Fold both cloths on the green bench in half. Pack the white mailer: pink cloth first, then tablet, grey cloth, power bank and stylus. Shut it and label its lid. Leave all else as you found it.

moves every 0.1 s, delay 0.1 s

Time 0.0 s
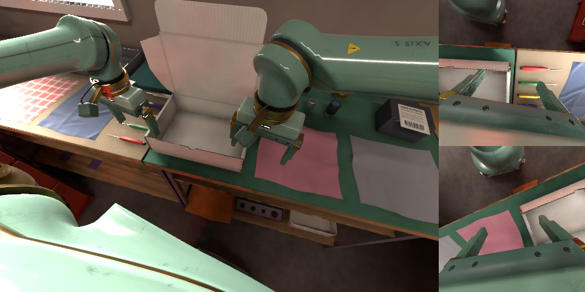C556 R522586304500600500410500543110e587523272 L443593327499600499409500543110e379541296 E525556

hold
B500497501
B501488504
R501499499 L501499499 B503477508
B505466512
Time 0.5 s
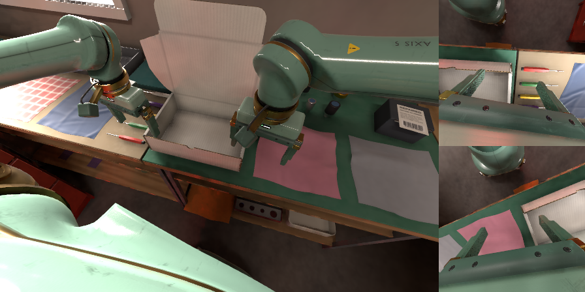C556 R523586304500600500410500543110e587523272 L443593327500600499410500543110e379542297 E525556

R502500499 B506456515
B507449518
B508442521
B509437522
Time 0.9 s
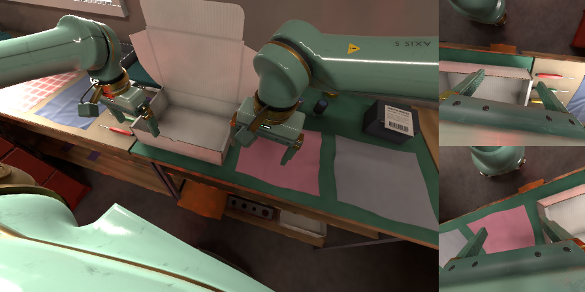C556 R522586304500600500410500543110e585523272 L443593327500600499409500542110e377542298 E525556

B509436522
B509436523
B508439522
B507444519
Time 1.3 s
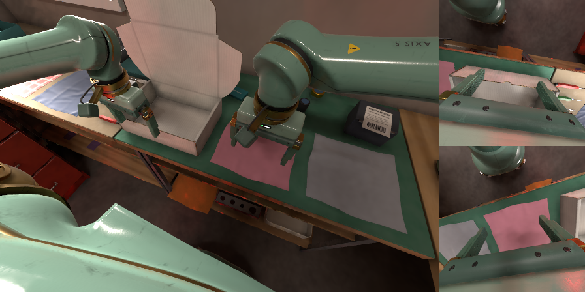C556 R522586304500600500410500543110e585523272 L443592327499600499409500542110e376542298 E525556

B507451517
B506459515
B504469511
B502480506
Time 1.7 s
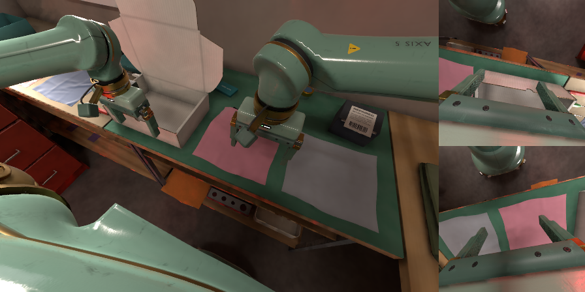C556 R522586304499600500410499543110e587523272 L443592327499600499409500542110e378542296 E525556

B501491503
hold
hold
hold
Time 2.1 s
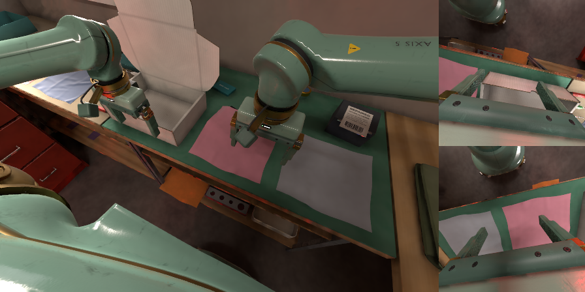C556 R522586304500600500410500543110e588523272 L443593327499600499409500543110e379542296 E525556

hold
hold
hold
hold
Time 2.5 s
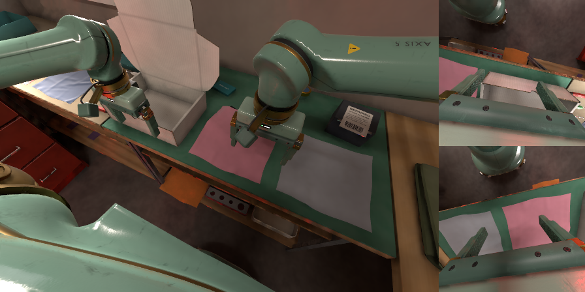C556 R522586304500600500410500543110e587523272 L443593327499600499409500542110e379542296 E525556

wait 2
L501499500500501500500
L503499499500505499500
L506498499499510498500
L509497499499515498500e503503505
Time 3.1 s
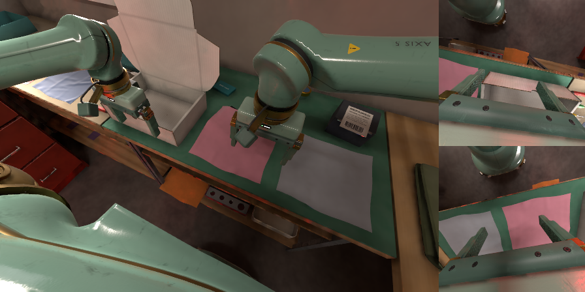C556 R522586304500600500410500543110e587523272 L444592327500600499411500545110e379542297 E525556

L512496500499520497500e506503508
L515494500500524497500e506503509
L517493499500528497500e509503512
L518491499501531497500e512500514
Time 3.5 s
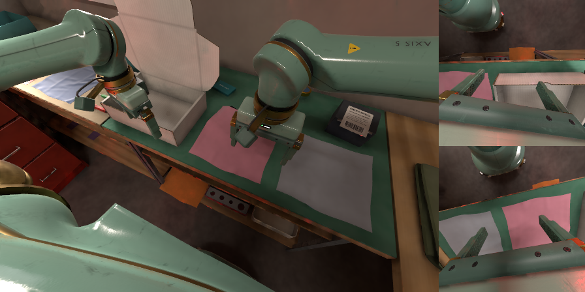C556 R522586304500600500410500543110e587522272 L449591327504600497428505569110e381544300 E525556

L519490500501533498500e511499515
L518488500502535499500e513496516
L517487500502535499500e513494515
L515486501503534500500e513491514
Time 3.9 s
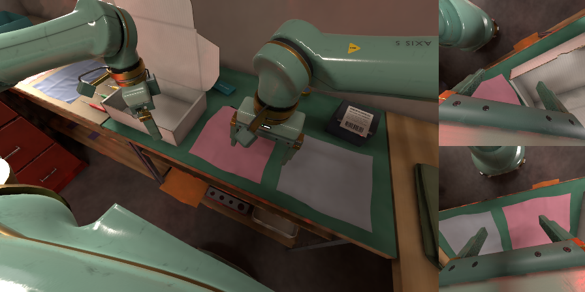C556 R522586304500600500410500543110e587522272 L456587327506600496470506595110e387543306 E525556

L512486501503532501500e513488513
L510487501503529502500e510487511
L508488502503525503500e510486510
L505490501502520503500e507488507
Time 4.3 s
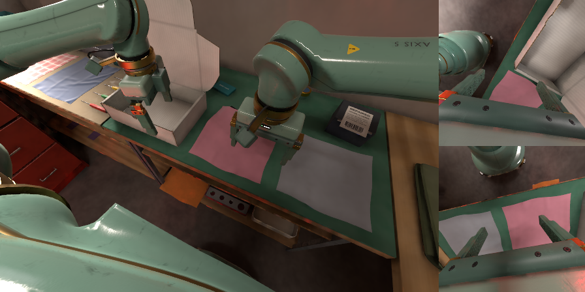C556 R522586304500600500410500543110e587523272 L462581327503600497518502598110e392538312 E525556

L503492501502515502500e505490504
L502494500501510501500e502493502
L501497500501505501500
L500499500
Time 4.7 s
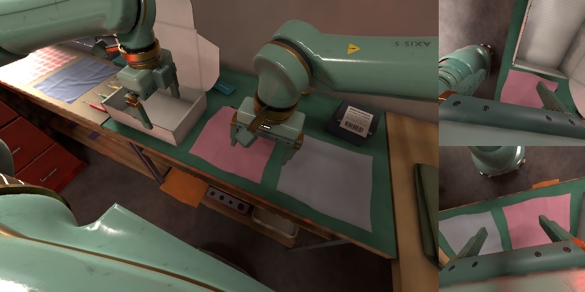C556 R522586304500600500410500543110e587523272 L464578328500600500542500591110e395534315 E525556

L500499500500500500500
hold
hold
L500500499
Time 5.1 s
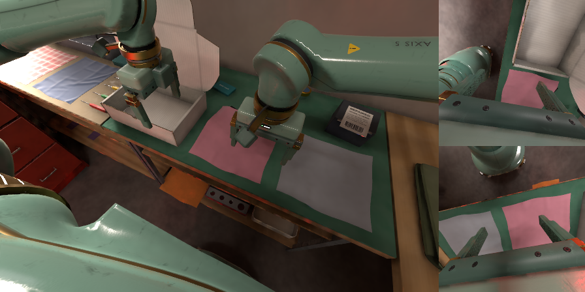C556 R522586304500600500410500543110e587523272 L464578328500600500543500590110e395534315 E525556

hold
hold
L500500498
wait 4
R499500498499501501500
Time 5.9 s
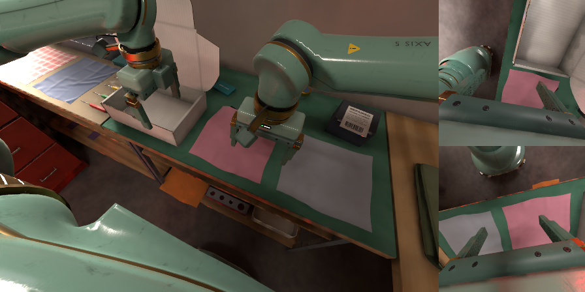C556 R522586304500600500410500543110e587523272 L464578328500600500543500591110e395534315 E525556

R498500497498502502500
R497500495497503504500e504500498 L500499500
R495499493496504506500e506501497
R494499491495506508500e507503497
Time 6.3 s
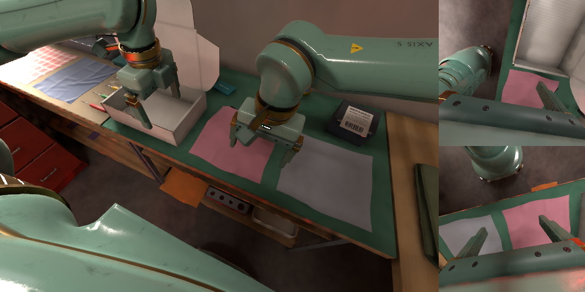C556 R521586302495600497411497546110e588523272 L464578328500600500542500591110e395534315 E525556

R492499490493507510500e510506496
R490497489491509512500e511507495
R488494488490511514500e512506494
R487492487489513515500e514508493
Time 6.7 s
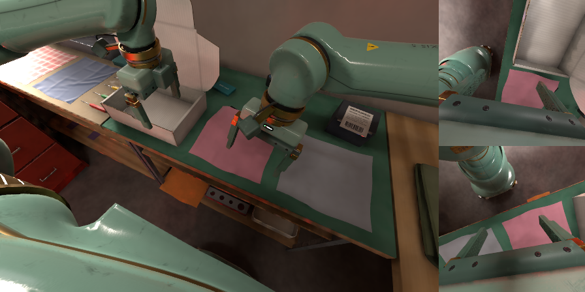C556 R517585297475596486420488559110e593526269 L464578328500600500542500591110e395534315 E525556

R486490488487515517500e515509492
R485486490485517519500e517511490
R485481491484519520500e517512489
R486476494482521521500e518512488
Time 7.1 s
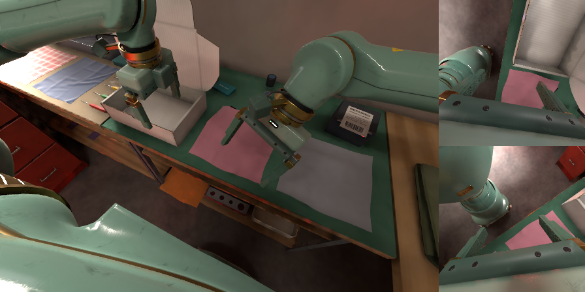C556 R511579293446581477442485580110e600530265 L464578328500600500542500591110e395534315 E525556

R487472499480523522500e519512486
R490468505478524523500e518513485
R495464510476526524500e519514483
R501462517473528524500e520515481
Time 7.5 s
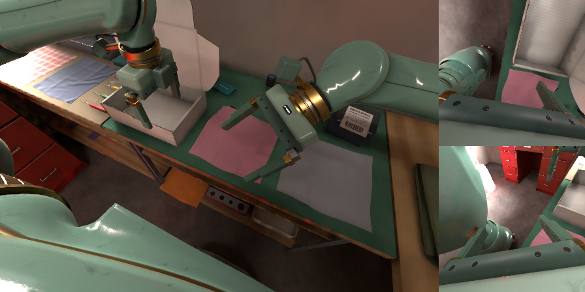C556 R507567294419555479473497596110e606533261 L464578328500600500542500591110e395534315 E525556

R508462524471529525500e519515480
R516462531469530525500e519515478
R526466536467530526500e518515476
R536472541465531527500e518515474
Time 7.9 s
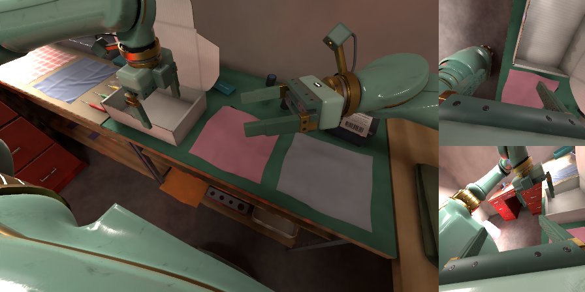C556 R513549308401512507512545589110e616540250 L464578328500600500542500591110e395534315 E525556

R546479543463532527500e517513473
R556489543461531528500e517514471
R564499541460530529500e515514470
R570510536459530529500e514512468
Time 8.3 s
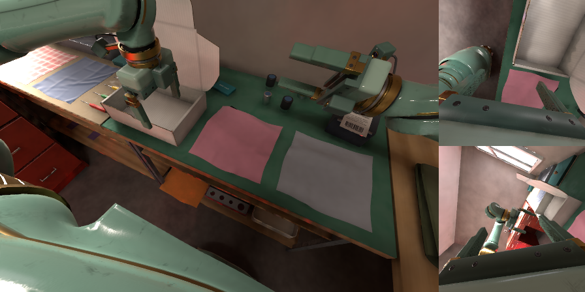C556 R533543324411491545516586548110e622544241 L464578328500600500543500591110e395534315 E525556

R574521529458530529500e512510468
R575533519458529530500e511510467
R573542509459527531500
R567546498460526529500
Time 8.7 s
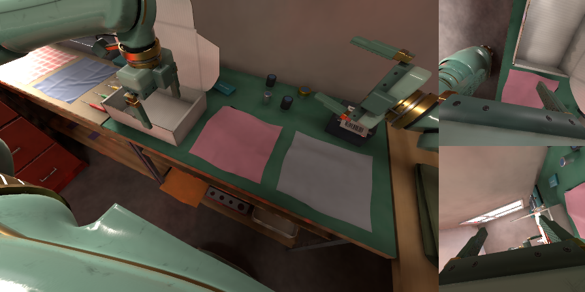C556 R564554336442500581480597486110e627547227 L464578328500600500542500591110e395534315 E525556

R552540491464523520500e506499475
R534530486468518508500e504494484
R522523481471513501500e503490489
R517521475472510499500e503489491
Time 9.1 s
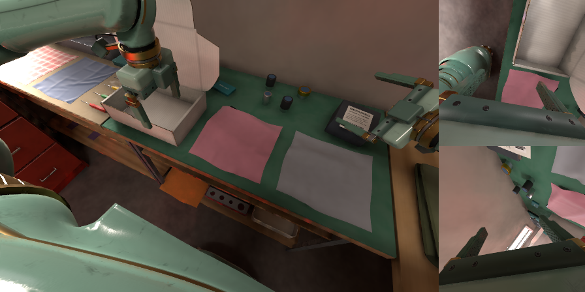C556 R584570332466533588449572453110e630547216 L464578328500600500542500591110e395534315 E525556

R514520468472509499500e503489490
R511517463473507498500e502490491
R508514459474505497500e501490493
R506512457475504497500e501491493
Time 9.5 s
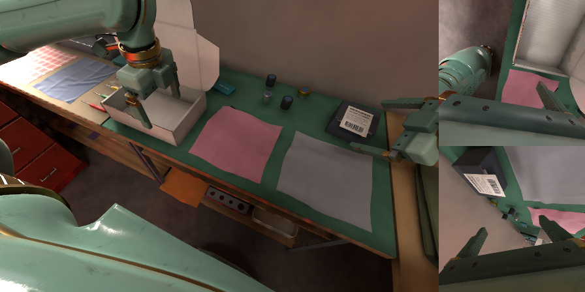C556 R590579315477570568442547433110e631542211 L464578328500600500542500591110e395534315 E525556

R506509456476502496500e501491493
R505505456478500495500e501492493
R505502456479499495500e501493493
R505500457480498494500e501494494
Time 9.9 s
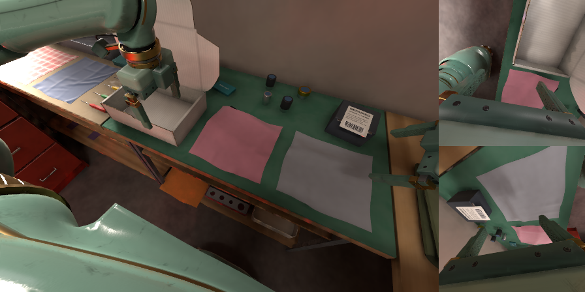C556 R592582298482587546443529423110e632539208 L464578328500600500542500591110e395534315 E525556

R506498459482497494500e500494495
R506497463485497494500e500494494
R506496466486497494500e500494496
R507495469487496494500e500495497
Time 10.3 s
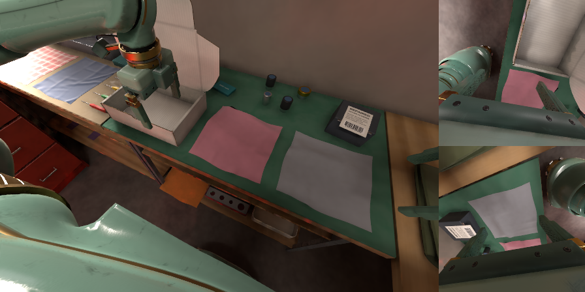C556 R595582279490597520448512415110e632537203 L464578328500600500542500591110e395534315 E525556

R507494474490496495500e500497495
R506494477491496495500e500498497
R505495480492496496500
R505495484494496496500
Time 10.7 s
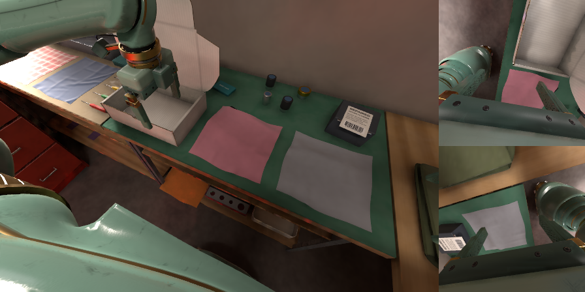C556 R598580270495600507453504412110e632536202 L464578328500600500542500591110e395534315 E525556

R505495487495497496500
R503496490496498497500
R502498494
R501499496499499499500
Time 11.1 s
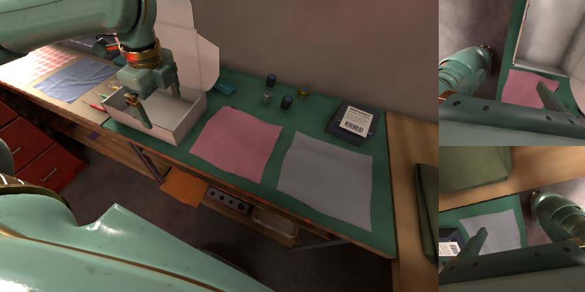C556 R600578265500600501457501410110e632534200 L464578328500600500542500591110e395534315 E525556

hold
hold
hold
E492495
E470482
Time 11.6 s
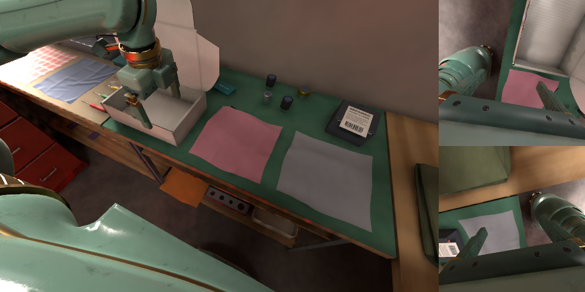C556 R600578264500600500457500410110e632534200 L464578328500600500542500591110e395534315 E525556

E445466
E432459
E442465
hold
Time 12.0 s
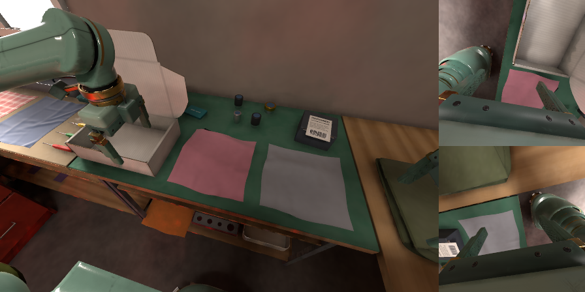C548 R590580283500600500478500402110e636537227 L444580316500600500522500598110e379536288 E513548

hold
hold
hold
hold
hold
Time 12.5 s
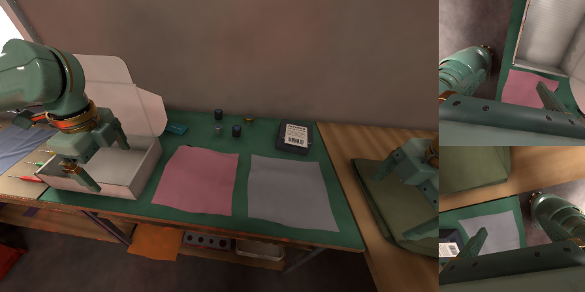C545 R585582290500600500486500401110e635538238 L437581310500600500514500599110e375537277 E508545

hold
R478508506500500500490 L504508502500500500490
R456516512500500500480 L509516505500501500480
R446519516 L510519507
R446518515500501500490 L510519506500501500490
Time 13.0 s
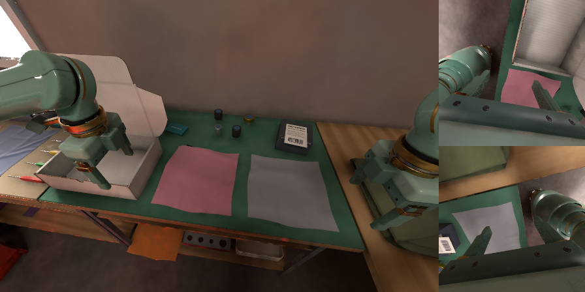C545 R570587294501600500486500401090e629539253 L440587312500600499514501599090e377540280 E508545

R447518513e469512549 L511518505
R447519514501501501490 L511518506501501500490
R446519515501501501500 L511518507
R446519514501501501490 L510518506501501499490
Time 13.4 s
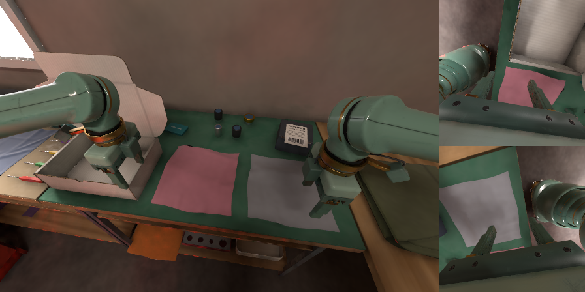C545 R550594300500600500485500401070e619543269 L444594315499600500515501599070e380543284 E508545

R447519514 L510518505
R447518515501501500490 L511518506500501500490
R446519514 L511518506
R447519514501500501490e450518521 L510518506501501500490
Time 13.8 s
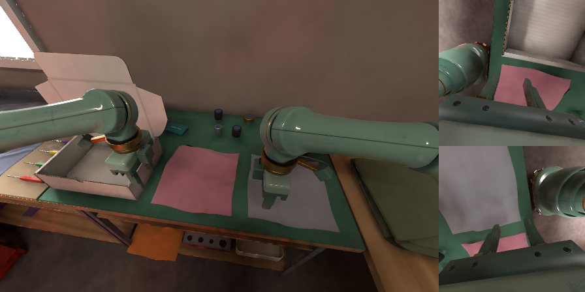C545 R524604307501600499483499401050e593548288 L449604318499600499517501599050e385548288 E508545

R447518514e450519516 L511518506
R450517514501501501500e451516512 L510517505
R469511509 L506510503
R489504502
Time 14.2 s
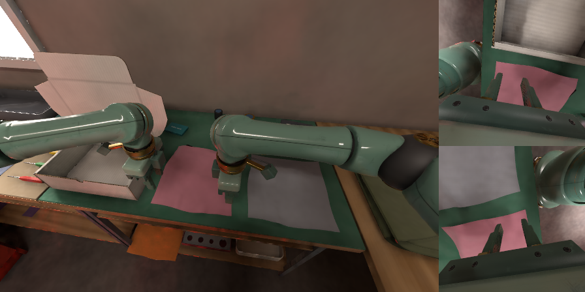C545 R505610312501600499483499401040e575554293 L453611320500600500517500599040e388553291 E508545

hold
hold
hold
hold
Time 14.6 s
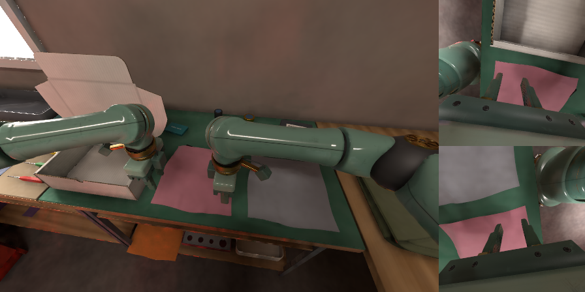C545 R504611312500600500483500402040e575555293 L453610320500600500517500599040e388553291 E508545

R500499500
L500499500
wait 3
R500511501 L501511500
R500523502500499500500 L501523501
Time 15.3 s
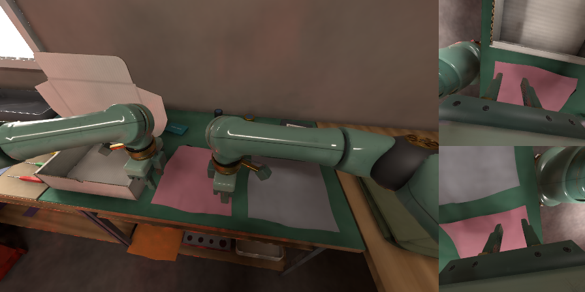C545 R504611312500600500483500402040e574555293 L453610320500600501517500599040e388553291 E508545

R500528503 L501528502499500499500
R500526503 L502526502
R500515501 L501515500500499500500
R500505499 L500504499
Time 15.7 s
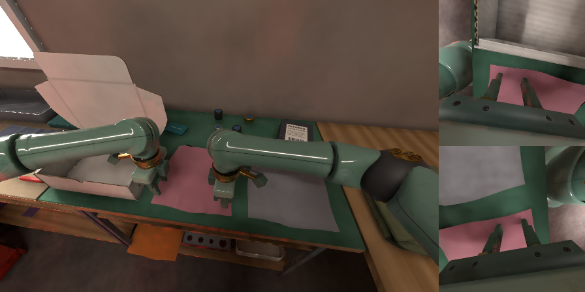C545 R504623313500600499483499401040e573563291 L454622321500600499517501599040e390559291 E508545

hold
hold
L500500500
R500500500 L500501500
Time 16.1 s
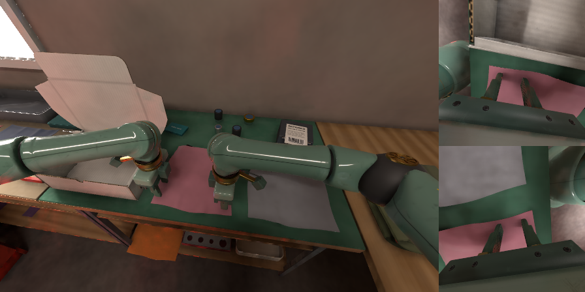C545 R504623313500600500483500401040e573563291 L453623321500600500516500599040e390559291 E508545

R500501500
R500502500 L500501499
L500502499
L500503500
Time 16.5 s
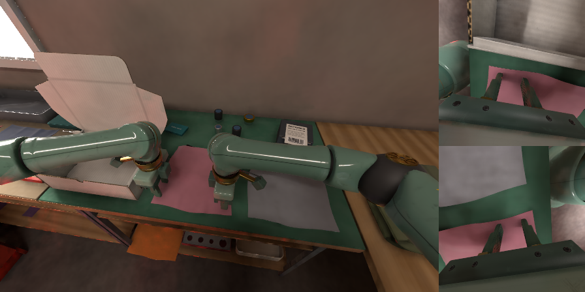C545 R504623314500600500483500401040e573563291 L453623321500600500516500599040e390560291 E508545

hold
L500502500
R500502499 L500502499
R499502494 L500502494
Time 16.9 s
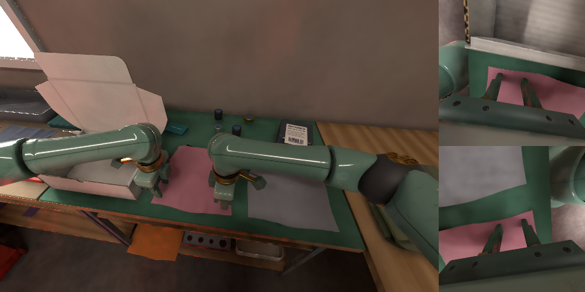C545 R504623314500600500483500401040e573563291 L453624321500600500516500599040e390560291 E508545

R498502488 L499503489
R497502483 L497502484
R497502481 L496502480
R497502482 L497502481
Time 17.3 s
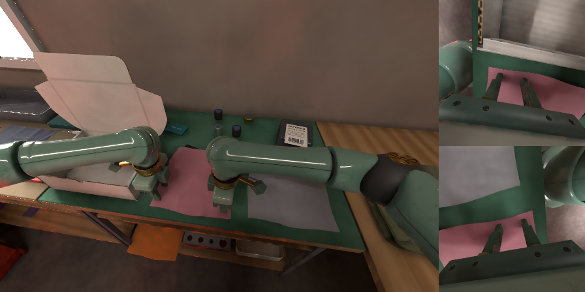C545 R503623309500600501483500401040e574563291 L453624317500600500516500599040e387560288 E508545

R497502485 L497502485
R498502490 L498502490
hold
hold
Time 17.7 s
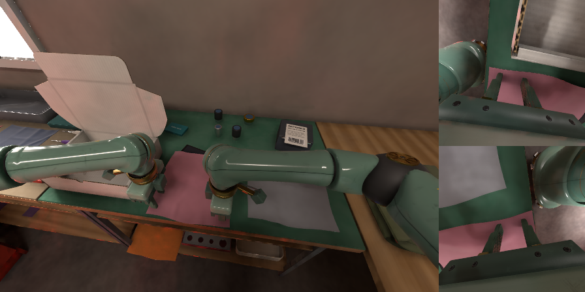C545 R502623305500600500483500401040e574563291 L452624313500600500516500599039e386560287 E508545

R500502497
R500500497 L500500497
R500490498 L500490497
R501478501 L500479501
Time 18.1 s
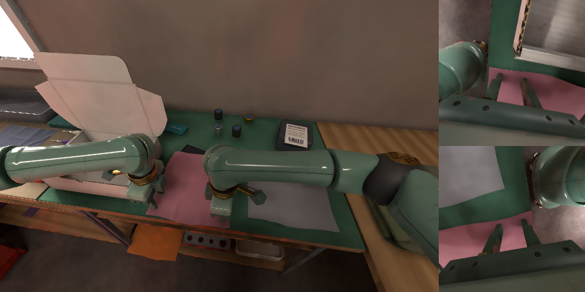C545 R502621304500600500483500401040e574562291 L452623312500600500516500599040e386559287 E508545

R504475515 L502474516
R507478531 L504477531
R509481543 L506480542
R509484544 L506483544
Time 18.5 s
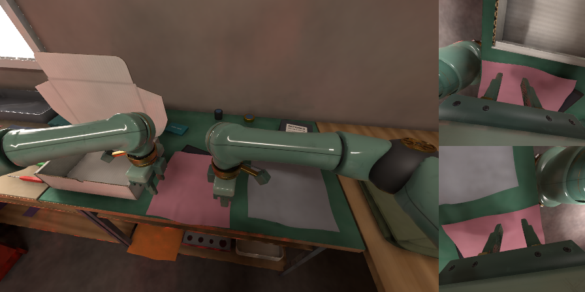C545 R505613313500600500484500401040e574556293 L453614321500600499516500599040e388555290 E508545

R506489528 L503489528
R502496509 L501496509
R500499500
hold
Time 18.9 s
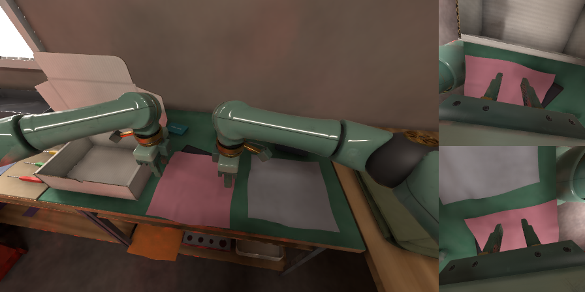C545 R507609323500600499484499401040e573553293 L455610331500600499516501599040e393553295 E508545

hold
hold
R500512500 L500511500
R501523501500499500500 L500523500
R501528501 L500529500
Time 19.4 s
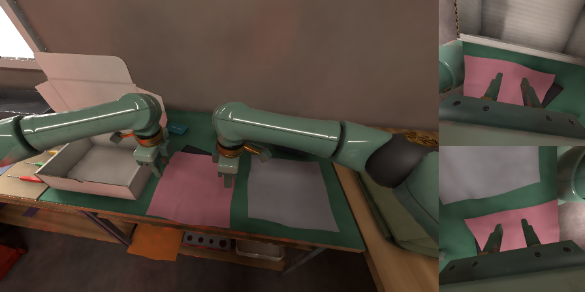C545 R507611324500600500484500401040e573555293 L454612331500600500516500599040e393554295 E508545

R501526501 L500526500501499500500
R500516500 L500515499
hold
hold
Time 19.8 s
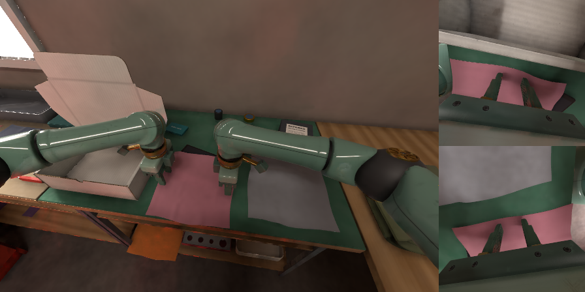C545 R507621324500600500484500401040e572561292 L454622331500600500515500599040e394560294 E508545

hold
hold
L500500500
R500500499 L500501500
R500502499 L501502499
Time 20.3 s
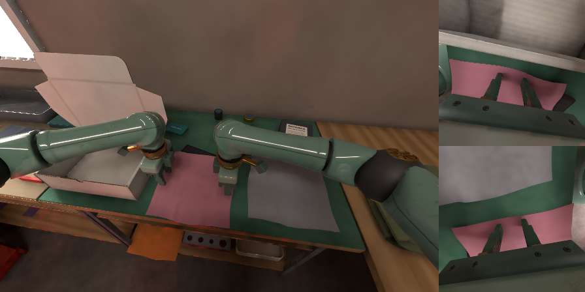C545 R507622324500600500484500401040e572562292 L454623331500600500515500599040e394560294 E508545

R500503499 L500502499
R500502500 L500502500
R500502500 L500502500
R500502500500499500460 L501502499500500500460
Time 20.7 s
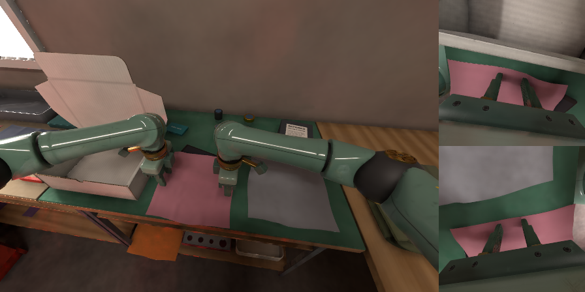C545 R507623324500600500484500401040e572562291 L454624331500600500515500599040e394561294 E508545

L500501499
R501502499
L500500500
L500502500
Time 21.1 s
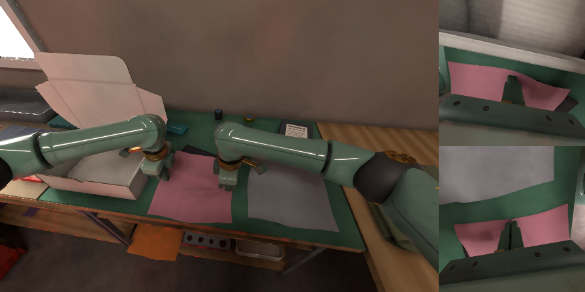C545 R507623324500600500485500401002e572563292 L454625331500600500515500599000e394561294 E508545

hold
L500503500
hold
R500503500
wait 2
L500493500
L501488500500500500519
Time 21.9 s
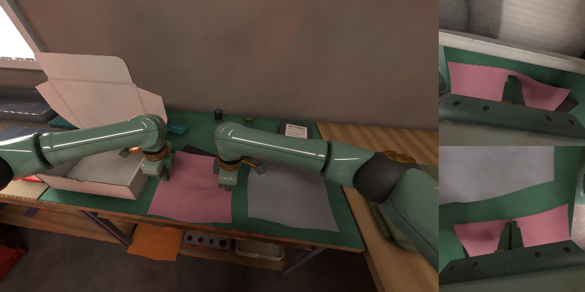C545 R507623324500600500485500401002e572563292 L454624331500600500515500599000e394560294 E508545

L501489500
L500494500500500500525
L500497500
L500499500
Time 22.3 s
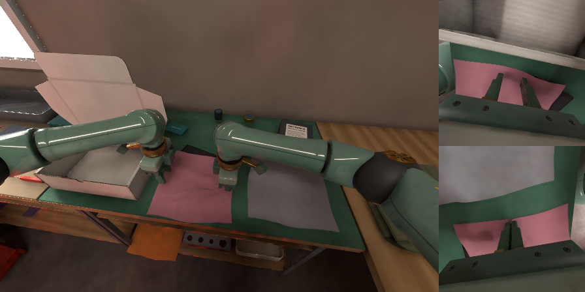C545 R507623324500600500485500401002e572563292 L455620331500600500515500599038e394559295 E508545

L500505500
L500511500
L500508500
L500503500500500500503
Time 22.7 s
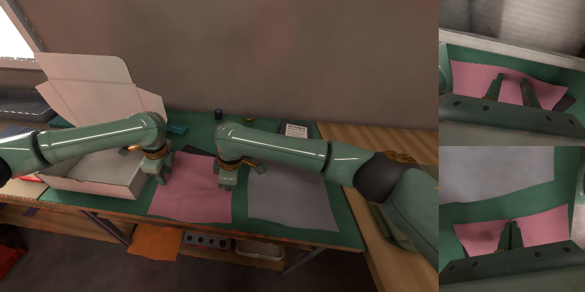C545 R507623324500600500485500401002e572563292 L455623331500600500515500599038e394560294 E508545

hold
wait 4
L500501500
L500503500
L500503500
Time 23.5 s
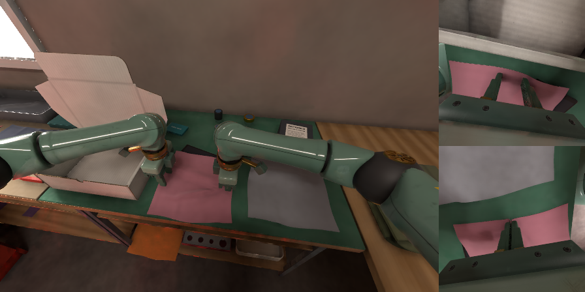C545 R507623324500600500485500401002e572563292 L455624331500600500515500599041e394561294 E508545

L500503500
L500503499500500500497
L500503499500500500509
hold
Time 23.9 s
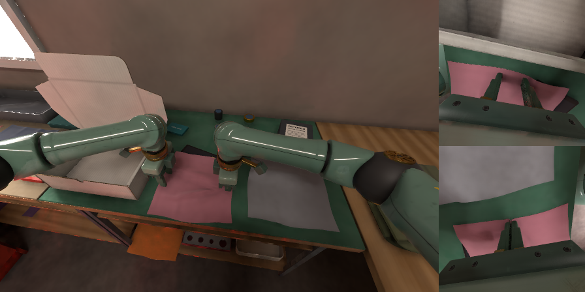C545 R507623324500600500485500401002e572563292 L455625331500600500515500599038e395561294 E508545

L500503500500500500490
L500502500500500500490
L500502501501500500490
L500502501501500500490
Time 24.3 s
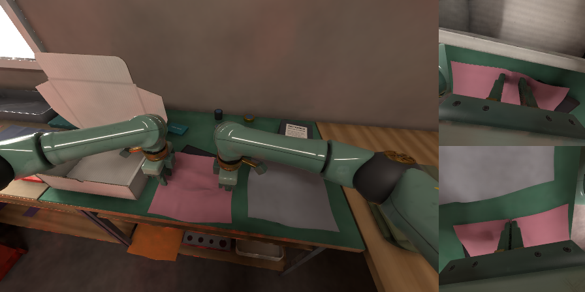C545 R507623324500600500485500401002e572563292 L455625331500600499515501599027e395561295 E508545

L499503501500500500490
L500503501500500500490
L500502501501500500492
L500502500501500500495
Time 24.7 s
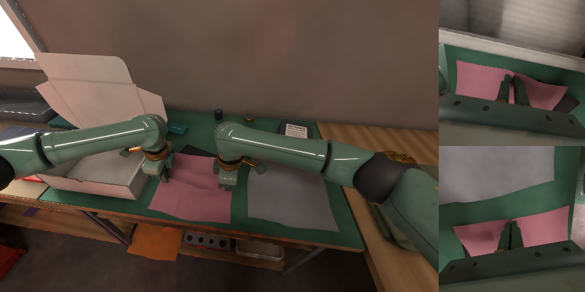C545 R507623324500600500485500401002e572563292 L455625331500600499515501599010e395561295 E508545

hold
hold
L499503501
hold
hold
L499502501
hold
hold
L499503501500500500500
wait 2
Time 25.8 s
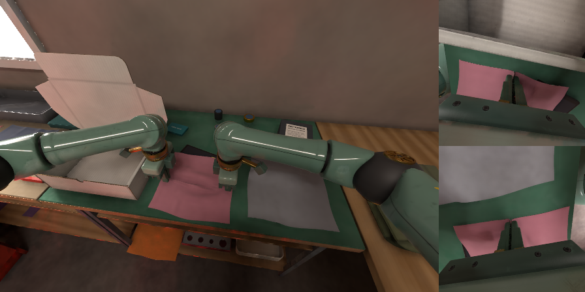C545 R507623324500600500485500401002e572563292 L455625331500600500516500599003e395561295 E508545

hold
L499502501
hold
hold
L499503501
hold
hold
hold
L499502501
hold
hold
L499503501
hold
hold
hold
L499502501
hold
hold
L499503501
hold
hold
hold
L499502501
hold
hold
L499503501
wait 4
L499502501
hold
hold
R501491500 L499490501
R501478500 L499478501
R501467500 L499467501
R501462500 L499462500
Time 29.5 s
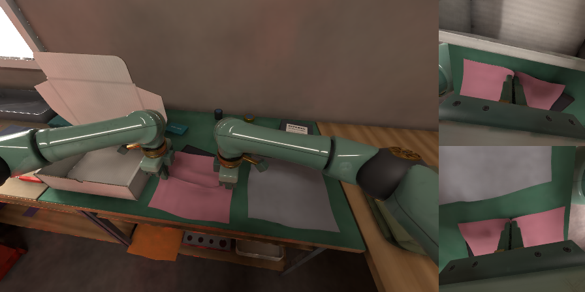C545 R507617324500600500485500401002e573557292 L454618331500600500516500599003e394556294 E508545

R500459501500501499500 L500459500
R500457502 L500458502
R500457502 L500457502
R501460504 L501459503500499500500
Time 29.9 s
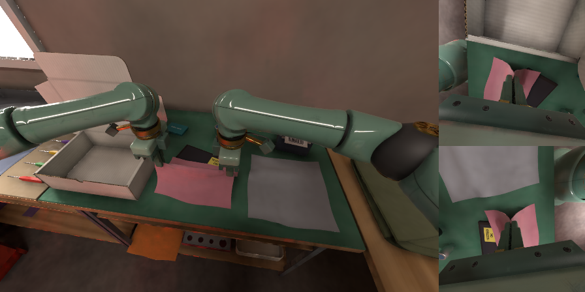C545 R507601325500600500484500401002e573547294 L454603332500600500516500599003e393549296 E508545

R502470513502499500500 L502470511502499500500
R503481521504498500500 L503482518504498500500
R503492516 L502492513
L501497504
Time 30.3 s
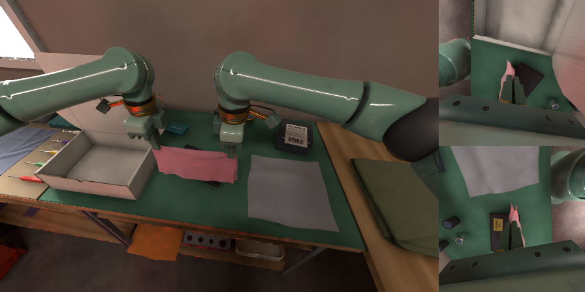C545 R508588330500600503486503401002e572539295 L455589337500600503514497599003e395542298 E508545

hold
R500501497 L500501497
R499512488 L498512488
R497523478 L497523478499500500500
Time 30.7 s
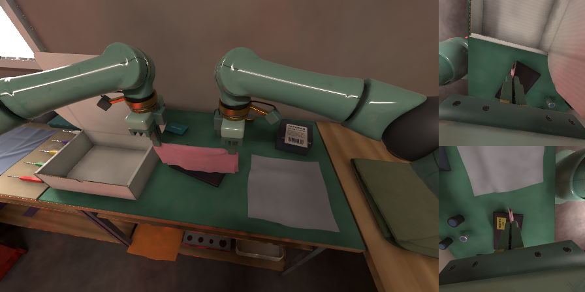C545 R508588330500600504486504401002e573540295 L455589337500600504514496599003e394543297 E508545

R496528471499499500500 L496529472
R496529470498499500500 L496530471499500500500
R496529470498500500500e505522497 L496530471498500500500
R496530470498500500500e503523497 L496530471
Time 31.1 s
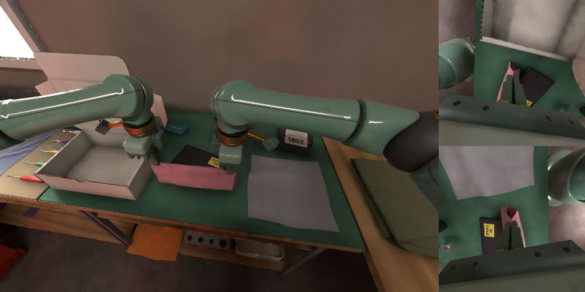C545 R507599320500600503487503401002e575545294 L454600327500600503514497599003e390547294 E508545

R496529471 L496530471
R496529471499500500500 L496530470498500500500
R496526473 L497526473
R497524475499500501500 L497523476
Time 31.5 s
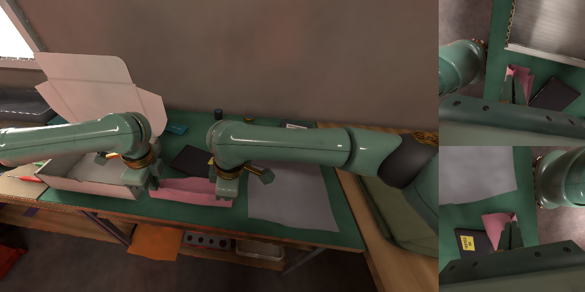C545 R505613306501600501486501401002e576556292 L452615313500600500513500599003e385555288 E508545

R498519479 L497519480
R498515484499500500500 L498516484
R499508491 L499509491
hold
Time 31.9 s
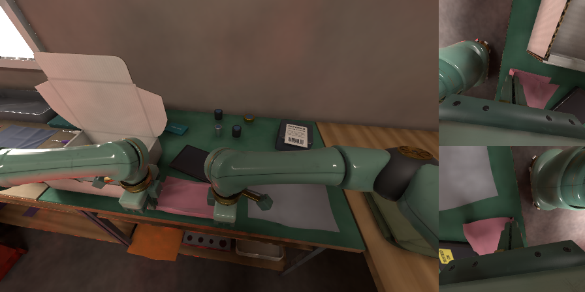C545 R504621299500600500486500401002e576561291 L451623305500600500513500599003e383558285 E508545

L499502499499501499500
L499502499
hold
hold
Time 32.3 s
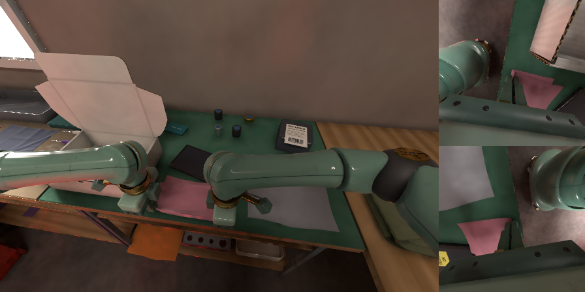C545 R504621298500600500486500401002e576561291 L451623305501600500514500599003e383558284 E508545

hold
L500500500500500500500
R500501501
hold
hold
L500500500
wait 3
L500500500500500500509
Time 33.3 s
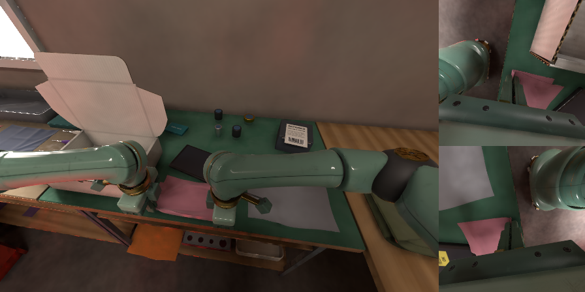C545 R504621298500600500486500401002e576561291 L451622305501600500514500599003e383558284 E508545

L500501500
L500502500500500500515
L501501500500500501500
L501500500500500501503
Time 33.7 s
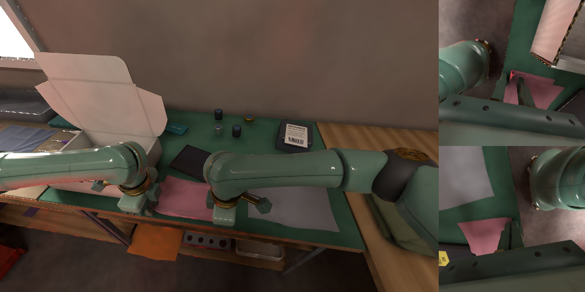C545 R504621298500600500486500401002e576561291 L451623305500600500514500599023e383558284 E508545

L501494501
R501501500 L501485503500500500493
L504483510
L508488521500500500493
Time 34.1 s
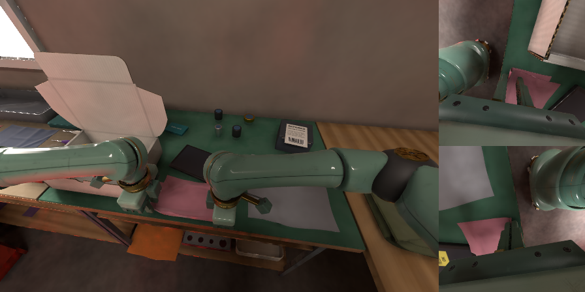C545 R504621298500600500486500401002e576561291 L451619306500600500514500599019e383557285 E508545

L510495529
L511501531
L508508524
L504515513
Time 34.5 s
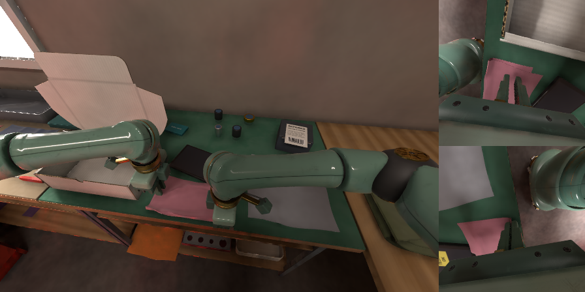C545 R504621298500600500486500401002e576561291 L456618318500600500514500599012e389557291 E508545

L501514505
hold
hold
hold
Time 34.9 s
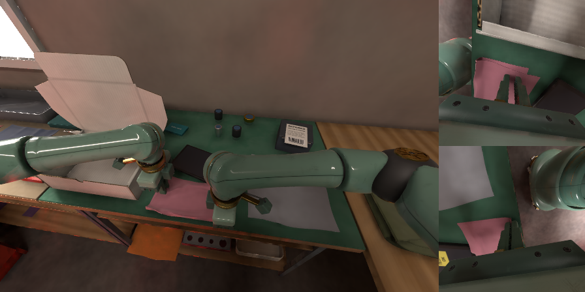C545 R504621298500600500486500401002e576561291 L456623320500600500514500599012e391559292 E508545

hold
L500501500
hold
L500501499
hold
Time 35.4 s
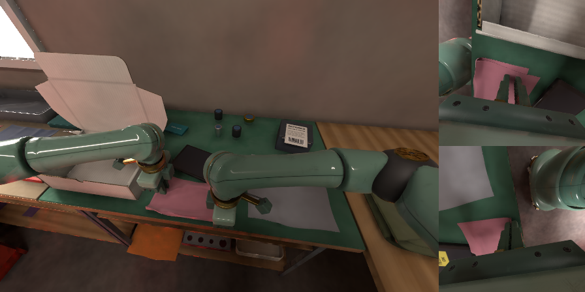C545 R504621298500600500486500401002e576561291 L456623320500600500514500599012e391559292 E508545

L500501500
L500501498
L498501494
L496501491
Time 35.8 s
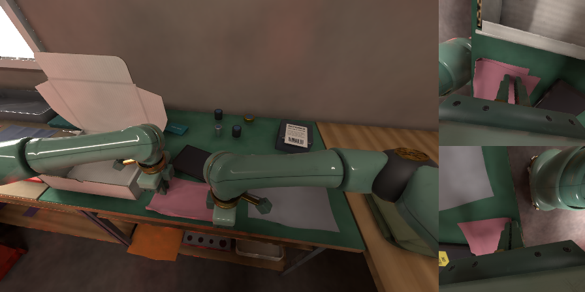C545 R504621298500600500486500401002e576561291 L456623319500600500514500599012e390560291 E508545

L496501490
L496501490
L496501491
L498500494
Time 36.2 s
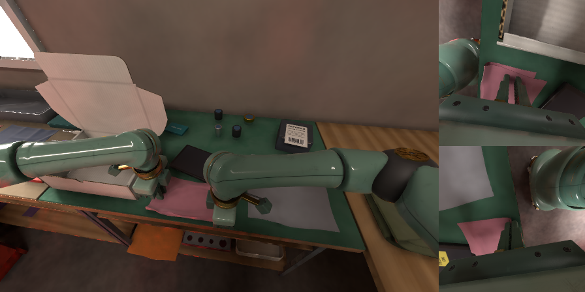C545 R504621298500600500486500401002e576561291 L454624315500600500514500599012e388560289 E508545

L499500497
hold
hold
hold
L499500498
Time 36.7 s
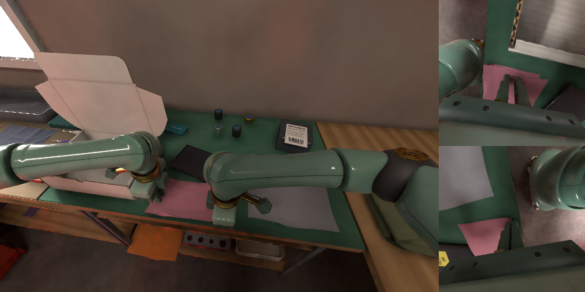C545 R504621298500600500486500401002e576561291 L453624314500600500514500599012e388560289 E508545

L498500495
L497501492
L497501492
L498500494
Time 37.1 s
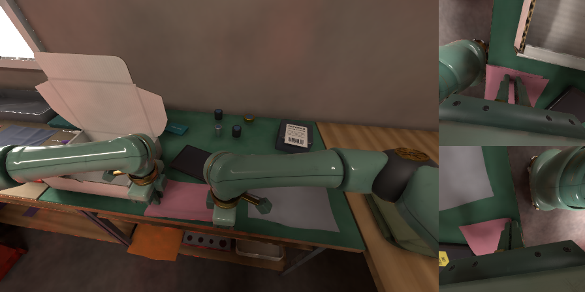C545 R504621298500600500486500401002e576561291 L452624312500600500514500599012e386560288 E508545

hold
L500501498
hold
R500500500500500500500
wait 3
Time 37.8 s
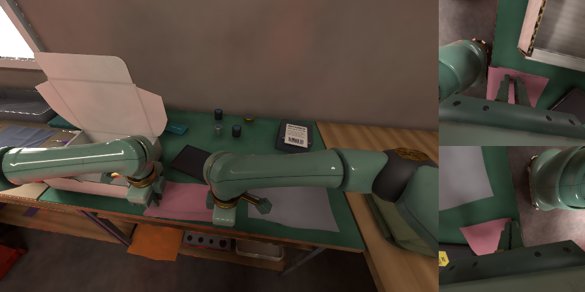C545 R503621298500600500486500401002e576561291 L452624311500600500514500599012e386559287 E508545

hold
R500500500
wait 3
R501500501500500500511 L500495499499500500507
R501501501500500500524 L500490499499500500514
R501501501 L500487499
R500497500 L501486498
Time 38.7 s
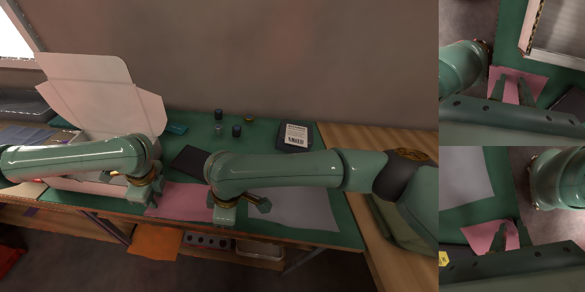C545 R504622298500600500486500401026e576561291 L452622310500600500514500599026e386558287 E508545

R501482499 L505481499
R505469499 L512477500
R521472504 L527481504
R539483510500500499504 L542489509500500500504
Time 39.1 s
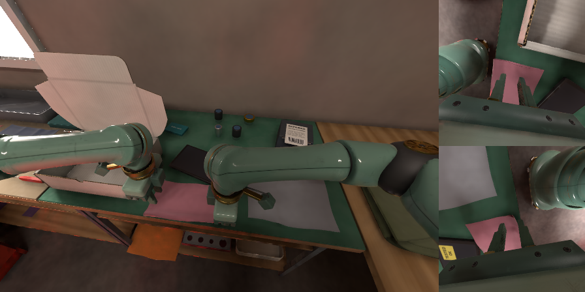C545 R506613298500600500487500401026e580553292 L456613311500600500514500599026e390554292 E508545

R553493515 L553495512
R558498516499501500503e550502478 L557497513501501500503
R560499517e549505473 L559498513
R560499517500501499503 L559498513
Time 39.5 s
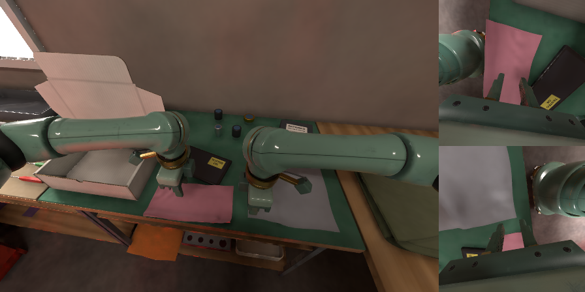C545 R529610305499600500486500401032e601553283 L479611316500600499515501599033e412554305 E508545

R560499517 L559498513501501500500
R560499517 L559499513501501500505
R561498518500501500500 L560498514
R560499517500501500504 L559498514501501499500
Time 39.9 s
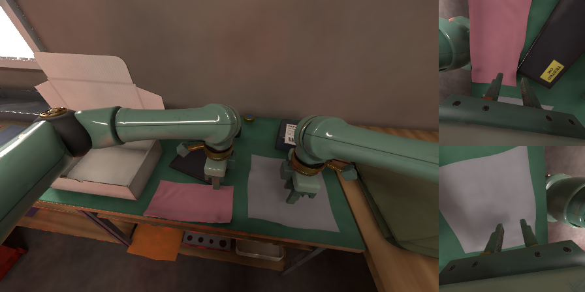C545 R552610312500600500485500401035e613552273 L502611321499600499515501599038e432554311 E508545

R560499517 L559498514
R556499516 L555498513
R535499510500501499500 L534499507
R511499503 L511500502501500499503
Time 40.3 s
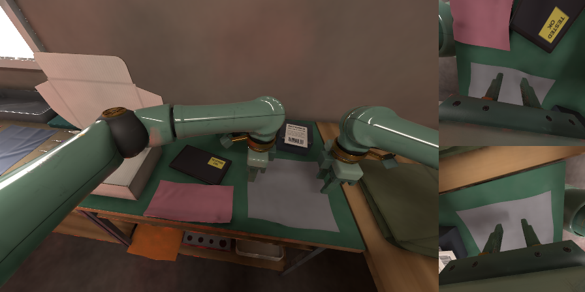C545 R578609320499600500484500401039e623552263 L527610327499600498516502599038e458553309 E508545

hold
L499500501
hold
hold
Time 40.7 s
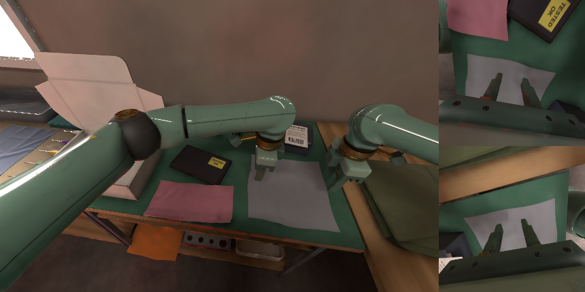C545 R581609321500600500483500401039e623552262 L530610328500600499516501599041e462553308 E508545

hold
hold
hold
R500511501500499500500 L499511499
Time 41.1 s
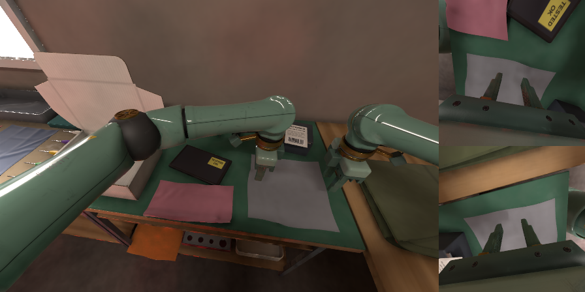C545 R581609321500600500483500401039e623552262 L530610328500600499516501599041e461553308 E508545

R500523501 L499523499
R500529501 L499529500
R500526501 L499526500501500500500
R499515500501499500500 L499515499
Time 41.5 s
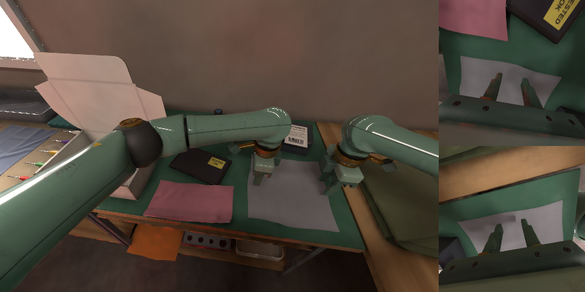C545 R581617321500600499484500401039e622556262 L529619328500600499516501599041e462558307 E508545

R500505500
hold
hold
hold
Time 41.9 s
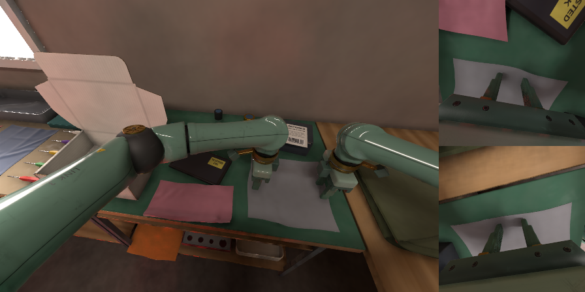C545 R581622322500600500485500401039e621558262 L529623328500600500516500599041e462561306 E508545

hold
R499498499
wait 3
L500500500
R500501500 L499501500
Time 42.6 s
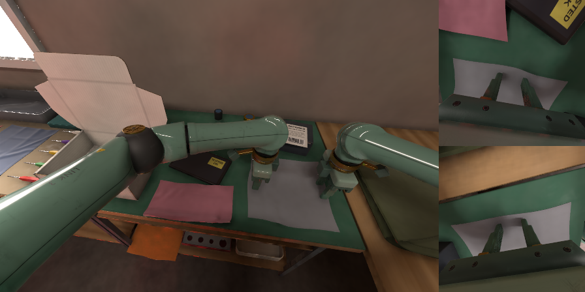C545 R580621322500600500485500401039e622558262 L529623328500600500516500599041e462561306 E508545

R500502500 L500502499
R500503499 L500503499
R500502499 L500503500
R500502499 L500502500
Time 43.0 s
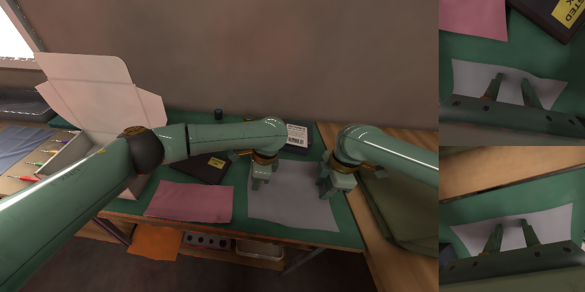C545 R581623322500600500485500401039e621559262 L529624328500600500516500599041e462561306 E508545

R500502500 L500502500
R499502500 L500502499
R499503500500500500490 L500502499500500500490
R500503500500500500490 L500502500500500500490
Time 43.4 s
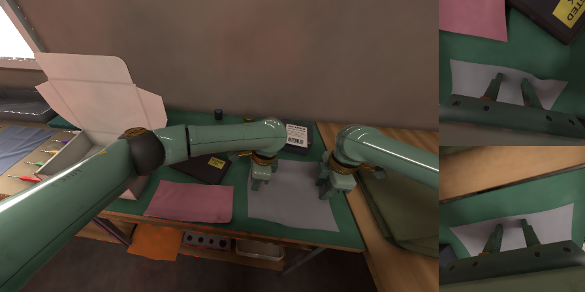C545 R581623322500600501485501401039e621559262 L529625328500600500516500599041e462562306 E508545

R500503500499500500490 L500502501500500500490
R500503499499500500490 L500502501500500500490
R500503499500500500490 L499502501501499500490
R500503499500500501490 L499502501501499500490
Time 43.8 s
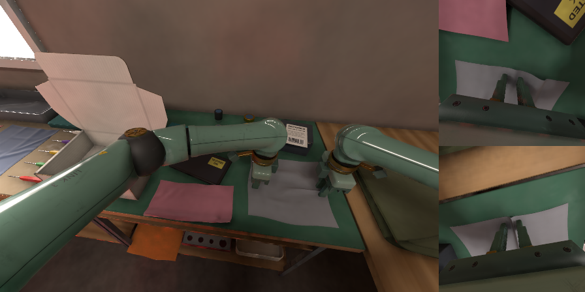C545 R581623322501600501485501401019e621559262 L529625328500600499515501599013e462562306 E508545

R500503499499500501490 L500502502501500500494
R500502499499500500494 L500502502500500500494
R500503499500500500495
R500503500500500500500 L500502501501500500495
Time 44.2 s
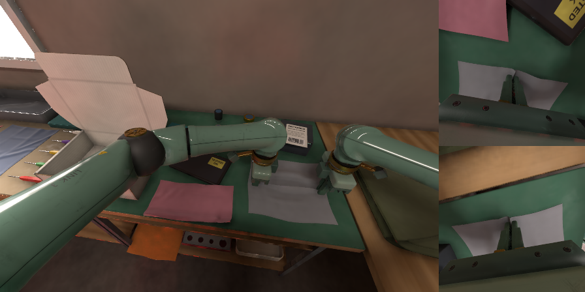C545 R581623322500600500485500401002e621559262 L529625328500600499515501599003e462562306 E508545

hold
L500503501
R500502500
hold
L499502501
R500503500
hold
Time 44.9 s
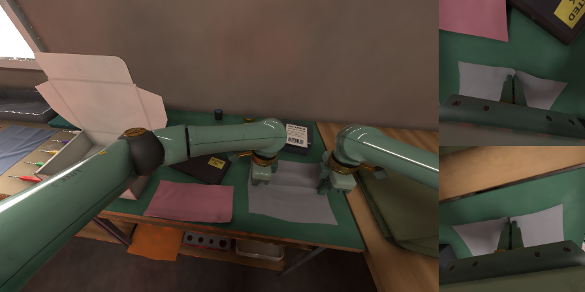C545 R581623322500600500485500401002e621559262 L529625328500600500515500599002e462562306 E508545

hold
L500503501
R500502500
hold
R500503500
L499502501
hold
hold
hold
L500503501
hold
hold
hold
L500502501
hold
hold
R500502500
L500503501
R500503500
hold
L500502501
hold
hold
L500503501
hold
hold
hold
L500502501
hold
hold
L500503501
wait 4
R500491501 L499490501
R500479501 L499478501
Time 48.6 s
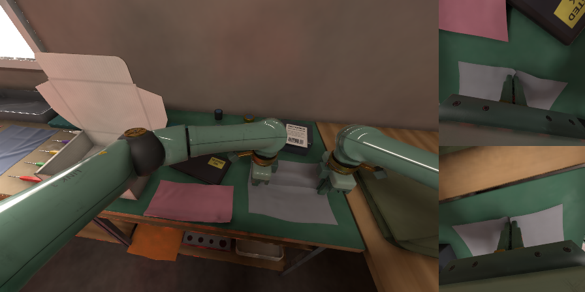C545 R581623322500600500485500401002e621559262 L529625328500600500515500599002e462562306 E508545

R500469501 L499468501
R500464500 L499463500
R500460501 L500460501
R500458502 L500458501
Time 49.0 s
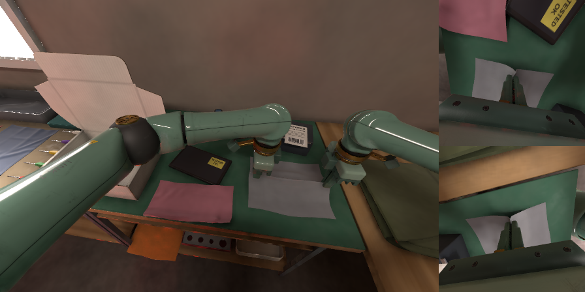C545 R581609322500600500485500401002e623551263 L529610329500600501515499599002e460552309 E508545

R500456502 L500456500
R500458501 L500458500
R500471500 L500471500
R500487499 L499487499
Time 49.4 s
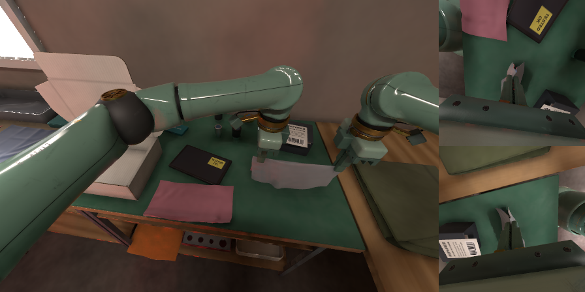C545 R581592323500600500485500401002e623544264 L529594329501600500516499599002e460543310 E508545

R499504491 L498504492
R497517482 L497517482
R496525475 L496525475
R496527472 L496528473
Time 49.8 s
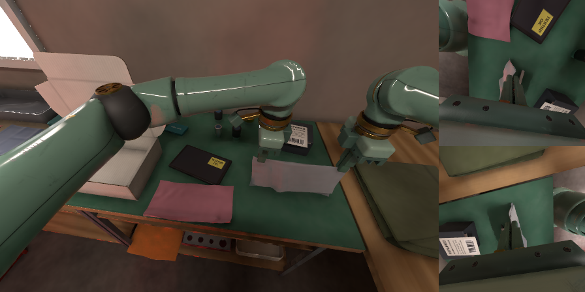C545 R580594318500600500485500401002e625545260 L528595324500600501516499599002e458544310 E508545

R495529470 L495530471
R495529470 L495530471
R495529470 L495530471
R496528471 L496529471499500500500
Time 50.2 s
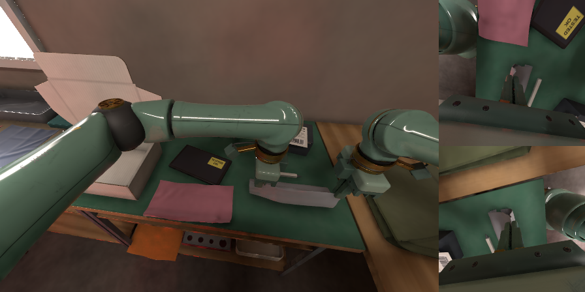C545 R578606307500600500485500401002e628549254 L527607313500600501516499599002e455550310 E508545

R496526473 L496527473
R496524476 L496524477
R496520480 L496519481
R497515484 L497515484
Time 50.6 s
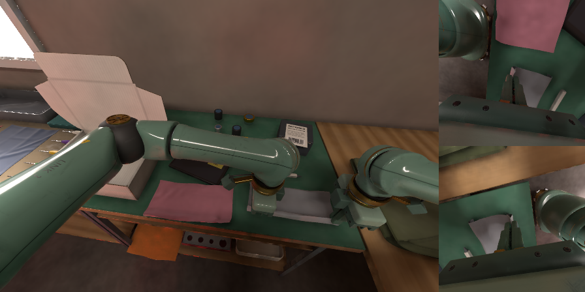C545 R577617295500600500485500401002e631554248 L525619302500600500515500599002e454557309 E508545

R499508490 L498509490
hold
hold
L500500501
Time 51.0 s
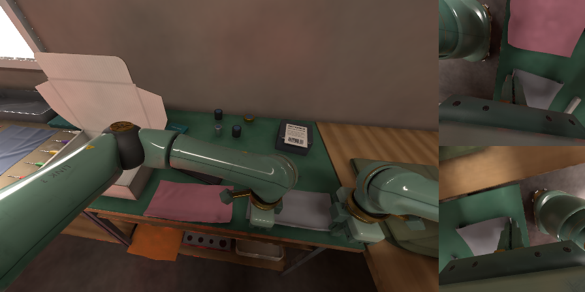C545 R576622291500600500485500401002e631556245 L524623297500600500515500599002e454560308 E508545

hold
hold
R499500500500500500510 L500500500500500500510
hold
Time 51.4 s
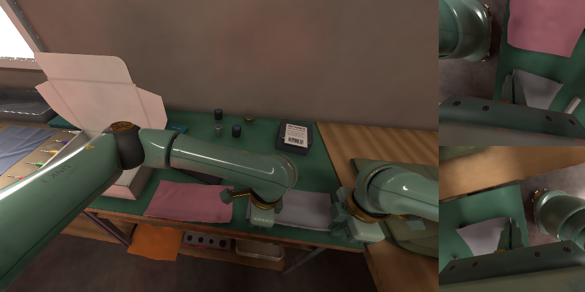C545 R576622291500600500485500401002e631556245 L524623297500600500515501599002e454560308 E508545

hold
R500499499
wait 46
R500499500500500500512 L500500500500500499512
hold
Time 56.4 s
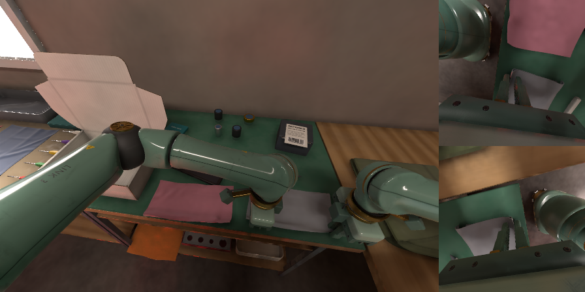C545 R576622291500600500485500401012e631556245 L524623297500600499515501599012e454560308 E508545

hold
L500499499
R499492499 L500491499
R498478498 L499478498
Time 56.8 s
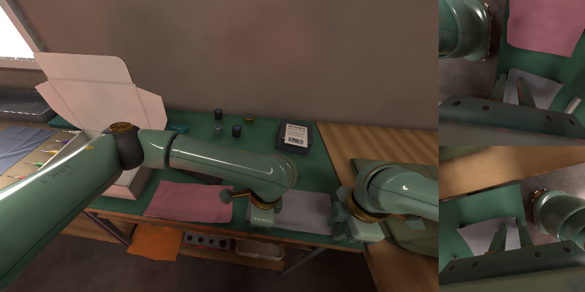C545 R576621291500600500485500401024e631555245 L524623297500600499515501599024e454559309 E508545

R490471498 L490472497
R477476500 L476476498500499501503e479484506
R461485504500499500503 L462485501e464491505
R449493506500498500500 L450493503500498500500e451495503
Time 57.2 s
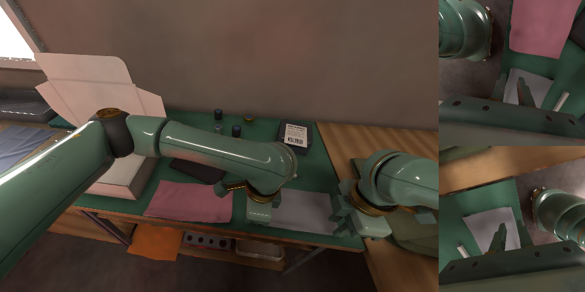C545 R571612291500600500485500401024e630552249 L519613297500600500515500599025e449553311 E508545

R443497506500498500500 L442498504500498500500e442497499
R441498507500498500500 L440499503499498501500e440499494
R441499507500498500500 L440499503499498501500
R441499507500498501500 L440500503499498501500
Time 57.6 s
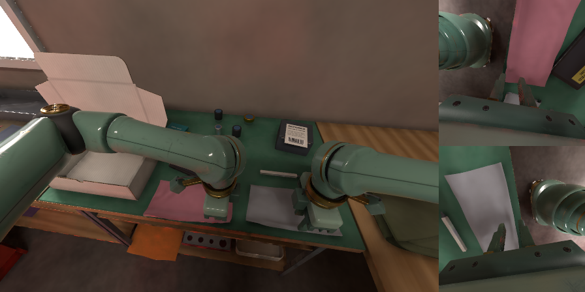C545 R544610294501600500488500401027e611553275 L493611298501600500512500599027e419552308 E508545

R441499506500498501500 L440499503499498501500
R441498506501498501500 L440499503500498501500
R441498506501498500500 L440499503500498501500
R441499507500498500500 L440499503
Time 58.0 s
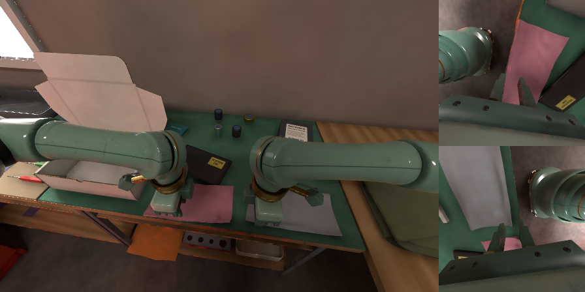C545 R518609296501600500491500400027e587552290 L468611300501600500509500600027e393550296 E508545

R454499506 L453500502499499501500
R478499502 L477500500
R496499501501500502500
hold
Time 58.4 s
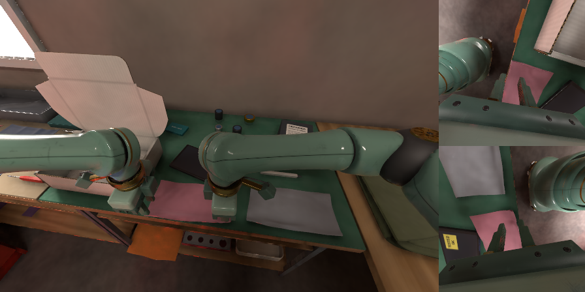C545 R503609298501600499492499400027e575552293 L452610300500600500508500600027e383549286 E508545

hold
hold
R500512499e500513498 L500512500
R500524498500501500500e499522496 L500524501500501500500
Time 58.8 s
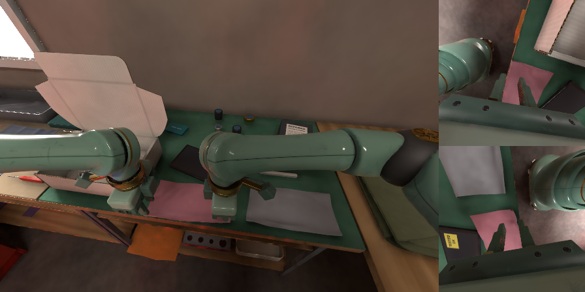C545 R503609298500600500493500400027e575554293 L452611300500600500508500600027e383550286 E508545

R499528498e499523495 L500529501
R499525498500501500500 L499526501501501499500
R500516498 L500515500
L500504500
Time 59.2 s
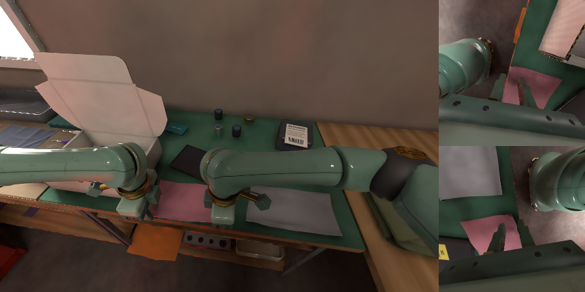C545 R503621297500600499491499400027e575562291 L452623301500600500509500600027e383556285 E508545

L500500500500500500500
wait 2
R500500500 L500500499
R500501500 L500501499
R500502499 L500502499
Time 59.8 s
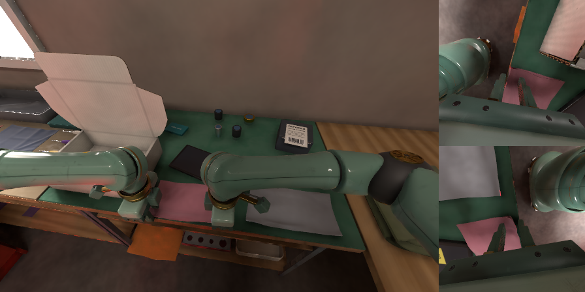C545 R503622297500600500491500400027e575562291 L452623301500600500509500600027e383556285 E508545

R500502499
R500502500 L501501500
R500502500501500500487 L501502500500500500487
R500501502 L500501503
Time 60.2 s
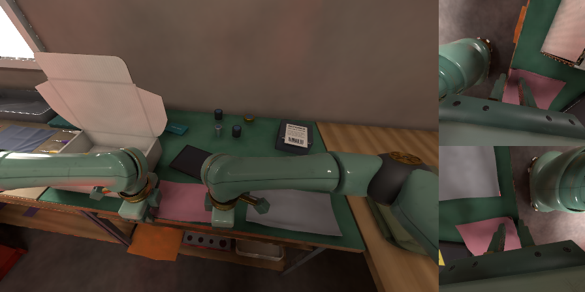C545 R503623298500600500491500400027e575563291 L452624301500600500509500600022e383557285 E508545

R501500505500500500481 L500500505500500500493
R501500507 L501501507500500500493
R502503506 L501501507
R502503504 L500501505
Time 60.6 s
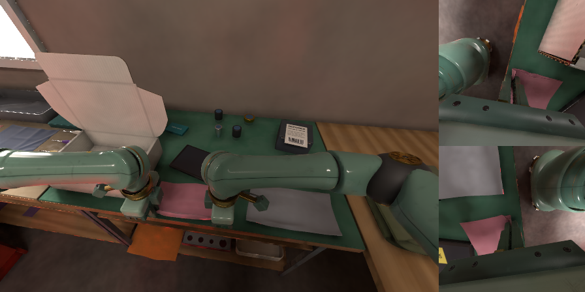C545 R502622300500600500491500400002e575563291 L452624303500600499509500600006e384557286 E508545

hold
hold
R504491506 L500490505
R505479510 L500477509
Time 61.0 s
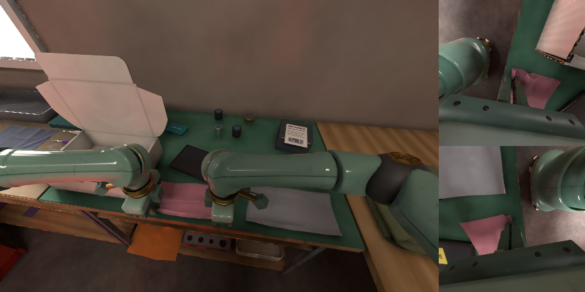C545 R502622300499600500491500400002e575563291 L452624304500600499509500600006e384557287 E508545

R503471510 L501470510501500501495
R502467509 L501467509
R501462509502501499500 L501462509501501500500
R501458509502502499500 L501457510502501500500
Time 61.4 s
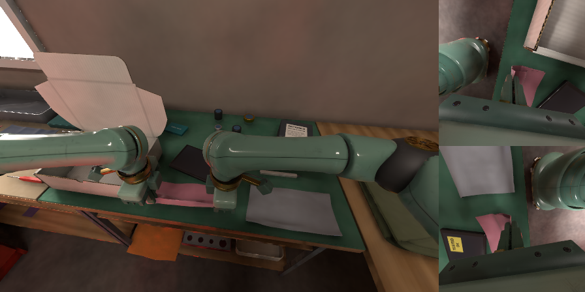C545 R504609305500600501491501400002e576551293 L453610308500600501509499600002e384548288 E508545

R501454509503502500500 L501454510503501500500
R501452509503501500500e500467501 L501452510503501500500
R501453508503501499500e499468500 L501452510502501500500
R501454508502501499500 L501453511502501500500
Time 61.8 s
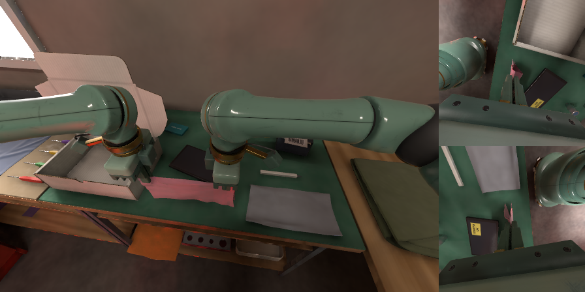C545 R504589308500600505488505401002e576536294 L453590313501600505511495599002e385538289 E508545

R501453509502501499500 L501453511503502500500
R501456508503501499500 L501456509
R501473504502501500500 L501473505502500500500
R501491502 L500491502501500500500
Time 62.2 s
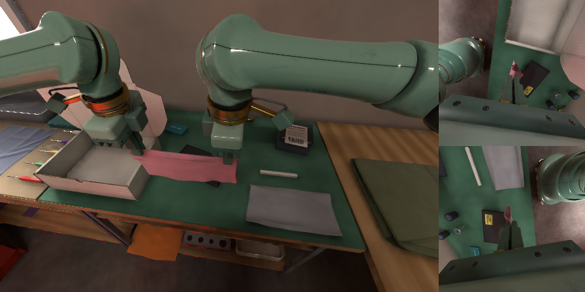C545 R504571311501600508487508401002e575524292 L454572317501600508513492599002e386529290 E508545

hold
R500500500
L500500499
hold
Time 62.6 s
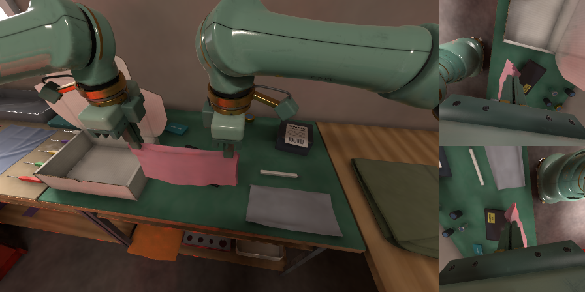C545 R504569312501600508487508401002e575522292 L454570317502600509513491599002e387528290 E508545

hold
hold
hold
hold
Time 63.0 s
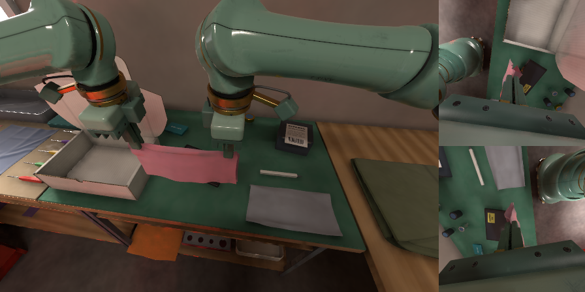C545 R504569312501600508487508401002e575522292 L454570317502600508513491599002e387528290 E508545

hold
hold
hold
hold
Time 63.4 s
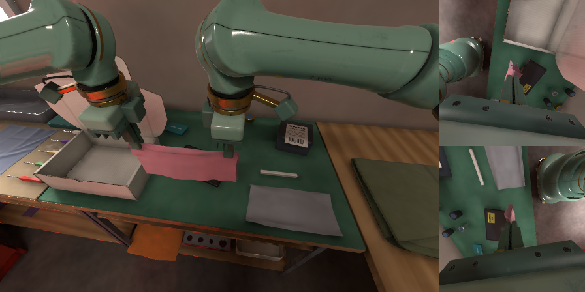C545 R504569312501600508487508401002e575522292 L454570317502600508513491599002e387528290 E508545

hold
hold
hold
hold
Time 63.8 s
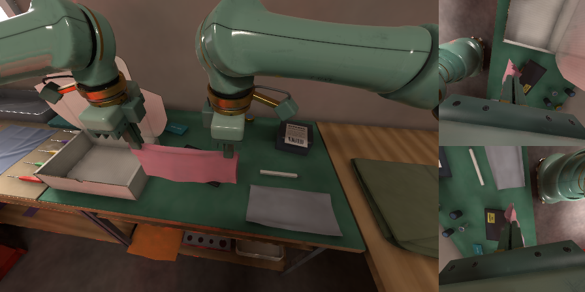C545 R504569312501600508487508401002e575522292 L454570317502600508513491599002e387528290 E508545

hold
hold
hold
hold
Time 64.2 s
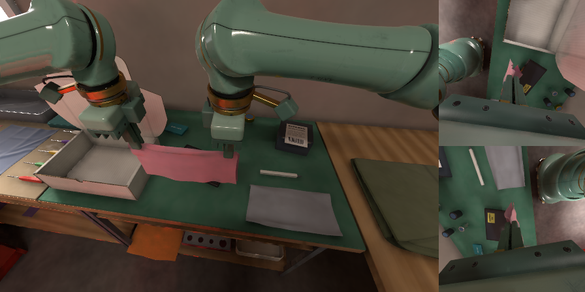C545 R504569312501600508487508401002e575522292 L454570317502600508513491599002e387528290 E508545

hold
hold
hold
hold
B500505500
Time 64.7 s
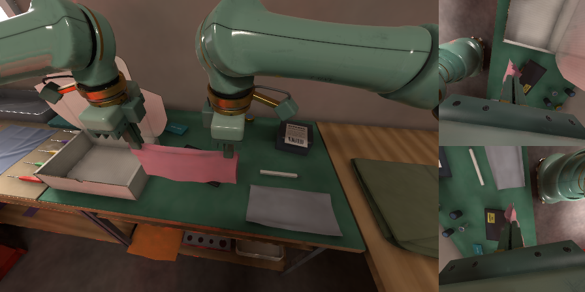C545 R504569312501600508487508401002e575522292 L454570317502600508513491599002e387528290 E508545

B500514500
B501524500
L497500500500500500500 B501533500
B501541500
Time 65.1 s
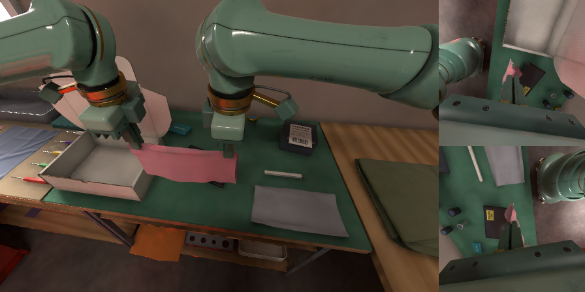C545 R504569312501600509487509401002e574523292 L454570317501600509513491599002e386528290 E508545

B501547501
B501551501
B502554500
B502555500
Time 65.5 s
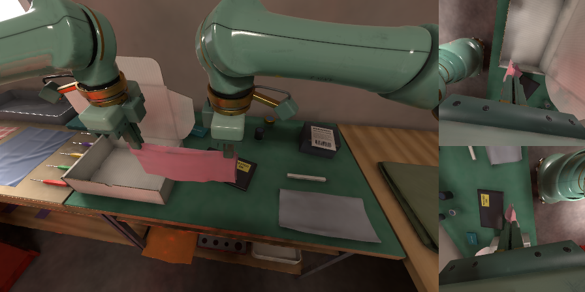C545 R505569312501600508487508401002e572522293 L454570317501600508513491599002e384528290 E508545

B501554500
B501551501
B501546501
B501539500
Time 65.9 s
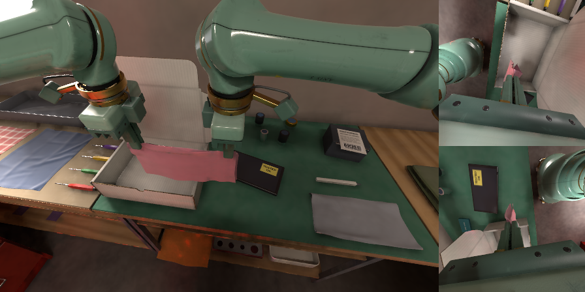C545 R505569312501600508487508401002e575522292 L454570317501600508513491599002e387528290 E508545

B501531500
B501521500
B500511500
hold
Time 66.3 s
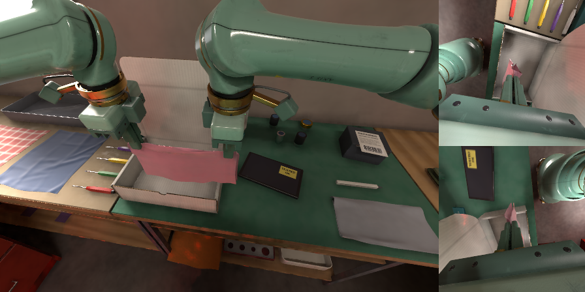C545 R505569312501600508487508401002e575522292 L454570317502600508513492599002e387528290 E508545

hold
hold
hold
hold
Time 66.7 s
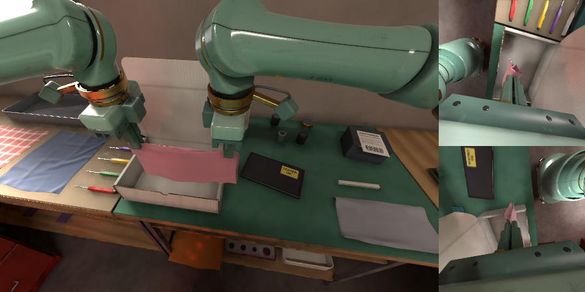C545 R504569312501600508487508401002e575522292 L454570317501600508513491599002e387528290 E508545

hold
hold
hold
hold
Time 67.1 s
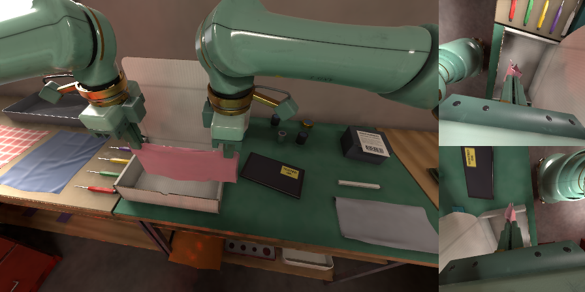C545 R504569312501600508487508401002e575522292 L454570317501600508513491599002e387528290 E508545

R497500500 L497500500
R482500500 L483501502
R467502501501501500500 L468503504501501500500
R463507501502501500500 L464507505
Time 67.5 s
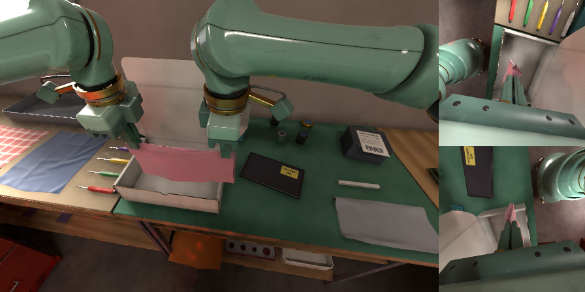C545 R501569312501600508487508401002e571522293 L451571318501600508514491599002e384529288 E508545

R469512500502501500500 L471512504502501500500
R481520500502500500500 L483520502
R491528499502500500500 L492528500502500500500
R496533498502500501500 L497533500502500500500
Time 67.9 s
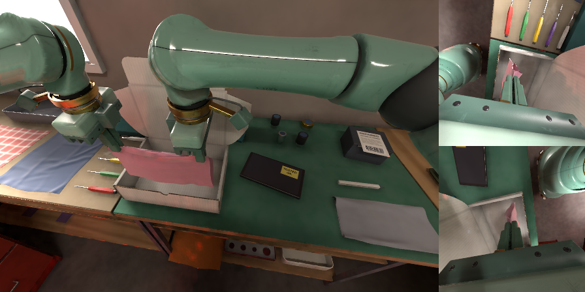C545 R488576312502599511486511402002e559527295 L438578320502599511515489598002e376536279 E508545

R499535499502500500500e502526503 L499534500502500500500
R500535501502500500500e500528503 L501534501502500499500
R501533504502500500500e499526502 L502533505502500499500
R502530513503500500500 L502530513503500500500
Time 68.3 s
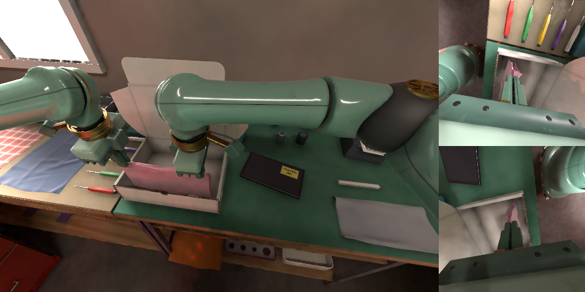C545 R488590313502599513485513402002e559536296 L438591320502599513514487598002e375541278 E508545

R504526521503500500500 L503526521503500500500
R504526524503500500500 L505525524503501499500
R504526525503500499500 L505525525503501499500
R504525525503499499500 L504525526503500500500
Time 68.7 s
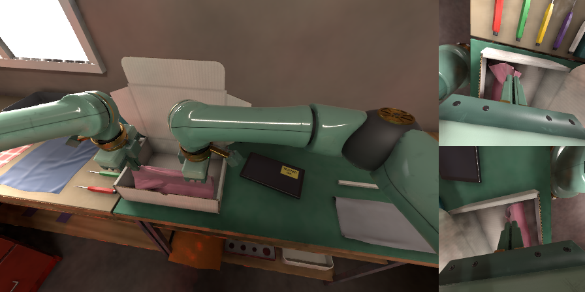C545 R489602321502599516485516402002e558545295 L439604328502599516515484598002e378547281 E508545

R504524524503499500500 L504524525503500500500
R504524523503500500500 L505523524503500499500
R504522522 L504521522503500499500
R503518519 L503517519
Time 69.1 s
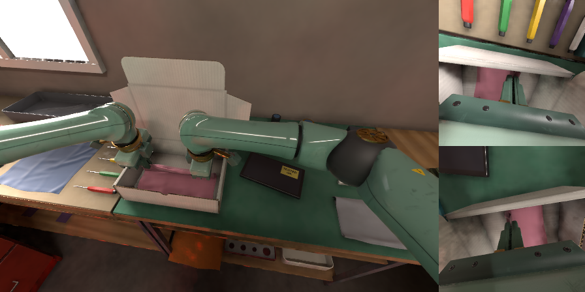C545 R491615332503598519486520403002e555556294 L441616340503598519515481597002e384554286 E508545

R502514515 L503513515
R502507509 L502507509
hold
R500499500501500500500
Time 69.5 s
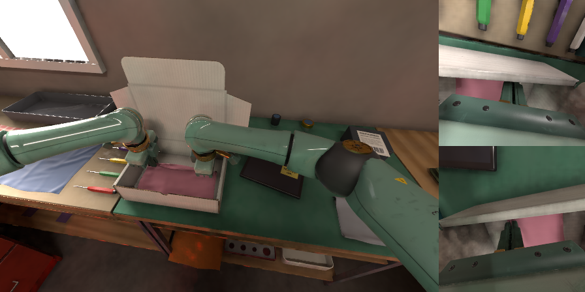C545 R491620338503598520486520403002e554558293 L441622345503598520514479597002e386556288 E508545

hold
hold
R500499500500500500510 L501499500500500500510
R500499500500500500521 L501499500500500500521
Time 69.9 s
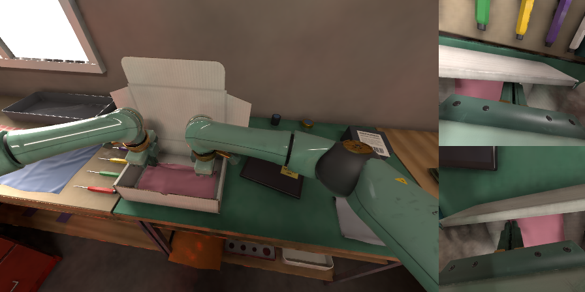C545 R491620338503598520486521403002e554558293 L441621345503598521514479597002e386556288 E508545

R501500501
R501497500 L500497499
R500483499 L500483498
R499467496 L499467496
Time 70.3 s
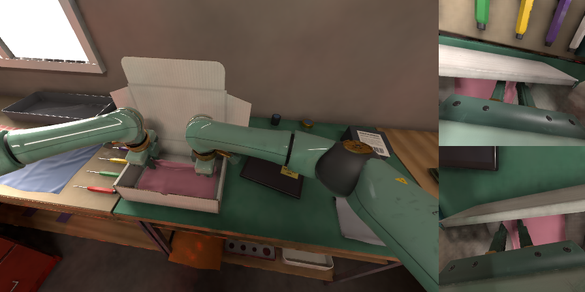C545 R492620338503598520486520403023e554558293 L442621345503598520514479597023e386556288 E508545

R498456487497500501500 L498456487497500500500
R499452479494501501500 L497452478493500501500e494473498
R503454473492501501500 L503454472491499502500
R511460469491500501496 L512460469491499502496
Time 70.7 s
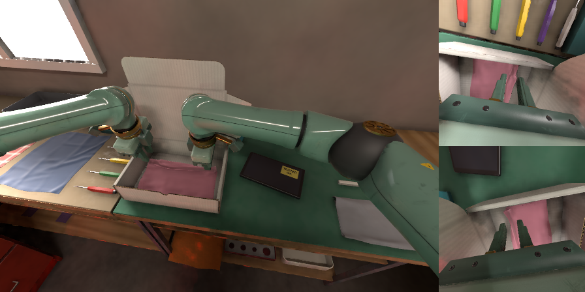C545 R491603333502599517485517403023e557548295 L441604341503599516515483597023e384548287 E508545

R531475468493500501500 L531475468494500501500
R550489470496500500496 L549490470496500501496
R560497470496500500500 L560497470497500501500
R562499470496500500496 L562498471498500500496
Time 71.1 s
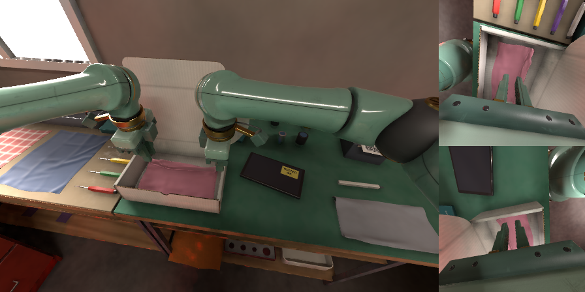C545 R503591321501600509485509401015e573539295 L454593328501600508514492599015e389541293 E508545

R562499469e561501477 L562498470498500500500
R561499470497500499500 L562499470
R562500470496500500500 L562499471498500500500
R562499470496500500496 L561499471498500499496
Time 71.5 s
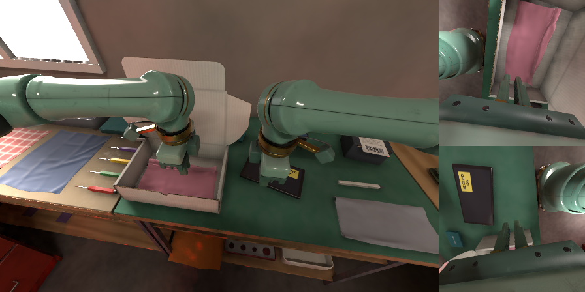C545 R533591307500600505486505401011e606539281 L484592314500600505514495599011e416535308 E508545

R561499469 L561499470498500499500
R560499470497500499495 L561499470498500499495
R561499470497500500500 L561499471
R557499472497500500500 L557499473498500500500
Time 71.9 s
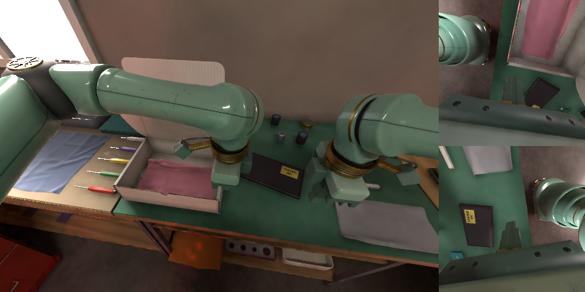C545 R556590296500600503486503401000e622539264 L507592303500600502514498599000e437533312 E508545

R536500481 L536499483
R512500493 L512499494
L499500501500500498500
hold
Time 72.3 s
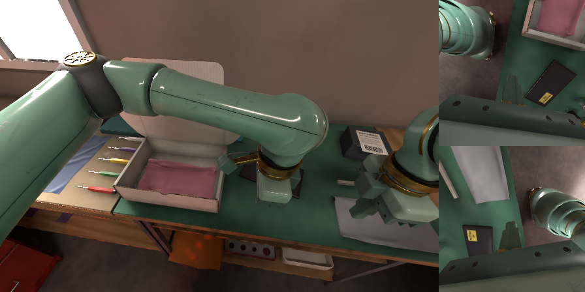C545 R572590289499600501486501401000e632540247 L523592295499600500514500599000e454531311 E508545

R501500499
L501499499
hold
hold
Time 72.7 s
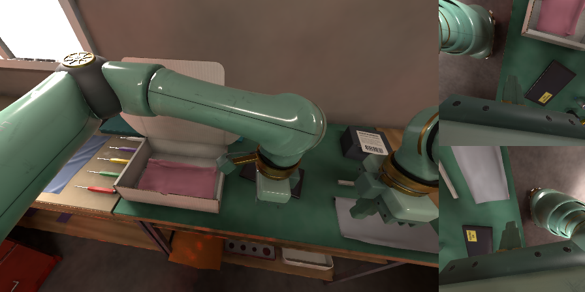C545 R572590289500600500486500401000e632540247 L523592296500600500514500599000e453531311 E508545

R499500500
hold
hold
hold
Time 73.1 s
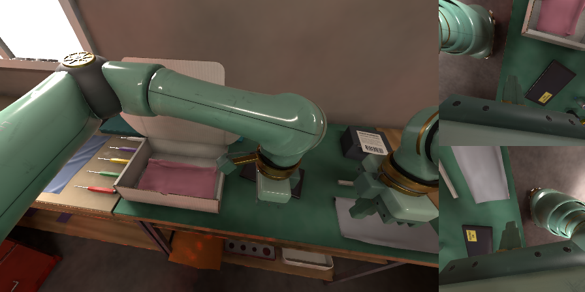C545 R572590289500600500486500401000e632540248 L523592296500600500514500599000e453531310 E508545

B501500500
B506498499
B511495499
B515492498
B518491498
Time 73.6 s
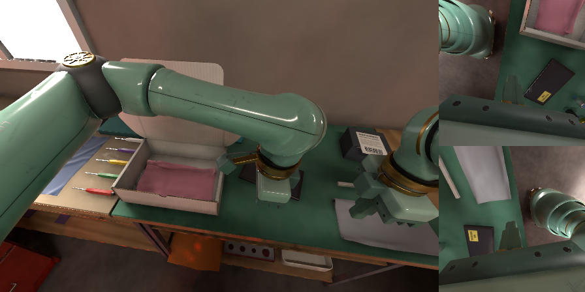C545 R572590289500600500486500401000e632540248 L523592296500600500514500599000e454531311 E508545

B519491498
B517492498
B512494499
B507497499
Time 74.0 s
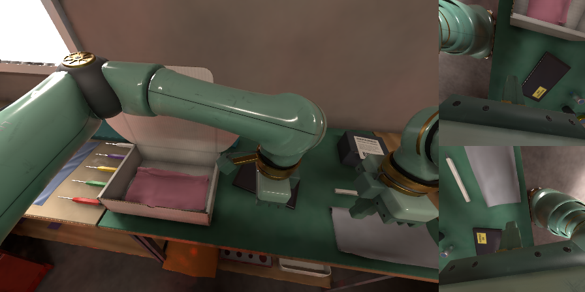C545 R572591289500600500486500401000e632540247 L523592295500600500514500599000e453531310 E508545

hold
hold
hold
hold
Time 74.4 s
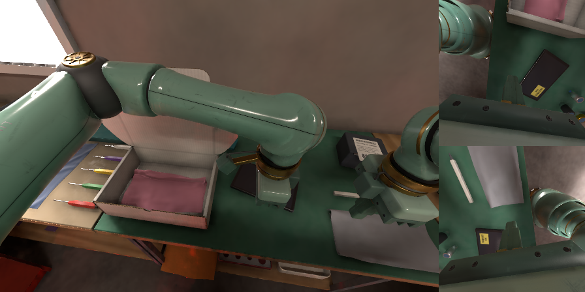C545 R572590289500600500486500401000e632540248 L523592296500600500514500599000e454531311 E508545

R494504522500505503500 L497503503503503500500
R488508544500510505500 L494507507505507500500
R486510553499512506500 L493510509506508500500
R487509554500512506500 L494509509506508500500
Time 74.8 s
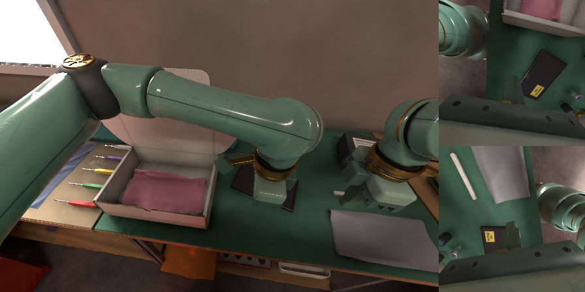C545 R569593301495600500476498403000e627542257 L521594298500600505521495598000e452533311 E508545

R487509553501512506500 L494509508506508500500
R486509553501512506500 L495510508506508500500
R485510552501512506500 L498511508506508500500
R483512550501511506500 L502513509506508501500
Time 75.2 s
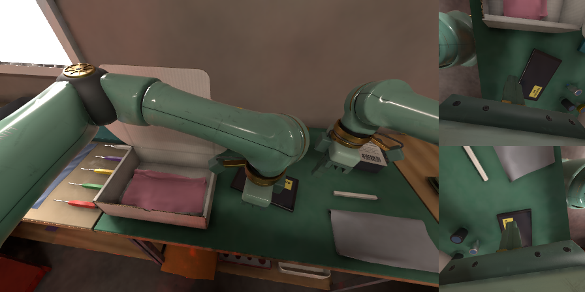C545 R564596321487599500462495408000e620545268 L519598301501599513531487594000e450536312 E508545

R478517542501505505500 L507516509504506505500
R472522536501499504500 L512520508502504508500
R467527530500495503500 L519525509501502511500
R465528524500494502500 L524526508500501511500
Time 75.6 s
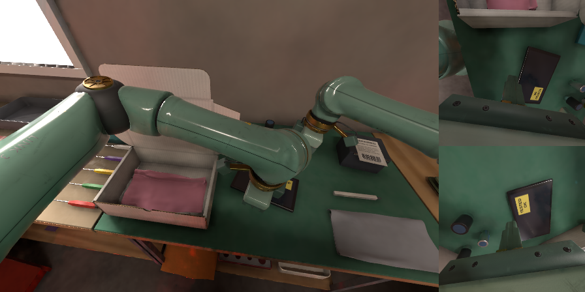C545 R552605342478598500456490411000e601553282 L523607306494598518541485590000e460542310 E508545

R477518513501496501500 L517516505500500507500
R492506503
hold
L500499499
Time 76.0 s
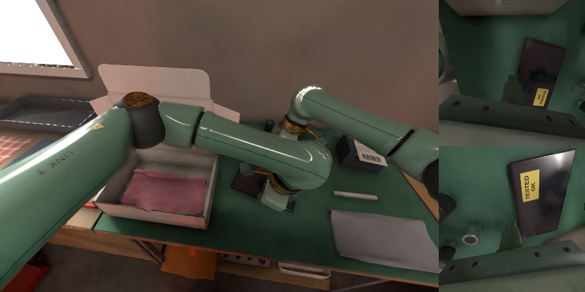C545 R544611347477597498460489409000e595556285 L529613307485597518543490590000e468544307 E508545

hold
hold
R500499500
R501499500
hold
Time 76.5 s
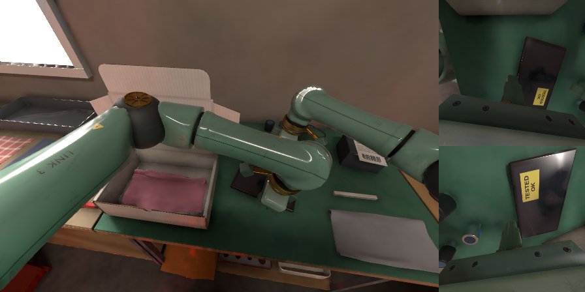C545 R544611347477597499460490409000e595556285 L529613307486597518543490590000e467544307 E508545

hold
hold
R501513499 L500514499500501500500
R502526499 L500526499
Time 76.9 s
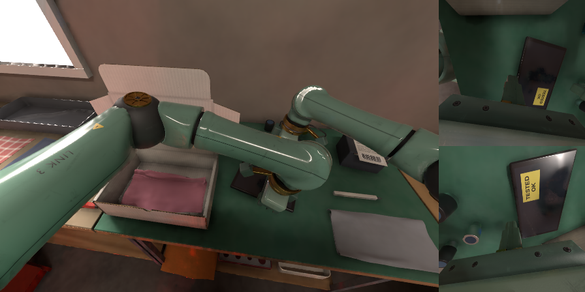C545 R545613347477597499460490409000e595557285 L529615308486597518543490590000e468546307 E508545

R501526498 L501525501
R499516496 L502516503
R497507491 L503507504
R497502487 L505501503
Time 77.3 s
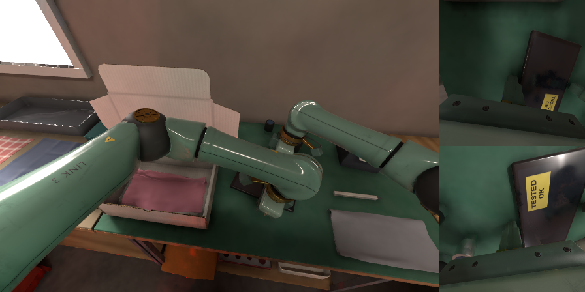C545 R545622345477597499460490409000e595562284 L530623308486597518543490590000e469552306 E508545

R501499482500499501500 L507499493
R504499478 L508499482500499500500
R505499475500498500500 L508499477e511502495
R505499475 L508500477501499500500
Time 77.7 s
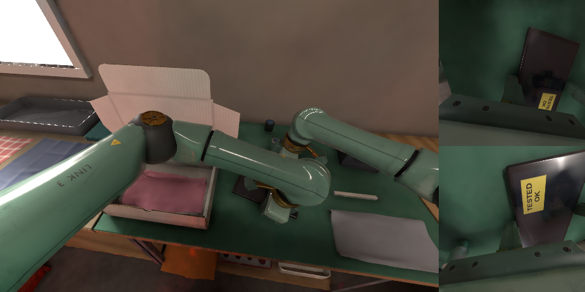C545 R546622337477597500462491408000e603562279 L533623302485597517542490590000e472552304 E508545

R505499476499498501500 L508500477501498500500
R506499475 L508500477
R506499475499498500500 L508500477500499499500
R505499475499498500500 L508500477500499499500
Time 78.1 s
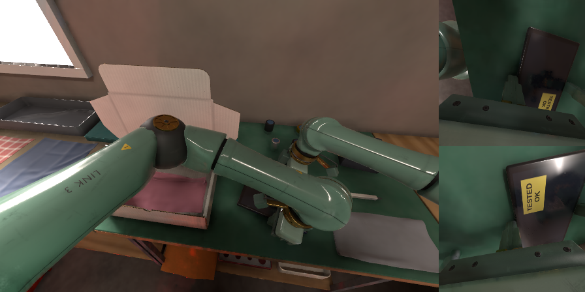C545 R549622327477597500463491407000e610562273 L536623292485597517541490591000e478551301 E508545

R505499475 L509500476500498499500
R505499476499499501500 L508500478
R503499484 L505500487
L501500496
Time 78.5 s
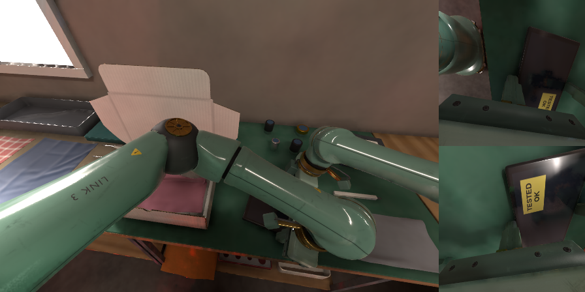C545 R551622319477597500465491407000e616562268 L539623284485597517539490592000e483551299 E508545

R499499498498499500500
hold
hold
R501496504 L498497496
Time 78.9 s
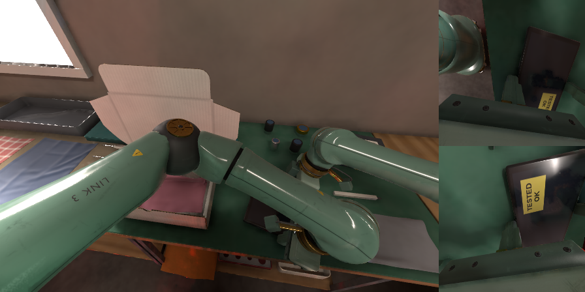C545 R552622318477597498465490407000e616562268 L540623283485597517539490592000e483551298 E508545

R503490509 L495491491
R505478511 L494479489
R506470508500502500500 L493471492500498500500
R512475501499512499500 L487476498500488496500
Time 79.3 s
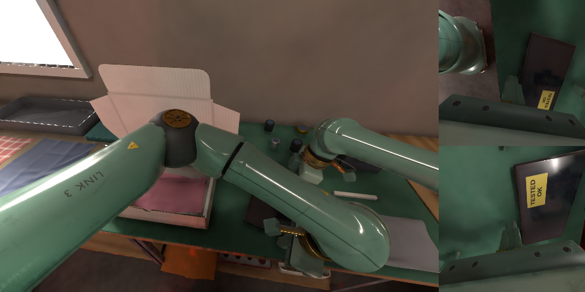C545 R553615322477597498465490407000e615559269 L538617280485597517539490592000e483547299 E508545

R518485494497521497500 L481486505499478491500
R522492490496527496500 L477492510498474488500e463494519
R524495488496529496500 L475495512498472488500e459498518
R524496486497529496500 L475497513498471488500
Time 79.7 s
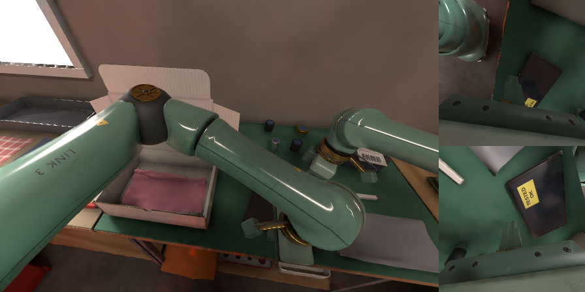C545 R563609318481598501432488427000e622552264 L528611284495599512500488599000e468540307 E508545

R522497484497529496500 L478497514498471488500
R518499482496529496500 L481498517498472489500
R514500479496529497500 L484500520497472492500
R511500475496530498500 L487501523495470495500
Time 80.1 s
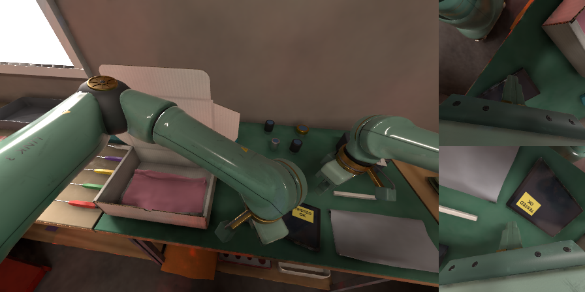C545 R571609311487599503407489464000e628549256 L520610291506599509456494590000e452540311 E508545

R507502472497531499500 L491502525494470497500
R503503470497531499500 L495503527493470498500
R501504468497531499500 L496504529493470498500
R500504467497530499500 L497504530493471498500e489507501
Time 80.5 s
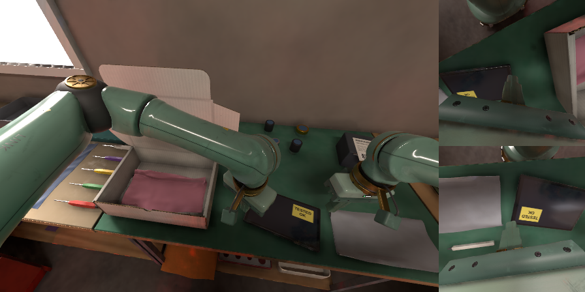C545 R573610298490599504401490511000e632547247 L517612303506600501421504561000e444540312 E508545

R500504469497528500500 L497504527494472498500
R500502481498518500500 L498503517496482499500
R500501493
hold
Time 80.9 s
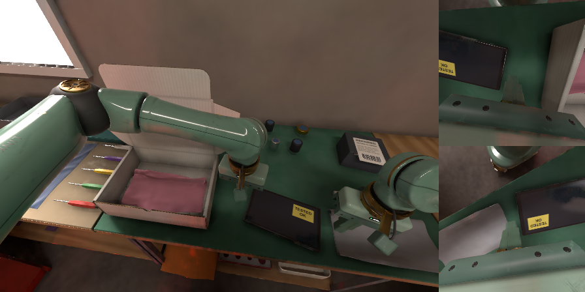C545 R573611289492600504408491537000e634547242 L516613311508600496407509537000e442542312 E508545

hold
R499512500500501500500 L503512503501501500500
R499523500 L505523507501502500500
R498524500500501500500e497506506 L505524506
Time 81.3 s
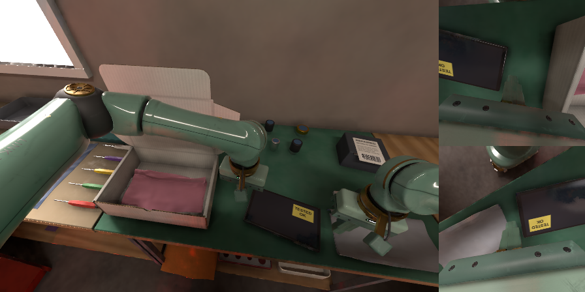C545 R573615290492600504408491538000e634547243 L517617312508600497408508538000e443543312 E508545

R498518500500501500500e497504506 L504517503500501499500
R495509501 L505509499
R492504502 L507504497
R491501504 L509501496
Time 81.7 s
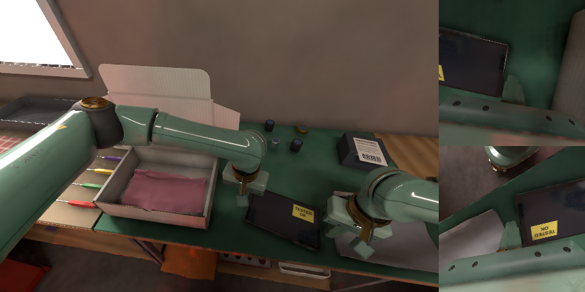C545 R571622290492600504408491539000e632550246 L520623313508600496408509539000e446549311 E508545

R491500504 L509500496
R494499502 L506499497
hold
hold
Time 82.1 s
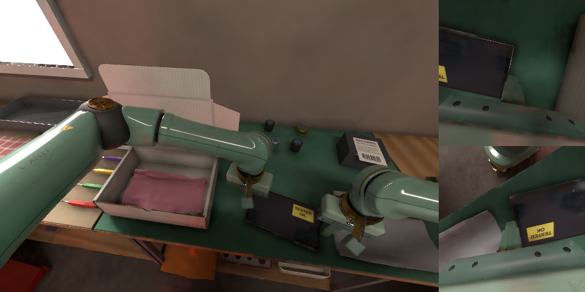C545 R570622291493600503408493539000e631551248 L521623312507600497408507539000e448549311 E508545

R494499502
L506499496
R493494502 L506494496
R493489503 L506489496
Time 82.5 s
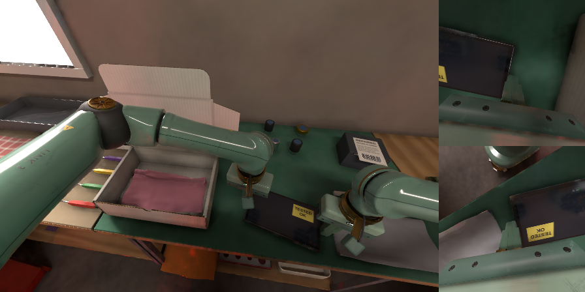C545 R570622291494600503408493539000e631550249 L521623312506600497408507539000e449549311 E508545

R493484503 L505485495
R493482504501499502500 L504482493499500498500
R491479508501496503500 L502479493499496497500
R490477511501493503500 L500477493499493497500
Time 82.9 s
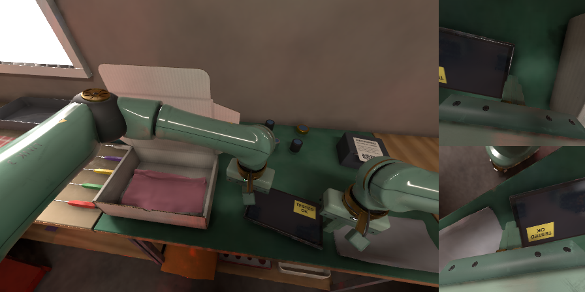C545 R569615292494600502407494537000e631547250 L520616312506600498407506536000e447544312 E508545

R489475513501491503500 L499475493499492497500
R488474514501491503500 L498474492498492497500
R488474514501491503500 L498474492498491497500
R488474514501491503500 L498474492498491496500
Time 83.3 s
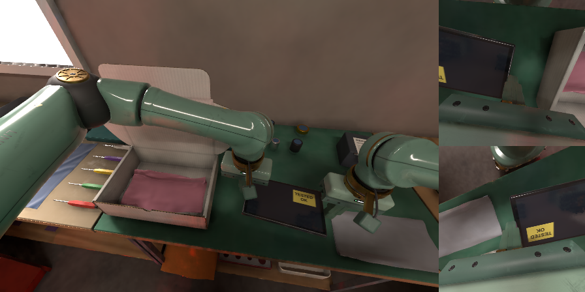C545 R567605297494600501403494525000e629543254 L516607311505600499403505524000e443535312 E508545

R487474514501491503500 L498473493498492496500
R487476513501491503500 L499475493499492497500
R489484508 L502484494499495497500
hold
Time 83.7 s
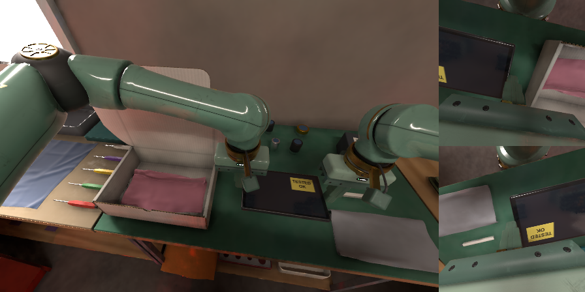C545 R566596302494600500401494514000e627539258 L513598310506600500401506514000e440529311 E508545

L507496496
R492498500
R489498500 L504497497
R477498503 L492497500
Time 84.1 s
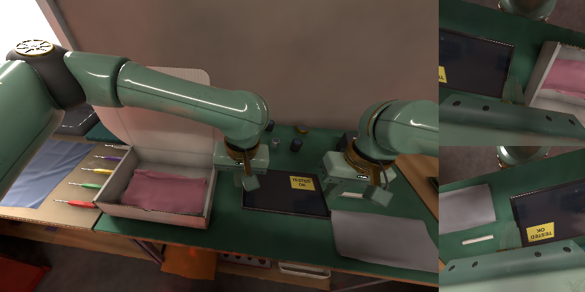C545 R565596302494600500401494514000e627539258 L513598310506600500401506513000e440527311 E508545

R463498506 L478497503498500497500
R456497508 L470498505
R455497508 L470498504
R456498507 L471497504
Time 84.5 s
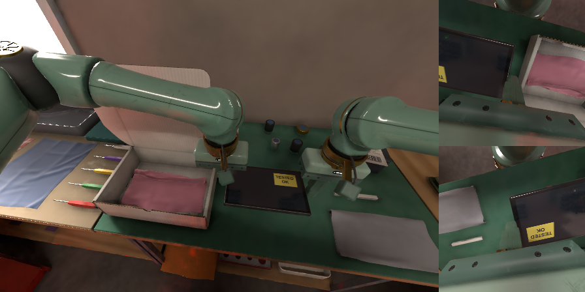C545 R553596305494600500401494514000e621538267 L501598312506600500401506513000e430528310 E508545

R456498507502499504500 L470497504
R456497508 L470498504
R456497508 L470498504e467510489
R456498507 L470498504e466509487
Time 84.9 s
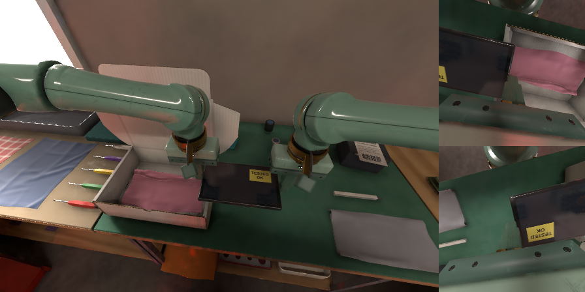C545 R536596308494600500401494513000e606537280 L483598316506600500401506513000e410530305 E508545

R456498507 L470498504
R456497508502500503500 L470498504
R456497508 L470497504
R456497507 L470498504
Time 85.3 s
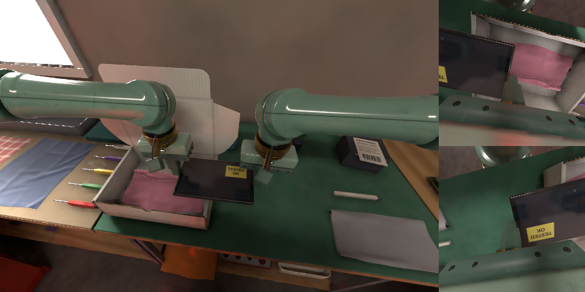C545 R522596311494600500401494513000e595536287 L469598319506600500401506513000e399531300 E508545

R456497507 L471498504
R457497507 L471498504498500498500
R456497507 L470498504
R456497507e466506507 L470498503
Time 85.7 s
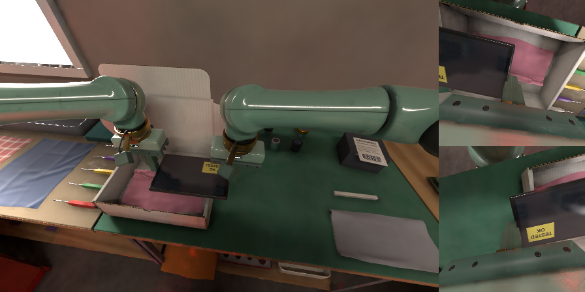C545 R506596314494600500401494513000e580535293 L454598322506600500401506513000e388533292 E508545

R456498507 L470498504
R457498507 L471498504
R459499506 L473500504
R467506504 L481507502
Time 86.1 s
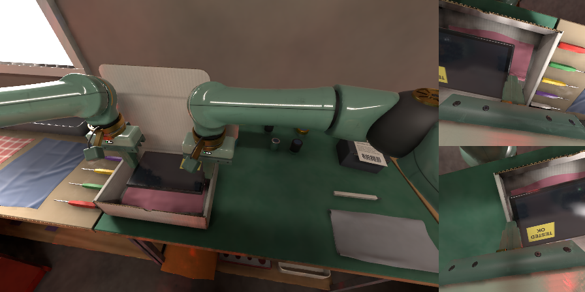C545 R489597318494600500401494513000e561537295 L436598326506600500401506513000e378536281 E508545

R477514502 L491515500
R486521501 L500522499
R491525500 L505527498
R493527498 L507529497498501497500
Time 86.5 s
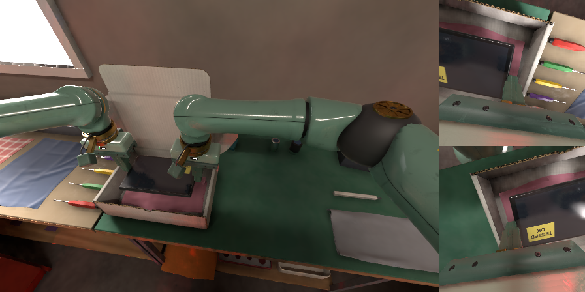C545 R484605319494600500401494513000e556542295 L432606327506600500401506512000e376539279 E508545

R493527498 L508528496
R494524499 L508524497
R494519499 L508520497
R493514498 L508515497
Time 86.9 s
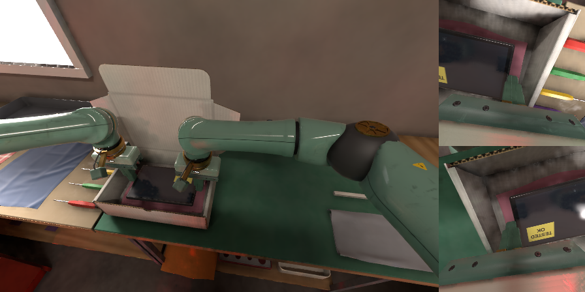C545 R484617319494600500401494513000e555550295 L432618326506600499401506513000e377543280 E508545

R493510498 L508510497
R493504499 L508505497
hold
R494500499
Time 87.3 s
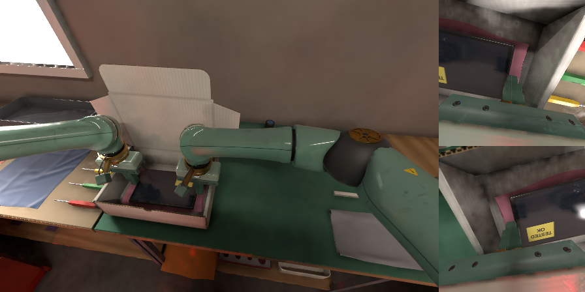C545 R484620319494600501401494513000e555553295 L431622326506600499401506513000e378545281 E508545

hold
L507499497
R500499498 L501499498
R506496497 L496496499
R507482498 L494482500
R504466499 L496466500
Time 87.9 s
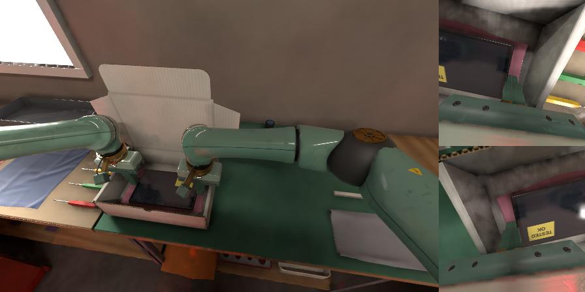C545 R486619318492600501401492513000e559551295 L430621326508600498401508513000e376544279 E508545

R501458500 L498457499
R502457500500499500500 L501456499
R510462497500495500500 L510461496500504500500
R521469493500491499510 L522469493500510501510
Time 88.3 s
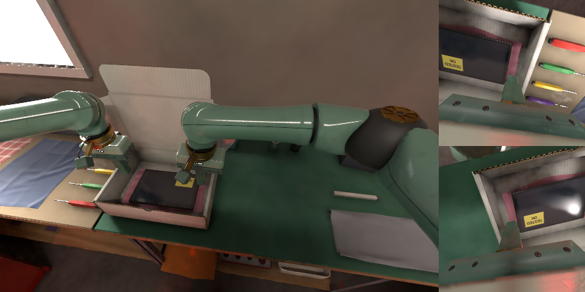C545 R487604318491600502401491512000e560542296 L430605326509600499401509513000e375540277 E508545

R538481487500483499508 L542480487501518501508e516487521
R552491483500475499500 L557491482501524501500
R560496481500472498504e557508487 L564496480501527502504
R560497480500472498507 L565497480501528502507
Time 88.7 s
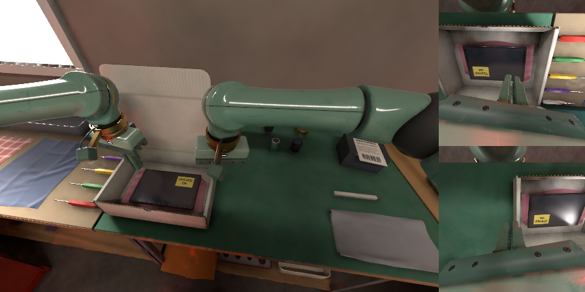C545 R502594313492600501401492488006e576537294 L446596321508600498408508537006e381535285 E508545

R560498480500472498500 L565496480501529501500
R560498480500471498504 L565496479501529501504
R560497480500471498500 L565497479501528501500
R560497480500472498503e548508464 L565497480501527500503
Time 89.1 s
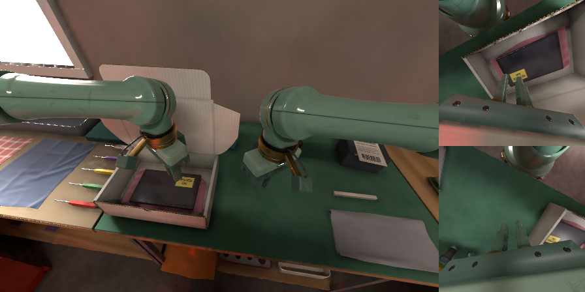C545 R531593304494600500418495443017e606541280 L478595312503600498436504576017e409532305 E508545

R559497479500472497500e545509460 L564496480501528500500
R560497479500472497504 L565496479501528501504
R560497480500472498500 L565497480502528501500
R560497480500471498504 L566497480502528500504
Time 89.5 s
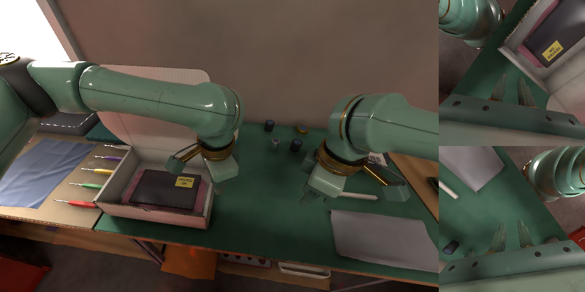C545 R553592297497600500443498418024e621544267 L502593304501600498467502594024e431531311 E508545

R560498480500471498500 L565496480501528501500
R556498482500474498500 L560496481501526501500e562509490
R535498488500484498500 L538498488501517500500
R512499495499494498500 L513499496
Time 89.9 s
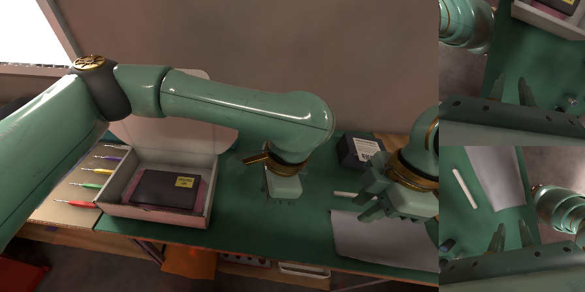C545 R580590289499600501484501401028e634544240 L531592295499600499512501599028e463534309 E508545

L500499501
hold
R501500499500500500500
B499495500
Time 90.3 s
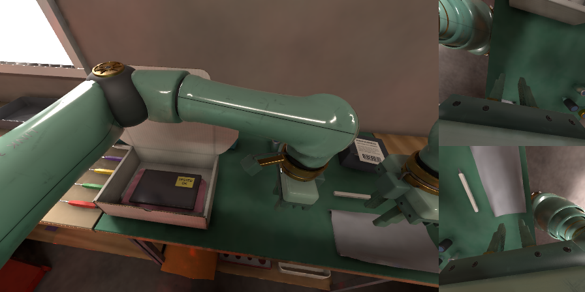C545 R582590288500600500487500401028e635544240 L533592295500600500514500599028e463534308 E508545

B497488500
B495480501
B494472501
R501500499 L501500499 B492465501
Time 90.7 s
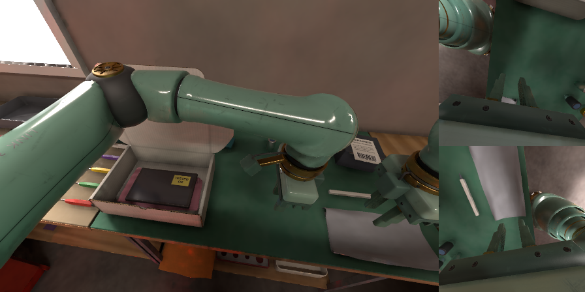C545 R582590288500600500487500401028e635544240 L533592295500600500513500599028e463534308 E508545

B490460501
B490456501
B490455500
B489456500
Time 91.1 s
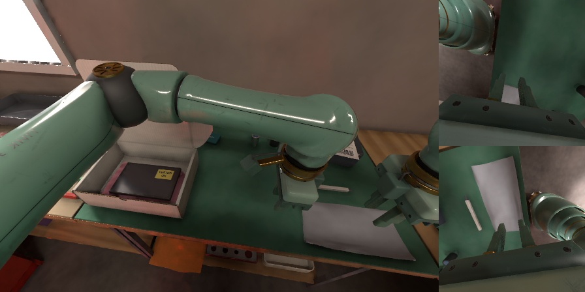C545 R582590288500600500487500401028e635544240 L533592295500600500513500599028e463534309 E508545

B490457501
B491461501
B492466501
B494473501
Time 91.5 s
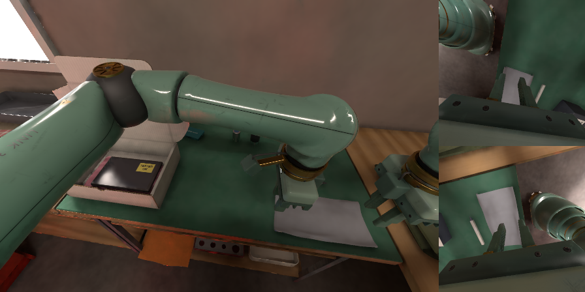C545 R581590288500600500487500401028e636544239 L533592295500600500513500599028e464534308 E508545

B495481500
B497490500
hold
hold
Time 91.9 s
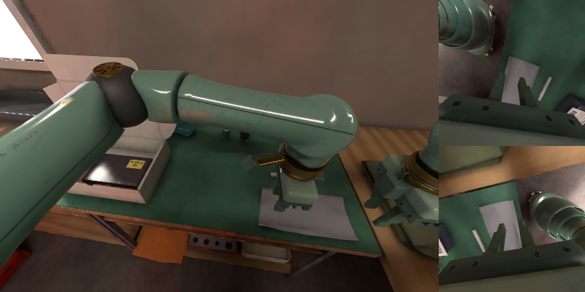C545 R582590288500600500487500401028e634544240 L533592295500600500513500599028e463534309 E508545

hold
hold
R502517498 L501517498
R503535497500501500500 L501536497500501500500
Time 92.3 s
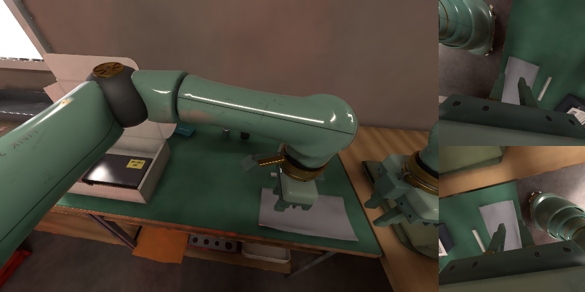C545 R582591289500600500487500401028e635545239 L533592295500600500513500599028e463536309 E508545

R504543496 L502543496500502500500
R504539496501501500500 L501539497
R502523497501501500500 L500523497
L500507498
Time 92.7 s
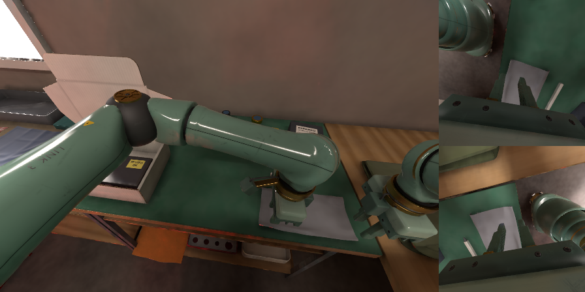C545 R583608287500600500485500401028e635551236 L533610294499600500515500599028e464547308 E508545

R499500499
hold
R500502500 L500501500
R500511500 L500511500
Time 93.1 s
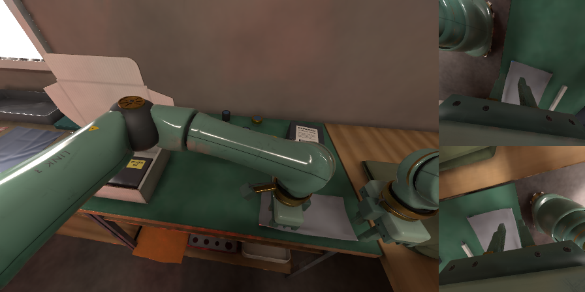C545 R583609287500600500485500401028e635551236 L534611294500600500515500599028e465547308 E508545

R501522500 L500522500
R501527499 L500527500
R501526499 L501525500
R500515499 L500515499e499515497
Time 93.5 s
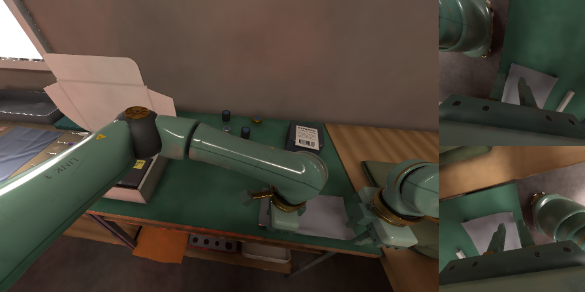C545 R584619287500600500485500401028e634555236 L534620294499600500515500599028e465554307 E508545

hold
L499500500
R500500500
L500500500
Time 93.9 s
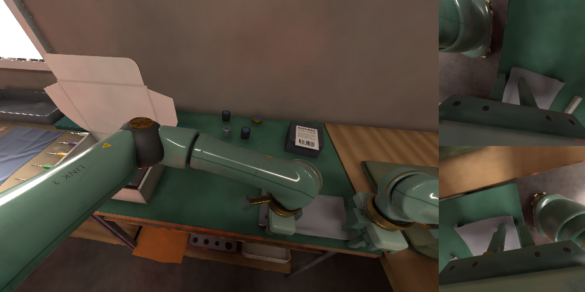C545 R584621287500600500485500401028e634556236 L534623294499600500515500599028e465556307 E508545

hold
R500501499 L500501499
R500502499 L500502499
R500502500 L500502500
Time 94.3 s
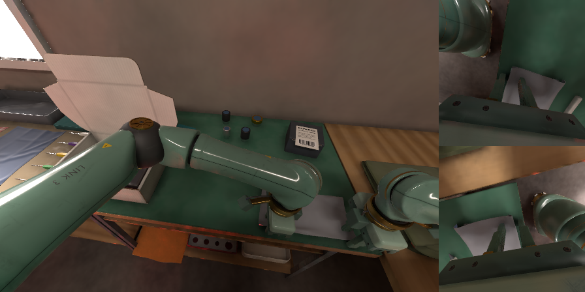C545 R584622287500600500485500401028e634556236 L534623294499600500515500599028e465557306 E508545

R499502500 L500502500
R499501500500500500486 L500502500500500499486
R500501502 L500501502
R501500505500500500472 L500499505500500500485
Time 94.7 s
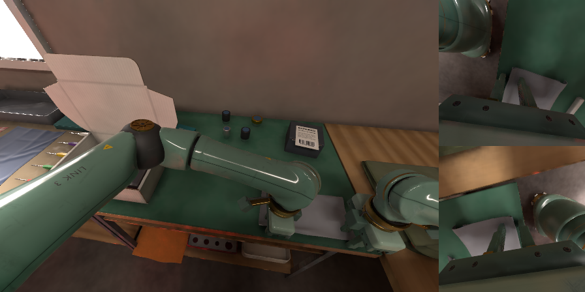C545 R584623287500600500485500401028e634556236 L534624294500600500515500599015e465557306 E508545

R501500506 L501500507
R501501507 L500504507
L499504504
R500502502 L499503503
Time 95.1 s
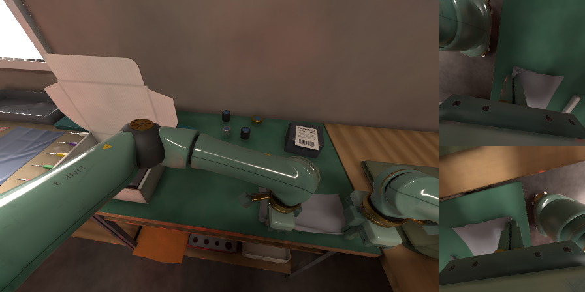C545 R584623290500600500485500401002e634557238 L535624296500600500515500599002e465557307 E508545

hold
L499503503
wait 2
R501490505 L500492507
R501478509 L500481511
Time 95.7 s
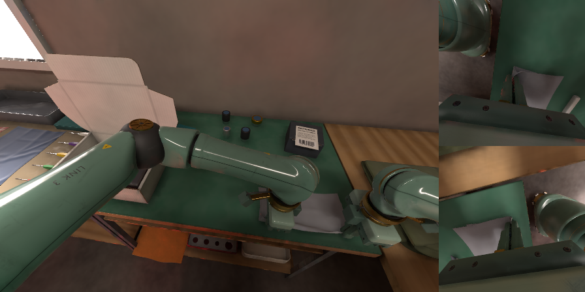C545 R584621291500600500485500401002e634556238 L534622297500600500515500599002e464556307 E508545

R499471509 L498474510
R495469508 L494471507
R487466508501499500500 L485467508501500500500
R478464509501499499500 L477464508502500500500
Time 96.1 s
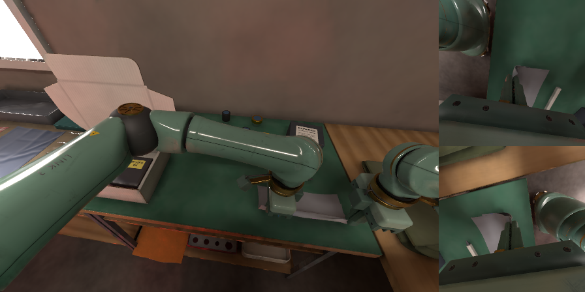C545 R582608295499600501485501401002e633552242 L531610301501600501515499599002e460547309 E508545

R473462509502500499500 L472463508502499500500
R471462509502500499500 L471462507502499501500
R471463508502499500500 L471462507502500501500
R471463508502499500500 L470462508
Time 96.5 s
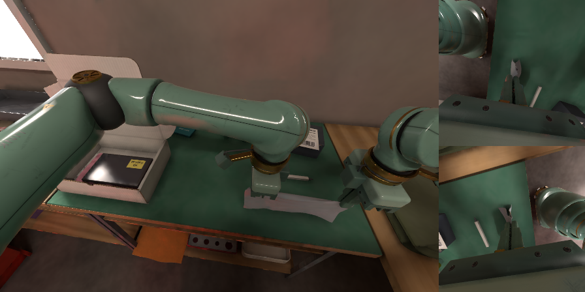C545 R571593298501600504486504401002e630548252 L521595304501600504514496599002e451538311 E508545

R471462509502500500500 L470462507501499500500e470475499
R471462509502500500500 L470462507502499500500e470476497
R472462509502500500500 L471462507502499501500
R474464508502500500500 L473464507502499501500
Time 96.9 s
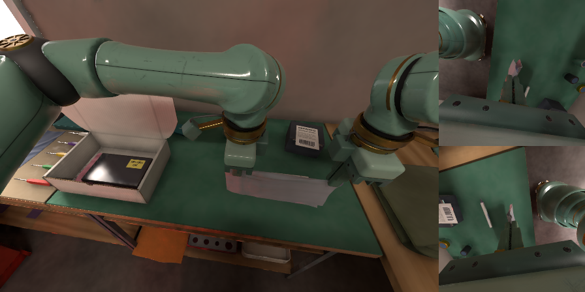C545 R558576301501600507486507401002e623537264 L508578307502600507514493599002e438526311 E508545

R483478504 L483477504
R494493501501500500500 L494492501
hold
hold
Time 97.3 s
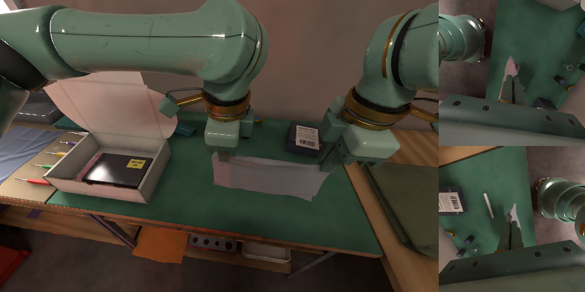C545 R552569303501600508486508401002e617529270 L502570309501600508513491599002e430519308 E508545

hold
hold
R500500499
R500500499
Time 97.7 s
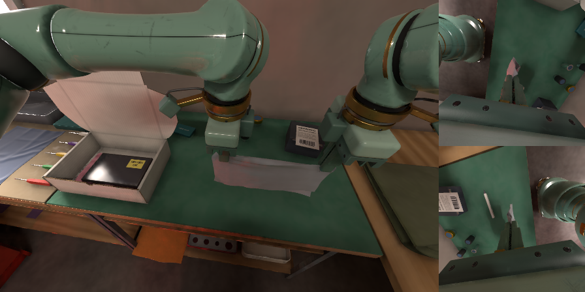C545 R552569303501600508486508401002e617530270 L502570309501600509513491599002e431519309 E508545

hold
hold
hold
hold
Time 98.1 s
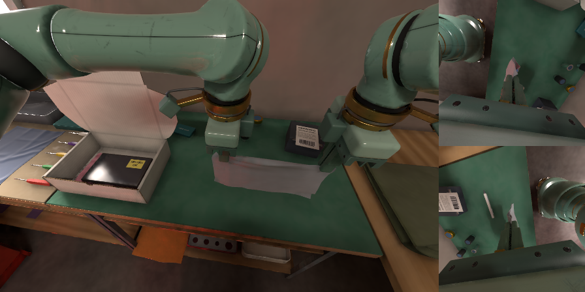C545 R552569303501600508486508401002e617530270 L502570309501600509513491599002e431519309 E508545

hold
hold
hold
hold
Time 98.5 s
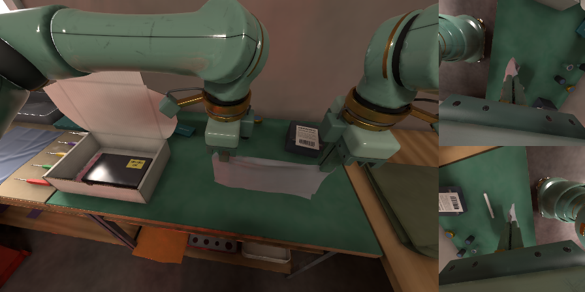C545 R552569303501600508486508401002e617530270 L502570309501600509513491599002e431519309 E508545

hold
hold
hold
hold
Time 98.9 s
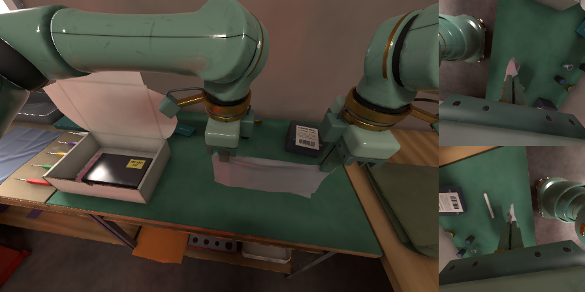C545 R552569303501600508486508401002e617530270 L502570309501600509513491599002e431519309 E508545

hold
hold
B500501500
B500508500
B500520500
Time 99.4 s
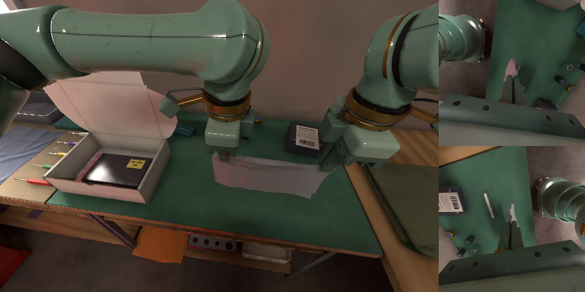C545 R552569303501600508486508401002e617530270 L502570309501600509513491599002e431519309 E508545

B501533501
B501543501
B501550501
B501556501
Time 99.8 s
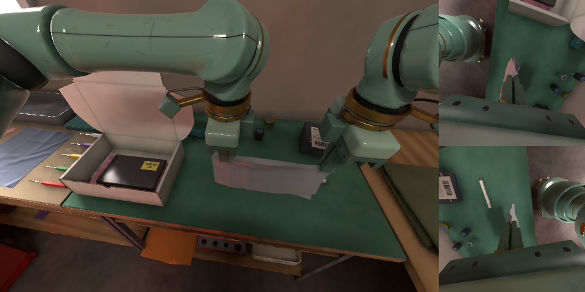C545 R552569303501600508486508401002e620530269 L502571309501600508513491599002e433519308 E508545

B501559501
B501559501
B502555501
B502548500
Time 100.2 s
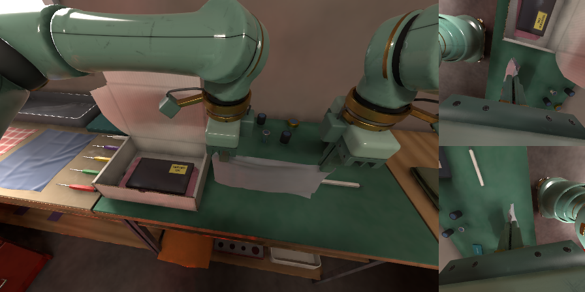C545 R553569303501600508486509401002e618530270 L503570309502600509513491599002e431519309 E508545

B501539500
B500528501
B500515501
hold
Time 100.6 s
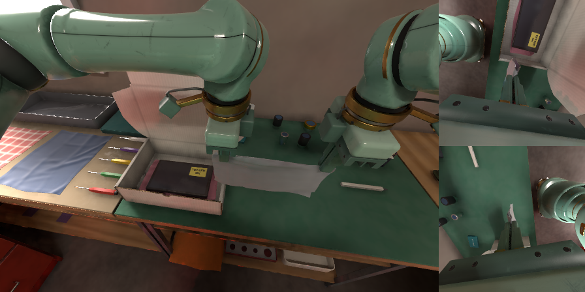C545 R553569303501600508486508401002e618529270 L503570309502600509513491599002e432519309 E508545

hold
hold
hold
hold
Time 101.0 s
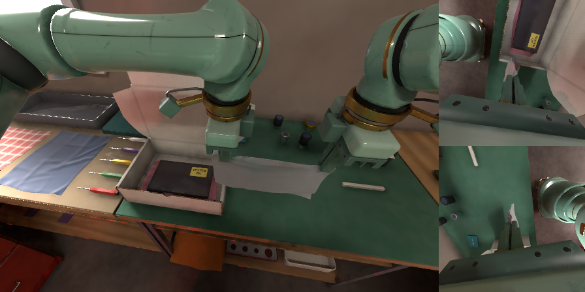C545 R552569303501600508486508401002e617530270 L502570309501600509513491599002e431519309 E508545

hold
hold
hold
hold
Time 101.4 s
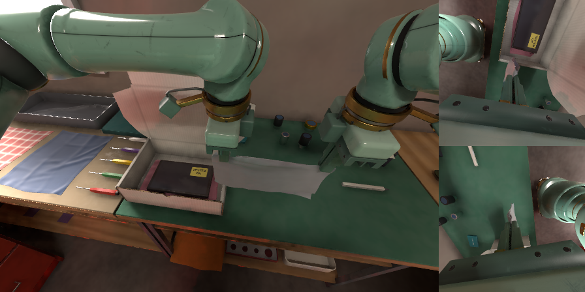C545 R552569303501600508486508401002e617530270 L502571309501600508513491599002e431519309 E508545

hold
R482500502 L482500502
R463500505 L463500505
R454500506 L453500507
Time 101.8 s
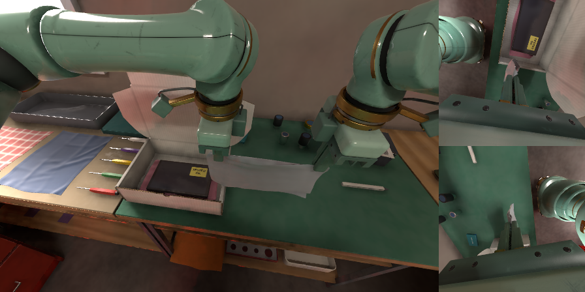C545 R545569304501600508486508401002e611528275 L495571310502600509513491599002e422520307 E508545

R455500505501500500500 L454500506
R457500505 L457500505
R457500505e462498522 L456500506
R456500505501500500500e461501520 L455500507
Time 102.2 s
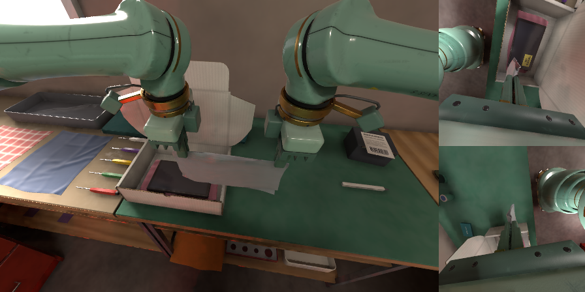C545 R526569306501600509486509401002e595525286 L475571313502600509513491599002e404523301 E508545

R456500506e460499517 L455500507
R457500506 L456500506501500501500
R457500505 L457500505
R457501505502500500500 L457500506
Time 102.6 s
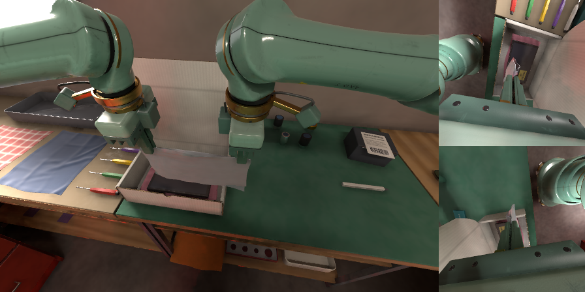C545 R509569309502600509486509401002e581524291 L459571315502599510513490599002e391526293 E508545

R459502505 L458501506500500501500
R466507504 L464507505
R475515503501500501500 L474515503501500501500
R486525501502500501500 L485525501502500501500
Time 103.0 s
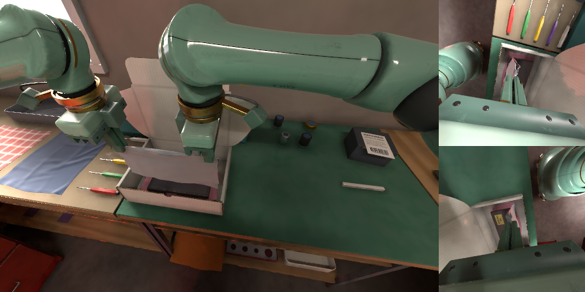C545 R493572311502599510486510401002e565524294 L442574318502599510514490599002e379531282 E508545

R495532500503500500500e495526504 L494532500502500500500
R499535499 L499535500503500500500
R501536501502500499500 L500535502503500500500
R503533511503500499500 L502531511503500500500
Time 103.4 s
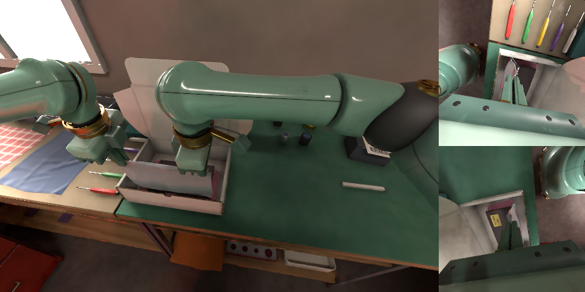C545 R490588311502599513486513402002e561537296 L439590318501599513514487598002e375539278 E508545

R504529520 L504528521503500500500
R505528525502500500500 L505527526503500500500
R505527526503500500500 L505527527503500499500
R505527526504500499500 L505526526503500499500
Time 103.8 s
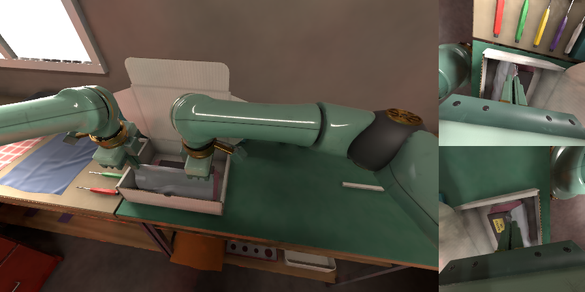C545 R491600321502599516486516402002e561547295 L441602328502599516513484598002e379545282 E508545

R505527526 L505526526504500500500
R505526525503500500500 L505525525
R506524523503500500500 L505523524503500499500
R505520520 L504519521
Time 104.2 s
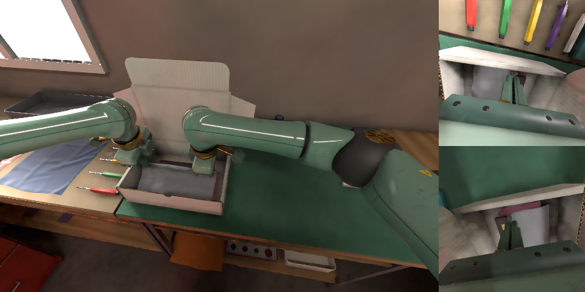C545 R492610331502598519486519403002e559554294 L442612338502598519513481597002e383550286 E508545

R503515516 L503515516
R503509509 L502508509
hold
hold
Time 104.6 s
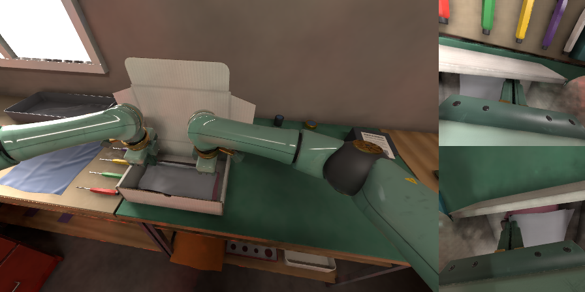C545 R493616336502598520486520403002e557558293 L443618343503598520513480597002e386554289 E508545

hold
hold
R501500501500500499510 L501499501500501500510
R502500501500500499522 L501499501500501500522
L502499501
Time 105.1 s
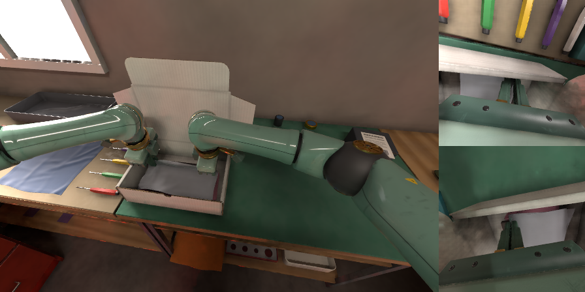C545 R493616337503598520486521403008e557558293 L443618344503598520514479597012e386554289 E508545

R502497500 L502496500
R501482498 L501481498
R499465495 L499465494
R497455484496500501500 L497455483496500500500
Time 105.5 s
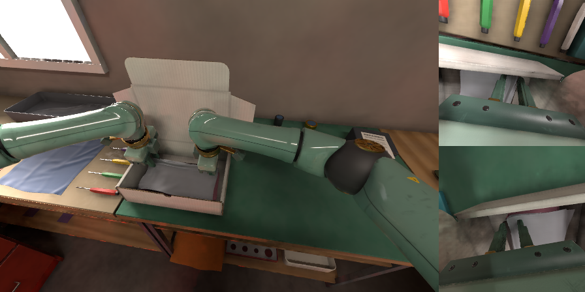C545 R494613337503598520486521403024e558557294 L443614344503598520514479597024e386552289 E508545

R499454473492501501500 L496455473492500501500
R512462470491503501500 L495463470491498502500
R529473470492506501504 L496473470492497501504
R547485474494509501500 L497482473494496501500
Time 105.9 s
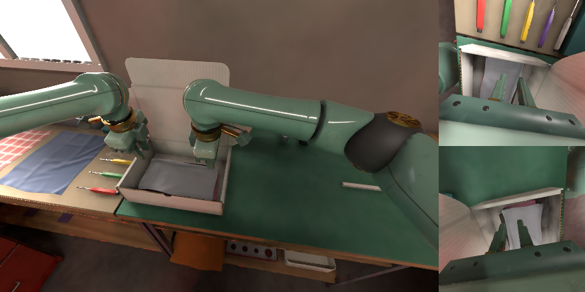C545 R495595327502599512484513402024e563545296 L442596335502599513513487598024e383543287 E508545

R561493477496512501500e561494488 L498488476496495500506
R566498478497513501500e564498482 L498492478497495500500
R567498478497512500505e562496476 L497493478497495500500
R567498479497512500500e561496469 L497494479498495500500
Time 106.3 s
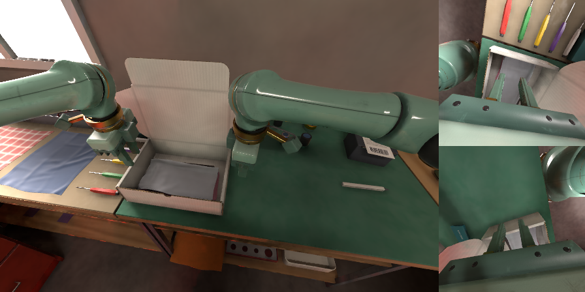C545 R519590317501600507469507405028e588540291 L441590324501600507507493600030e379539283 E508545

R567498479497513500500e558497463 L497494479498494500505
R567498478497513500500 L497494478497494500500
R567498478497513500505 L498494479498495500500
R567499479497513500500 L497494480498495500500
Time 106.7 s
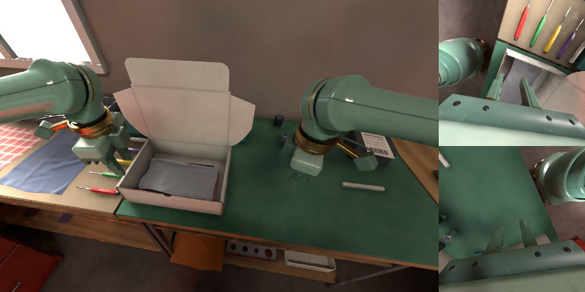C545 R548589309501600504452504412033e613539275 L439588315501600504499496600035e376538279 E508545

R567499479497512500500 L497493479497495500505
R566498479498512500500 L497493479498495500500
R561498480498512500500 L498495480498495500500
R539499486498508500500 L499497488
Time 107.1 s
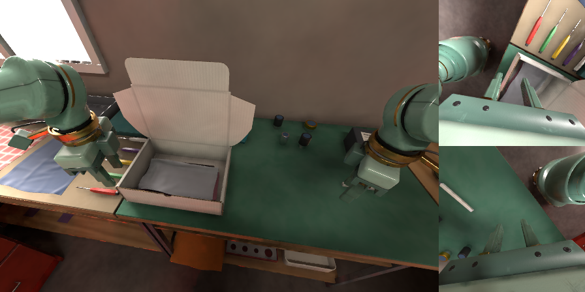C545 R577589300500600502437501423038e631539251 L438585306501600502491498600040e373536275 E508545

R515500495499503499503 L499499496
L499500500
hold
hold
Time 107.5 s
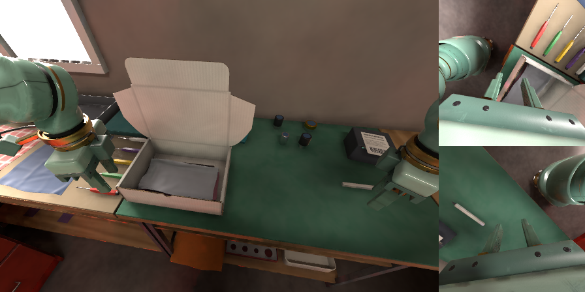C545 R587589297500600500432500427041e634539242 L438584303501600500489500599040e373536273 E508545

hold
hold
B500500501
B502499508
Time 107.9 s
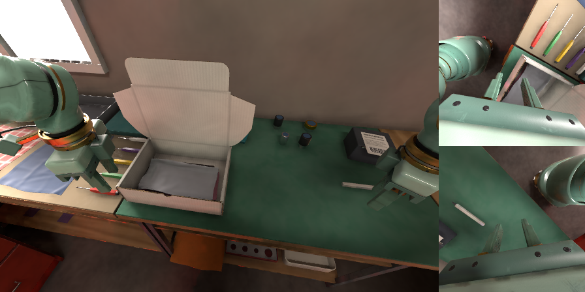C545 R587589297501600500432501427041e634539242 L438584303500600500489500599040e373536274 E508545

B506497523
B511494539
B515492551
R500500500 B517490561
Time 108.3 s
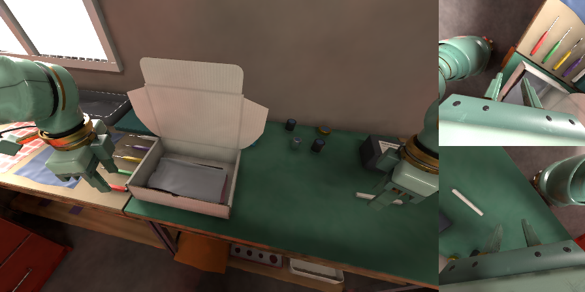C545 R587589297501600500432501427041e634539242 L438584303500600500489500599040e373536274 E508545

B519489567
B519490568
B518490566
B516491559
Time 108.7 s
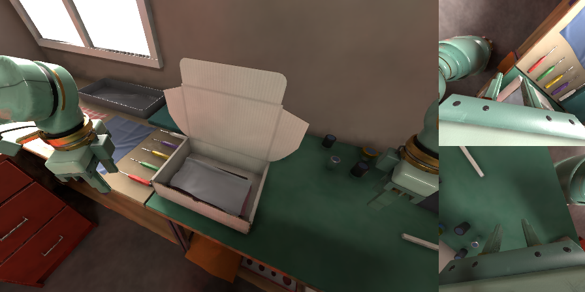C545 R587589297501600500432500427041e634539238 L438584303500600500489500599040e374536276 E508545

B514492548
B510494535
B505497518
hold
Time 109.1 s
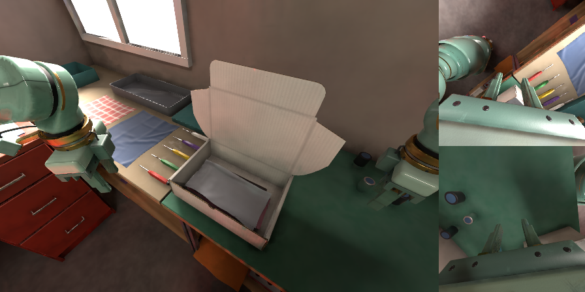C545 R587589297501600500432500427041e634539242 L438584303501600500489500599040e373536273 E508545

hold
hold
hold
hold
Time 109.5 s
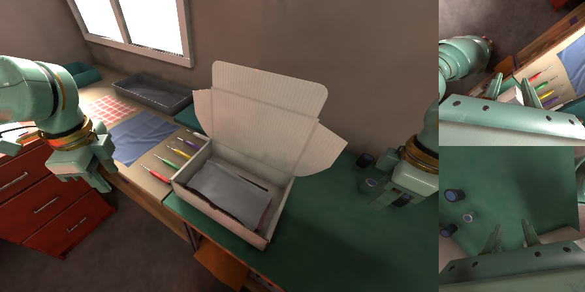C545 R587589297501600500432501427041e634539242 L438584303500600500489500599040e373536274 E508545

R498499497501501501535
R488500483505504505500
R480500472510506509540
R488500483509506509512
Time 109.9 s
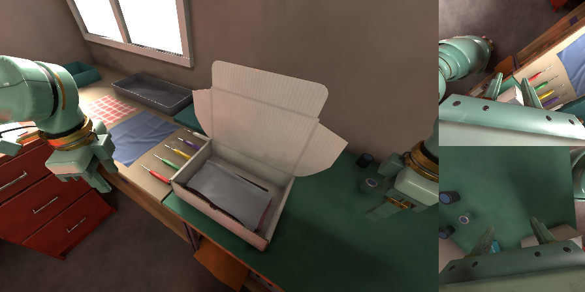C545 R582589291494600508428501431083e636540234 L438584303501600500489500599040e373536274 E508545

R501501504505504506500
R513503523
R521503534501500501500
R526502540
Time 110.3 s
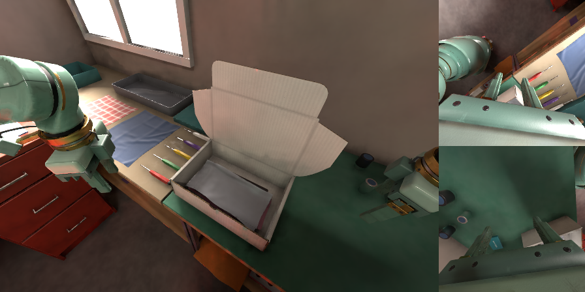C545 R585590296489599512425500433086e637541232 L438584303501600500489500599040e373536274 E508545

R527502542
R527503543
R524504543
R513507541
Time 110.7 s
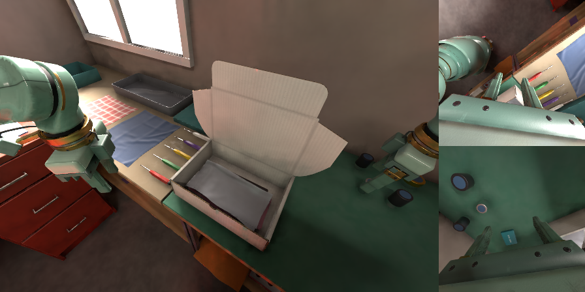C545 R597591315488598513426499433086e635542241 L438584303500600500489500599040e373536274 E508545

R500511538
R485516535
R474520533
R467522533e477508536
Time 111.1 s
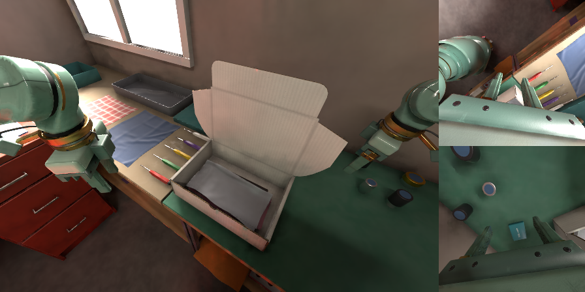C545 R594597331488598513426499433086e629546254 L438584303500600500489500599040e373536274 E508545

R464523532
R464523532501500499500
R467522529
R478513518
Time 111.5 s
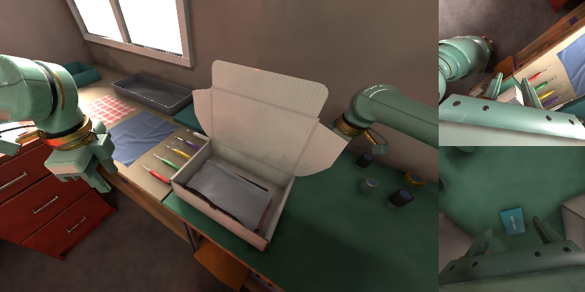C545 R580607345489599512425500433086e617550270 L438584303500600500489500599040e373536274 E508545

R492504506
hold
hold
hold
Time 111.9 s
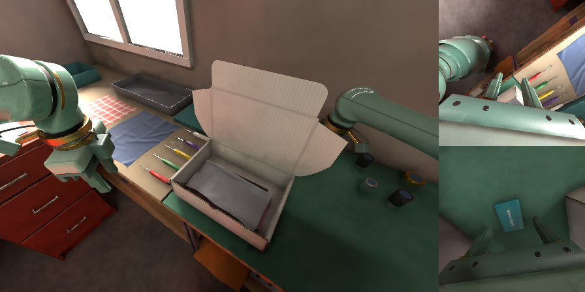C545 R576609348489599513425500433086e612552275 L438584303500600500489500599040e373536274 E508545

hold
R499499500
hold
hold
R500499500
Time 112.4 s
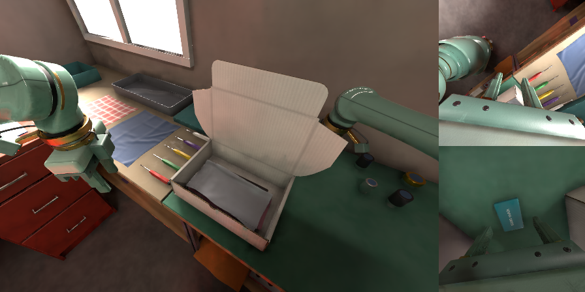C545 R576609348489599513425500433086e612552275 L438584303500600500489500599040e373536274 E508545

hold
hold
R500511501500499500500
R500522501500498500500
R500523501
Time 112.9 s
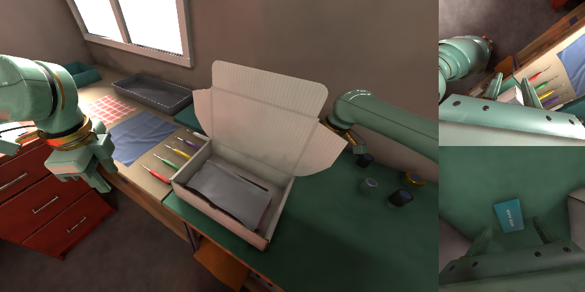C545 R576614349489599513426500432086e611554275 L438584303500600500489500599040e373536274 E508545

R500518501
R500515500
R499512499
R500507499
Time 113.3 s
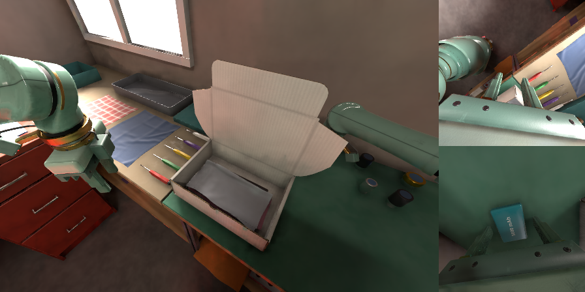C545 R575621349489599513427500432086e609558275 L438584303500600500489500599040e373536274 E508545

hold
hold
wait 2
R500500500
R500501500
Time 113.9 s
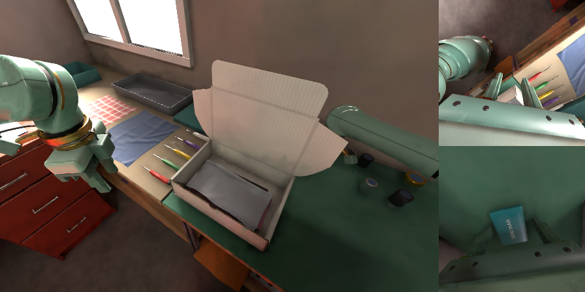C545 R576622349489599513427500432086e609558275 L438584303500600500489500599040e373536274 E508545

hold
R500501500500499500460
R500500500500499500460
R500500499500500500460
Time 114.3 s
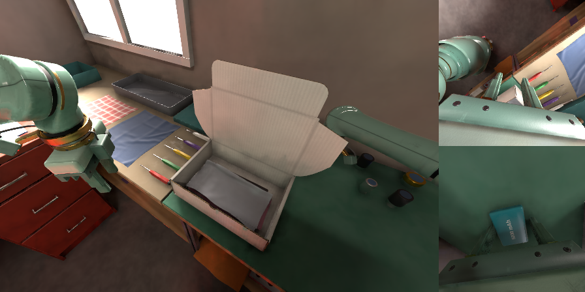C545 R576622349488599513427500432059e609559275 L438584303500600500489500599040e373536274 E508545

R500500499500500500490
R500500500500500500490
R500501500500500500490
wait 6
R500491499
R499481499
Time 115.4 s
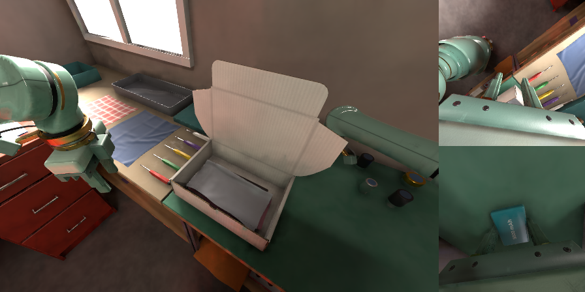C545 R576621349489599513427500432059e609558275 L438584303500600500489500599040e373536274 E508545

R499467500
R501460498
R510461491
R520468483
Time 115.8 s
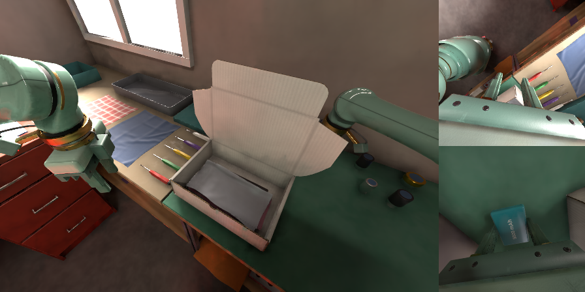C545 R577606347489599513427501432059e613551274 L438584303501600500489500599040e373536273 E508545

R529475474
R534480469
R536481466
R535482465499500501500
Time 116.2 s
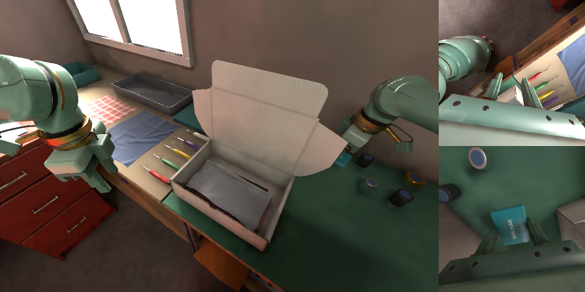C545 R589598337489598514427501432059e622547264 L438584303501600500489500599040e373536274 E508545

R528484464
R516487462499498500500
R499492458499495500500
R484496455499492500500
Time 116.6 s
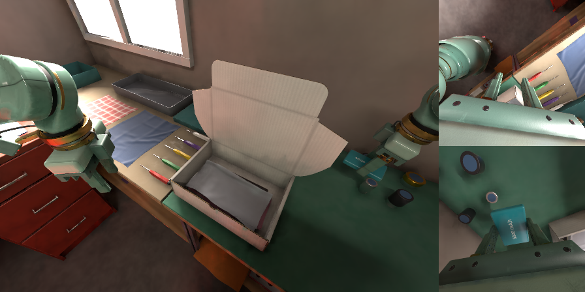C545 R598592319488598513429501429059e633544245 L438584303501600500489500599040e373536274 E508545

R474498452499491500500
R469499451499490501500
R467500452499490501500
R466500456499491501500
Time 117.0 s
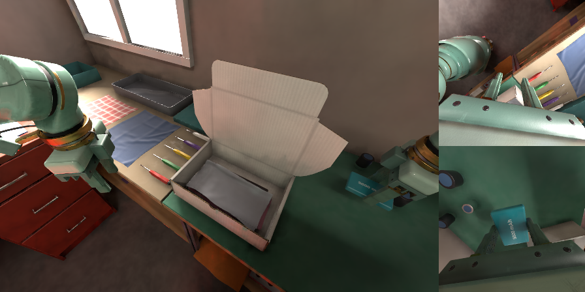C545 R586592299487598511440501420059e636543234 L438584303501600500489500599040e373536274 E508545

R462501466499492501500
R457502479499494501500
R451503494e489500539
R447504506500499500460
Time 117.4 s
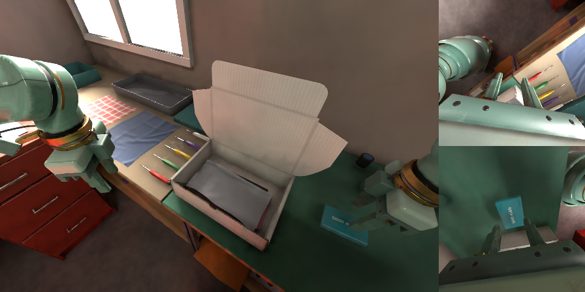C545 R568593289486599509447500415049e634543242 L438584303500600500489500599040e373536274 E508545

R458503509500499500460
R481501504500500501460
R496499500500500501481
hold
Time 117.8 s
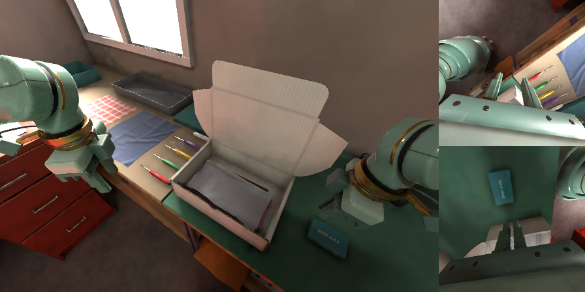C545 R557594291486599509447500415003e629543253 L438584303500600500489500599040e373536274 E508545

hold
R512515495499502498540
R525530490497503496540
R531536487497503496540
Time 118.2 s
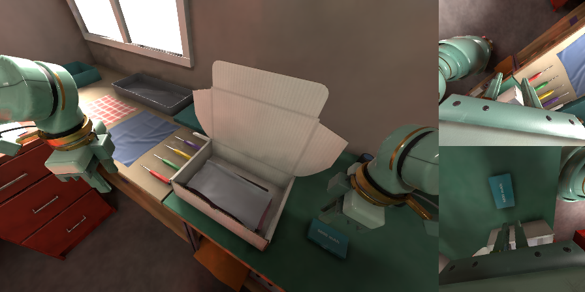C545 R562600290489599507445500416040e631546249 L438584303501600500489500599040e373536274 E508545

R528533488498503496540
R517520492499502497533
hold
R500500500
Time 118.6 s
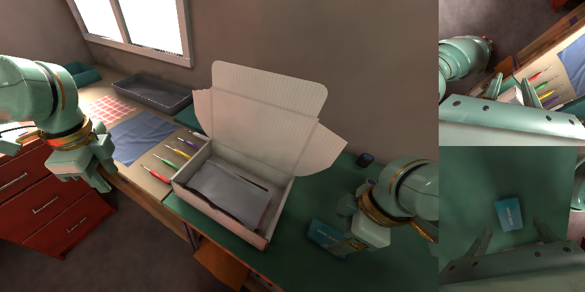C545 R570609286492600505443500418086e633549242 L438584303501600500489500599040e373536274 E508545

hold
R500501500
R501511500
R502521500
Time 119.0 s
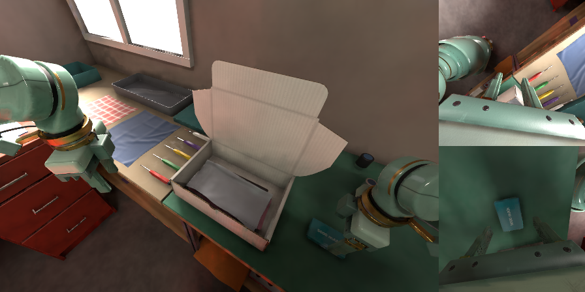C545 R570611287493600505443500418086e633550243 L438584303500600500489500599040e373536274 E508545

R501522500
R501518500
R500515499500500499500
R500512499
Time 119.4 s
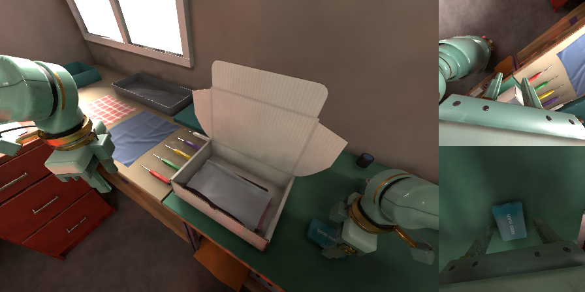C545 R570620287493600505443500418086e633554243 L438584303500600500489500599040e373536274 E508545

R500506499500500500500
hold
R500500500
hold
hold
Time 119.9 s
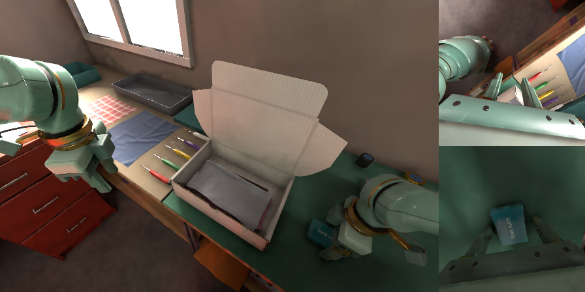C545 R570622287493600505443500418086e633555243 L438584303500600500489500599040e373536274 E508545

hold
R500500499
R500501500
R500501500500500500460
R500500500500500500460
R500500499500500500460
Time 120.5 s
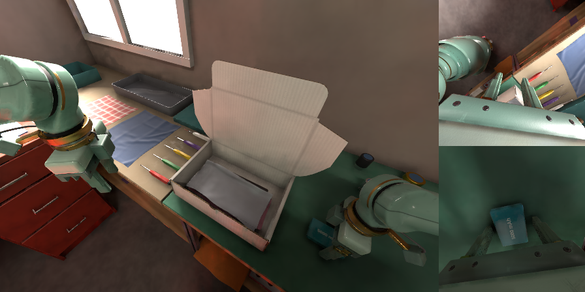C545 R570622287493600505443500418059e632555243 L438584303500600500489500599040e373536274 E508545

R500500499500500500460
R500500499500500500490
R500501499500500500490
R500501499500500500490
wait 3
R500492499
R499482499
R497471500
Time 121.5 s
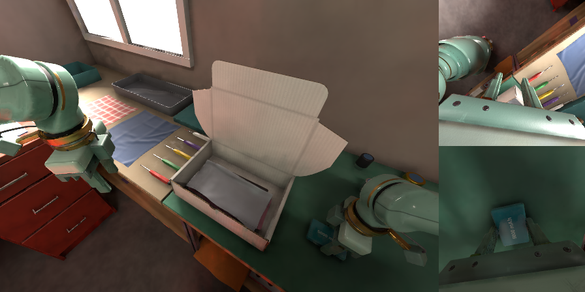C545 R570620287493600505443500418059e633553242 L438584303500600500489500599040e373536274 E508545

R495463500
R494460501
R492460502
R486465504
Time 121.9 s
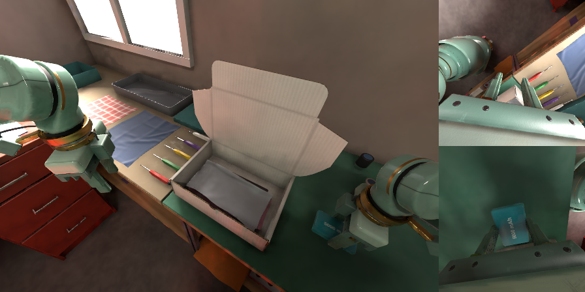C545 R569607287493600505443500418059e633548244 L438584303500600500489500599040e373536274 E508545

R479472508
R468484513500499500500
R458494517
R453499520500499500500
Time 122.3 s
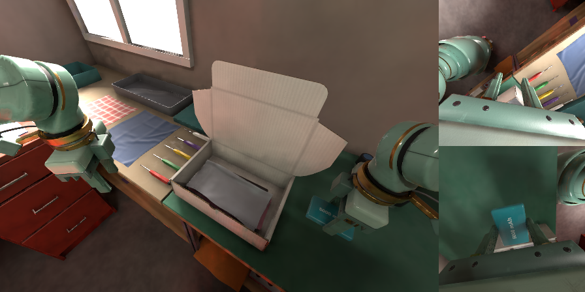C545 R559595290493600505443500418059e628543256 L438584303500600500489500599040e373536274 E508545

R452500520501498501500
R451501520501498501500
R450501520
R450501521501499501500
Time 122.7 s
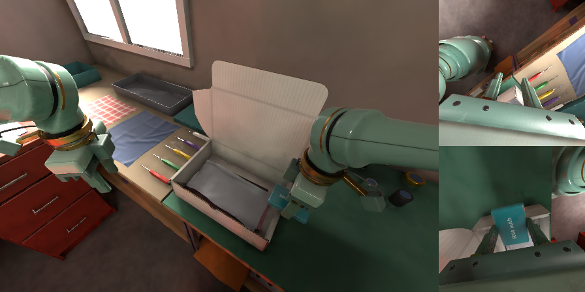C545 R539595298493600504445500416059e612543276 L438584303500600500489500599040e373536274 E508545

R452502520501498501500
R461507516
R471515512
R484524507
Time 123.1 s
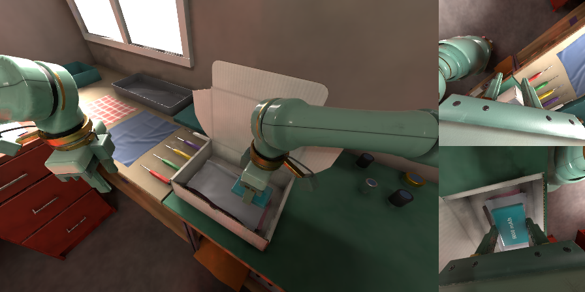C545 R519597306493600504447500415059e593543288 L438584303500600500489500599040e373536274 E508545

R495531502
R500533499
R501530499
R501523499e500520496
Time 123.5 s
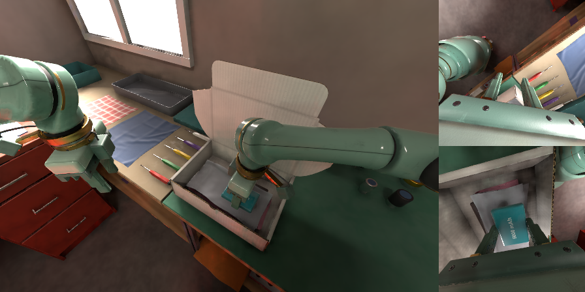C545 R514611308493600504447500415059e589554289 L438584303500600500489500599040e373536274 E508545

R500515499
R500507499
R500501499500499500500
hold
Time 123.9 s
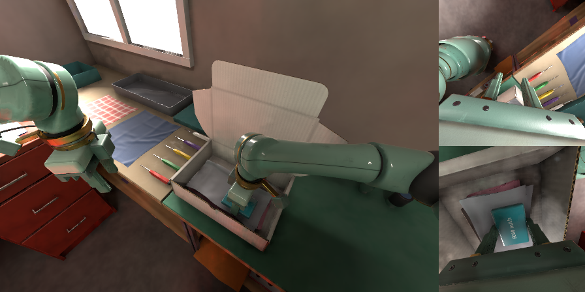C545 R514617308492600504447500415059e589558288 L438584303500600500489500599040e373536274 E508545

hold
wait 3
R501500499
hold
hold
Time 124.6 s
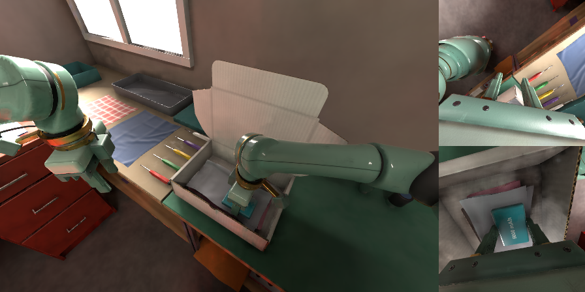C545 R515617308492600504447500415059e589558288 L438584303500600500489500599040e373536274 E508545

hold
R500500500
hold
R499500500
R499499500500500500515
R500491500
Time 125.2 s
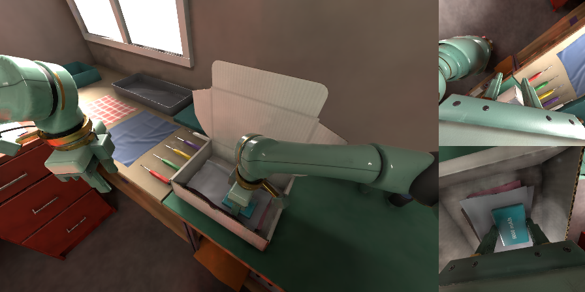C545 R514617308492600504447500415059e589558288 L438584303500600500489500599040e373536274 E508545

R501481500
R500467500
R501458499
R508458496
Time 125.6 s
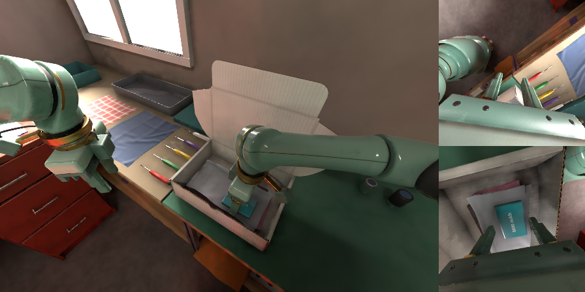C545 R514609308492600504447500415074e589553289 L438584303500600500489500599040e373536274 E508545

R518465492
R537478485e535487483
R553491478e550497470
R561498474e555501460
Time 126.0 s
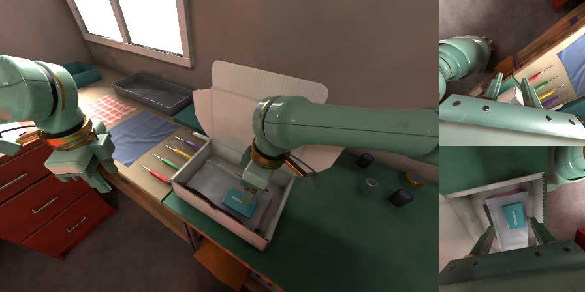C545 R523594305492600505448500415074e598542286 L438584303501600500489500599040e373536274 E508545

R563499473499501499494e554501453
R563500474
R563502475498500498486
R564504476497500497500
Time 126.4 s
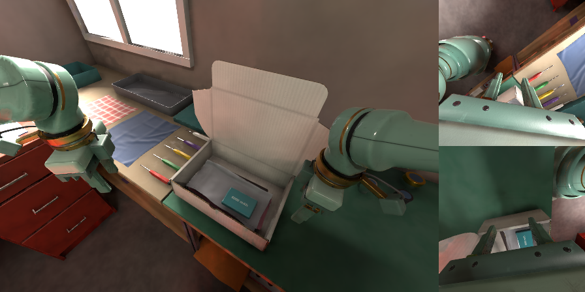C545 R553594293493600505447500415055e626543259 L438584303501600500489500599040e373536273 E508545

R565506477497500496487
R564507478497500495500
R562507477497500495496
R559508476
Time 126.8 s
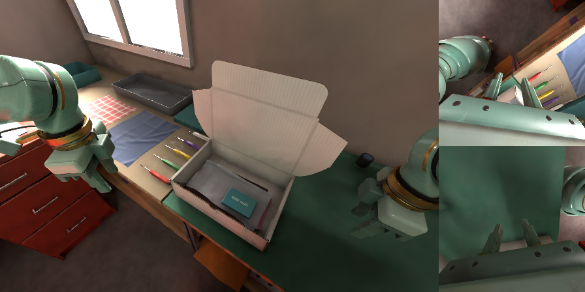C545 R581597284498600501447500415037e637542231 L438584303501600500489500599040e373536274 E508545

R557510475499500498500
R554510474
R552511473499500499496
R551511473
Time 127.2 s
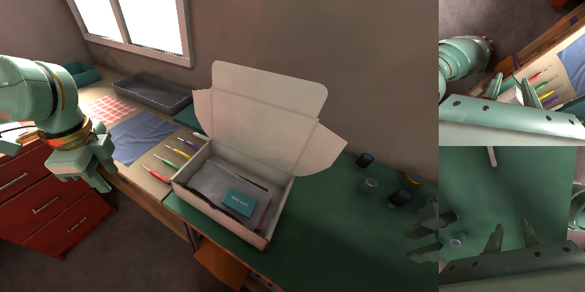C545 R605601273499600501447500415033e637539206 L438584303501600500489500599040e373536274 E508545

R551511473499500499497e491494457
R550511473e490497464
R550511474e490498470
R550511474e490499473
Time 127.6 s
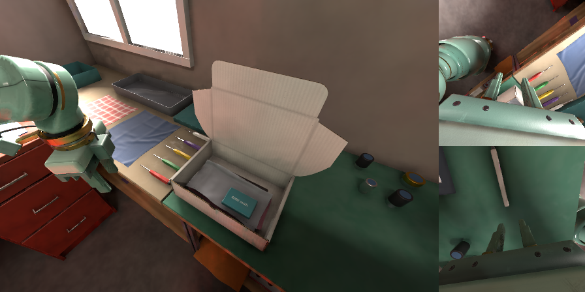C545 R627606262500600500447500415030e633538190 L438584303501600500489500599040e373536274 E508545

R547510475
R529506484
R510501494500500500497
hold
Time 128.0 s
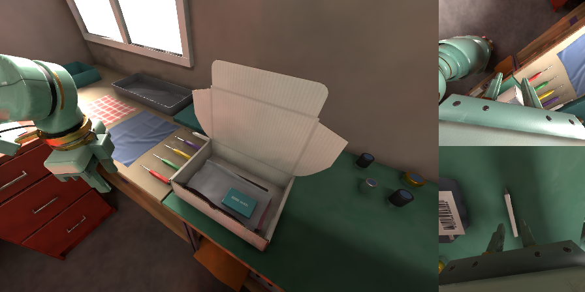C545 R642609254500600500447500415030e631537184 L438584303500600500489500599040e373536274 E508545

hold
hold
hold
R498511500
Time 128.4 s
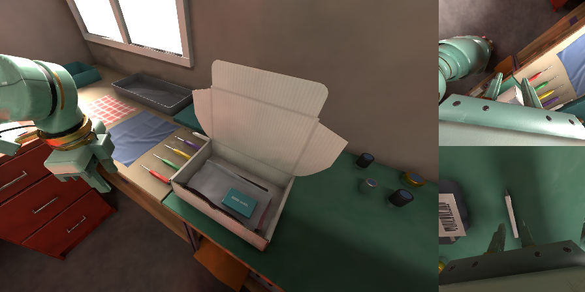C545 R643609254500600500447500415027e631537184 L438584303500600500489500599040e373536274 E508545

R496522500
R497523500
R498519499
R498516499
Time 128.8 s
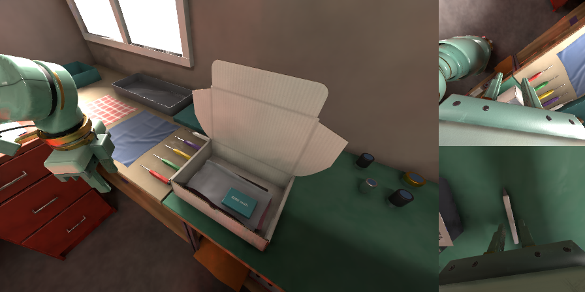C545 R642618254500600500447500415027e632538187 L438584303500600500489500599040e373536274 E508545

R499512499
R500506500
hold
hold
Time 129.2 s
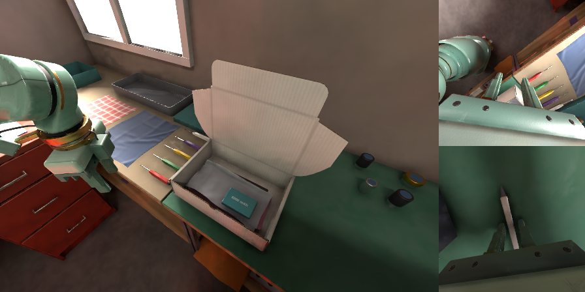C545 R641622254500600500447500415027e632538188 L438584303500600500489500599040e373536274 E508545

hold
R500500500
R500501499
R500501499
R500501500
R500501500500500500473
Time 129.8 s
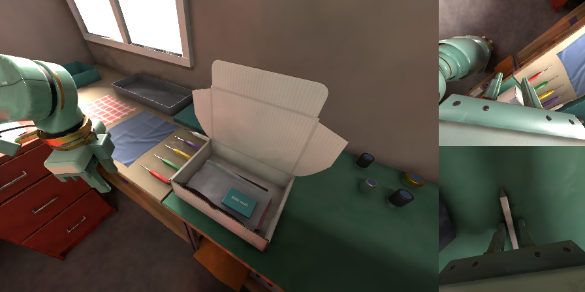C545 R641622254500600500447500415027e632538188 L438584303500600500489500599040e373536274 E508545

hold
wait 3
R500501500
hold
hold
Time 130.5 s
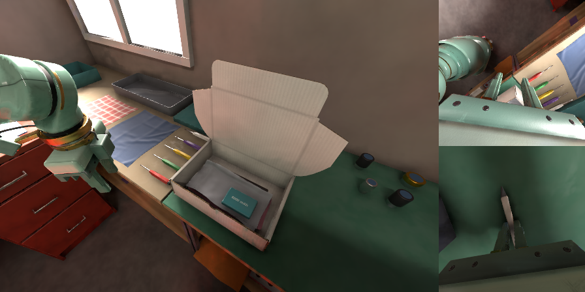C545 R642623254500600500447500415011e633538188 L438584303501600500489500599040e373536274 E508545

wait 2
R500492500
R500482499
R500470499
R498463501
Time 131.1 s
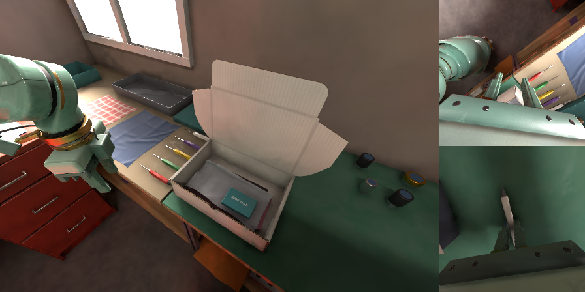C545 R641619254500600500447500415011e632537187 L438584303500600500489500599040e373536274 E508545

R489465505500499500500
R478472509500497500500e500499500
R465479515500496500500e504502509
R454485520500494500500e508502519
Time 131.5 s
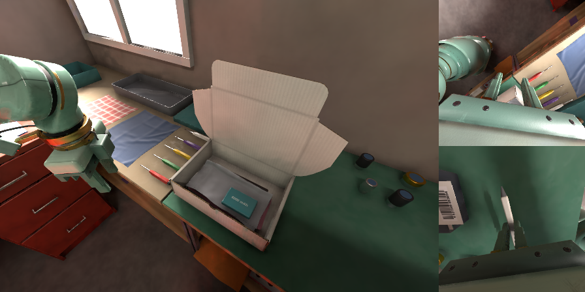C545 R635603257501600500450501414011e631535186 L438584303500600500489500599040e373536274 E508545

R450489521500494501500e510502524
R450489521500494501500e510504532
R450489521500493501500
R449489522500493501500
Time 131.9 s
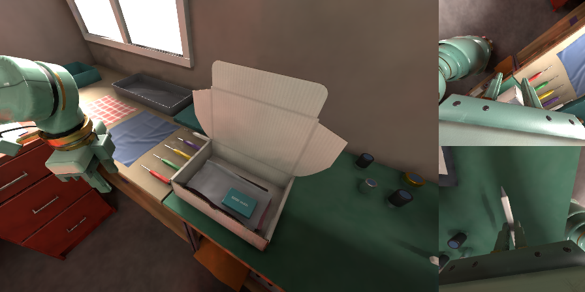C545 R613598265501600500458501409011e636537199 L438584303500600500489500599040e373536274 E508545

R449488522500494501500
R450489521500494500500
R450489521500494500500e501510560
R454490520500494501500
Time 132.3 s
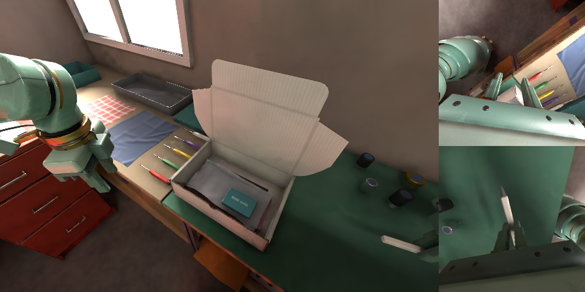C545 R594593273501600500466500406011e638541216 L438583303500600500489500599040e373535274 E508545

R471493512
hold
hold
hold
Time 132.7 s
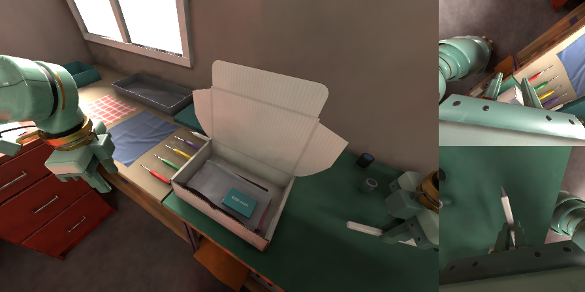C545 R581591279500600500471500404011e637543232 L438584303500600500489500599040e373536274 E508545

hold
B499505495
B497513485
B496522475
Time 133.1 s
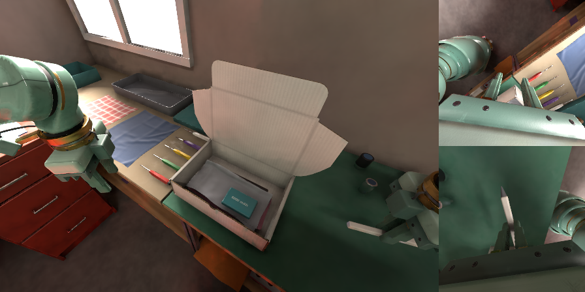C545 R581591279499600500471500404011e636543232 L438584303500600500489500599040e372536273 E508545

B494531467
R498499500500499499500 B493539459
B492544452
B492549447
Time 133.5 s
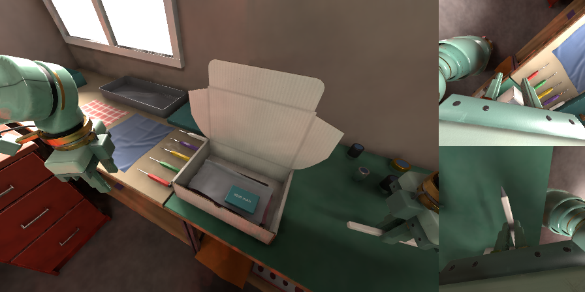C545 R581591279500600500471500404011e634543230 L438584303500600500489500599040e371536276 E508545

B492551445
B491551444
B491548447
B492545451
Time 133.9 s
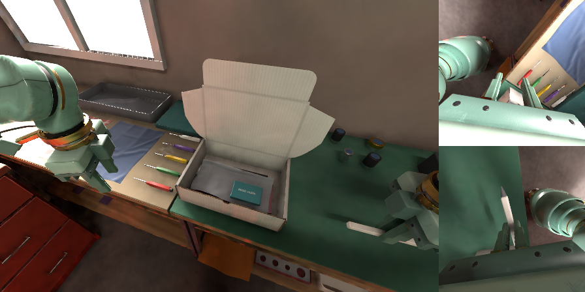C545 R581591279500600500471500404011e635543230 L438584303501600500489500599040e372536276 E508545

B493541457
B494534465
B495525473
B497516482
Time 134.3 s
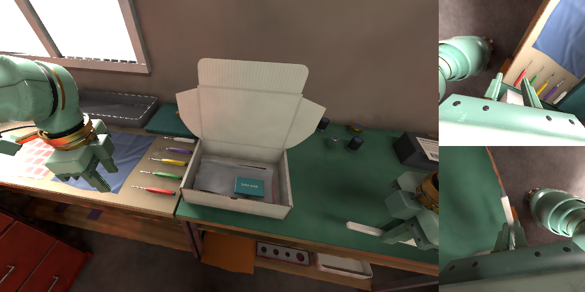C545 R581591279501600500471500404011e637543233 L438584303501600500489500599040e373536274 E508545

hold
hold
R501500500
hold
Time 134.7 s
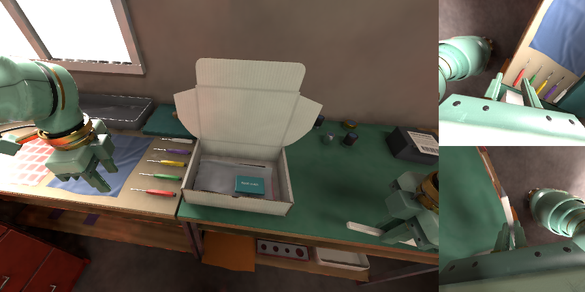C545 R581591279500600500471500404011e636543233 L438584303500600500489500599040e373536274 E508545

hold
hold
hold
R482501514500499500500 L505495520499504488500
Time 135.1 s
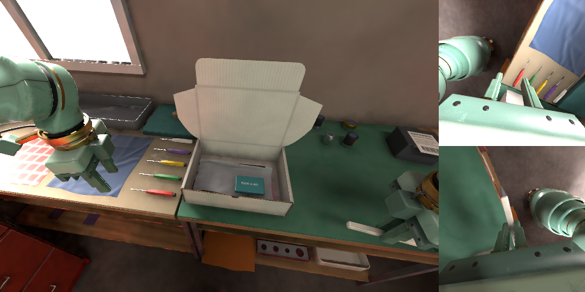C545 R581591279500600500471500404011e636543233 L438584303500600500489500599040e373536274 E508545

R463502529500498500500 L509491540499509476500
R455503536500497500500 L509490550499511470500
R456503534501497500500 L509488549500511470500
R457502533501497500500 L512484547501510470500
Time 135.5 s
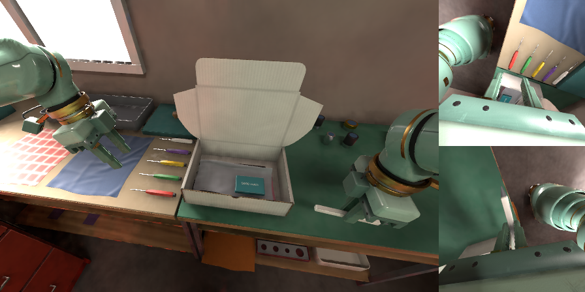C545 R566592290501600499474499403011e630545251 L442580319534594496502504600040e372538272 E508545

R457502534501497500500 L514484546500509470500
R457503535501498501500 L516485546499506471500
R457503534501498501500 L517484545499503473500e520509526
R460502531502497501500 L519483541498501476500e524513527
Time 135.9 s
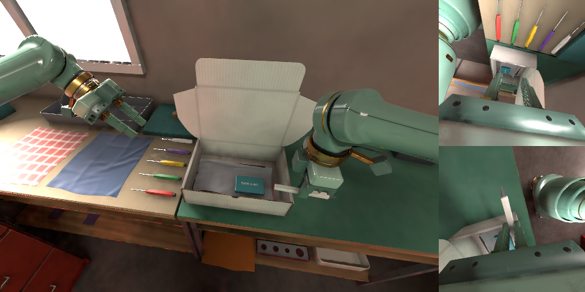C545 R547594305501600498478499402011e614546273 L447574339569571489514501599040e377543280 E508545

R463502530502497500500 L520482538498500478500e532532529
R462502531501498500500 L521483538497499477500e542544531
R459503533501498501500 L521483541496499475500e555539533
R457503534501497501500 L517487531497499481500e548524526
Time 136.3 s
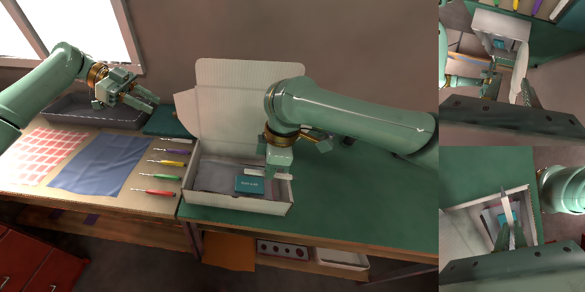C545 R530595319501600499482499402011e597548286 L455566357589544487515500599040e391554293 E508545

R457502534501497500500 L510495514498499490500e525511512
R461505530502498500500 Le508505503
R467510525502498501500
R479520517
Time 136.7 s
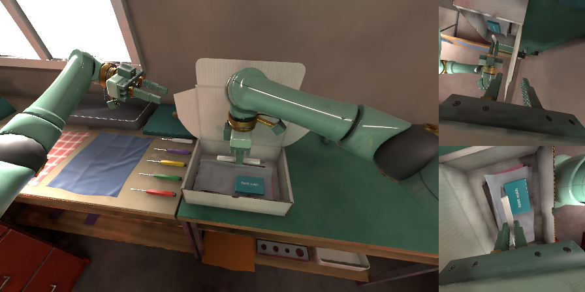C545 R512597332501600499486499401011e575550294 L458564363594530487514500599040e405561300 E508545

R492530508
R499534502
R501533500501500500500
R500527500
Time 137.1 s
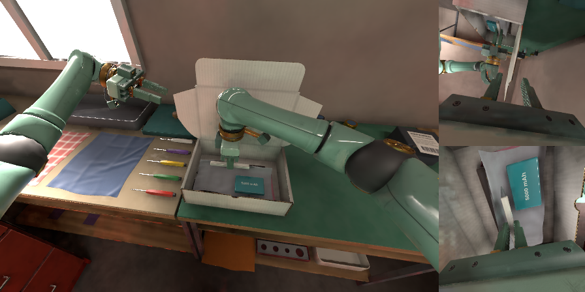C545 R508610336500600499487499401011e567557293 L458564363594531487514500599040e404561300 E508545

R500519499
R501510499
hold
hold
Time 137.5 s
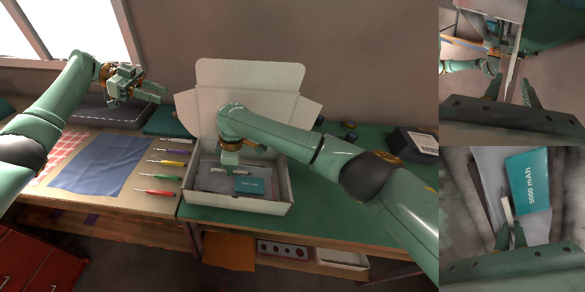C545 R508617336500600500486500401011e566563292 L458564363594531487514500599040e405561300 E508545

hold
R500500499500500500510
R500500499500500500514
hold
R499497500
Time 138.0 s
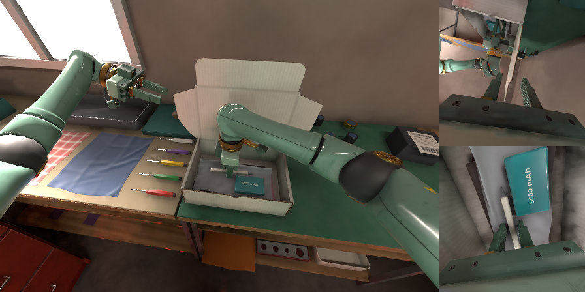C545 R508618336500600500486500401025e566563292 L458564363594531487514500599040e405561300 E508545

R499484499
R500469498
R501461498
R502457498500500501503
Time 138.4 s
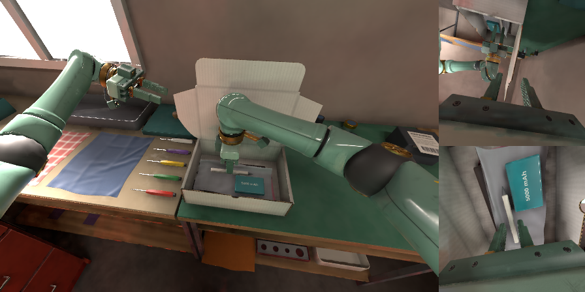C545 R508609335500600500487500401025e567559293 L458564363594531487514500599040e405561300 E508545

R510456497501500505500
R520454496501500510500
R530452496501500515500
R535451496502500518504e552495485
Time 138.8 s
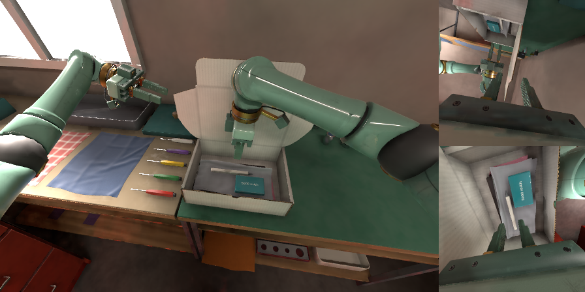C545 R514589334490599502487500401028e576549293 L458564363594530487514500599040e405561300 E508545

R537451495502500519500
R538450495501500519500
R538449495501500519500
R538450495502500519504
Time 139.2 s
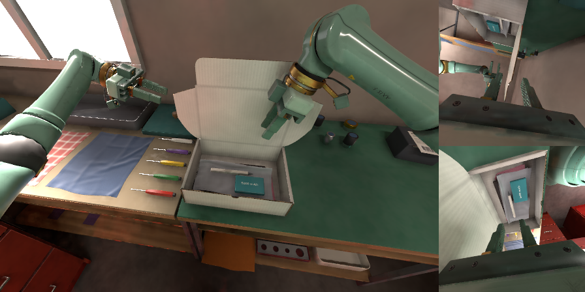C545 R532564332459591506487500401032e602545283 L458564363594531487514500599040e404561300 E508545

R538450496502500519500
R537450497502500518500
R533454503502500517500
R528459511502500516500
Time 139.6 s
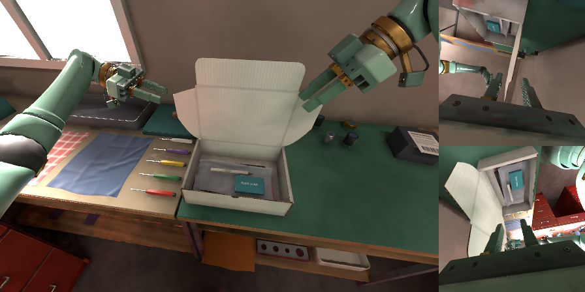C545 R547546331439579508487500401036e612543276 L458564363594531487514500599040e404561300 E508545

R519468522501500510500
R512477532500500503503
R507482539
R504487540
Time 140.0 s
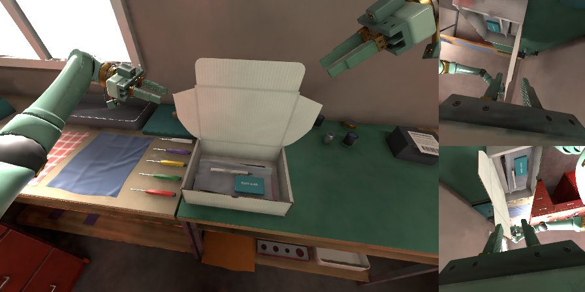C545 R555532344429570508488499401039e606534280 L458564363594531487514500599040e404561300 E508545

R502493526
hold
hold
hold
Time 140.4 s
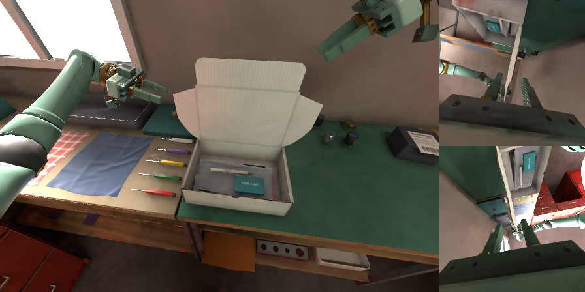C545 R555530351430571509487500401039e599529284 L458564363594531487514500599040e404561300 E508545

hold
hold
hold
hold
R487511500
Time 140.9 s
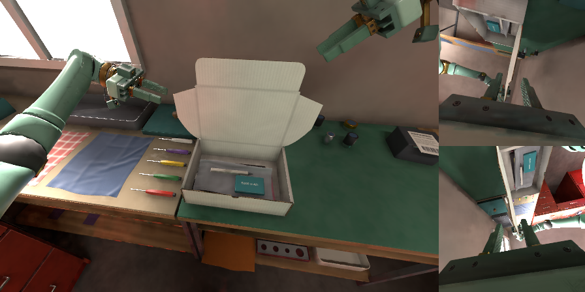C545 R555530351430571509487500401039e599529284 L458564363594531487514500599040e404561300 E508545

R475523501
R471528502
R474525501
R479520501
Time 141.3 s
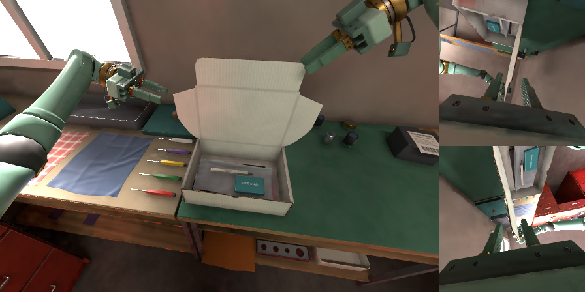C545 R545540352430571509487500401039e598538285 L458564363594531487514500599040e404561300 E508545

R485515501
R492508500
hold
hold
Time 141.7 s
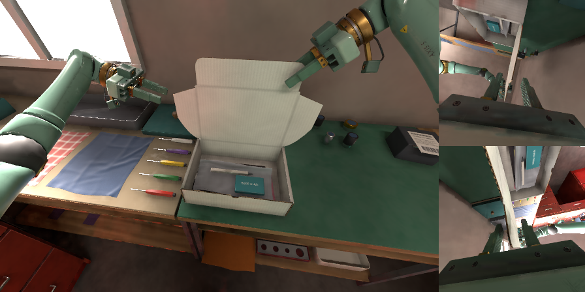C545 R540545352430571509487500401039e597541286 L458564363594531487514500599040e404561300 E508545

R500499499500500500480
hold
hold
hold
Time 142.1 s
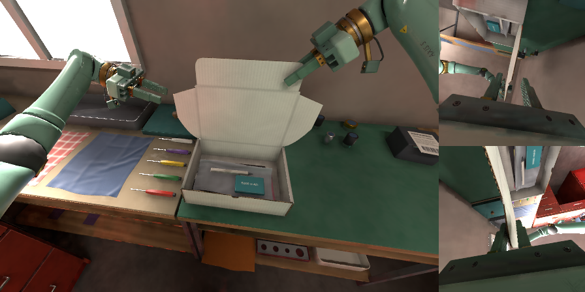C545 R540545352430571509487500401019e597541286 L458564363594531487514500599040e404561300 E508545

R500499499500499500481
hold
R500499499501500500500
hold
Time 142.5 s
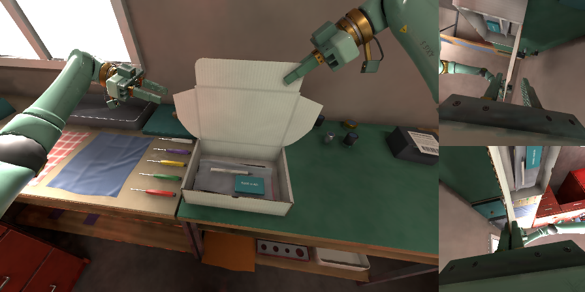C545 R540545352430571510487500401002e597541286 L458564363594531487514500599040e404561300 E508545

hold
hold
R499500494511499499500
R498501488522499497500e521527485
R499502486526499496500
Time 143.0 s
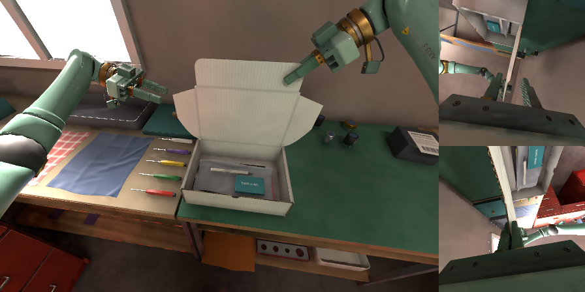C545 R540545351431571514487507401002e600543284 L458564363594531487514500599040e404561300 E508545

R499503487527498496500
R498503489527498496500
R498503490527498496500
R498504490528498496500
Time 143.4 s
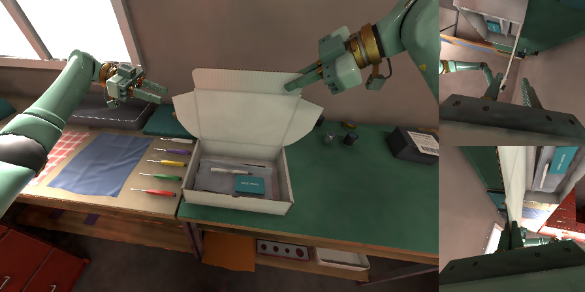C545 R539547346435562544488549414002e609560275 L458564363594531487514500599040e405561300 E508545

R498505491528499496500
R498505491528499496500e501540478
R498505491528499496500e497541477
R498505492527499496500e494541475
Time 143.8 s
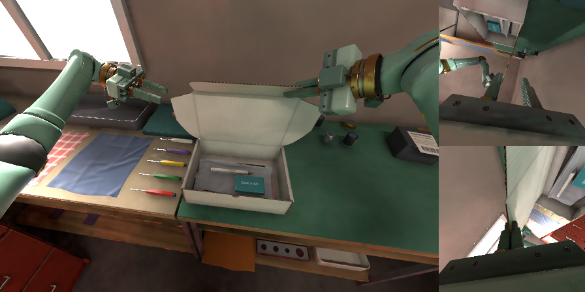C545 R539549342437543565492580440002e610576265 L458564363594531487514500599040e404561300 E508545

R498505493527499496500
R497505493528499496500
R498505493529499496500
R499506494528500496500
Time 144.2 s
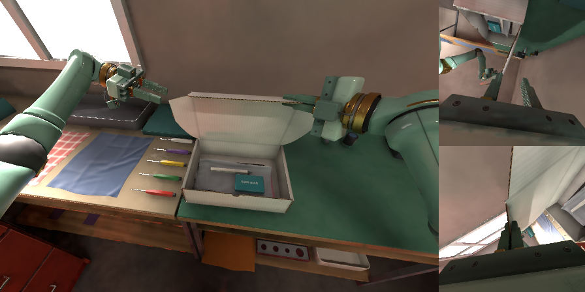C545 R538551339438521576496596471002e608588256 L458564363594531487514500599040e404561300 E508545

R498506494528500496500e487528469
R498506495528499496500e492521471
R498506496528499496500e502509476
R498505496528500496500e518492485
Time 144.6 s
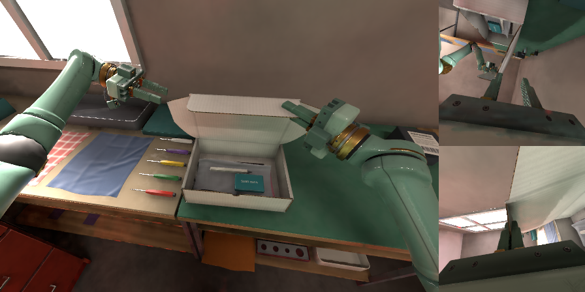C545 R538555337438488578501599517002e604601240 L458564363594531487514500599040e404561300 E508545

R498505497527500496500
R500506498526500496500
R503506499526501496500e531458516
R502503497517500496500e513478511
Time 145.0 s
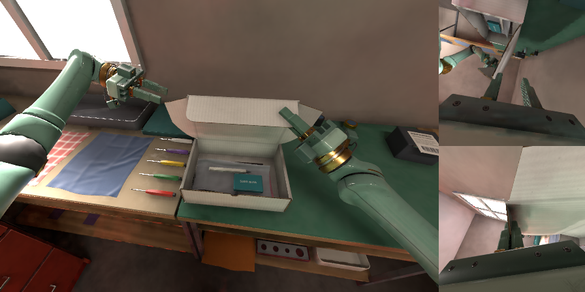C545 R537557336438464570505587549002e615590241 L458564363594531487514500599040e404561300 E508545

R500500496507498497500
hold
hold
hold
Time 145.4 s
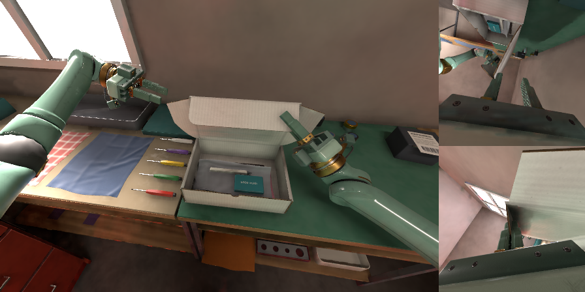C545 R538559336438455565507579561002e618586244 L458564363594531487514500599040e405561300 E508545

R499496498497499498524
R500495497492499499538
R505498492489499500500
R512501486488499500500
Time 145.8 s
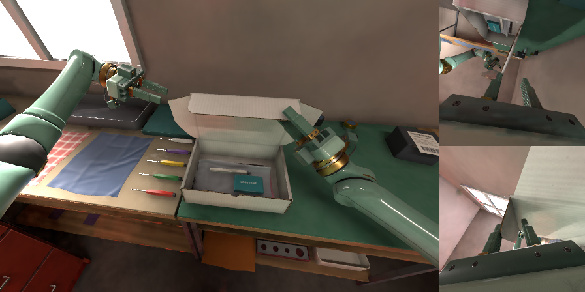C545 R539558335438460568507583555040e618587242 L458564363594531487514500599040e404561300 E508545

R519503478486499501500
R523505475484499502500
R521505486479497504500
R518504500474494507500
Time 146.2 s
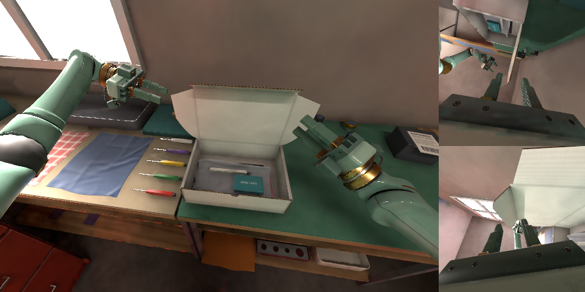C545 R548560327437479575503595530040e623586227 L458564363594531487514500599040e404561301 E508545

R516503509471493509500e519470505
R516503512471493509500e515472510
R516503512471493508500
R516502512471493508500
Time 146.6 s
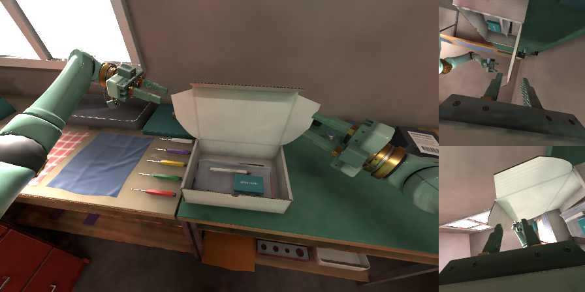C545 R554561331431499573490599492040e628576229 L458564363594531487514500599040e404561300 E508545

R515502512470493508500
R515502512470493508500
R515502511470493509500
R515501510470493509500
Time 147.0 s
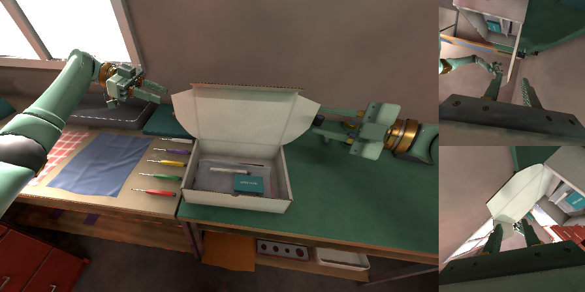C545 R561563337421522558481580443040e630568239 L458564363594531487514500599040e404561300 E508545

R514501510471492508500
R514501510471492508500
R515500509471493508500
R515499509471493508500
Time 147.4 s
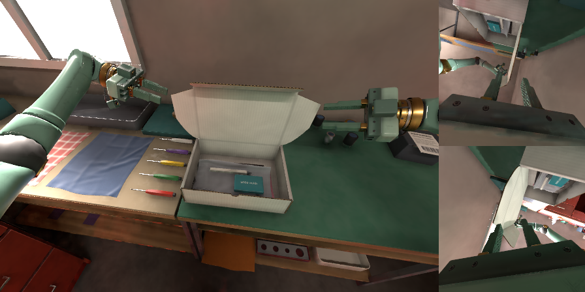C545 R568563341412531535481544412040e626564252 L458564363594531487514500599040e404561300 E508545

R515498509471493508500e479492538
R514498509472493507500e474496539
R507500505483496504500e482498525
R501501502
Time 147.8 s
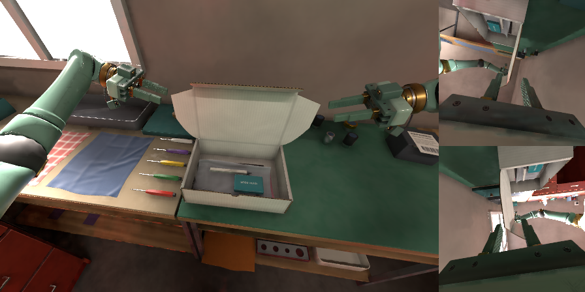C545 R573562345406531515487509401040e619561264 L458564363594531487514500599040e404561300 E508545

R500500499
R500500499500500500500
hold
hold
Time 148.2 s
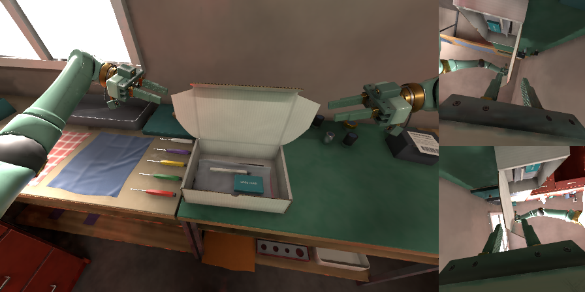C545 R573563345406531514487507401040e617561266 L458564363594531487514500599040e404561300 E508545

R485504505499499500500e490506509 L514504497501499500500e504511499
R472508512498498500500e478512518 L527509496503498500500e507521497
R468510515498499500500e474515519 L529511497
R470509513498499500500e475514515 L527509496502499499500
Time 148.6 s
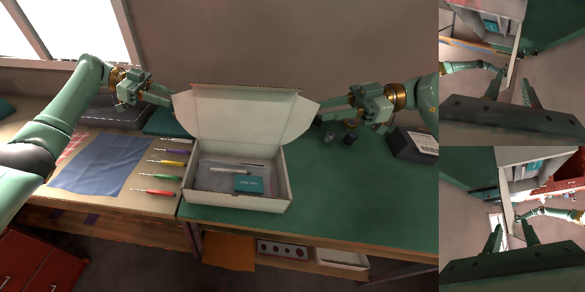C545 R564566349406531512489505401040e610565272 L467567362594531489512498599040e407567299 E508545

R476507507e483511510 L523506495
R482505503e492508503 L517505497501499500500
R490502501e497504500 L510502499
Re499501499
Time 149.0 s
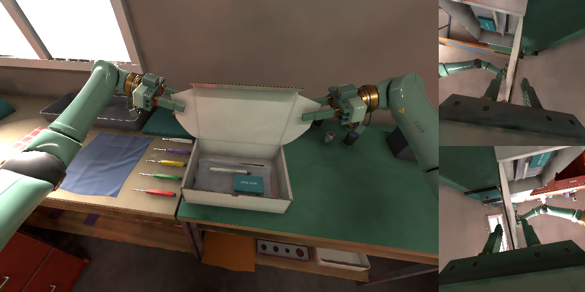C545 R556568352406531511490503401040e604568275 L475569361595531491511496599040e409571299 E508545

hold
R500500499500500500480 L499500499500500500480
hold
L500499499
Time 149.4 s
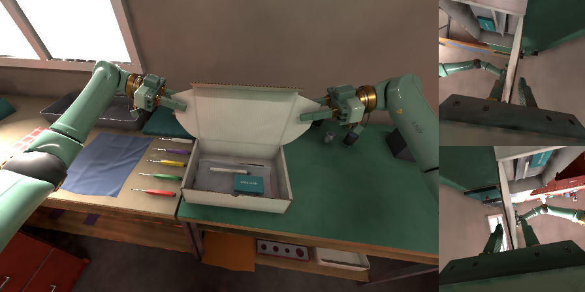C545 R556568352406531511490503401020e604568275 L475570361595531491511496599020e409571299 E508545

hold
hold
R500499499500500500480 L500499500500500500480
hold
hold
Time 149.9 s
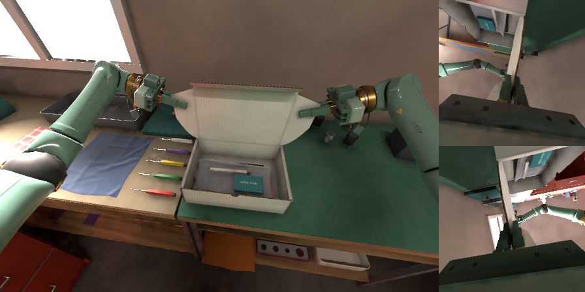C545 R556568352406531511490503401002e604568275 L475570361595531491511497599002e409571299 E508545

hold
hold
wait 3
R499499496500512500500 L500500497500488499500
R498500494500523500500 L499500495500476499500
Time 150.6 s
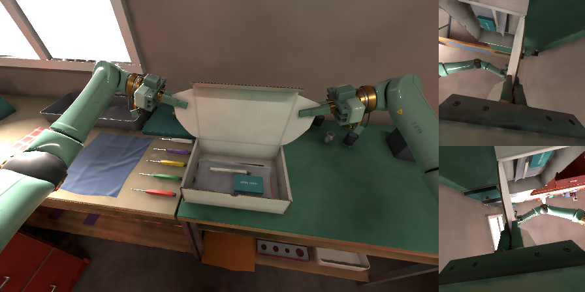C545 R556568351406531517483503402002e607571271 L475570361595531496505498600002e406573296 E508545

R496500491501527500500 L500500491501472498500
R496500492500528500500 L500500493501472498500
R495500493500528500500 L501500494500472498500
R494501493499527500500 L501500494500472498500
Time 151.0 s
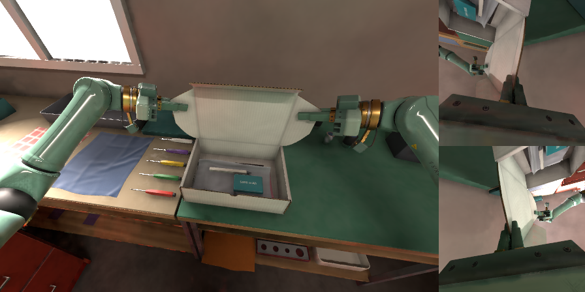C545 R555568349419529551448504415002e614579258 L475570359590530531468497595002e396581285 E508545

R493501494499527500500e509505479 L502500494500473499500e489508480
R492501494499526500500e499510488 L504500494500473499500e502515487
R491501496499526500500e487518498 L505499495500473499500e517524493
R491500497499525500500e474526507 L506499495500474499500e532530498
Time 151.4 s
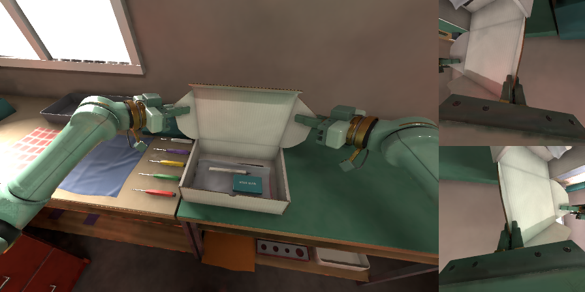C545 R553568346451527583414502448002e616586247 L476570356565529570427498569002e394589275 E508545

R490500498499525499500 L507498496500475498500e544533501
R490499498500525500500 L509498496501475498500e553531502
R491499499500525500500 L510497497501475499500e560527502
R490498499500525500500 L510496497501475498500e564521501
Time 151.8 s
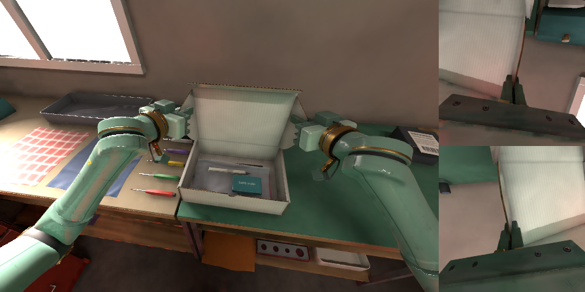C545 R551568345488527596401501488002e596600253 L478570354531529591405499532002e418603275 E508545

R490499500500525500500 L510497498501476498500
R490500501500525500500 L510497498501476498500
R489500501500525501500e444504515 L511497498501475499500
R490499501500523500500 L511496498501477499500
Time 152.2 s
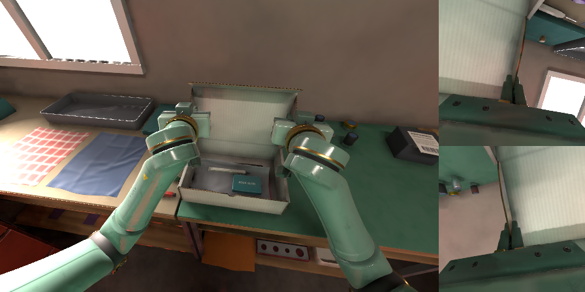C545 R548568346529527592405499530002e569605260 L481570354491528596400501490002e446607274 E508545

R492499500500513500500 L510497498501488499500
R493500499
R494500499 L506498497500503500500
hold
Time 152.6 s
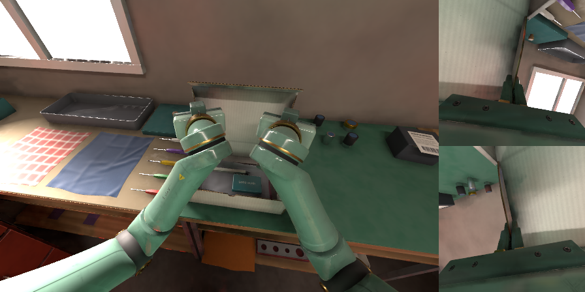C545 R547568346541527587410498543002e561605262 L481570354479527594403501477002e453606274 E508545

hold
R495501499499495499523 L505499498500506500523
R496501499499491499538 L504499498500510500538
R501499498499487499500 L499500498499513501500e476502502
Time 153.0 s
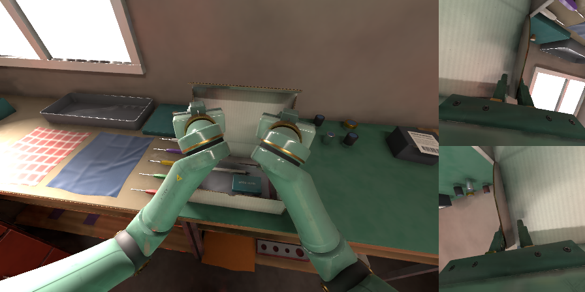C545 R546568346535528589407499537040e563605261 L482570354485527595401501484040e451607274 E508545

R503499497499483499500 L497500499500517501500
R505500495500477499500e550498488 L494500498500523501500
R508499493500471499500e567491483 L490500496500528501500
R514496490499469499500e577482476 L484498494500531501500
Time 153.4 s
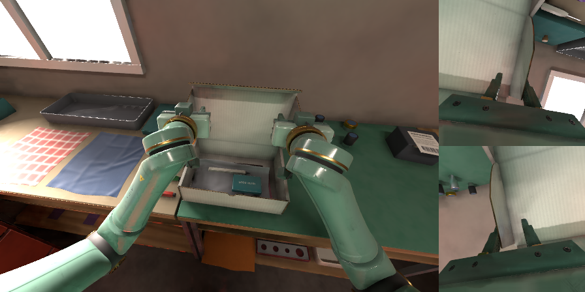C545 R549568344504527596400500505040e584604256 L480569353516527595401500517040e430606274 E508545

R519494486499469499500 L477496491499531502500
R523493483499468499500 L472494489499531502500
R525493482499468499500 L471494489500531501500
R523492483499471499500 L473493490500529501500e429449478
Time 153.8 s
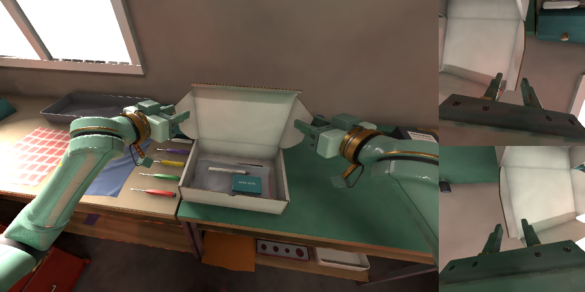C545 R557566337461529588409503459040e617588241 L470567348556528578420498559040e392592268 E508545

R521492485499473500500 L474493491500527501500e446449482
R520493491493485504500e528457484 L478494496492516498500e465457492
R517496498482501509504e515469499 L484496501480500495504e483467504
R512500501474509511500 L490500503472491495500
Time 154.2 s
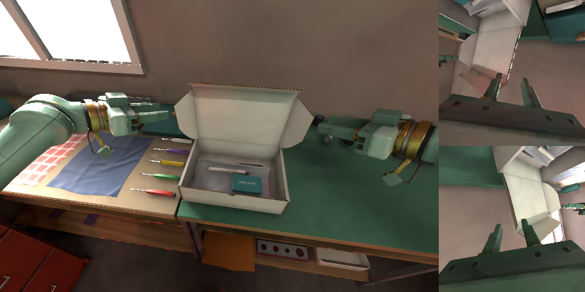C545 R565563333442533574421495439043e630572233 L462564345573533559436506576041e377576264 E508545

R510501502472512512500 L492501504470489495500
R508501502471512511500 L493501504470489495500
R507501502471512511503 L494501503470489496504
R506500501472512511500 L495500503470489496500
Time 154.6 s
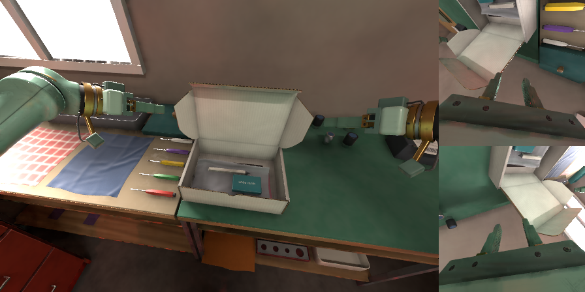C545 R568563334445553565417459463047e631564239 L458565347568552552427541554048e376567270 E508545

R506500501472512511500 L495500502469488496500
R506500501472512511500 L495500502469488496500
R505499500472512511504 L495499501470489495503
R505498500471512511500 L496499501470489495500
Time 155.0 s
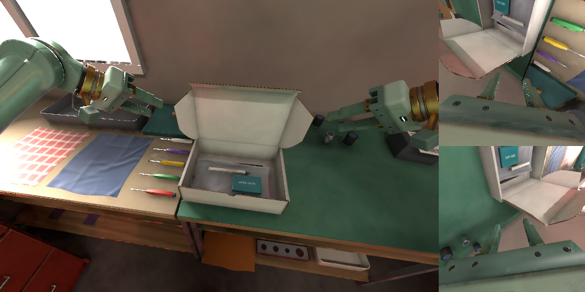C545 R571564334444569546424435506051e629556249 L456565348564569532425565510051e380559281 E508545

R504498500471512511500 L496499501470488496500
R504498500472512511500 L496498501470488496500
R504498500472512511504 L496498501470489496504
R504498501472512511500 L497498501470489496500
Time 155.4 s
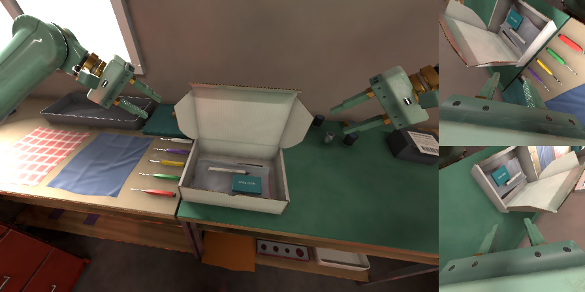C545 R573563335438575524440435547055e626550257 L454565349566575510432565467055e384553287 E508545

R502497502472512511500 L499497502470488496500
R497497508477510509500 L505497507476490496500
R492498517486506505500 L512498514485494498500
R486499526493503502500 L520498522493497499500
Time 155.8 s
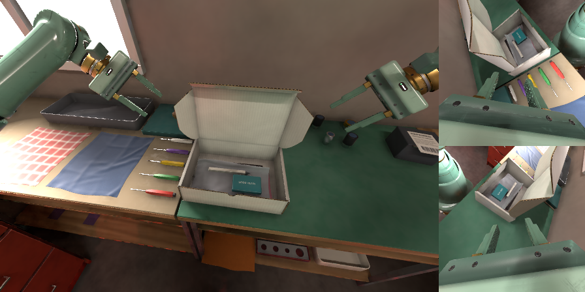C545 R572562338431571509456448573055e623547263 L455564351570571494441552438055e389550292 E508545

R481500532 L526498527
R483500526 L522499521
R491499512 L510500509
hold
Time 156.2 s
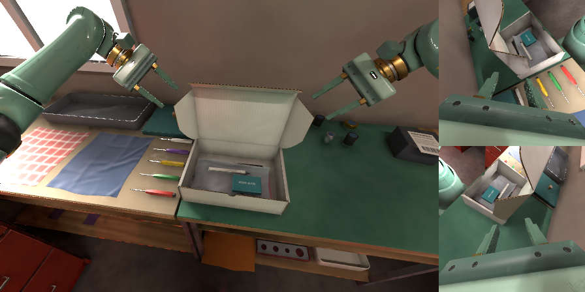C545 R565562349430571507457451576055e611544276 L464564361570571492442550435055e402547301 E508545

L500499499
hold
L500500500500500500500
R500500500 L500499499
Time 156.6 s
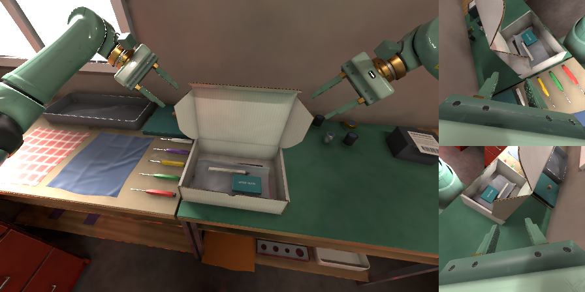C545 R566562349430571507457450576055e612544276 L464564361570571492443550435055e402548302 E508545

R501500500
hold
hold
hold
R488500497500501500500 L509500495500501500500
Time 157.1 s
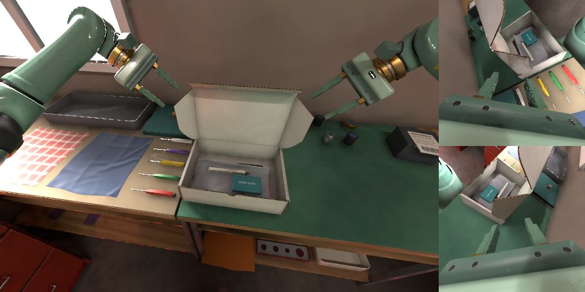C545 R566562349430571507457450576055e612545276 L464564361570571492443550435055e402547302 E508545

R477501494500502500500 L518501490500502500500
R475502492500502500500 L521502488500502500500
R477501492501502501500 L518501487
R481503490 L515503486500501500500
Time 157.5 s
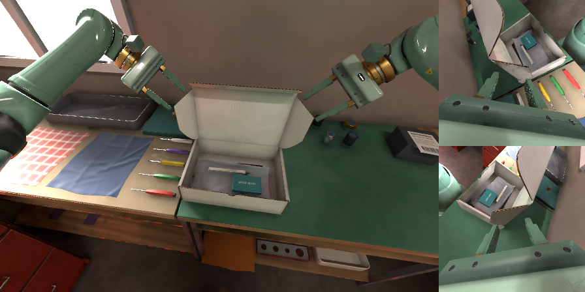C545 R558563347430571509459451577055e612546275 L470564358570571491441550436055e403549302 E508545

R485504488500500500500 L511505485
R488506486 L508506483
R490507485 L506506482
R490506486 L505507484
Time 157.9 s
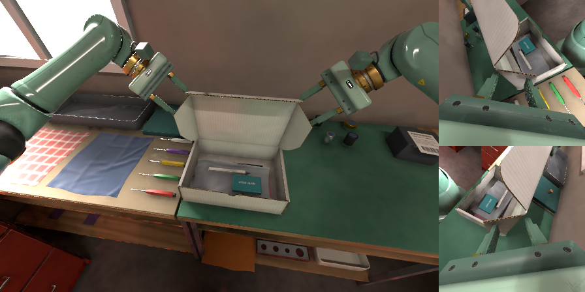C545 R551566342430571510460450577055e615550272 L476567350570571490441550437055e400552300 E508545

R489505488 L507506486500500499500
R488505492 L510505488
R486503494 L512503490
R486503495 L513504491
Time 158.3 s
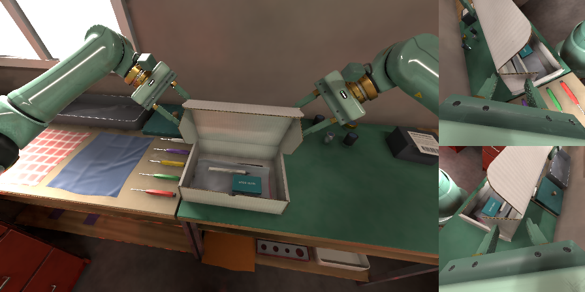C545 R547568338430571510460450577055e616551270 L479569346570571491441550437055e398554298 E508545

R488505493 L511506490
R491509489 L506510486e498511496
R495513484 L501514483
R497516483 L499517482
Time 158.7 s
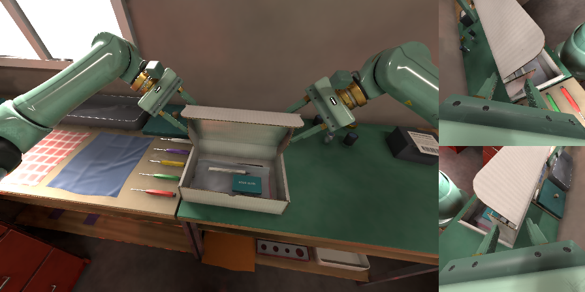C545 R542571334431571510460450577056e617554269 L482573341570570491441550437056e397558297 E508545

R498517484 L499519483
R498518486 L499520485
R498518487 L499521487
R498519488 L499522489
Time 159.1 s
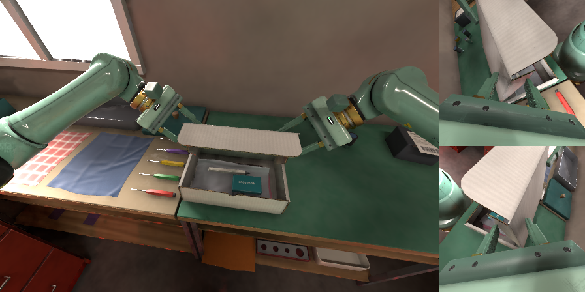C545 R541578328430571510460450577056e620557265 L482579335571570491441551437056e393561293 E508545

R498520490 L499523489
R498522492 L498524492
R499522494 L499524494
R501521496 L499523496
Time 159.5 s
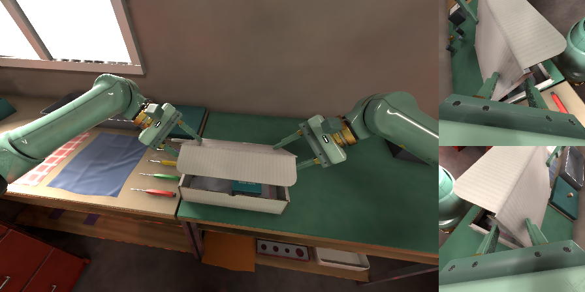C545 R540588324430571510460450577056e621563260 L481589330570570491441550437056e391566289 E508545

R502518497 L498520498
R501510498 L499512499
hold
R499500499 L500501499
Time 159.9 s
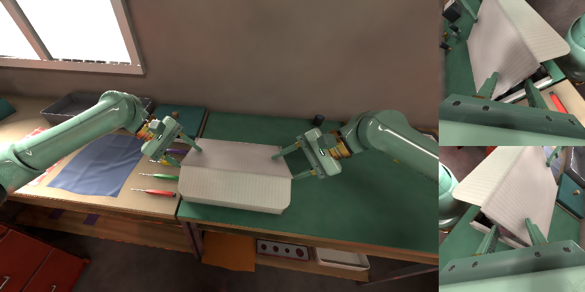C545 R541595323430571510460450577056e622565259 L481596329570571491441551437056e390569287 E508545

hold
R502499499 L497500500
R515495498 L484496502
R529489496 L470490505
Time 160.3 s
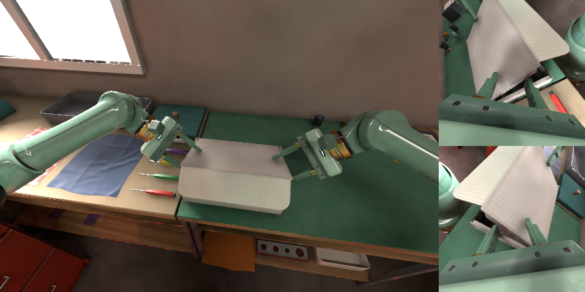C545 R542594322430571510460450577056e622565258 L479596329570571491441550437056e390568287 E508545

R538484493 L462485508
R538481489 L461480512
R526471479 L473467519
R513461468 L487454525
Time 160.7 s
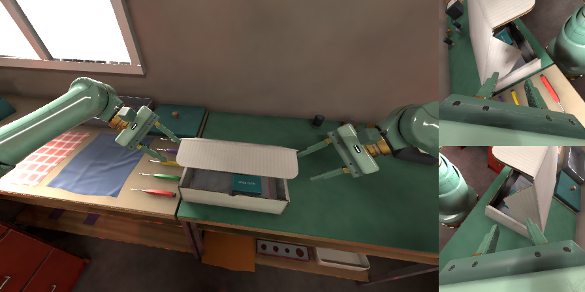C545 R557587318430571510460450577055e628559250 L464588334570571491441550437055e383563283 E508545

R505458463 L496447528
R500462464500498500497 L498446528
R493470472502492498500 L501447528
R488480481505485495493 L506453527501501502506
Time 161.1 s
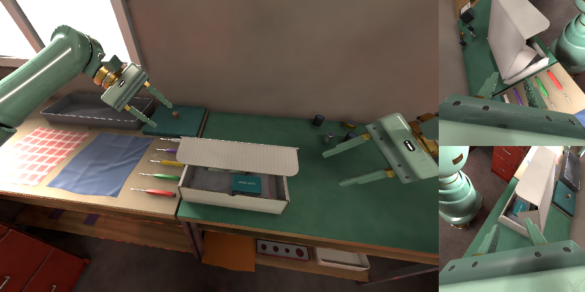C545 R559570304431572510458449575052e634550239 L462566346570570490441550437055e389553292 E508545

R485488487508478493500 L516468523505505507500
R484492490510474491495 L526481519510510513507
R483495493511473490500 L537495516515515517500
R482498496512473490495 L544504514517517519507
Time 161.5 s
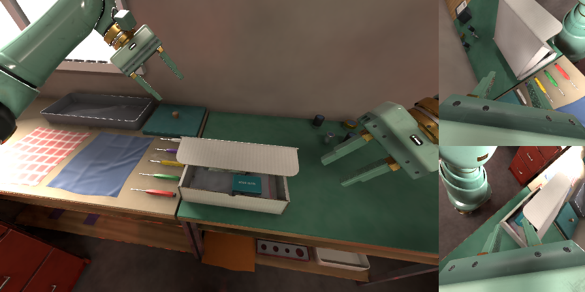C545 R552566298439579498431448550042e632548247 L470554356560580490428547449068e403541303 E508545

R481499498512472490500 L547508514517517521500
R482499499511473490495 L547508514517517521507
R481500499511473490500 L549508513518518521500
R481500499512473490494e476496531 L548508513518518520507
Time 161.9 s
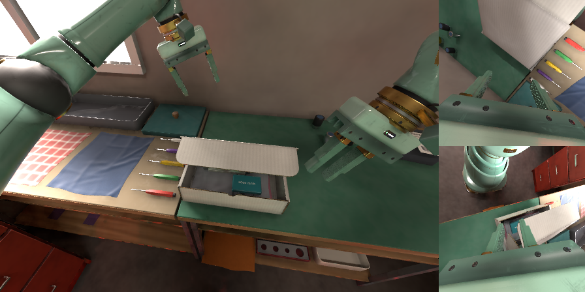C545 R544565297454589490411455508032e624546261 L490558362532595499407531481082e428533311 E508545

R481500499512473490500 L546509513518518520500
R481499500511473491495 L541513512517517519500
R481499501511473490500 L532524507513512514500
R481499501512473490495 L520536502507506507500
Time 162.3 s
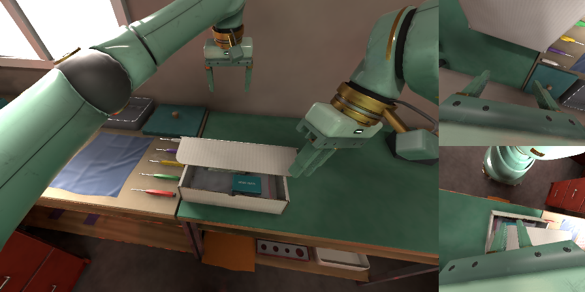C545 R536566297472596491412471463021e613544274 L509563368506598516401504511089e455529310 E508545

R480499501512473490500e471492522 L509543499503503502500
R480499501512473490495 L503543496
R481499502512473490500 L501527496
R481498502512473490497e475482513 L500509498
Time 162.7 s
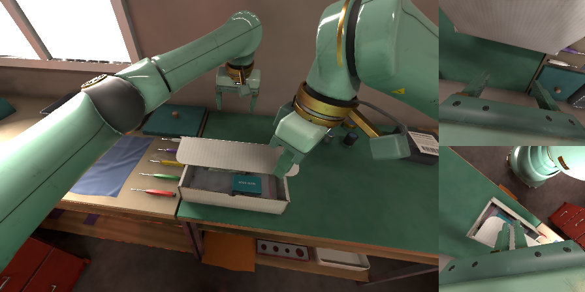C545 R527566298491600503436497424011e598538285 L512581367503598520401500514089e457540310 E508545

R480498501511473491500e477477510
R480498502511473490494e476483510
R480498503512473490500e473489510
R481497503511475491500e477489507
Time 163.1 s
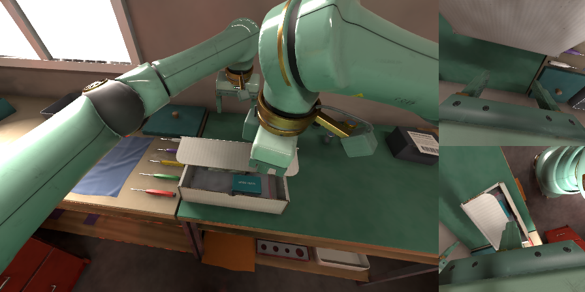C545 R519565299501599517468516407000e590531289 L512581367503598520401500514089e457541310 E508545

R488498501507485495500
hold
hold
R500500500500500500500
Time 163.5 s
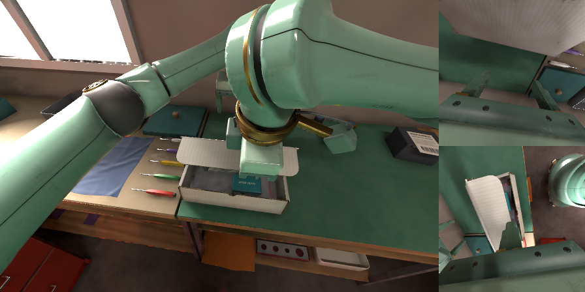C545 R515565300504597526487526404000e583529291 L512582367503598520401500514089e456541310 E508545

R499500500 L500501499
R495503507 L500511497
R491507516 L499524496
R488509521 L499530496
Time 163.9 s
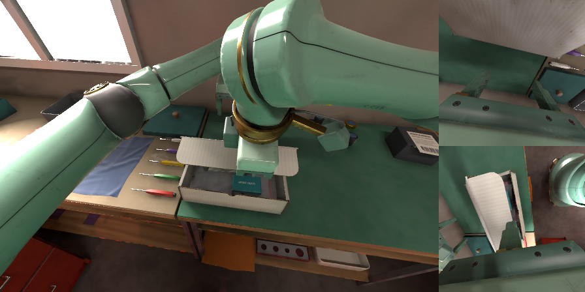C545 R513566303504596526487526404000e582530292 L512585366503598520401500514089e456542311 E508545

R489509519 L499529495
R493511508 L500528494
R497514499 L500528495
R499517495e500517501 L499528495
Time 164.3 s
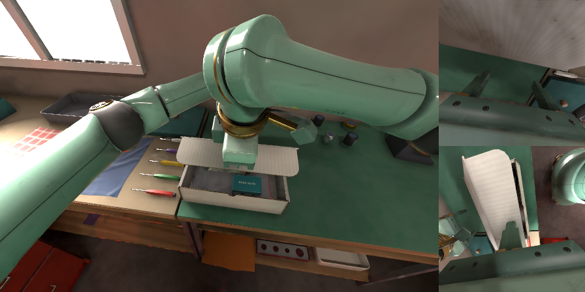C545 R510571308504597526487526404000e578535293 L512598364503598520401500514089e453550310 E508545

R500517494e500518501 L499526495
R500518494 L500520494
R500517494 L500513494
R499517494 L500506496
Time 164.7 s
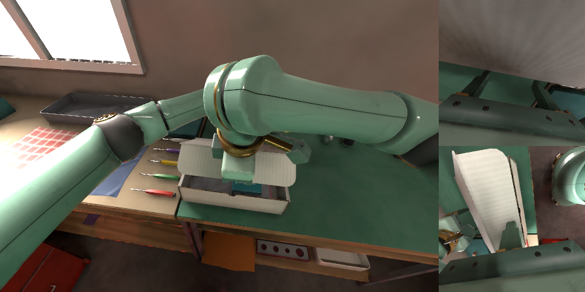C545 R509578306504596526487526404000e578542293 L512608362503598520401500514089e452556310 E508545

R499518495
R500517497
R500517500
R501516505e501520497
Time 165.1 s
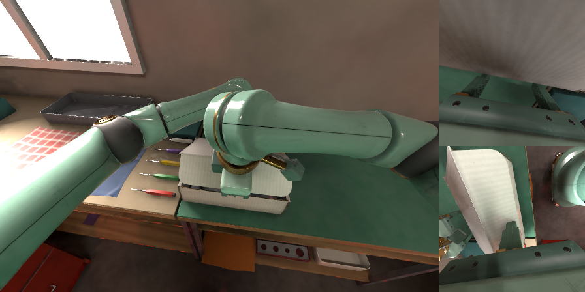C545 R509587305504597526487526404000e578549293 L511609361503598520401500514089e451557310 E508545

R502514509
R502511513
R503510514
R502513508
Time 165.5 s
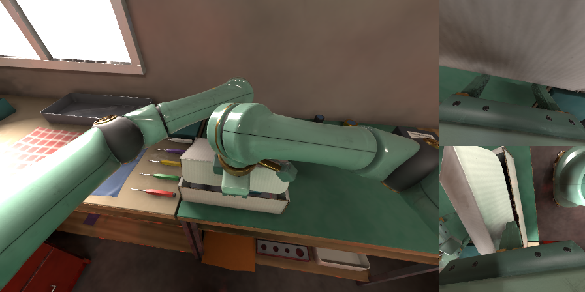C545 R510592309503597525487526404000e578557292 L511609361503598520401500514089e451557310 E508545

R501516501
R500518497
R500517497e499518495
R500510499500500500500
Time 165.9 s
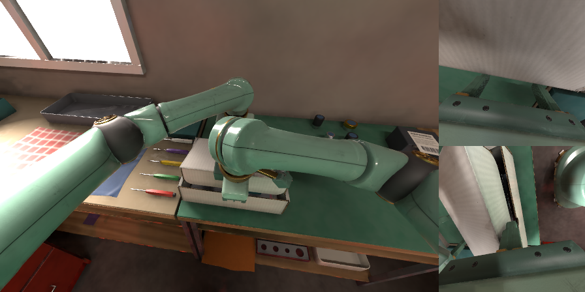C545 R510599309503597526487526404000e578563290 L511609361503598520401500514089e451557310 E508545

hold
R501500501
hold
R501500500
R500496493 L500500500
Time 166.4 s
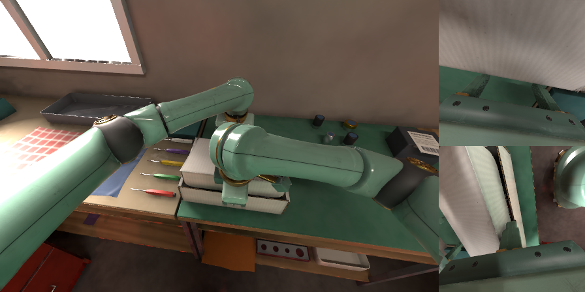C545 R510600308503597525487525404000e578564290 L511609361503598520401500514089e451557310 E508545

R499490487
R499476490
R499465497
R501468509e499475505
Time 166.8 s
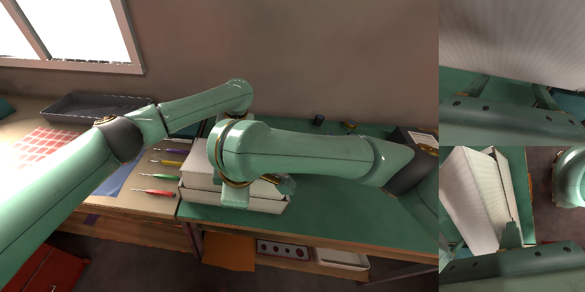C545 R509591304503597526487526404000e578553292 L511609361503598520401500514089e451557309 E508545

R503480518
R504494523
R503503522
R501512511
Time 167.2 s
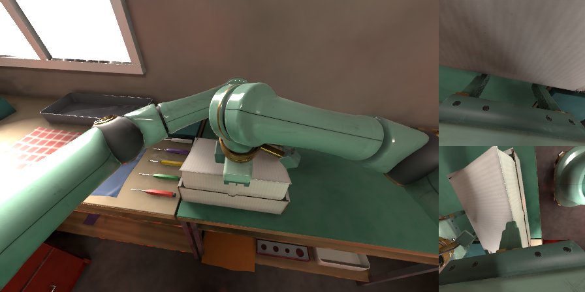C545 R510587313503597525487525404000e578553292 L511609361503598520401500514089e451557309 E508545

R499518500
R499522495e499522495
R499520494e499521495
R500518495
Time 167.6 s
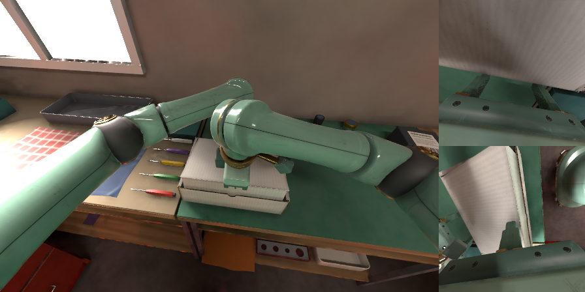C545 R510595313503597526487526404000e578561290 L511609361503598520401500514089e451557309 E508545

R500516496
R500513497
R500512498
R500510498
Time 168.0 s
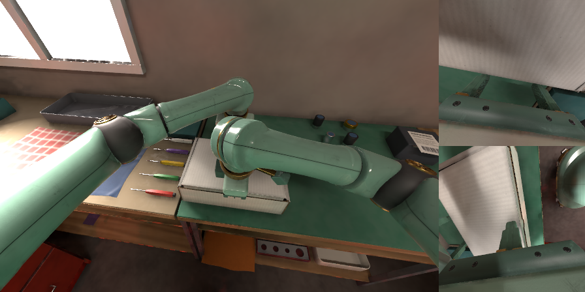C545 R510601312503597526487526404000e578566289 L511609361503598520401500514089e451557309 E508545

R500508499
R500505499
hold
hold
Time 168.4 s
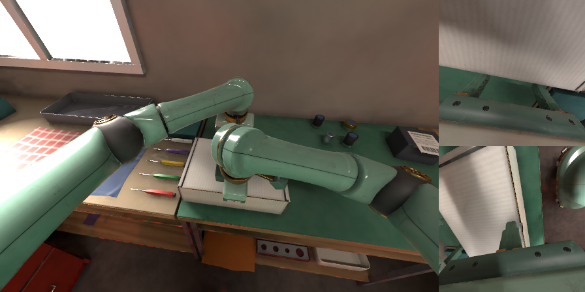C545 R510603312503597526487526404000e578568288 L511609361503598520401500514089e451557309 E508545

R501483498 L500488504
R505468497e504472508 L500475508
R518470500503501499500e516476502 L498464503501500500500
R534481503505501499510e530487494 L494461494500500500472
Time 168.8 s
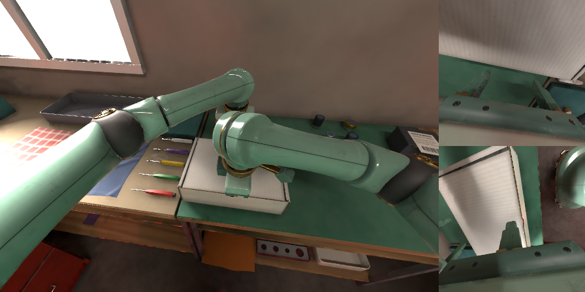C545 R512595311503596526487527405000e579562290 L511602363503598520401500514089e452554310 E508545

R550492507507501498507e543500484 L483469481496500500500
R559499509509501498500e549512473 L472481470493500501460
R562501509509502497505e549517466 L463488462491500502471
R563501508509502497507 L460490458490499502463
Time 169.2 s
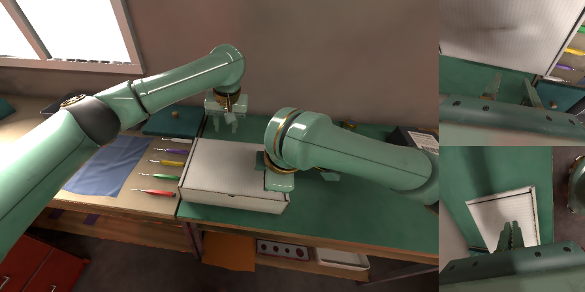C545 R534592315506593537486538409004e596562283 L503590354502599515401500514032e442548312 E508545

R564502509510502497500 L459491457490499502500
R564502510510502497500 L462492459490500502495e459491494
R564501509510502497500 L474494472492500501500
R564501509510502497505 L488498487
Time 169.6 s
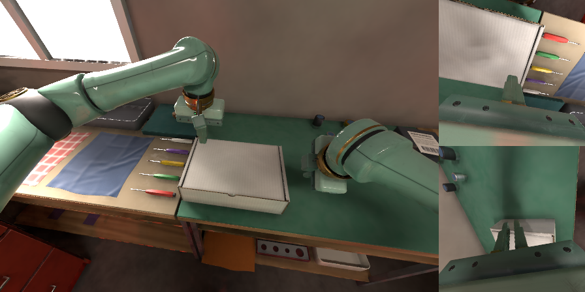C545 R562593319510586550485551415011e615570264 L487586337501600503401500514000e423544310 E508545

R565502510510502497500e529500446
R564502509510502497503e525492447
R563501509510502497500
R564500509510502497503
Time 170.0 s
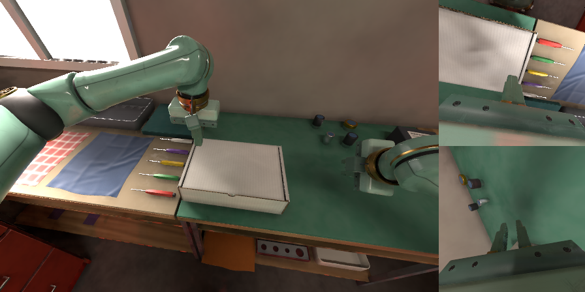C545 R590594324515577561484563424019e628570241 L485586335500600501401500514000e419544309 E508545

R564501509510502498500
R563501509510502498503
R563500508510502498500
R563500508510502498503
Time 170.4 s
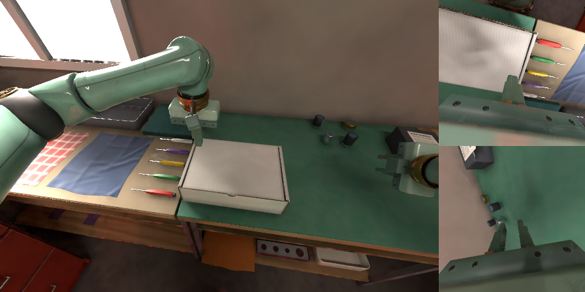C545 R621594328520566572485575436025e636556221 L485586335500600500401500514000e420544309 E508545

R564501509510502498500
R564501509510502498503
R565501508510502498500
R564501508510502498503
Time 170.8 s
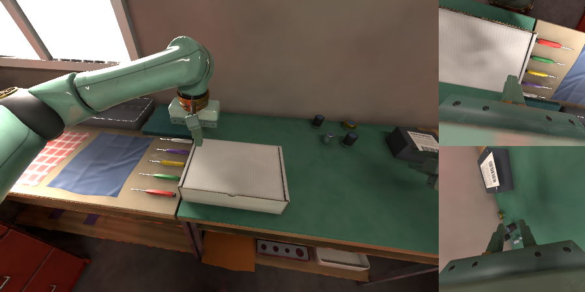C545 R649594332524554581486584448031e637550217 L485586335500600500401500514000e420544309 E508545

R564502508510502498500
R559502508510502498500
R538501505
R514500501
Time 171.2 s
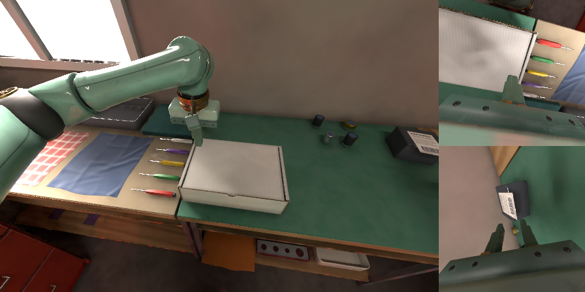C545 R671595335527543586488590459034e637554220 L485586335500600500401500514000e419544309 E508545

hold
R500500500 L499499499
hold
R502501502
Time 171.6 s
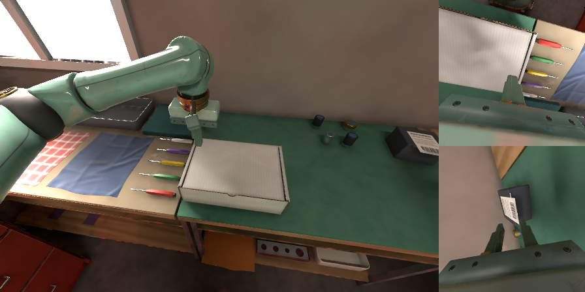C545 R672595336527543586488590459034e637554220 L485586335500600500401500514000e420544309 E508545

R507508510501501500500
R511515518
R511516521
R510513520500501500500
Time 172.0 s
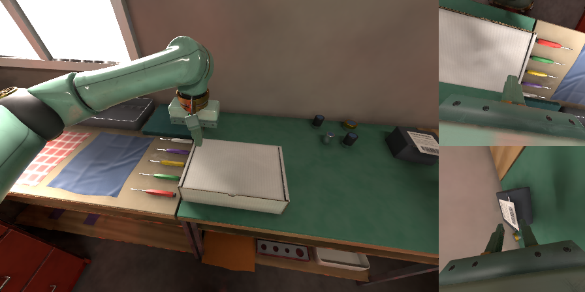C545 R675599341528542586487591460034e635559225 L485586335500600500401500514000e419543309 E508545

R507509516
R505506513500500500483
R503502508
R501498503500500500481
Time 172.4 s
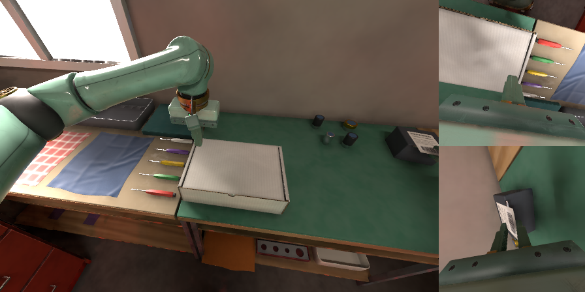C545 R678603348528542586487591460017e632564236 L485586335500600500401500514000e419543309 E508545

R501495499
R500500498
hold
R500500499
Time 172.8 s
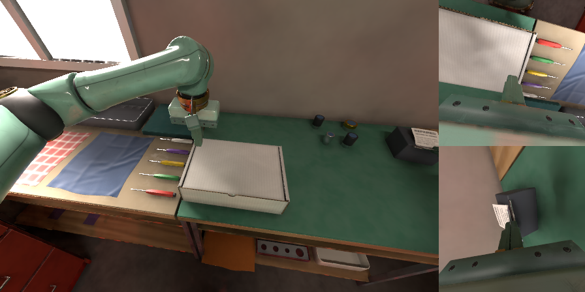C545 R678602348528542586487591460000e632564236 L485586335500600500401500514000e420544309 E508545

hold
hold
R501494501
R502488504
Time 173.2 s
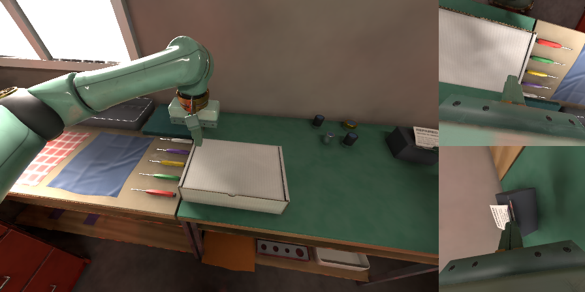C545 R678601348528542586487591460000e632564237 L485586335500600500401500514000e419544309 E508545

R503483507
R502484507
R503483509500501500500
R503481509
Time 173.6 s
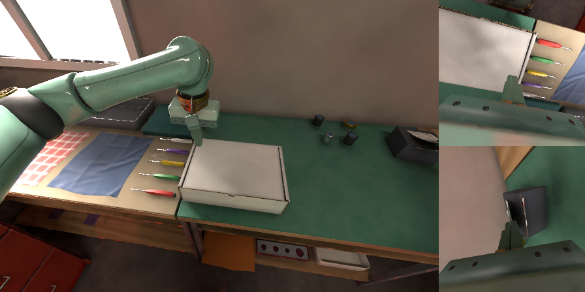C545 R679595351528542586487591460000e632563239 L485586335500600500401500514000e419543309 E508545

R503478508
R502477507
R499477507500499500500
R492479506500497500500
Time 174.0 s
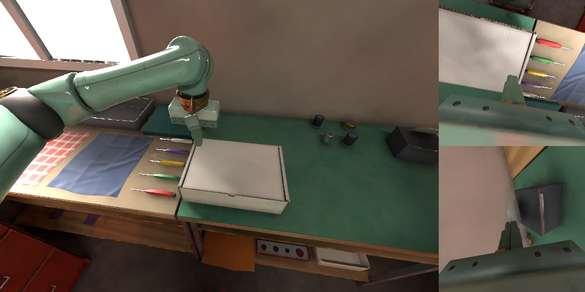C545 R680585355528542586487591460000e631560243 L485586335500600500401500514000e419543309 E508545

R474487501500492500500
R457496496500486500500
R449500493500484500500
R447500493500483500500
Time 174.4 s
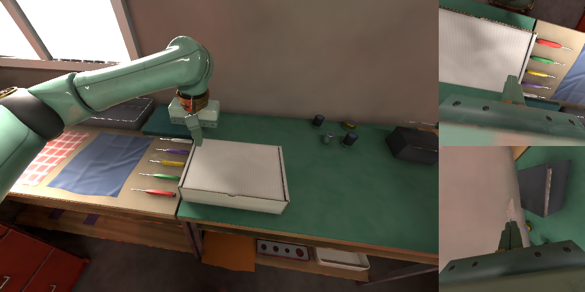C545 R667581355516542589493591458000e633558239 L485586335500600500401500514000e419544309 E508545

R446501493500483501500
R447501493500483501500
R446500493500482501500
R446500492500482500500e502497493
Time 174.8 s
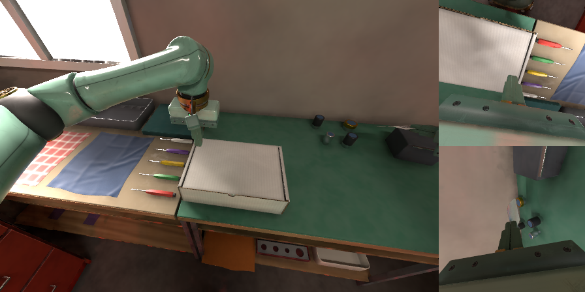C545 R642582352491542590505591458000e635557230 L485586335500600500401500514000e419544309 E508545

R446500492500483500500
R446500492500483501500
R446501492500483501500
R447500492500483501500
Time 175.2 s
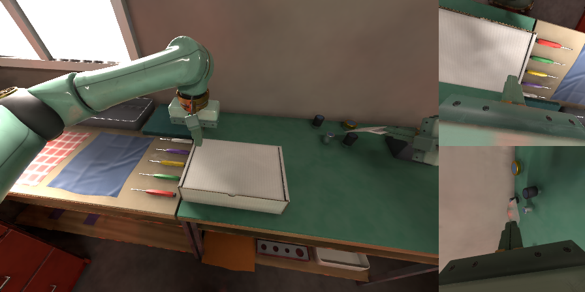C545 R619582349469542585515591460000e635558229 L485586335500600500401500514000e420544309 E508545

R447500491500483500500
R447500490500482500500
R447500491500482501500e497507510
R448501491500483501500
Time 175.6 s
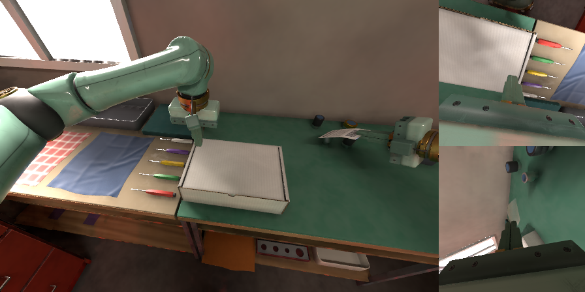C545 R596582345449542575524591465000e634560232 L485586335500600500401500514000e420543309 E508545

R448500490500483500500
R448499490500483500500
R448500490500483501500
R449500490499484501500
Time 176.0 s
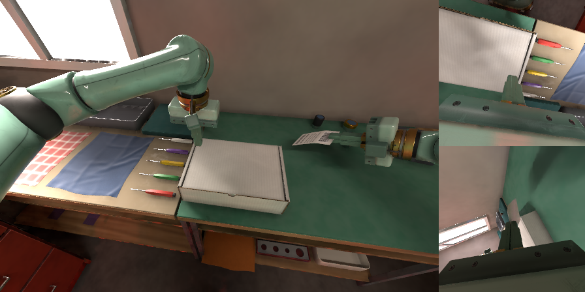C545 R576582341434542562531591472000e632564236 L485586335500600500401500514000e419543309 E508545

R449500490499484500500
R449500490500483500500e487509523
R450500490500483500500e486508524
R451500489500484500500e484509525
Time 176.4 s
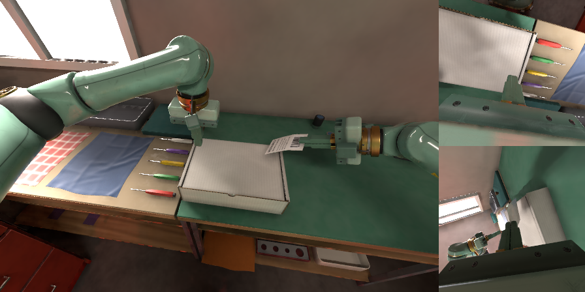C545 R551583337419543541538590481000e625570248 L485586335500600500401500514000e420543309 E508545

R451500489500484500500e481510526
R451499489500484501500e479508528
R451499489500484501500
R455500490500485500500
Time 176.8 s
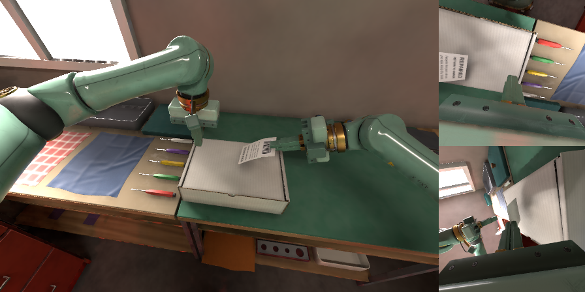C545 R530583332412542520541591491000e616574260 L485586335500600500401500514000e420543309 E508545

R472499494500490500500
hold
hold
R501500499
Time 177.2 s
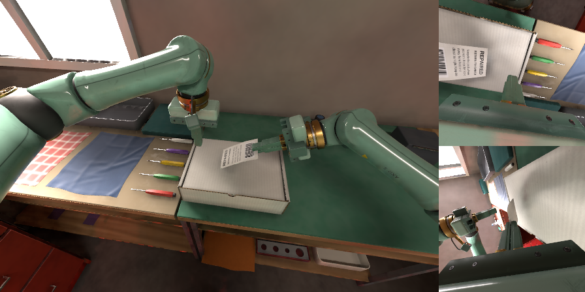C545 R523583330410542512542591494000e612575265 L485586335500600500401500514000e419543309 E508545

R499501499 L502501499
R499505499 L513504497
R498511499 L525506494
R499514500 L531508493
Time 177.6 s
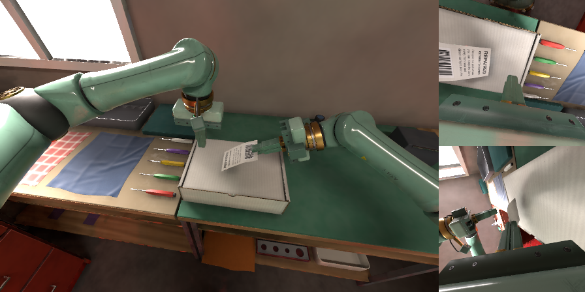C545 R522585330410542512542591494000e612576264 L490588334500600500401500514000e424544310 E508545

R499514499 L531510493500501500500
R502515499 L528514494e526512502
R505516498 L524518495
R505515498 L517520497
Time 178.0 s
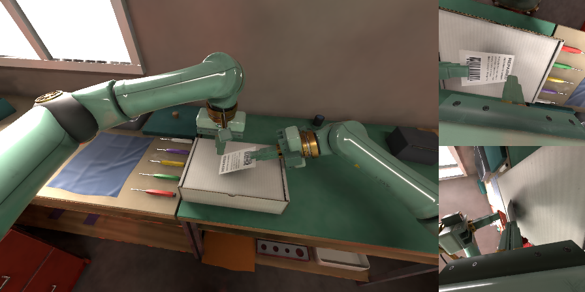C545 R523592330410542512542591494000e611579262 L503594332500600500401500514000e435548312 E508545

R504514499 L510520498
R503512499 L505519499
R502511499 L503517499
R502506499 L502511499
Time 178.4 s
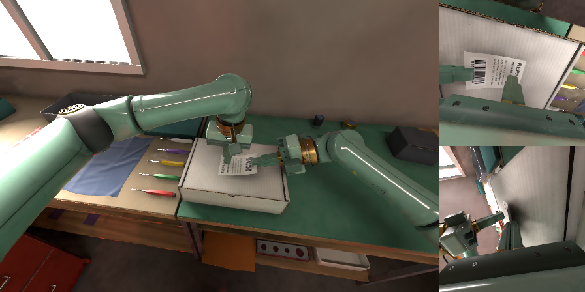C545 R524598330410542512542591494000e610581261 L506602332500600500401500514000e438553311 E508545

hold
hold
R500500499
hold
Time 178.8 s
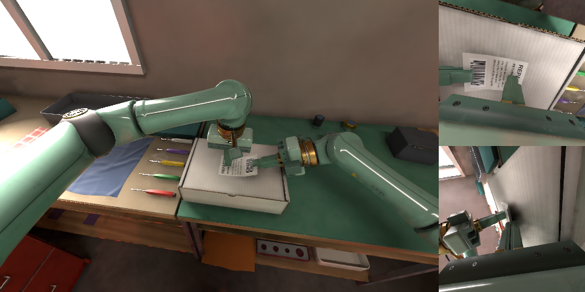C545 R525599330410542513542591494000e610582260 L506604332500600500401500514000e438555311 E508545

L500501499
L500502499
L500502499
L500502499
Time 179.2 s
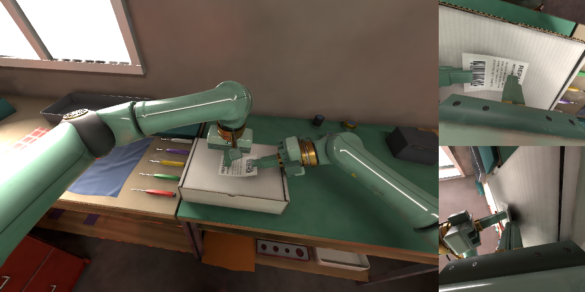C545 R525599330410542513542591494000e610582260 L506605331500600500401500514000e438555311 E508545

L500502500
L500502500
L500502500
hold
hold
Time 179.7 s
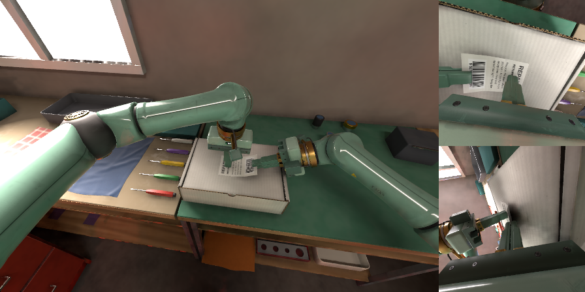C545 R525599330410542513542591494000e610582260 L506605332500600500401500514000e438556311 E508545

R500499500499500500510
R500499500499500500508
R500499500500500500500
hold
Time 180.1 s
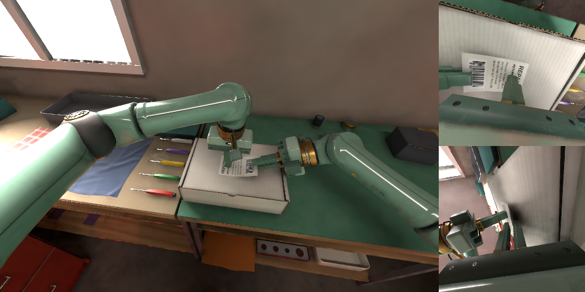C545 R525599330410542513542591494006e610582260 L506605332500600500401500514000e438556311 E508545

R500499500500500500508
hold
hold
hold
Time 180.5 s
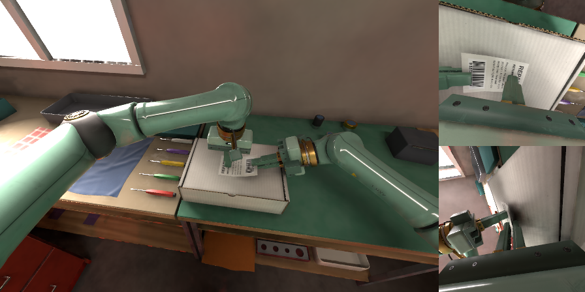C545 R525598330410542513542591494006e610582260 L506605332500600500401500514000e438556311 E508545

hold
hold
R506498499
R516497497
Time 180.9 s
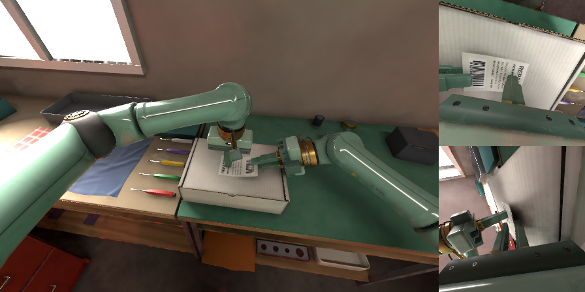C545 R525598330410542513542591494014e610582260 L506605332500600500401500514000e438556311 E508545

R524495496500501499504 L502498499500500500512
R527492496499504498500e519488487 L506492499
R528488496499508497511e523484483 L515489498501500500511
R529485495498513496500e525480479 L526492495
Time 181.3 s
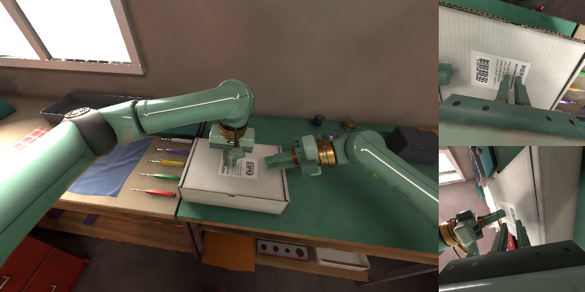C545 R535595328412544517543590491029e616579256 L508603331500600500401500514023e439554311 E508545

R531482495498516494510 L529498494500500500505
R532481495498517493500 L524503495500500500500
R532481495498517493511 L515507498
R532482495498516494500 L507509499
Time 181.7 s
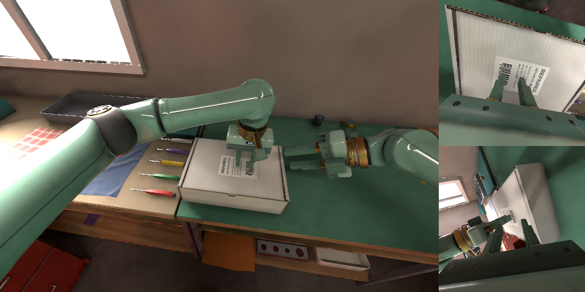C545 R551587326424554538548584476050e629566243 L519603329500600500401500514028e451553310 E508545

R524486496498512495500 L502508499
R511493498499506498500 L500504500
L500504500
hold
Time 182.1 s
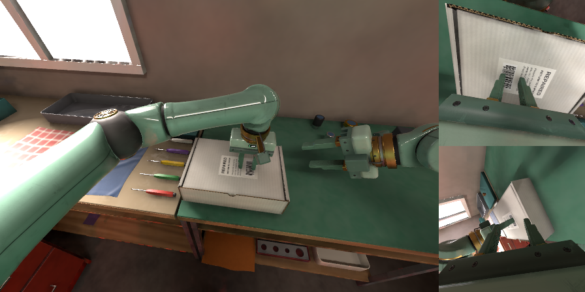C545 R557583325431557545548582469050e632561239 L520605330500600500401500514028e452555310 E508545

hold
hold
L499492500
L498480499500500501503
L492473498
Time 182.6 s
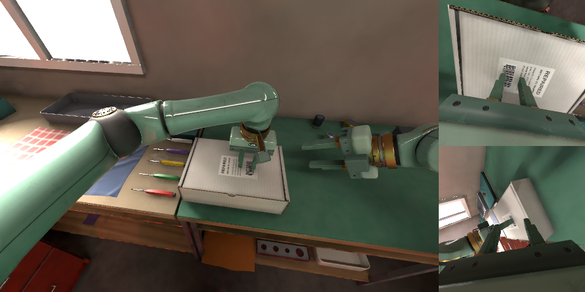C545 R557583325431557545548582469050e632561238 L520602329500600500401500514028e452554310 E508545

L483473496500500500508
L470475494
L459476492500500500507e459486502
L454476491e454486499
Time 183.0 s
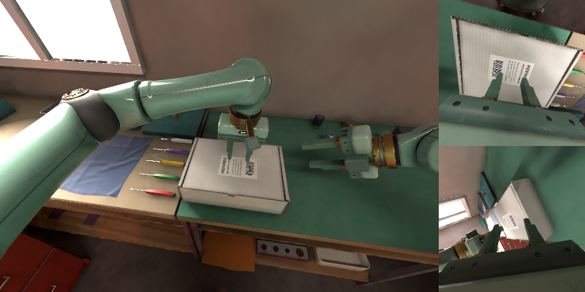C545 R557583325431557545548582469050e632561239 L511591327500600501401500515046e444545312 E508545

L453476490499500500507e455484497
L454477490e456483494
R500499500 L453476491499499501507e457482490
L453475491
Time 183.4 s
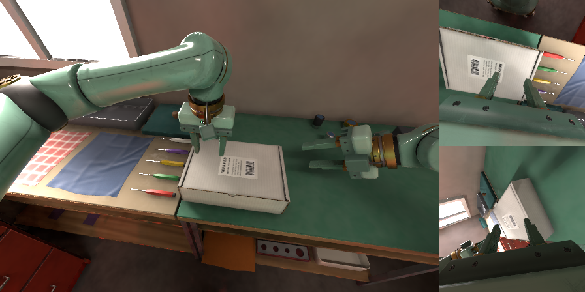C545 R557583325431557545548582469050e632561238 L488580323501600501401500514060e419537309 E508545

L457478490
L473487494
L490495498
hold
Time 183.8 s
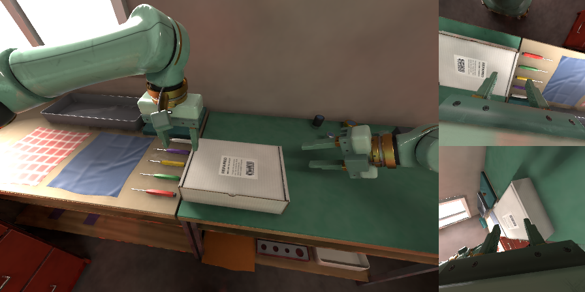C545 R557584325431557545548582469050e632561239 L476574321500600501401500514060e408533305 E508545

hold
hold
hold
hold
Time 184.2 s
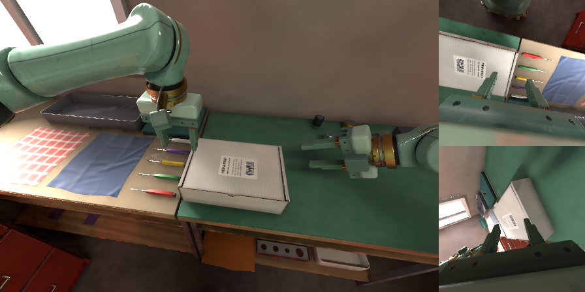C545 R557584325431557545548582469050e632561239 L476574321500600501401500514060e408533305 E508545

hold
hold
hold
hold
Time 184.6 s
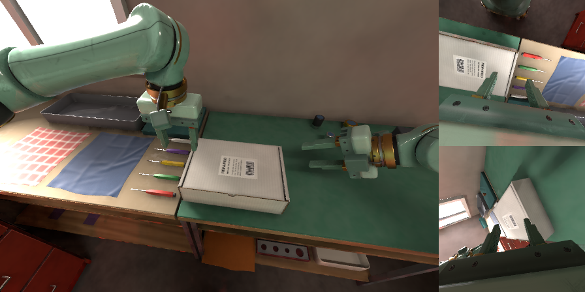C545 R557584325431557545548582469050e632561239 L476574321500600500401500514060e408533305 E508545

done
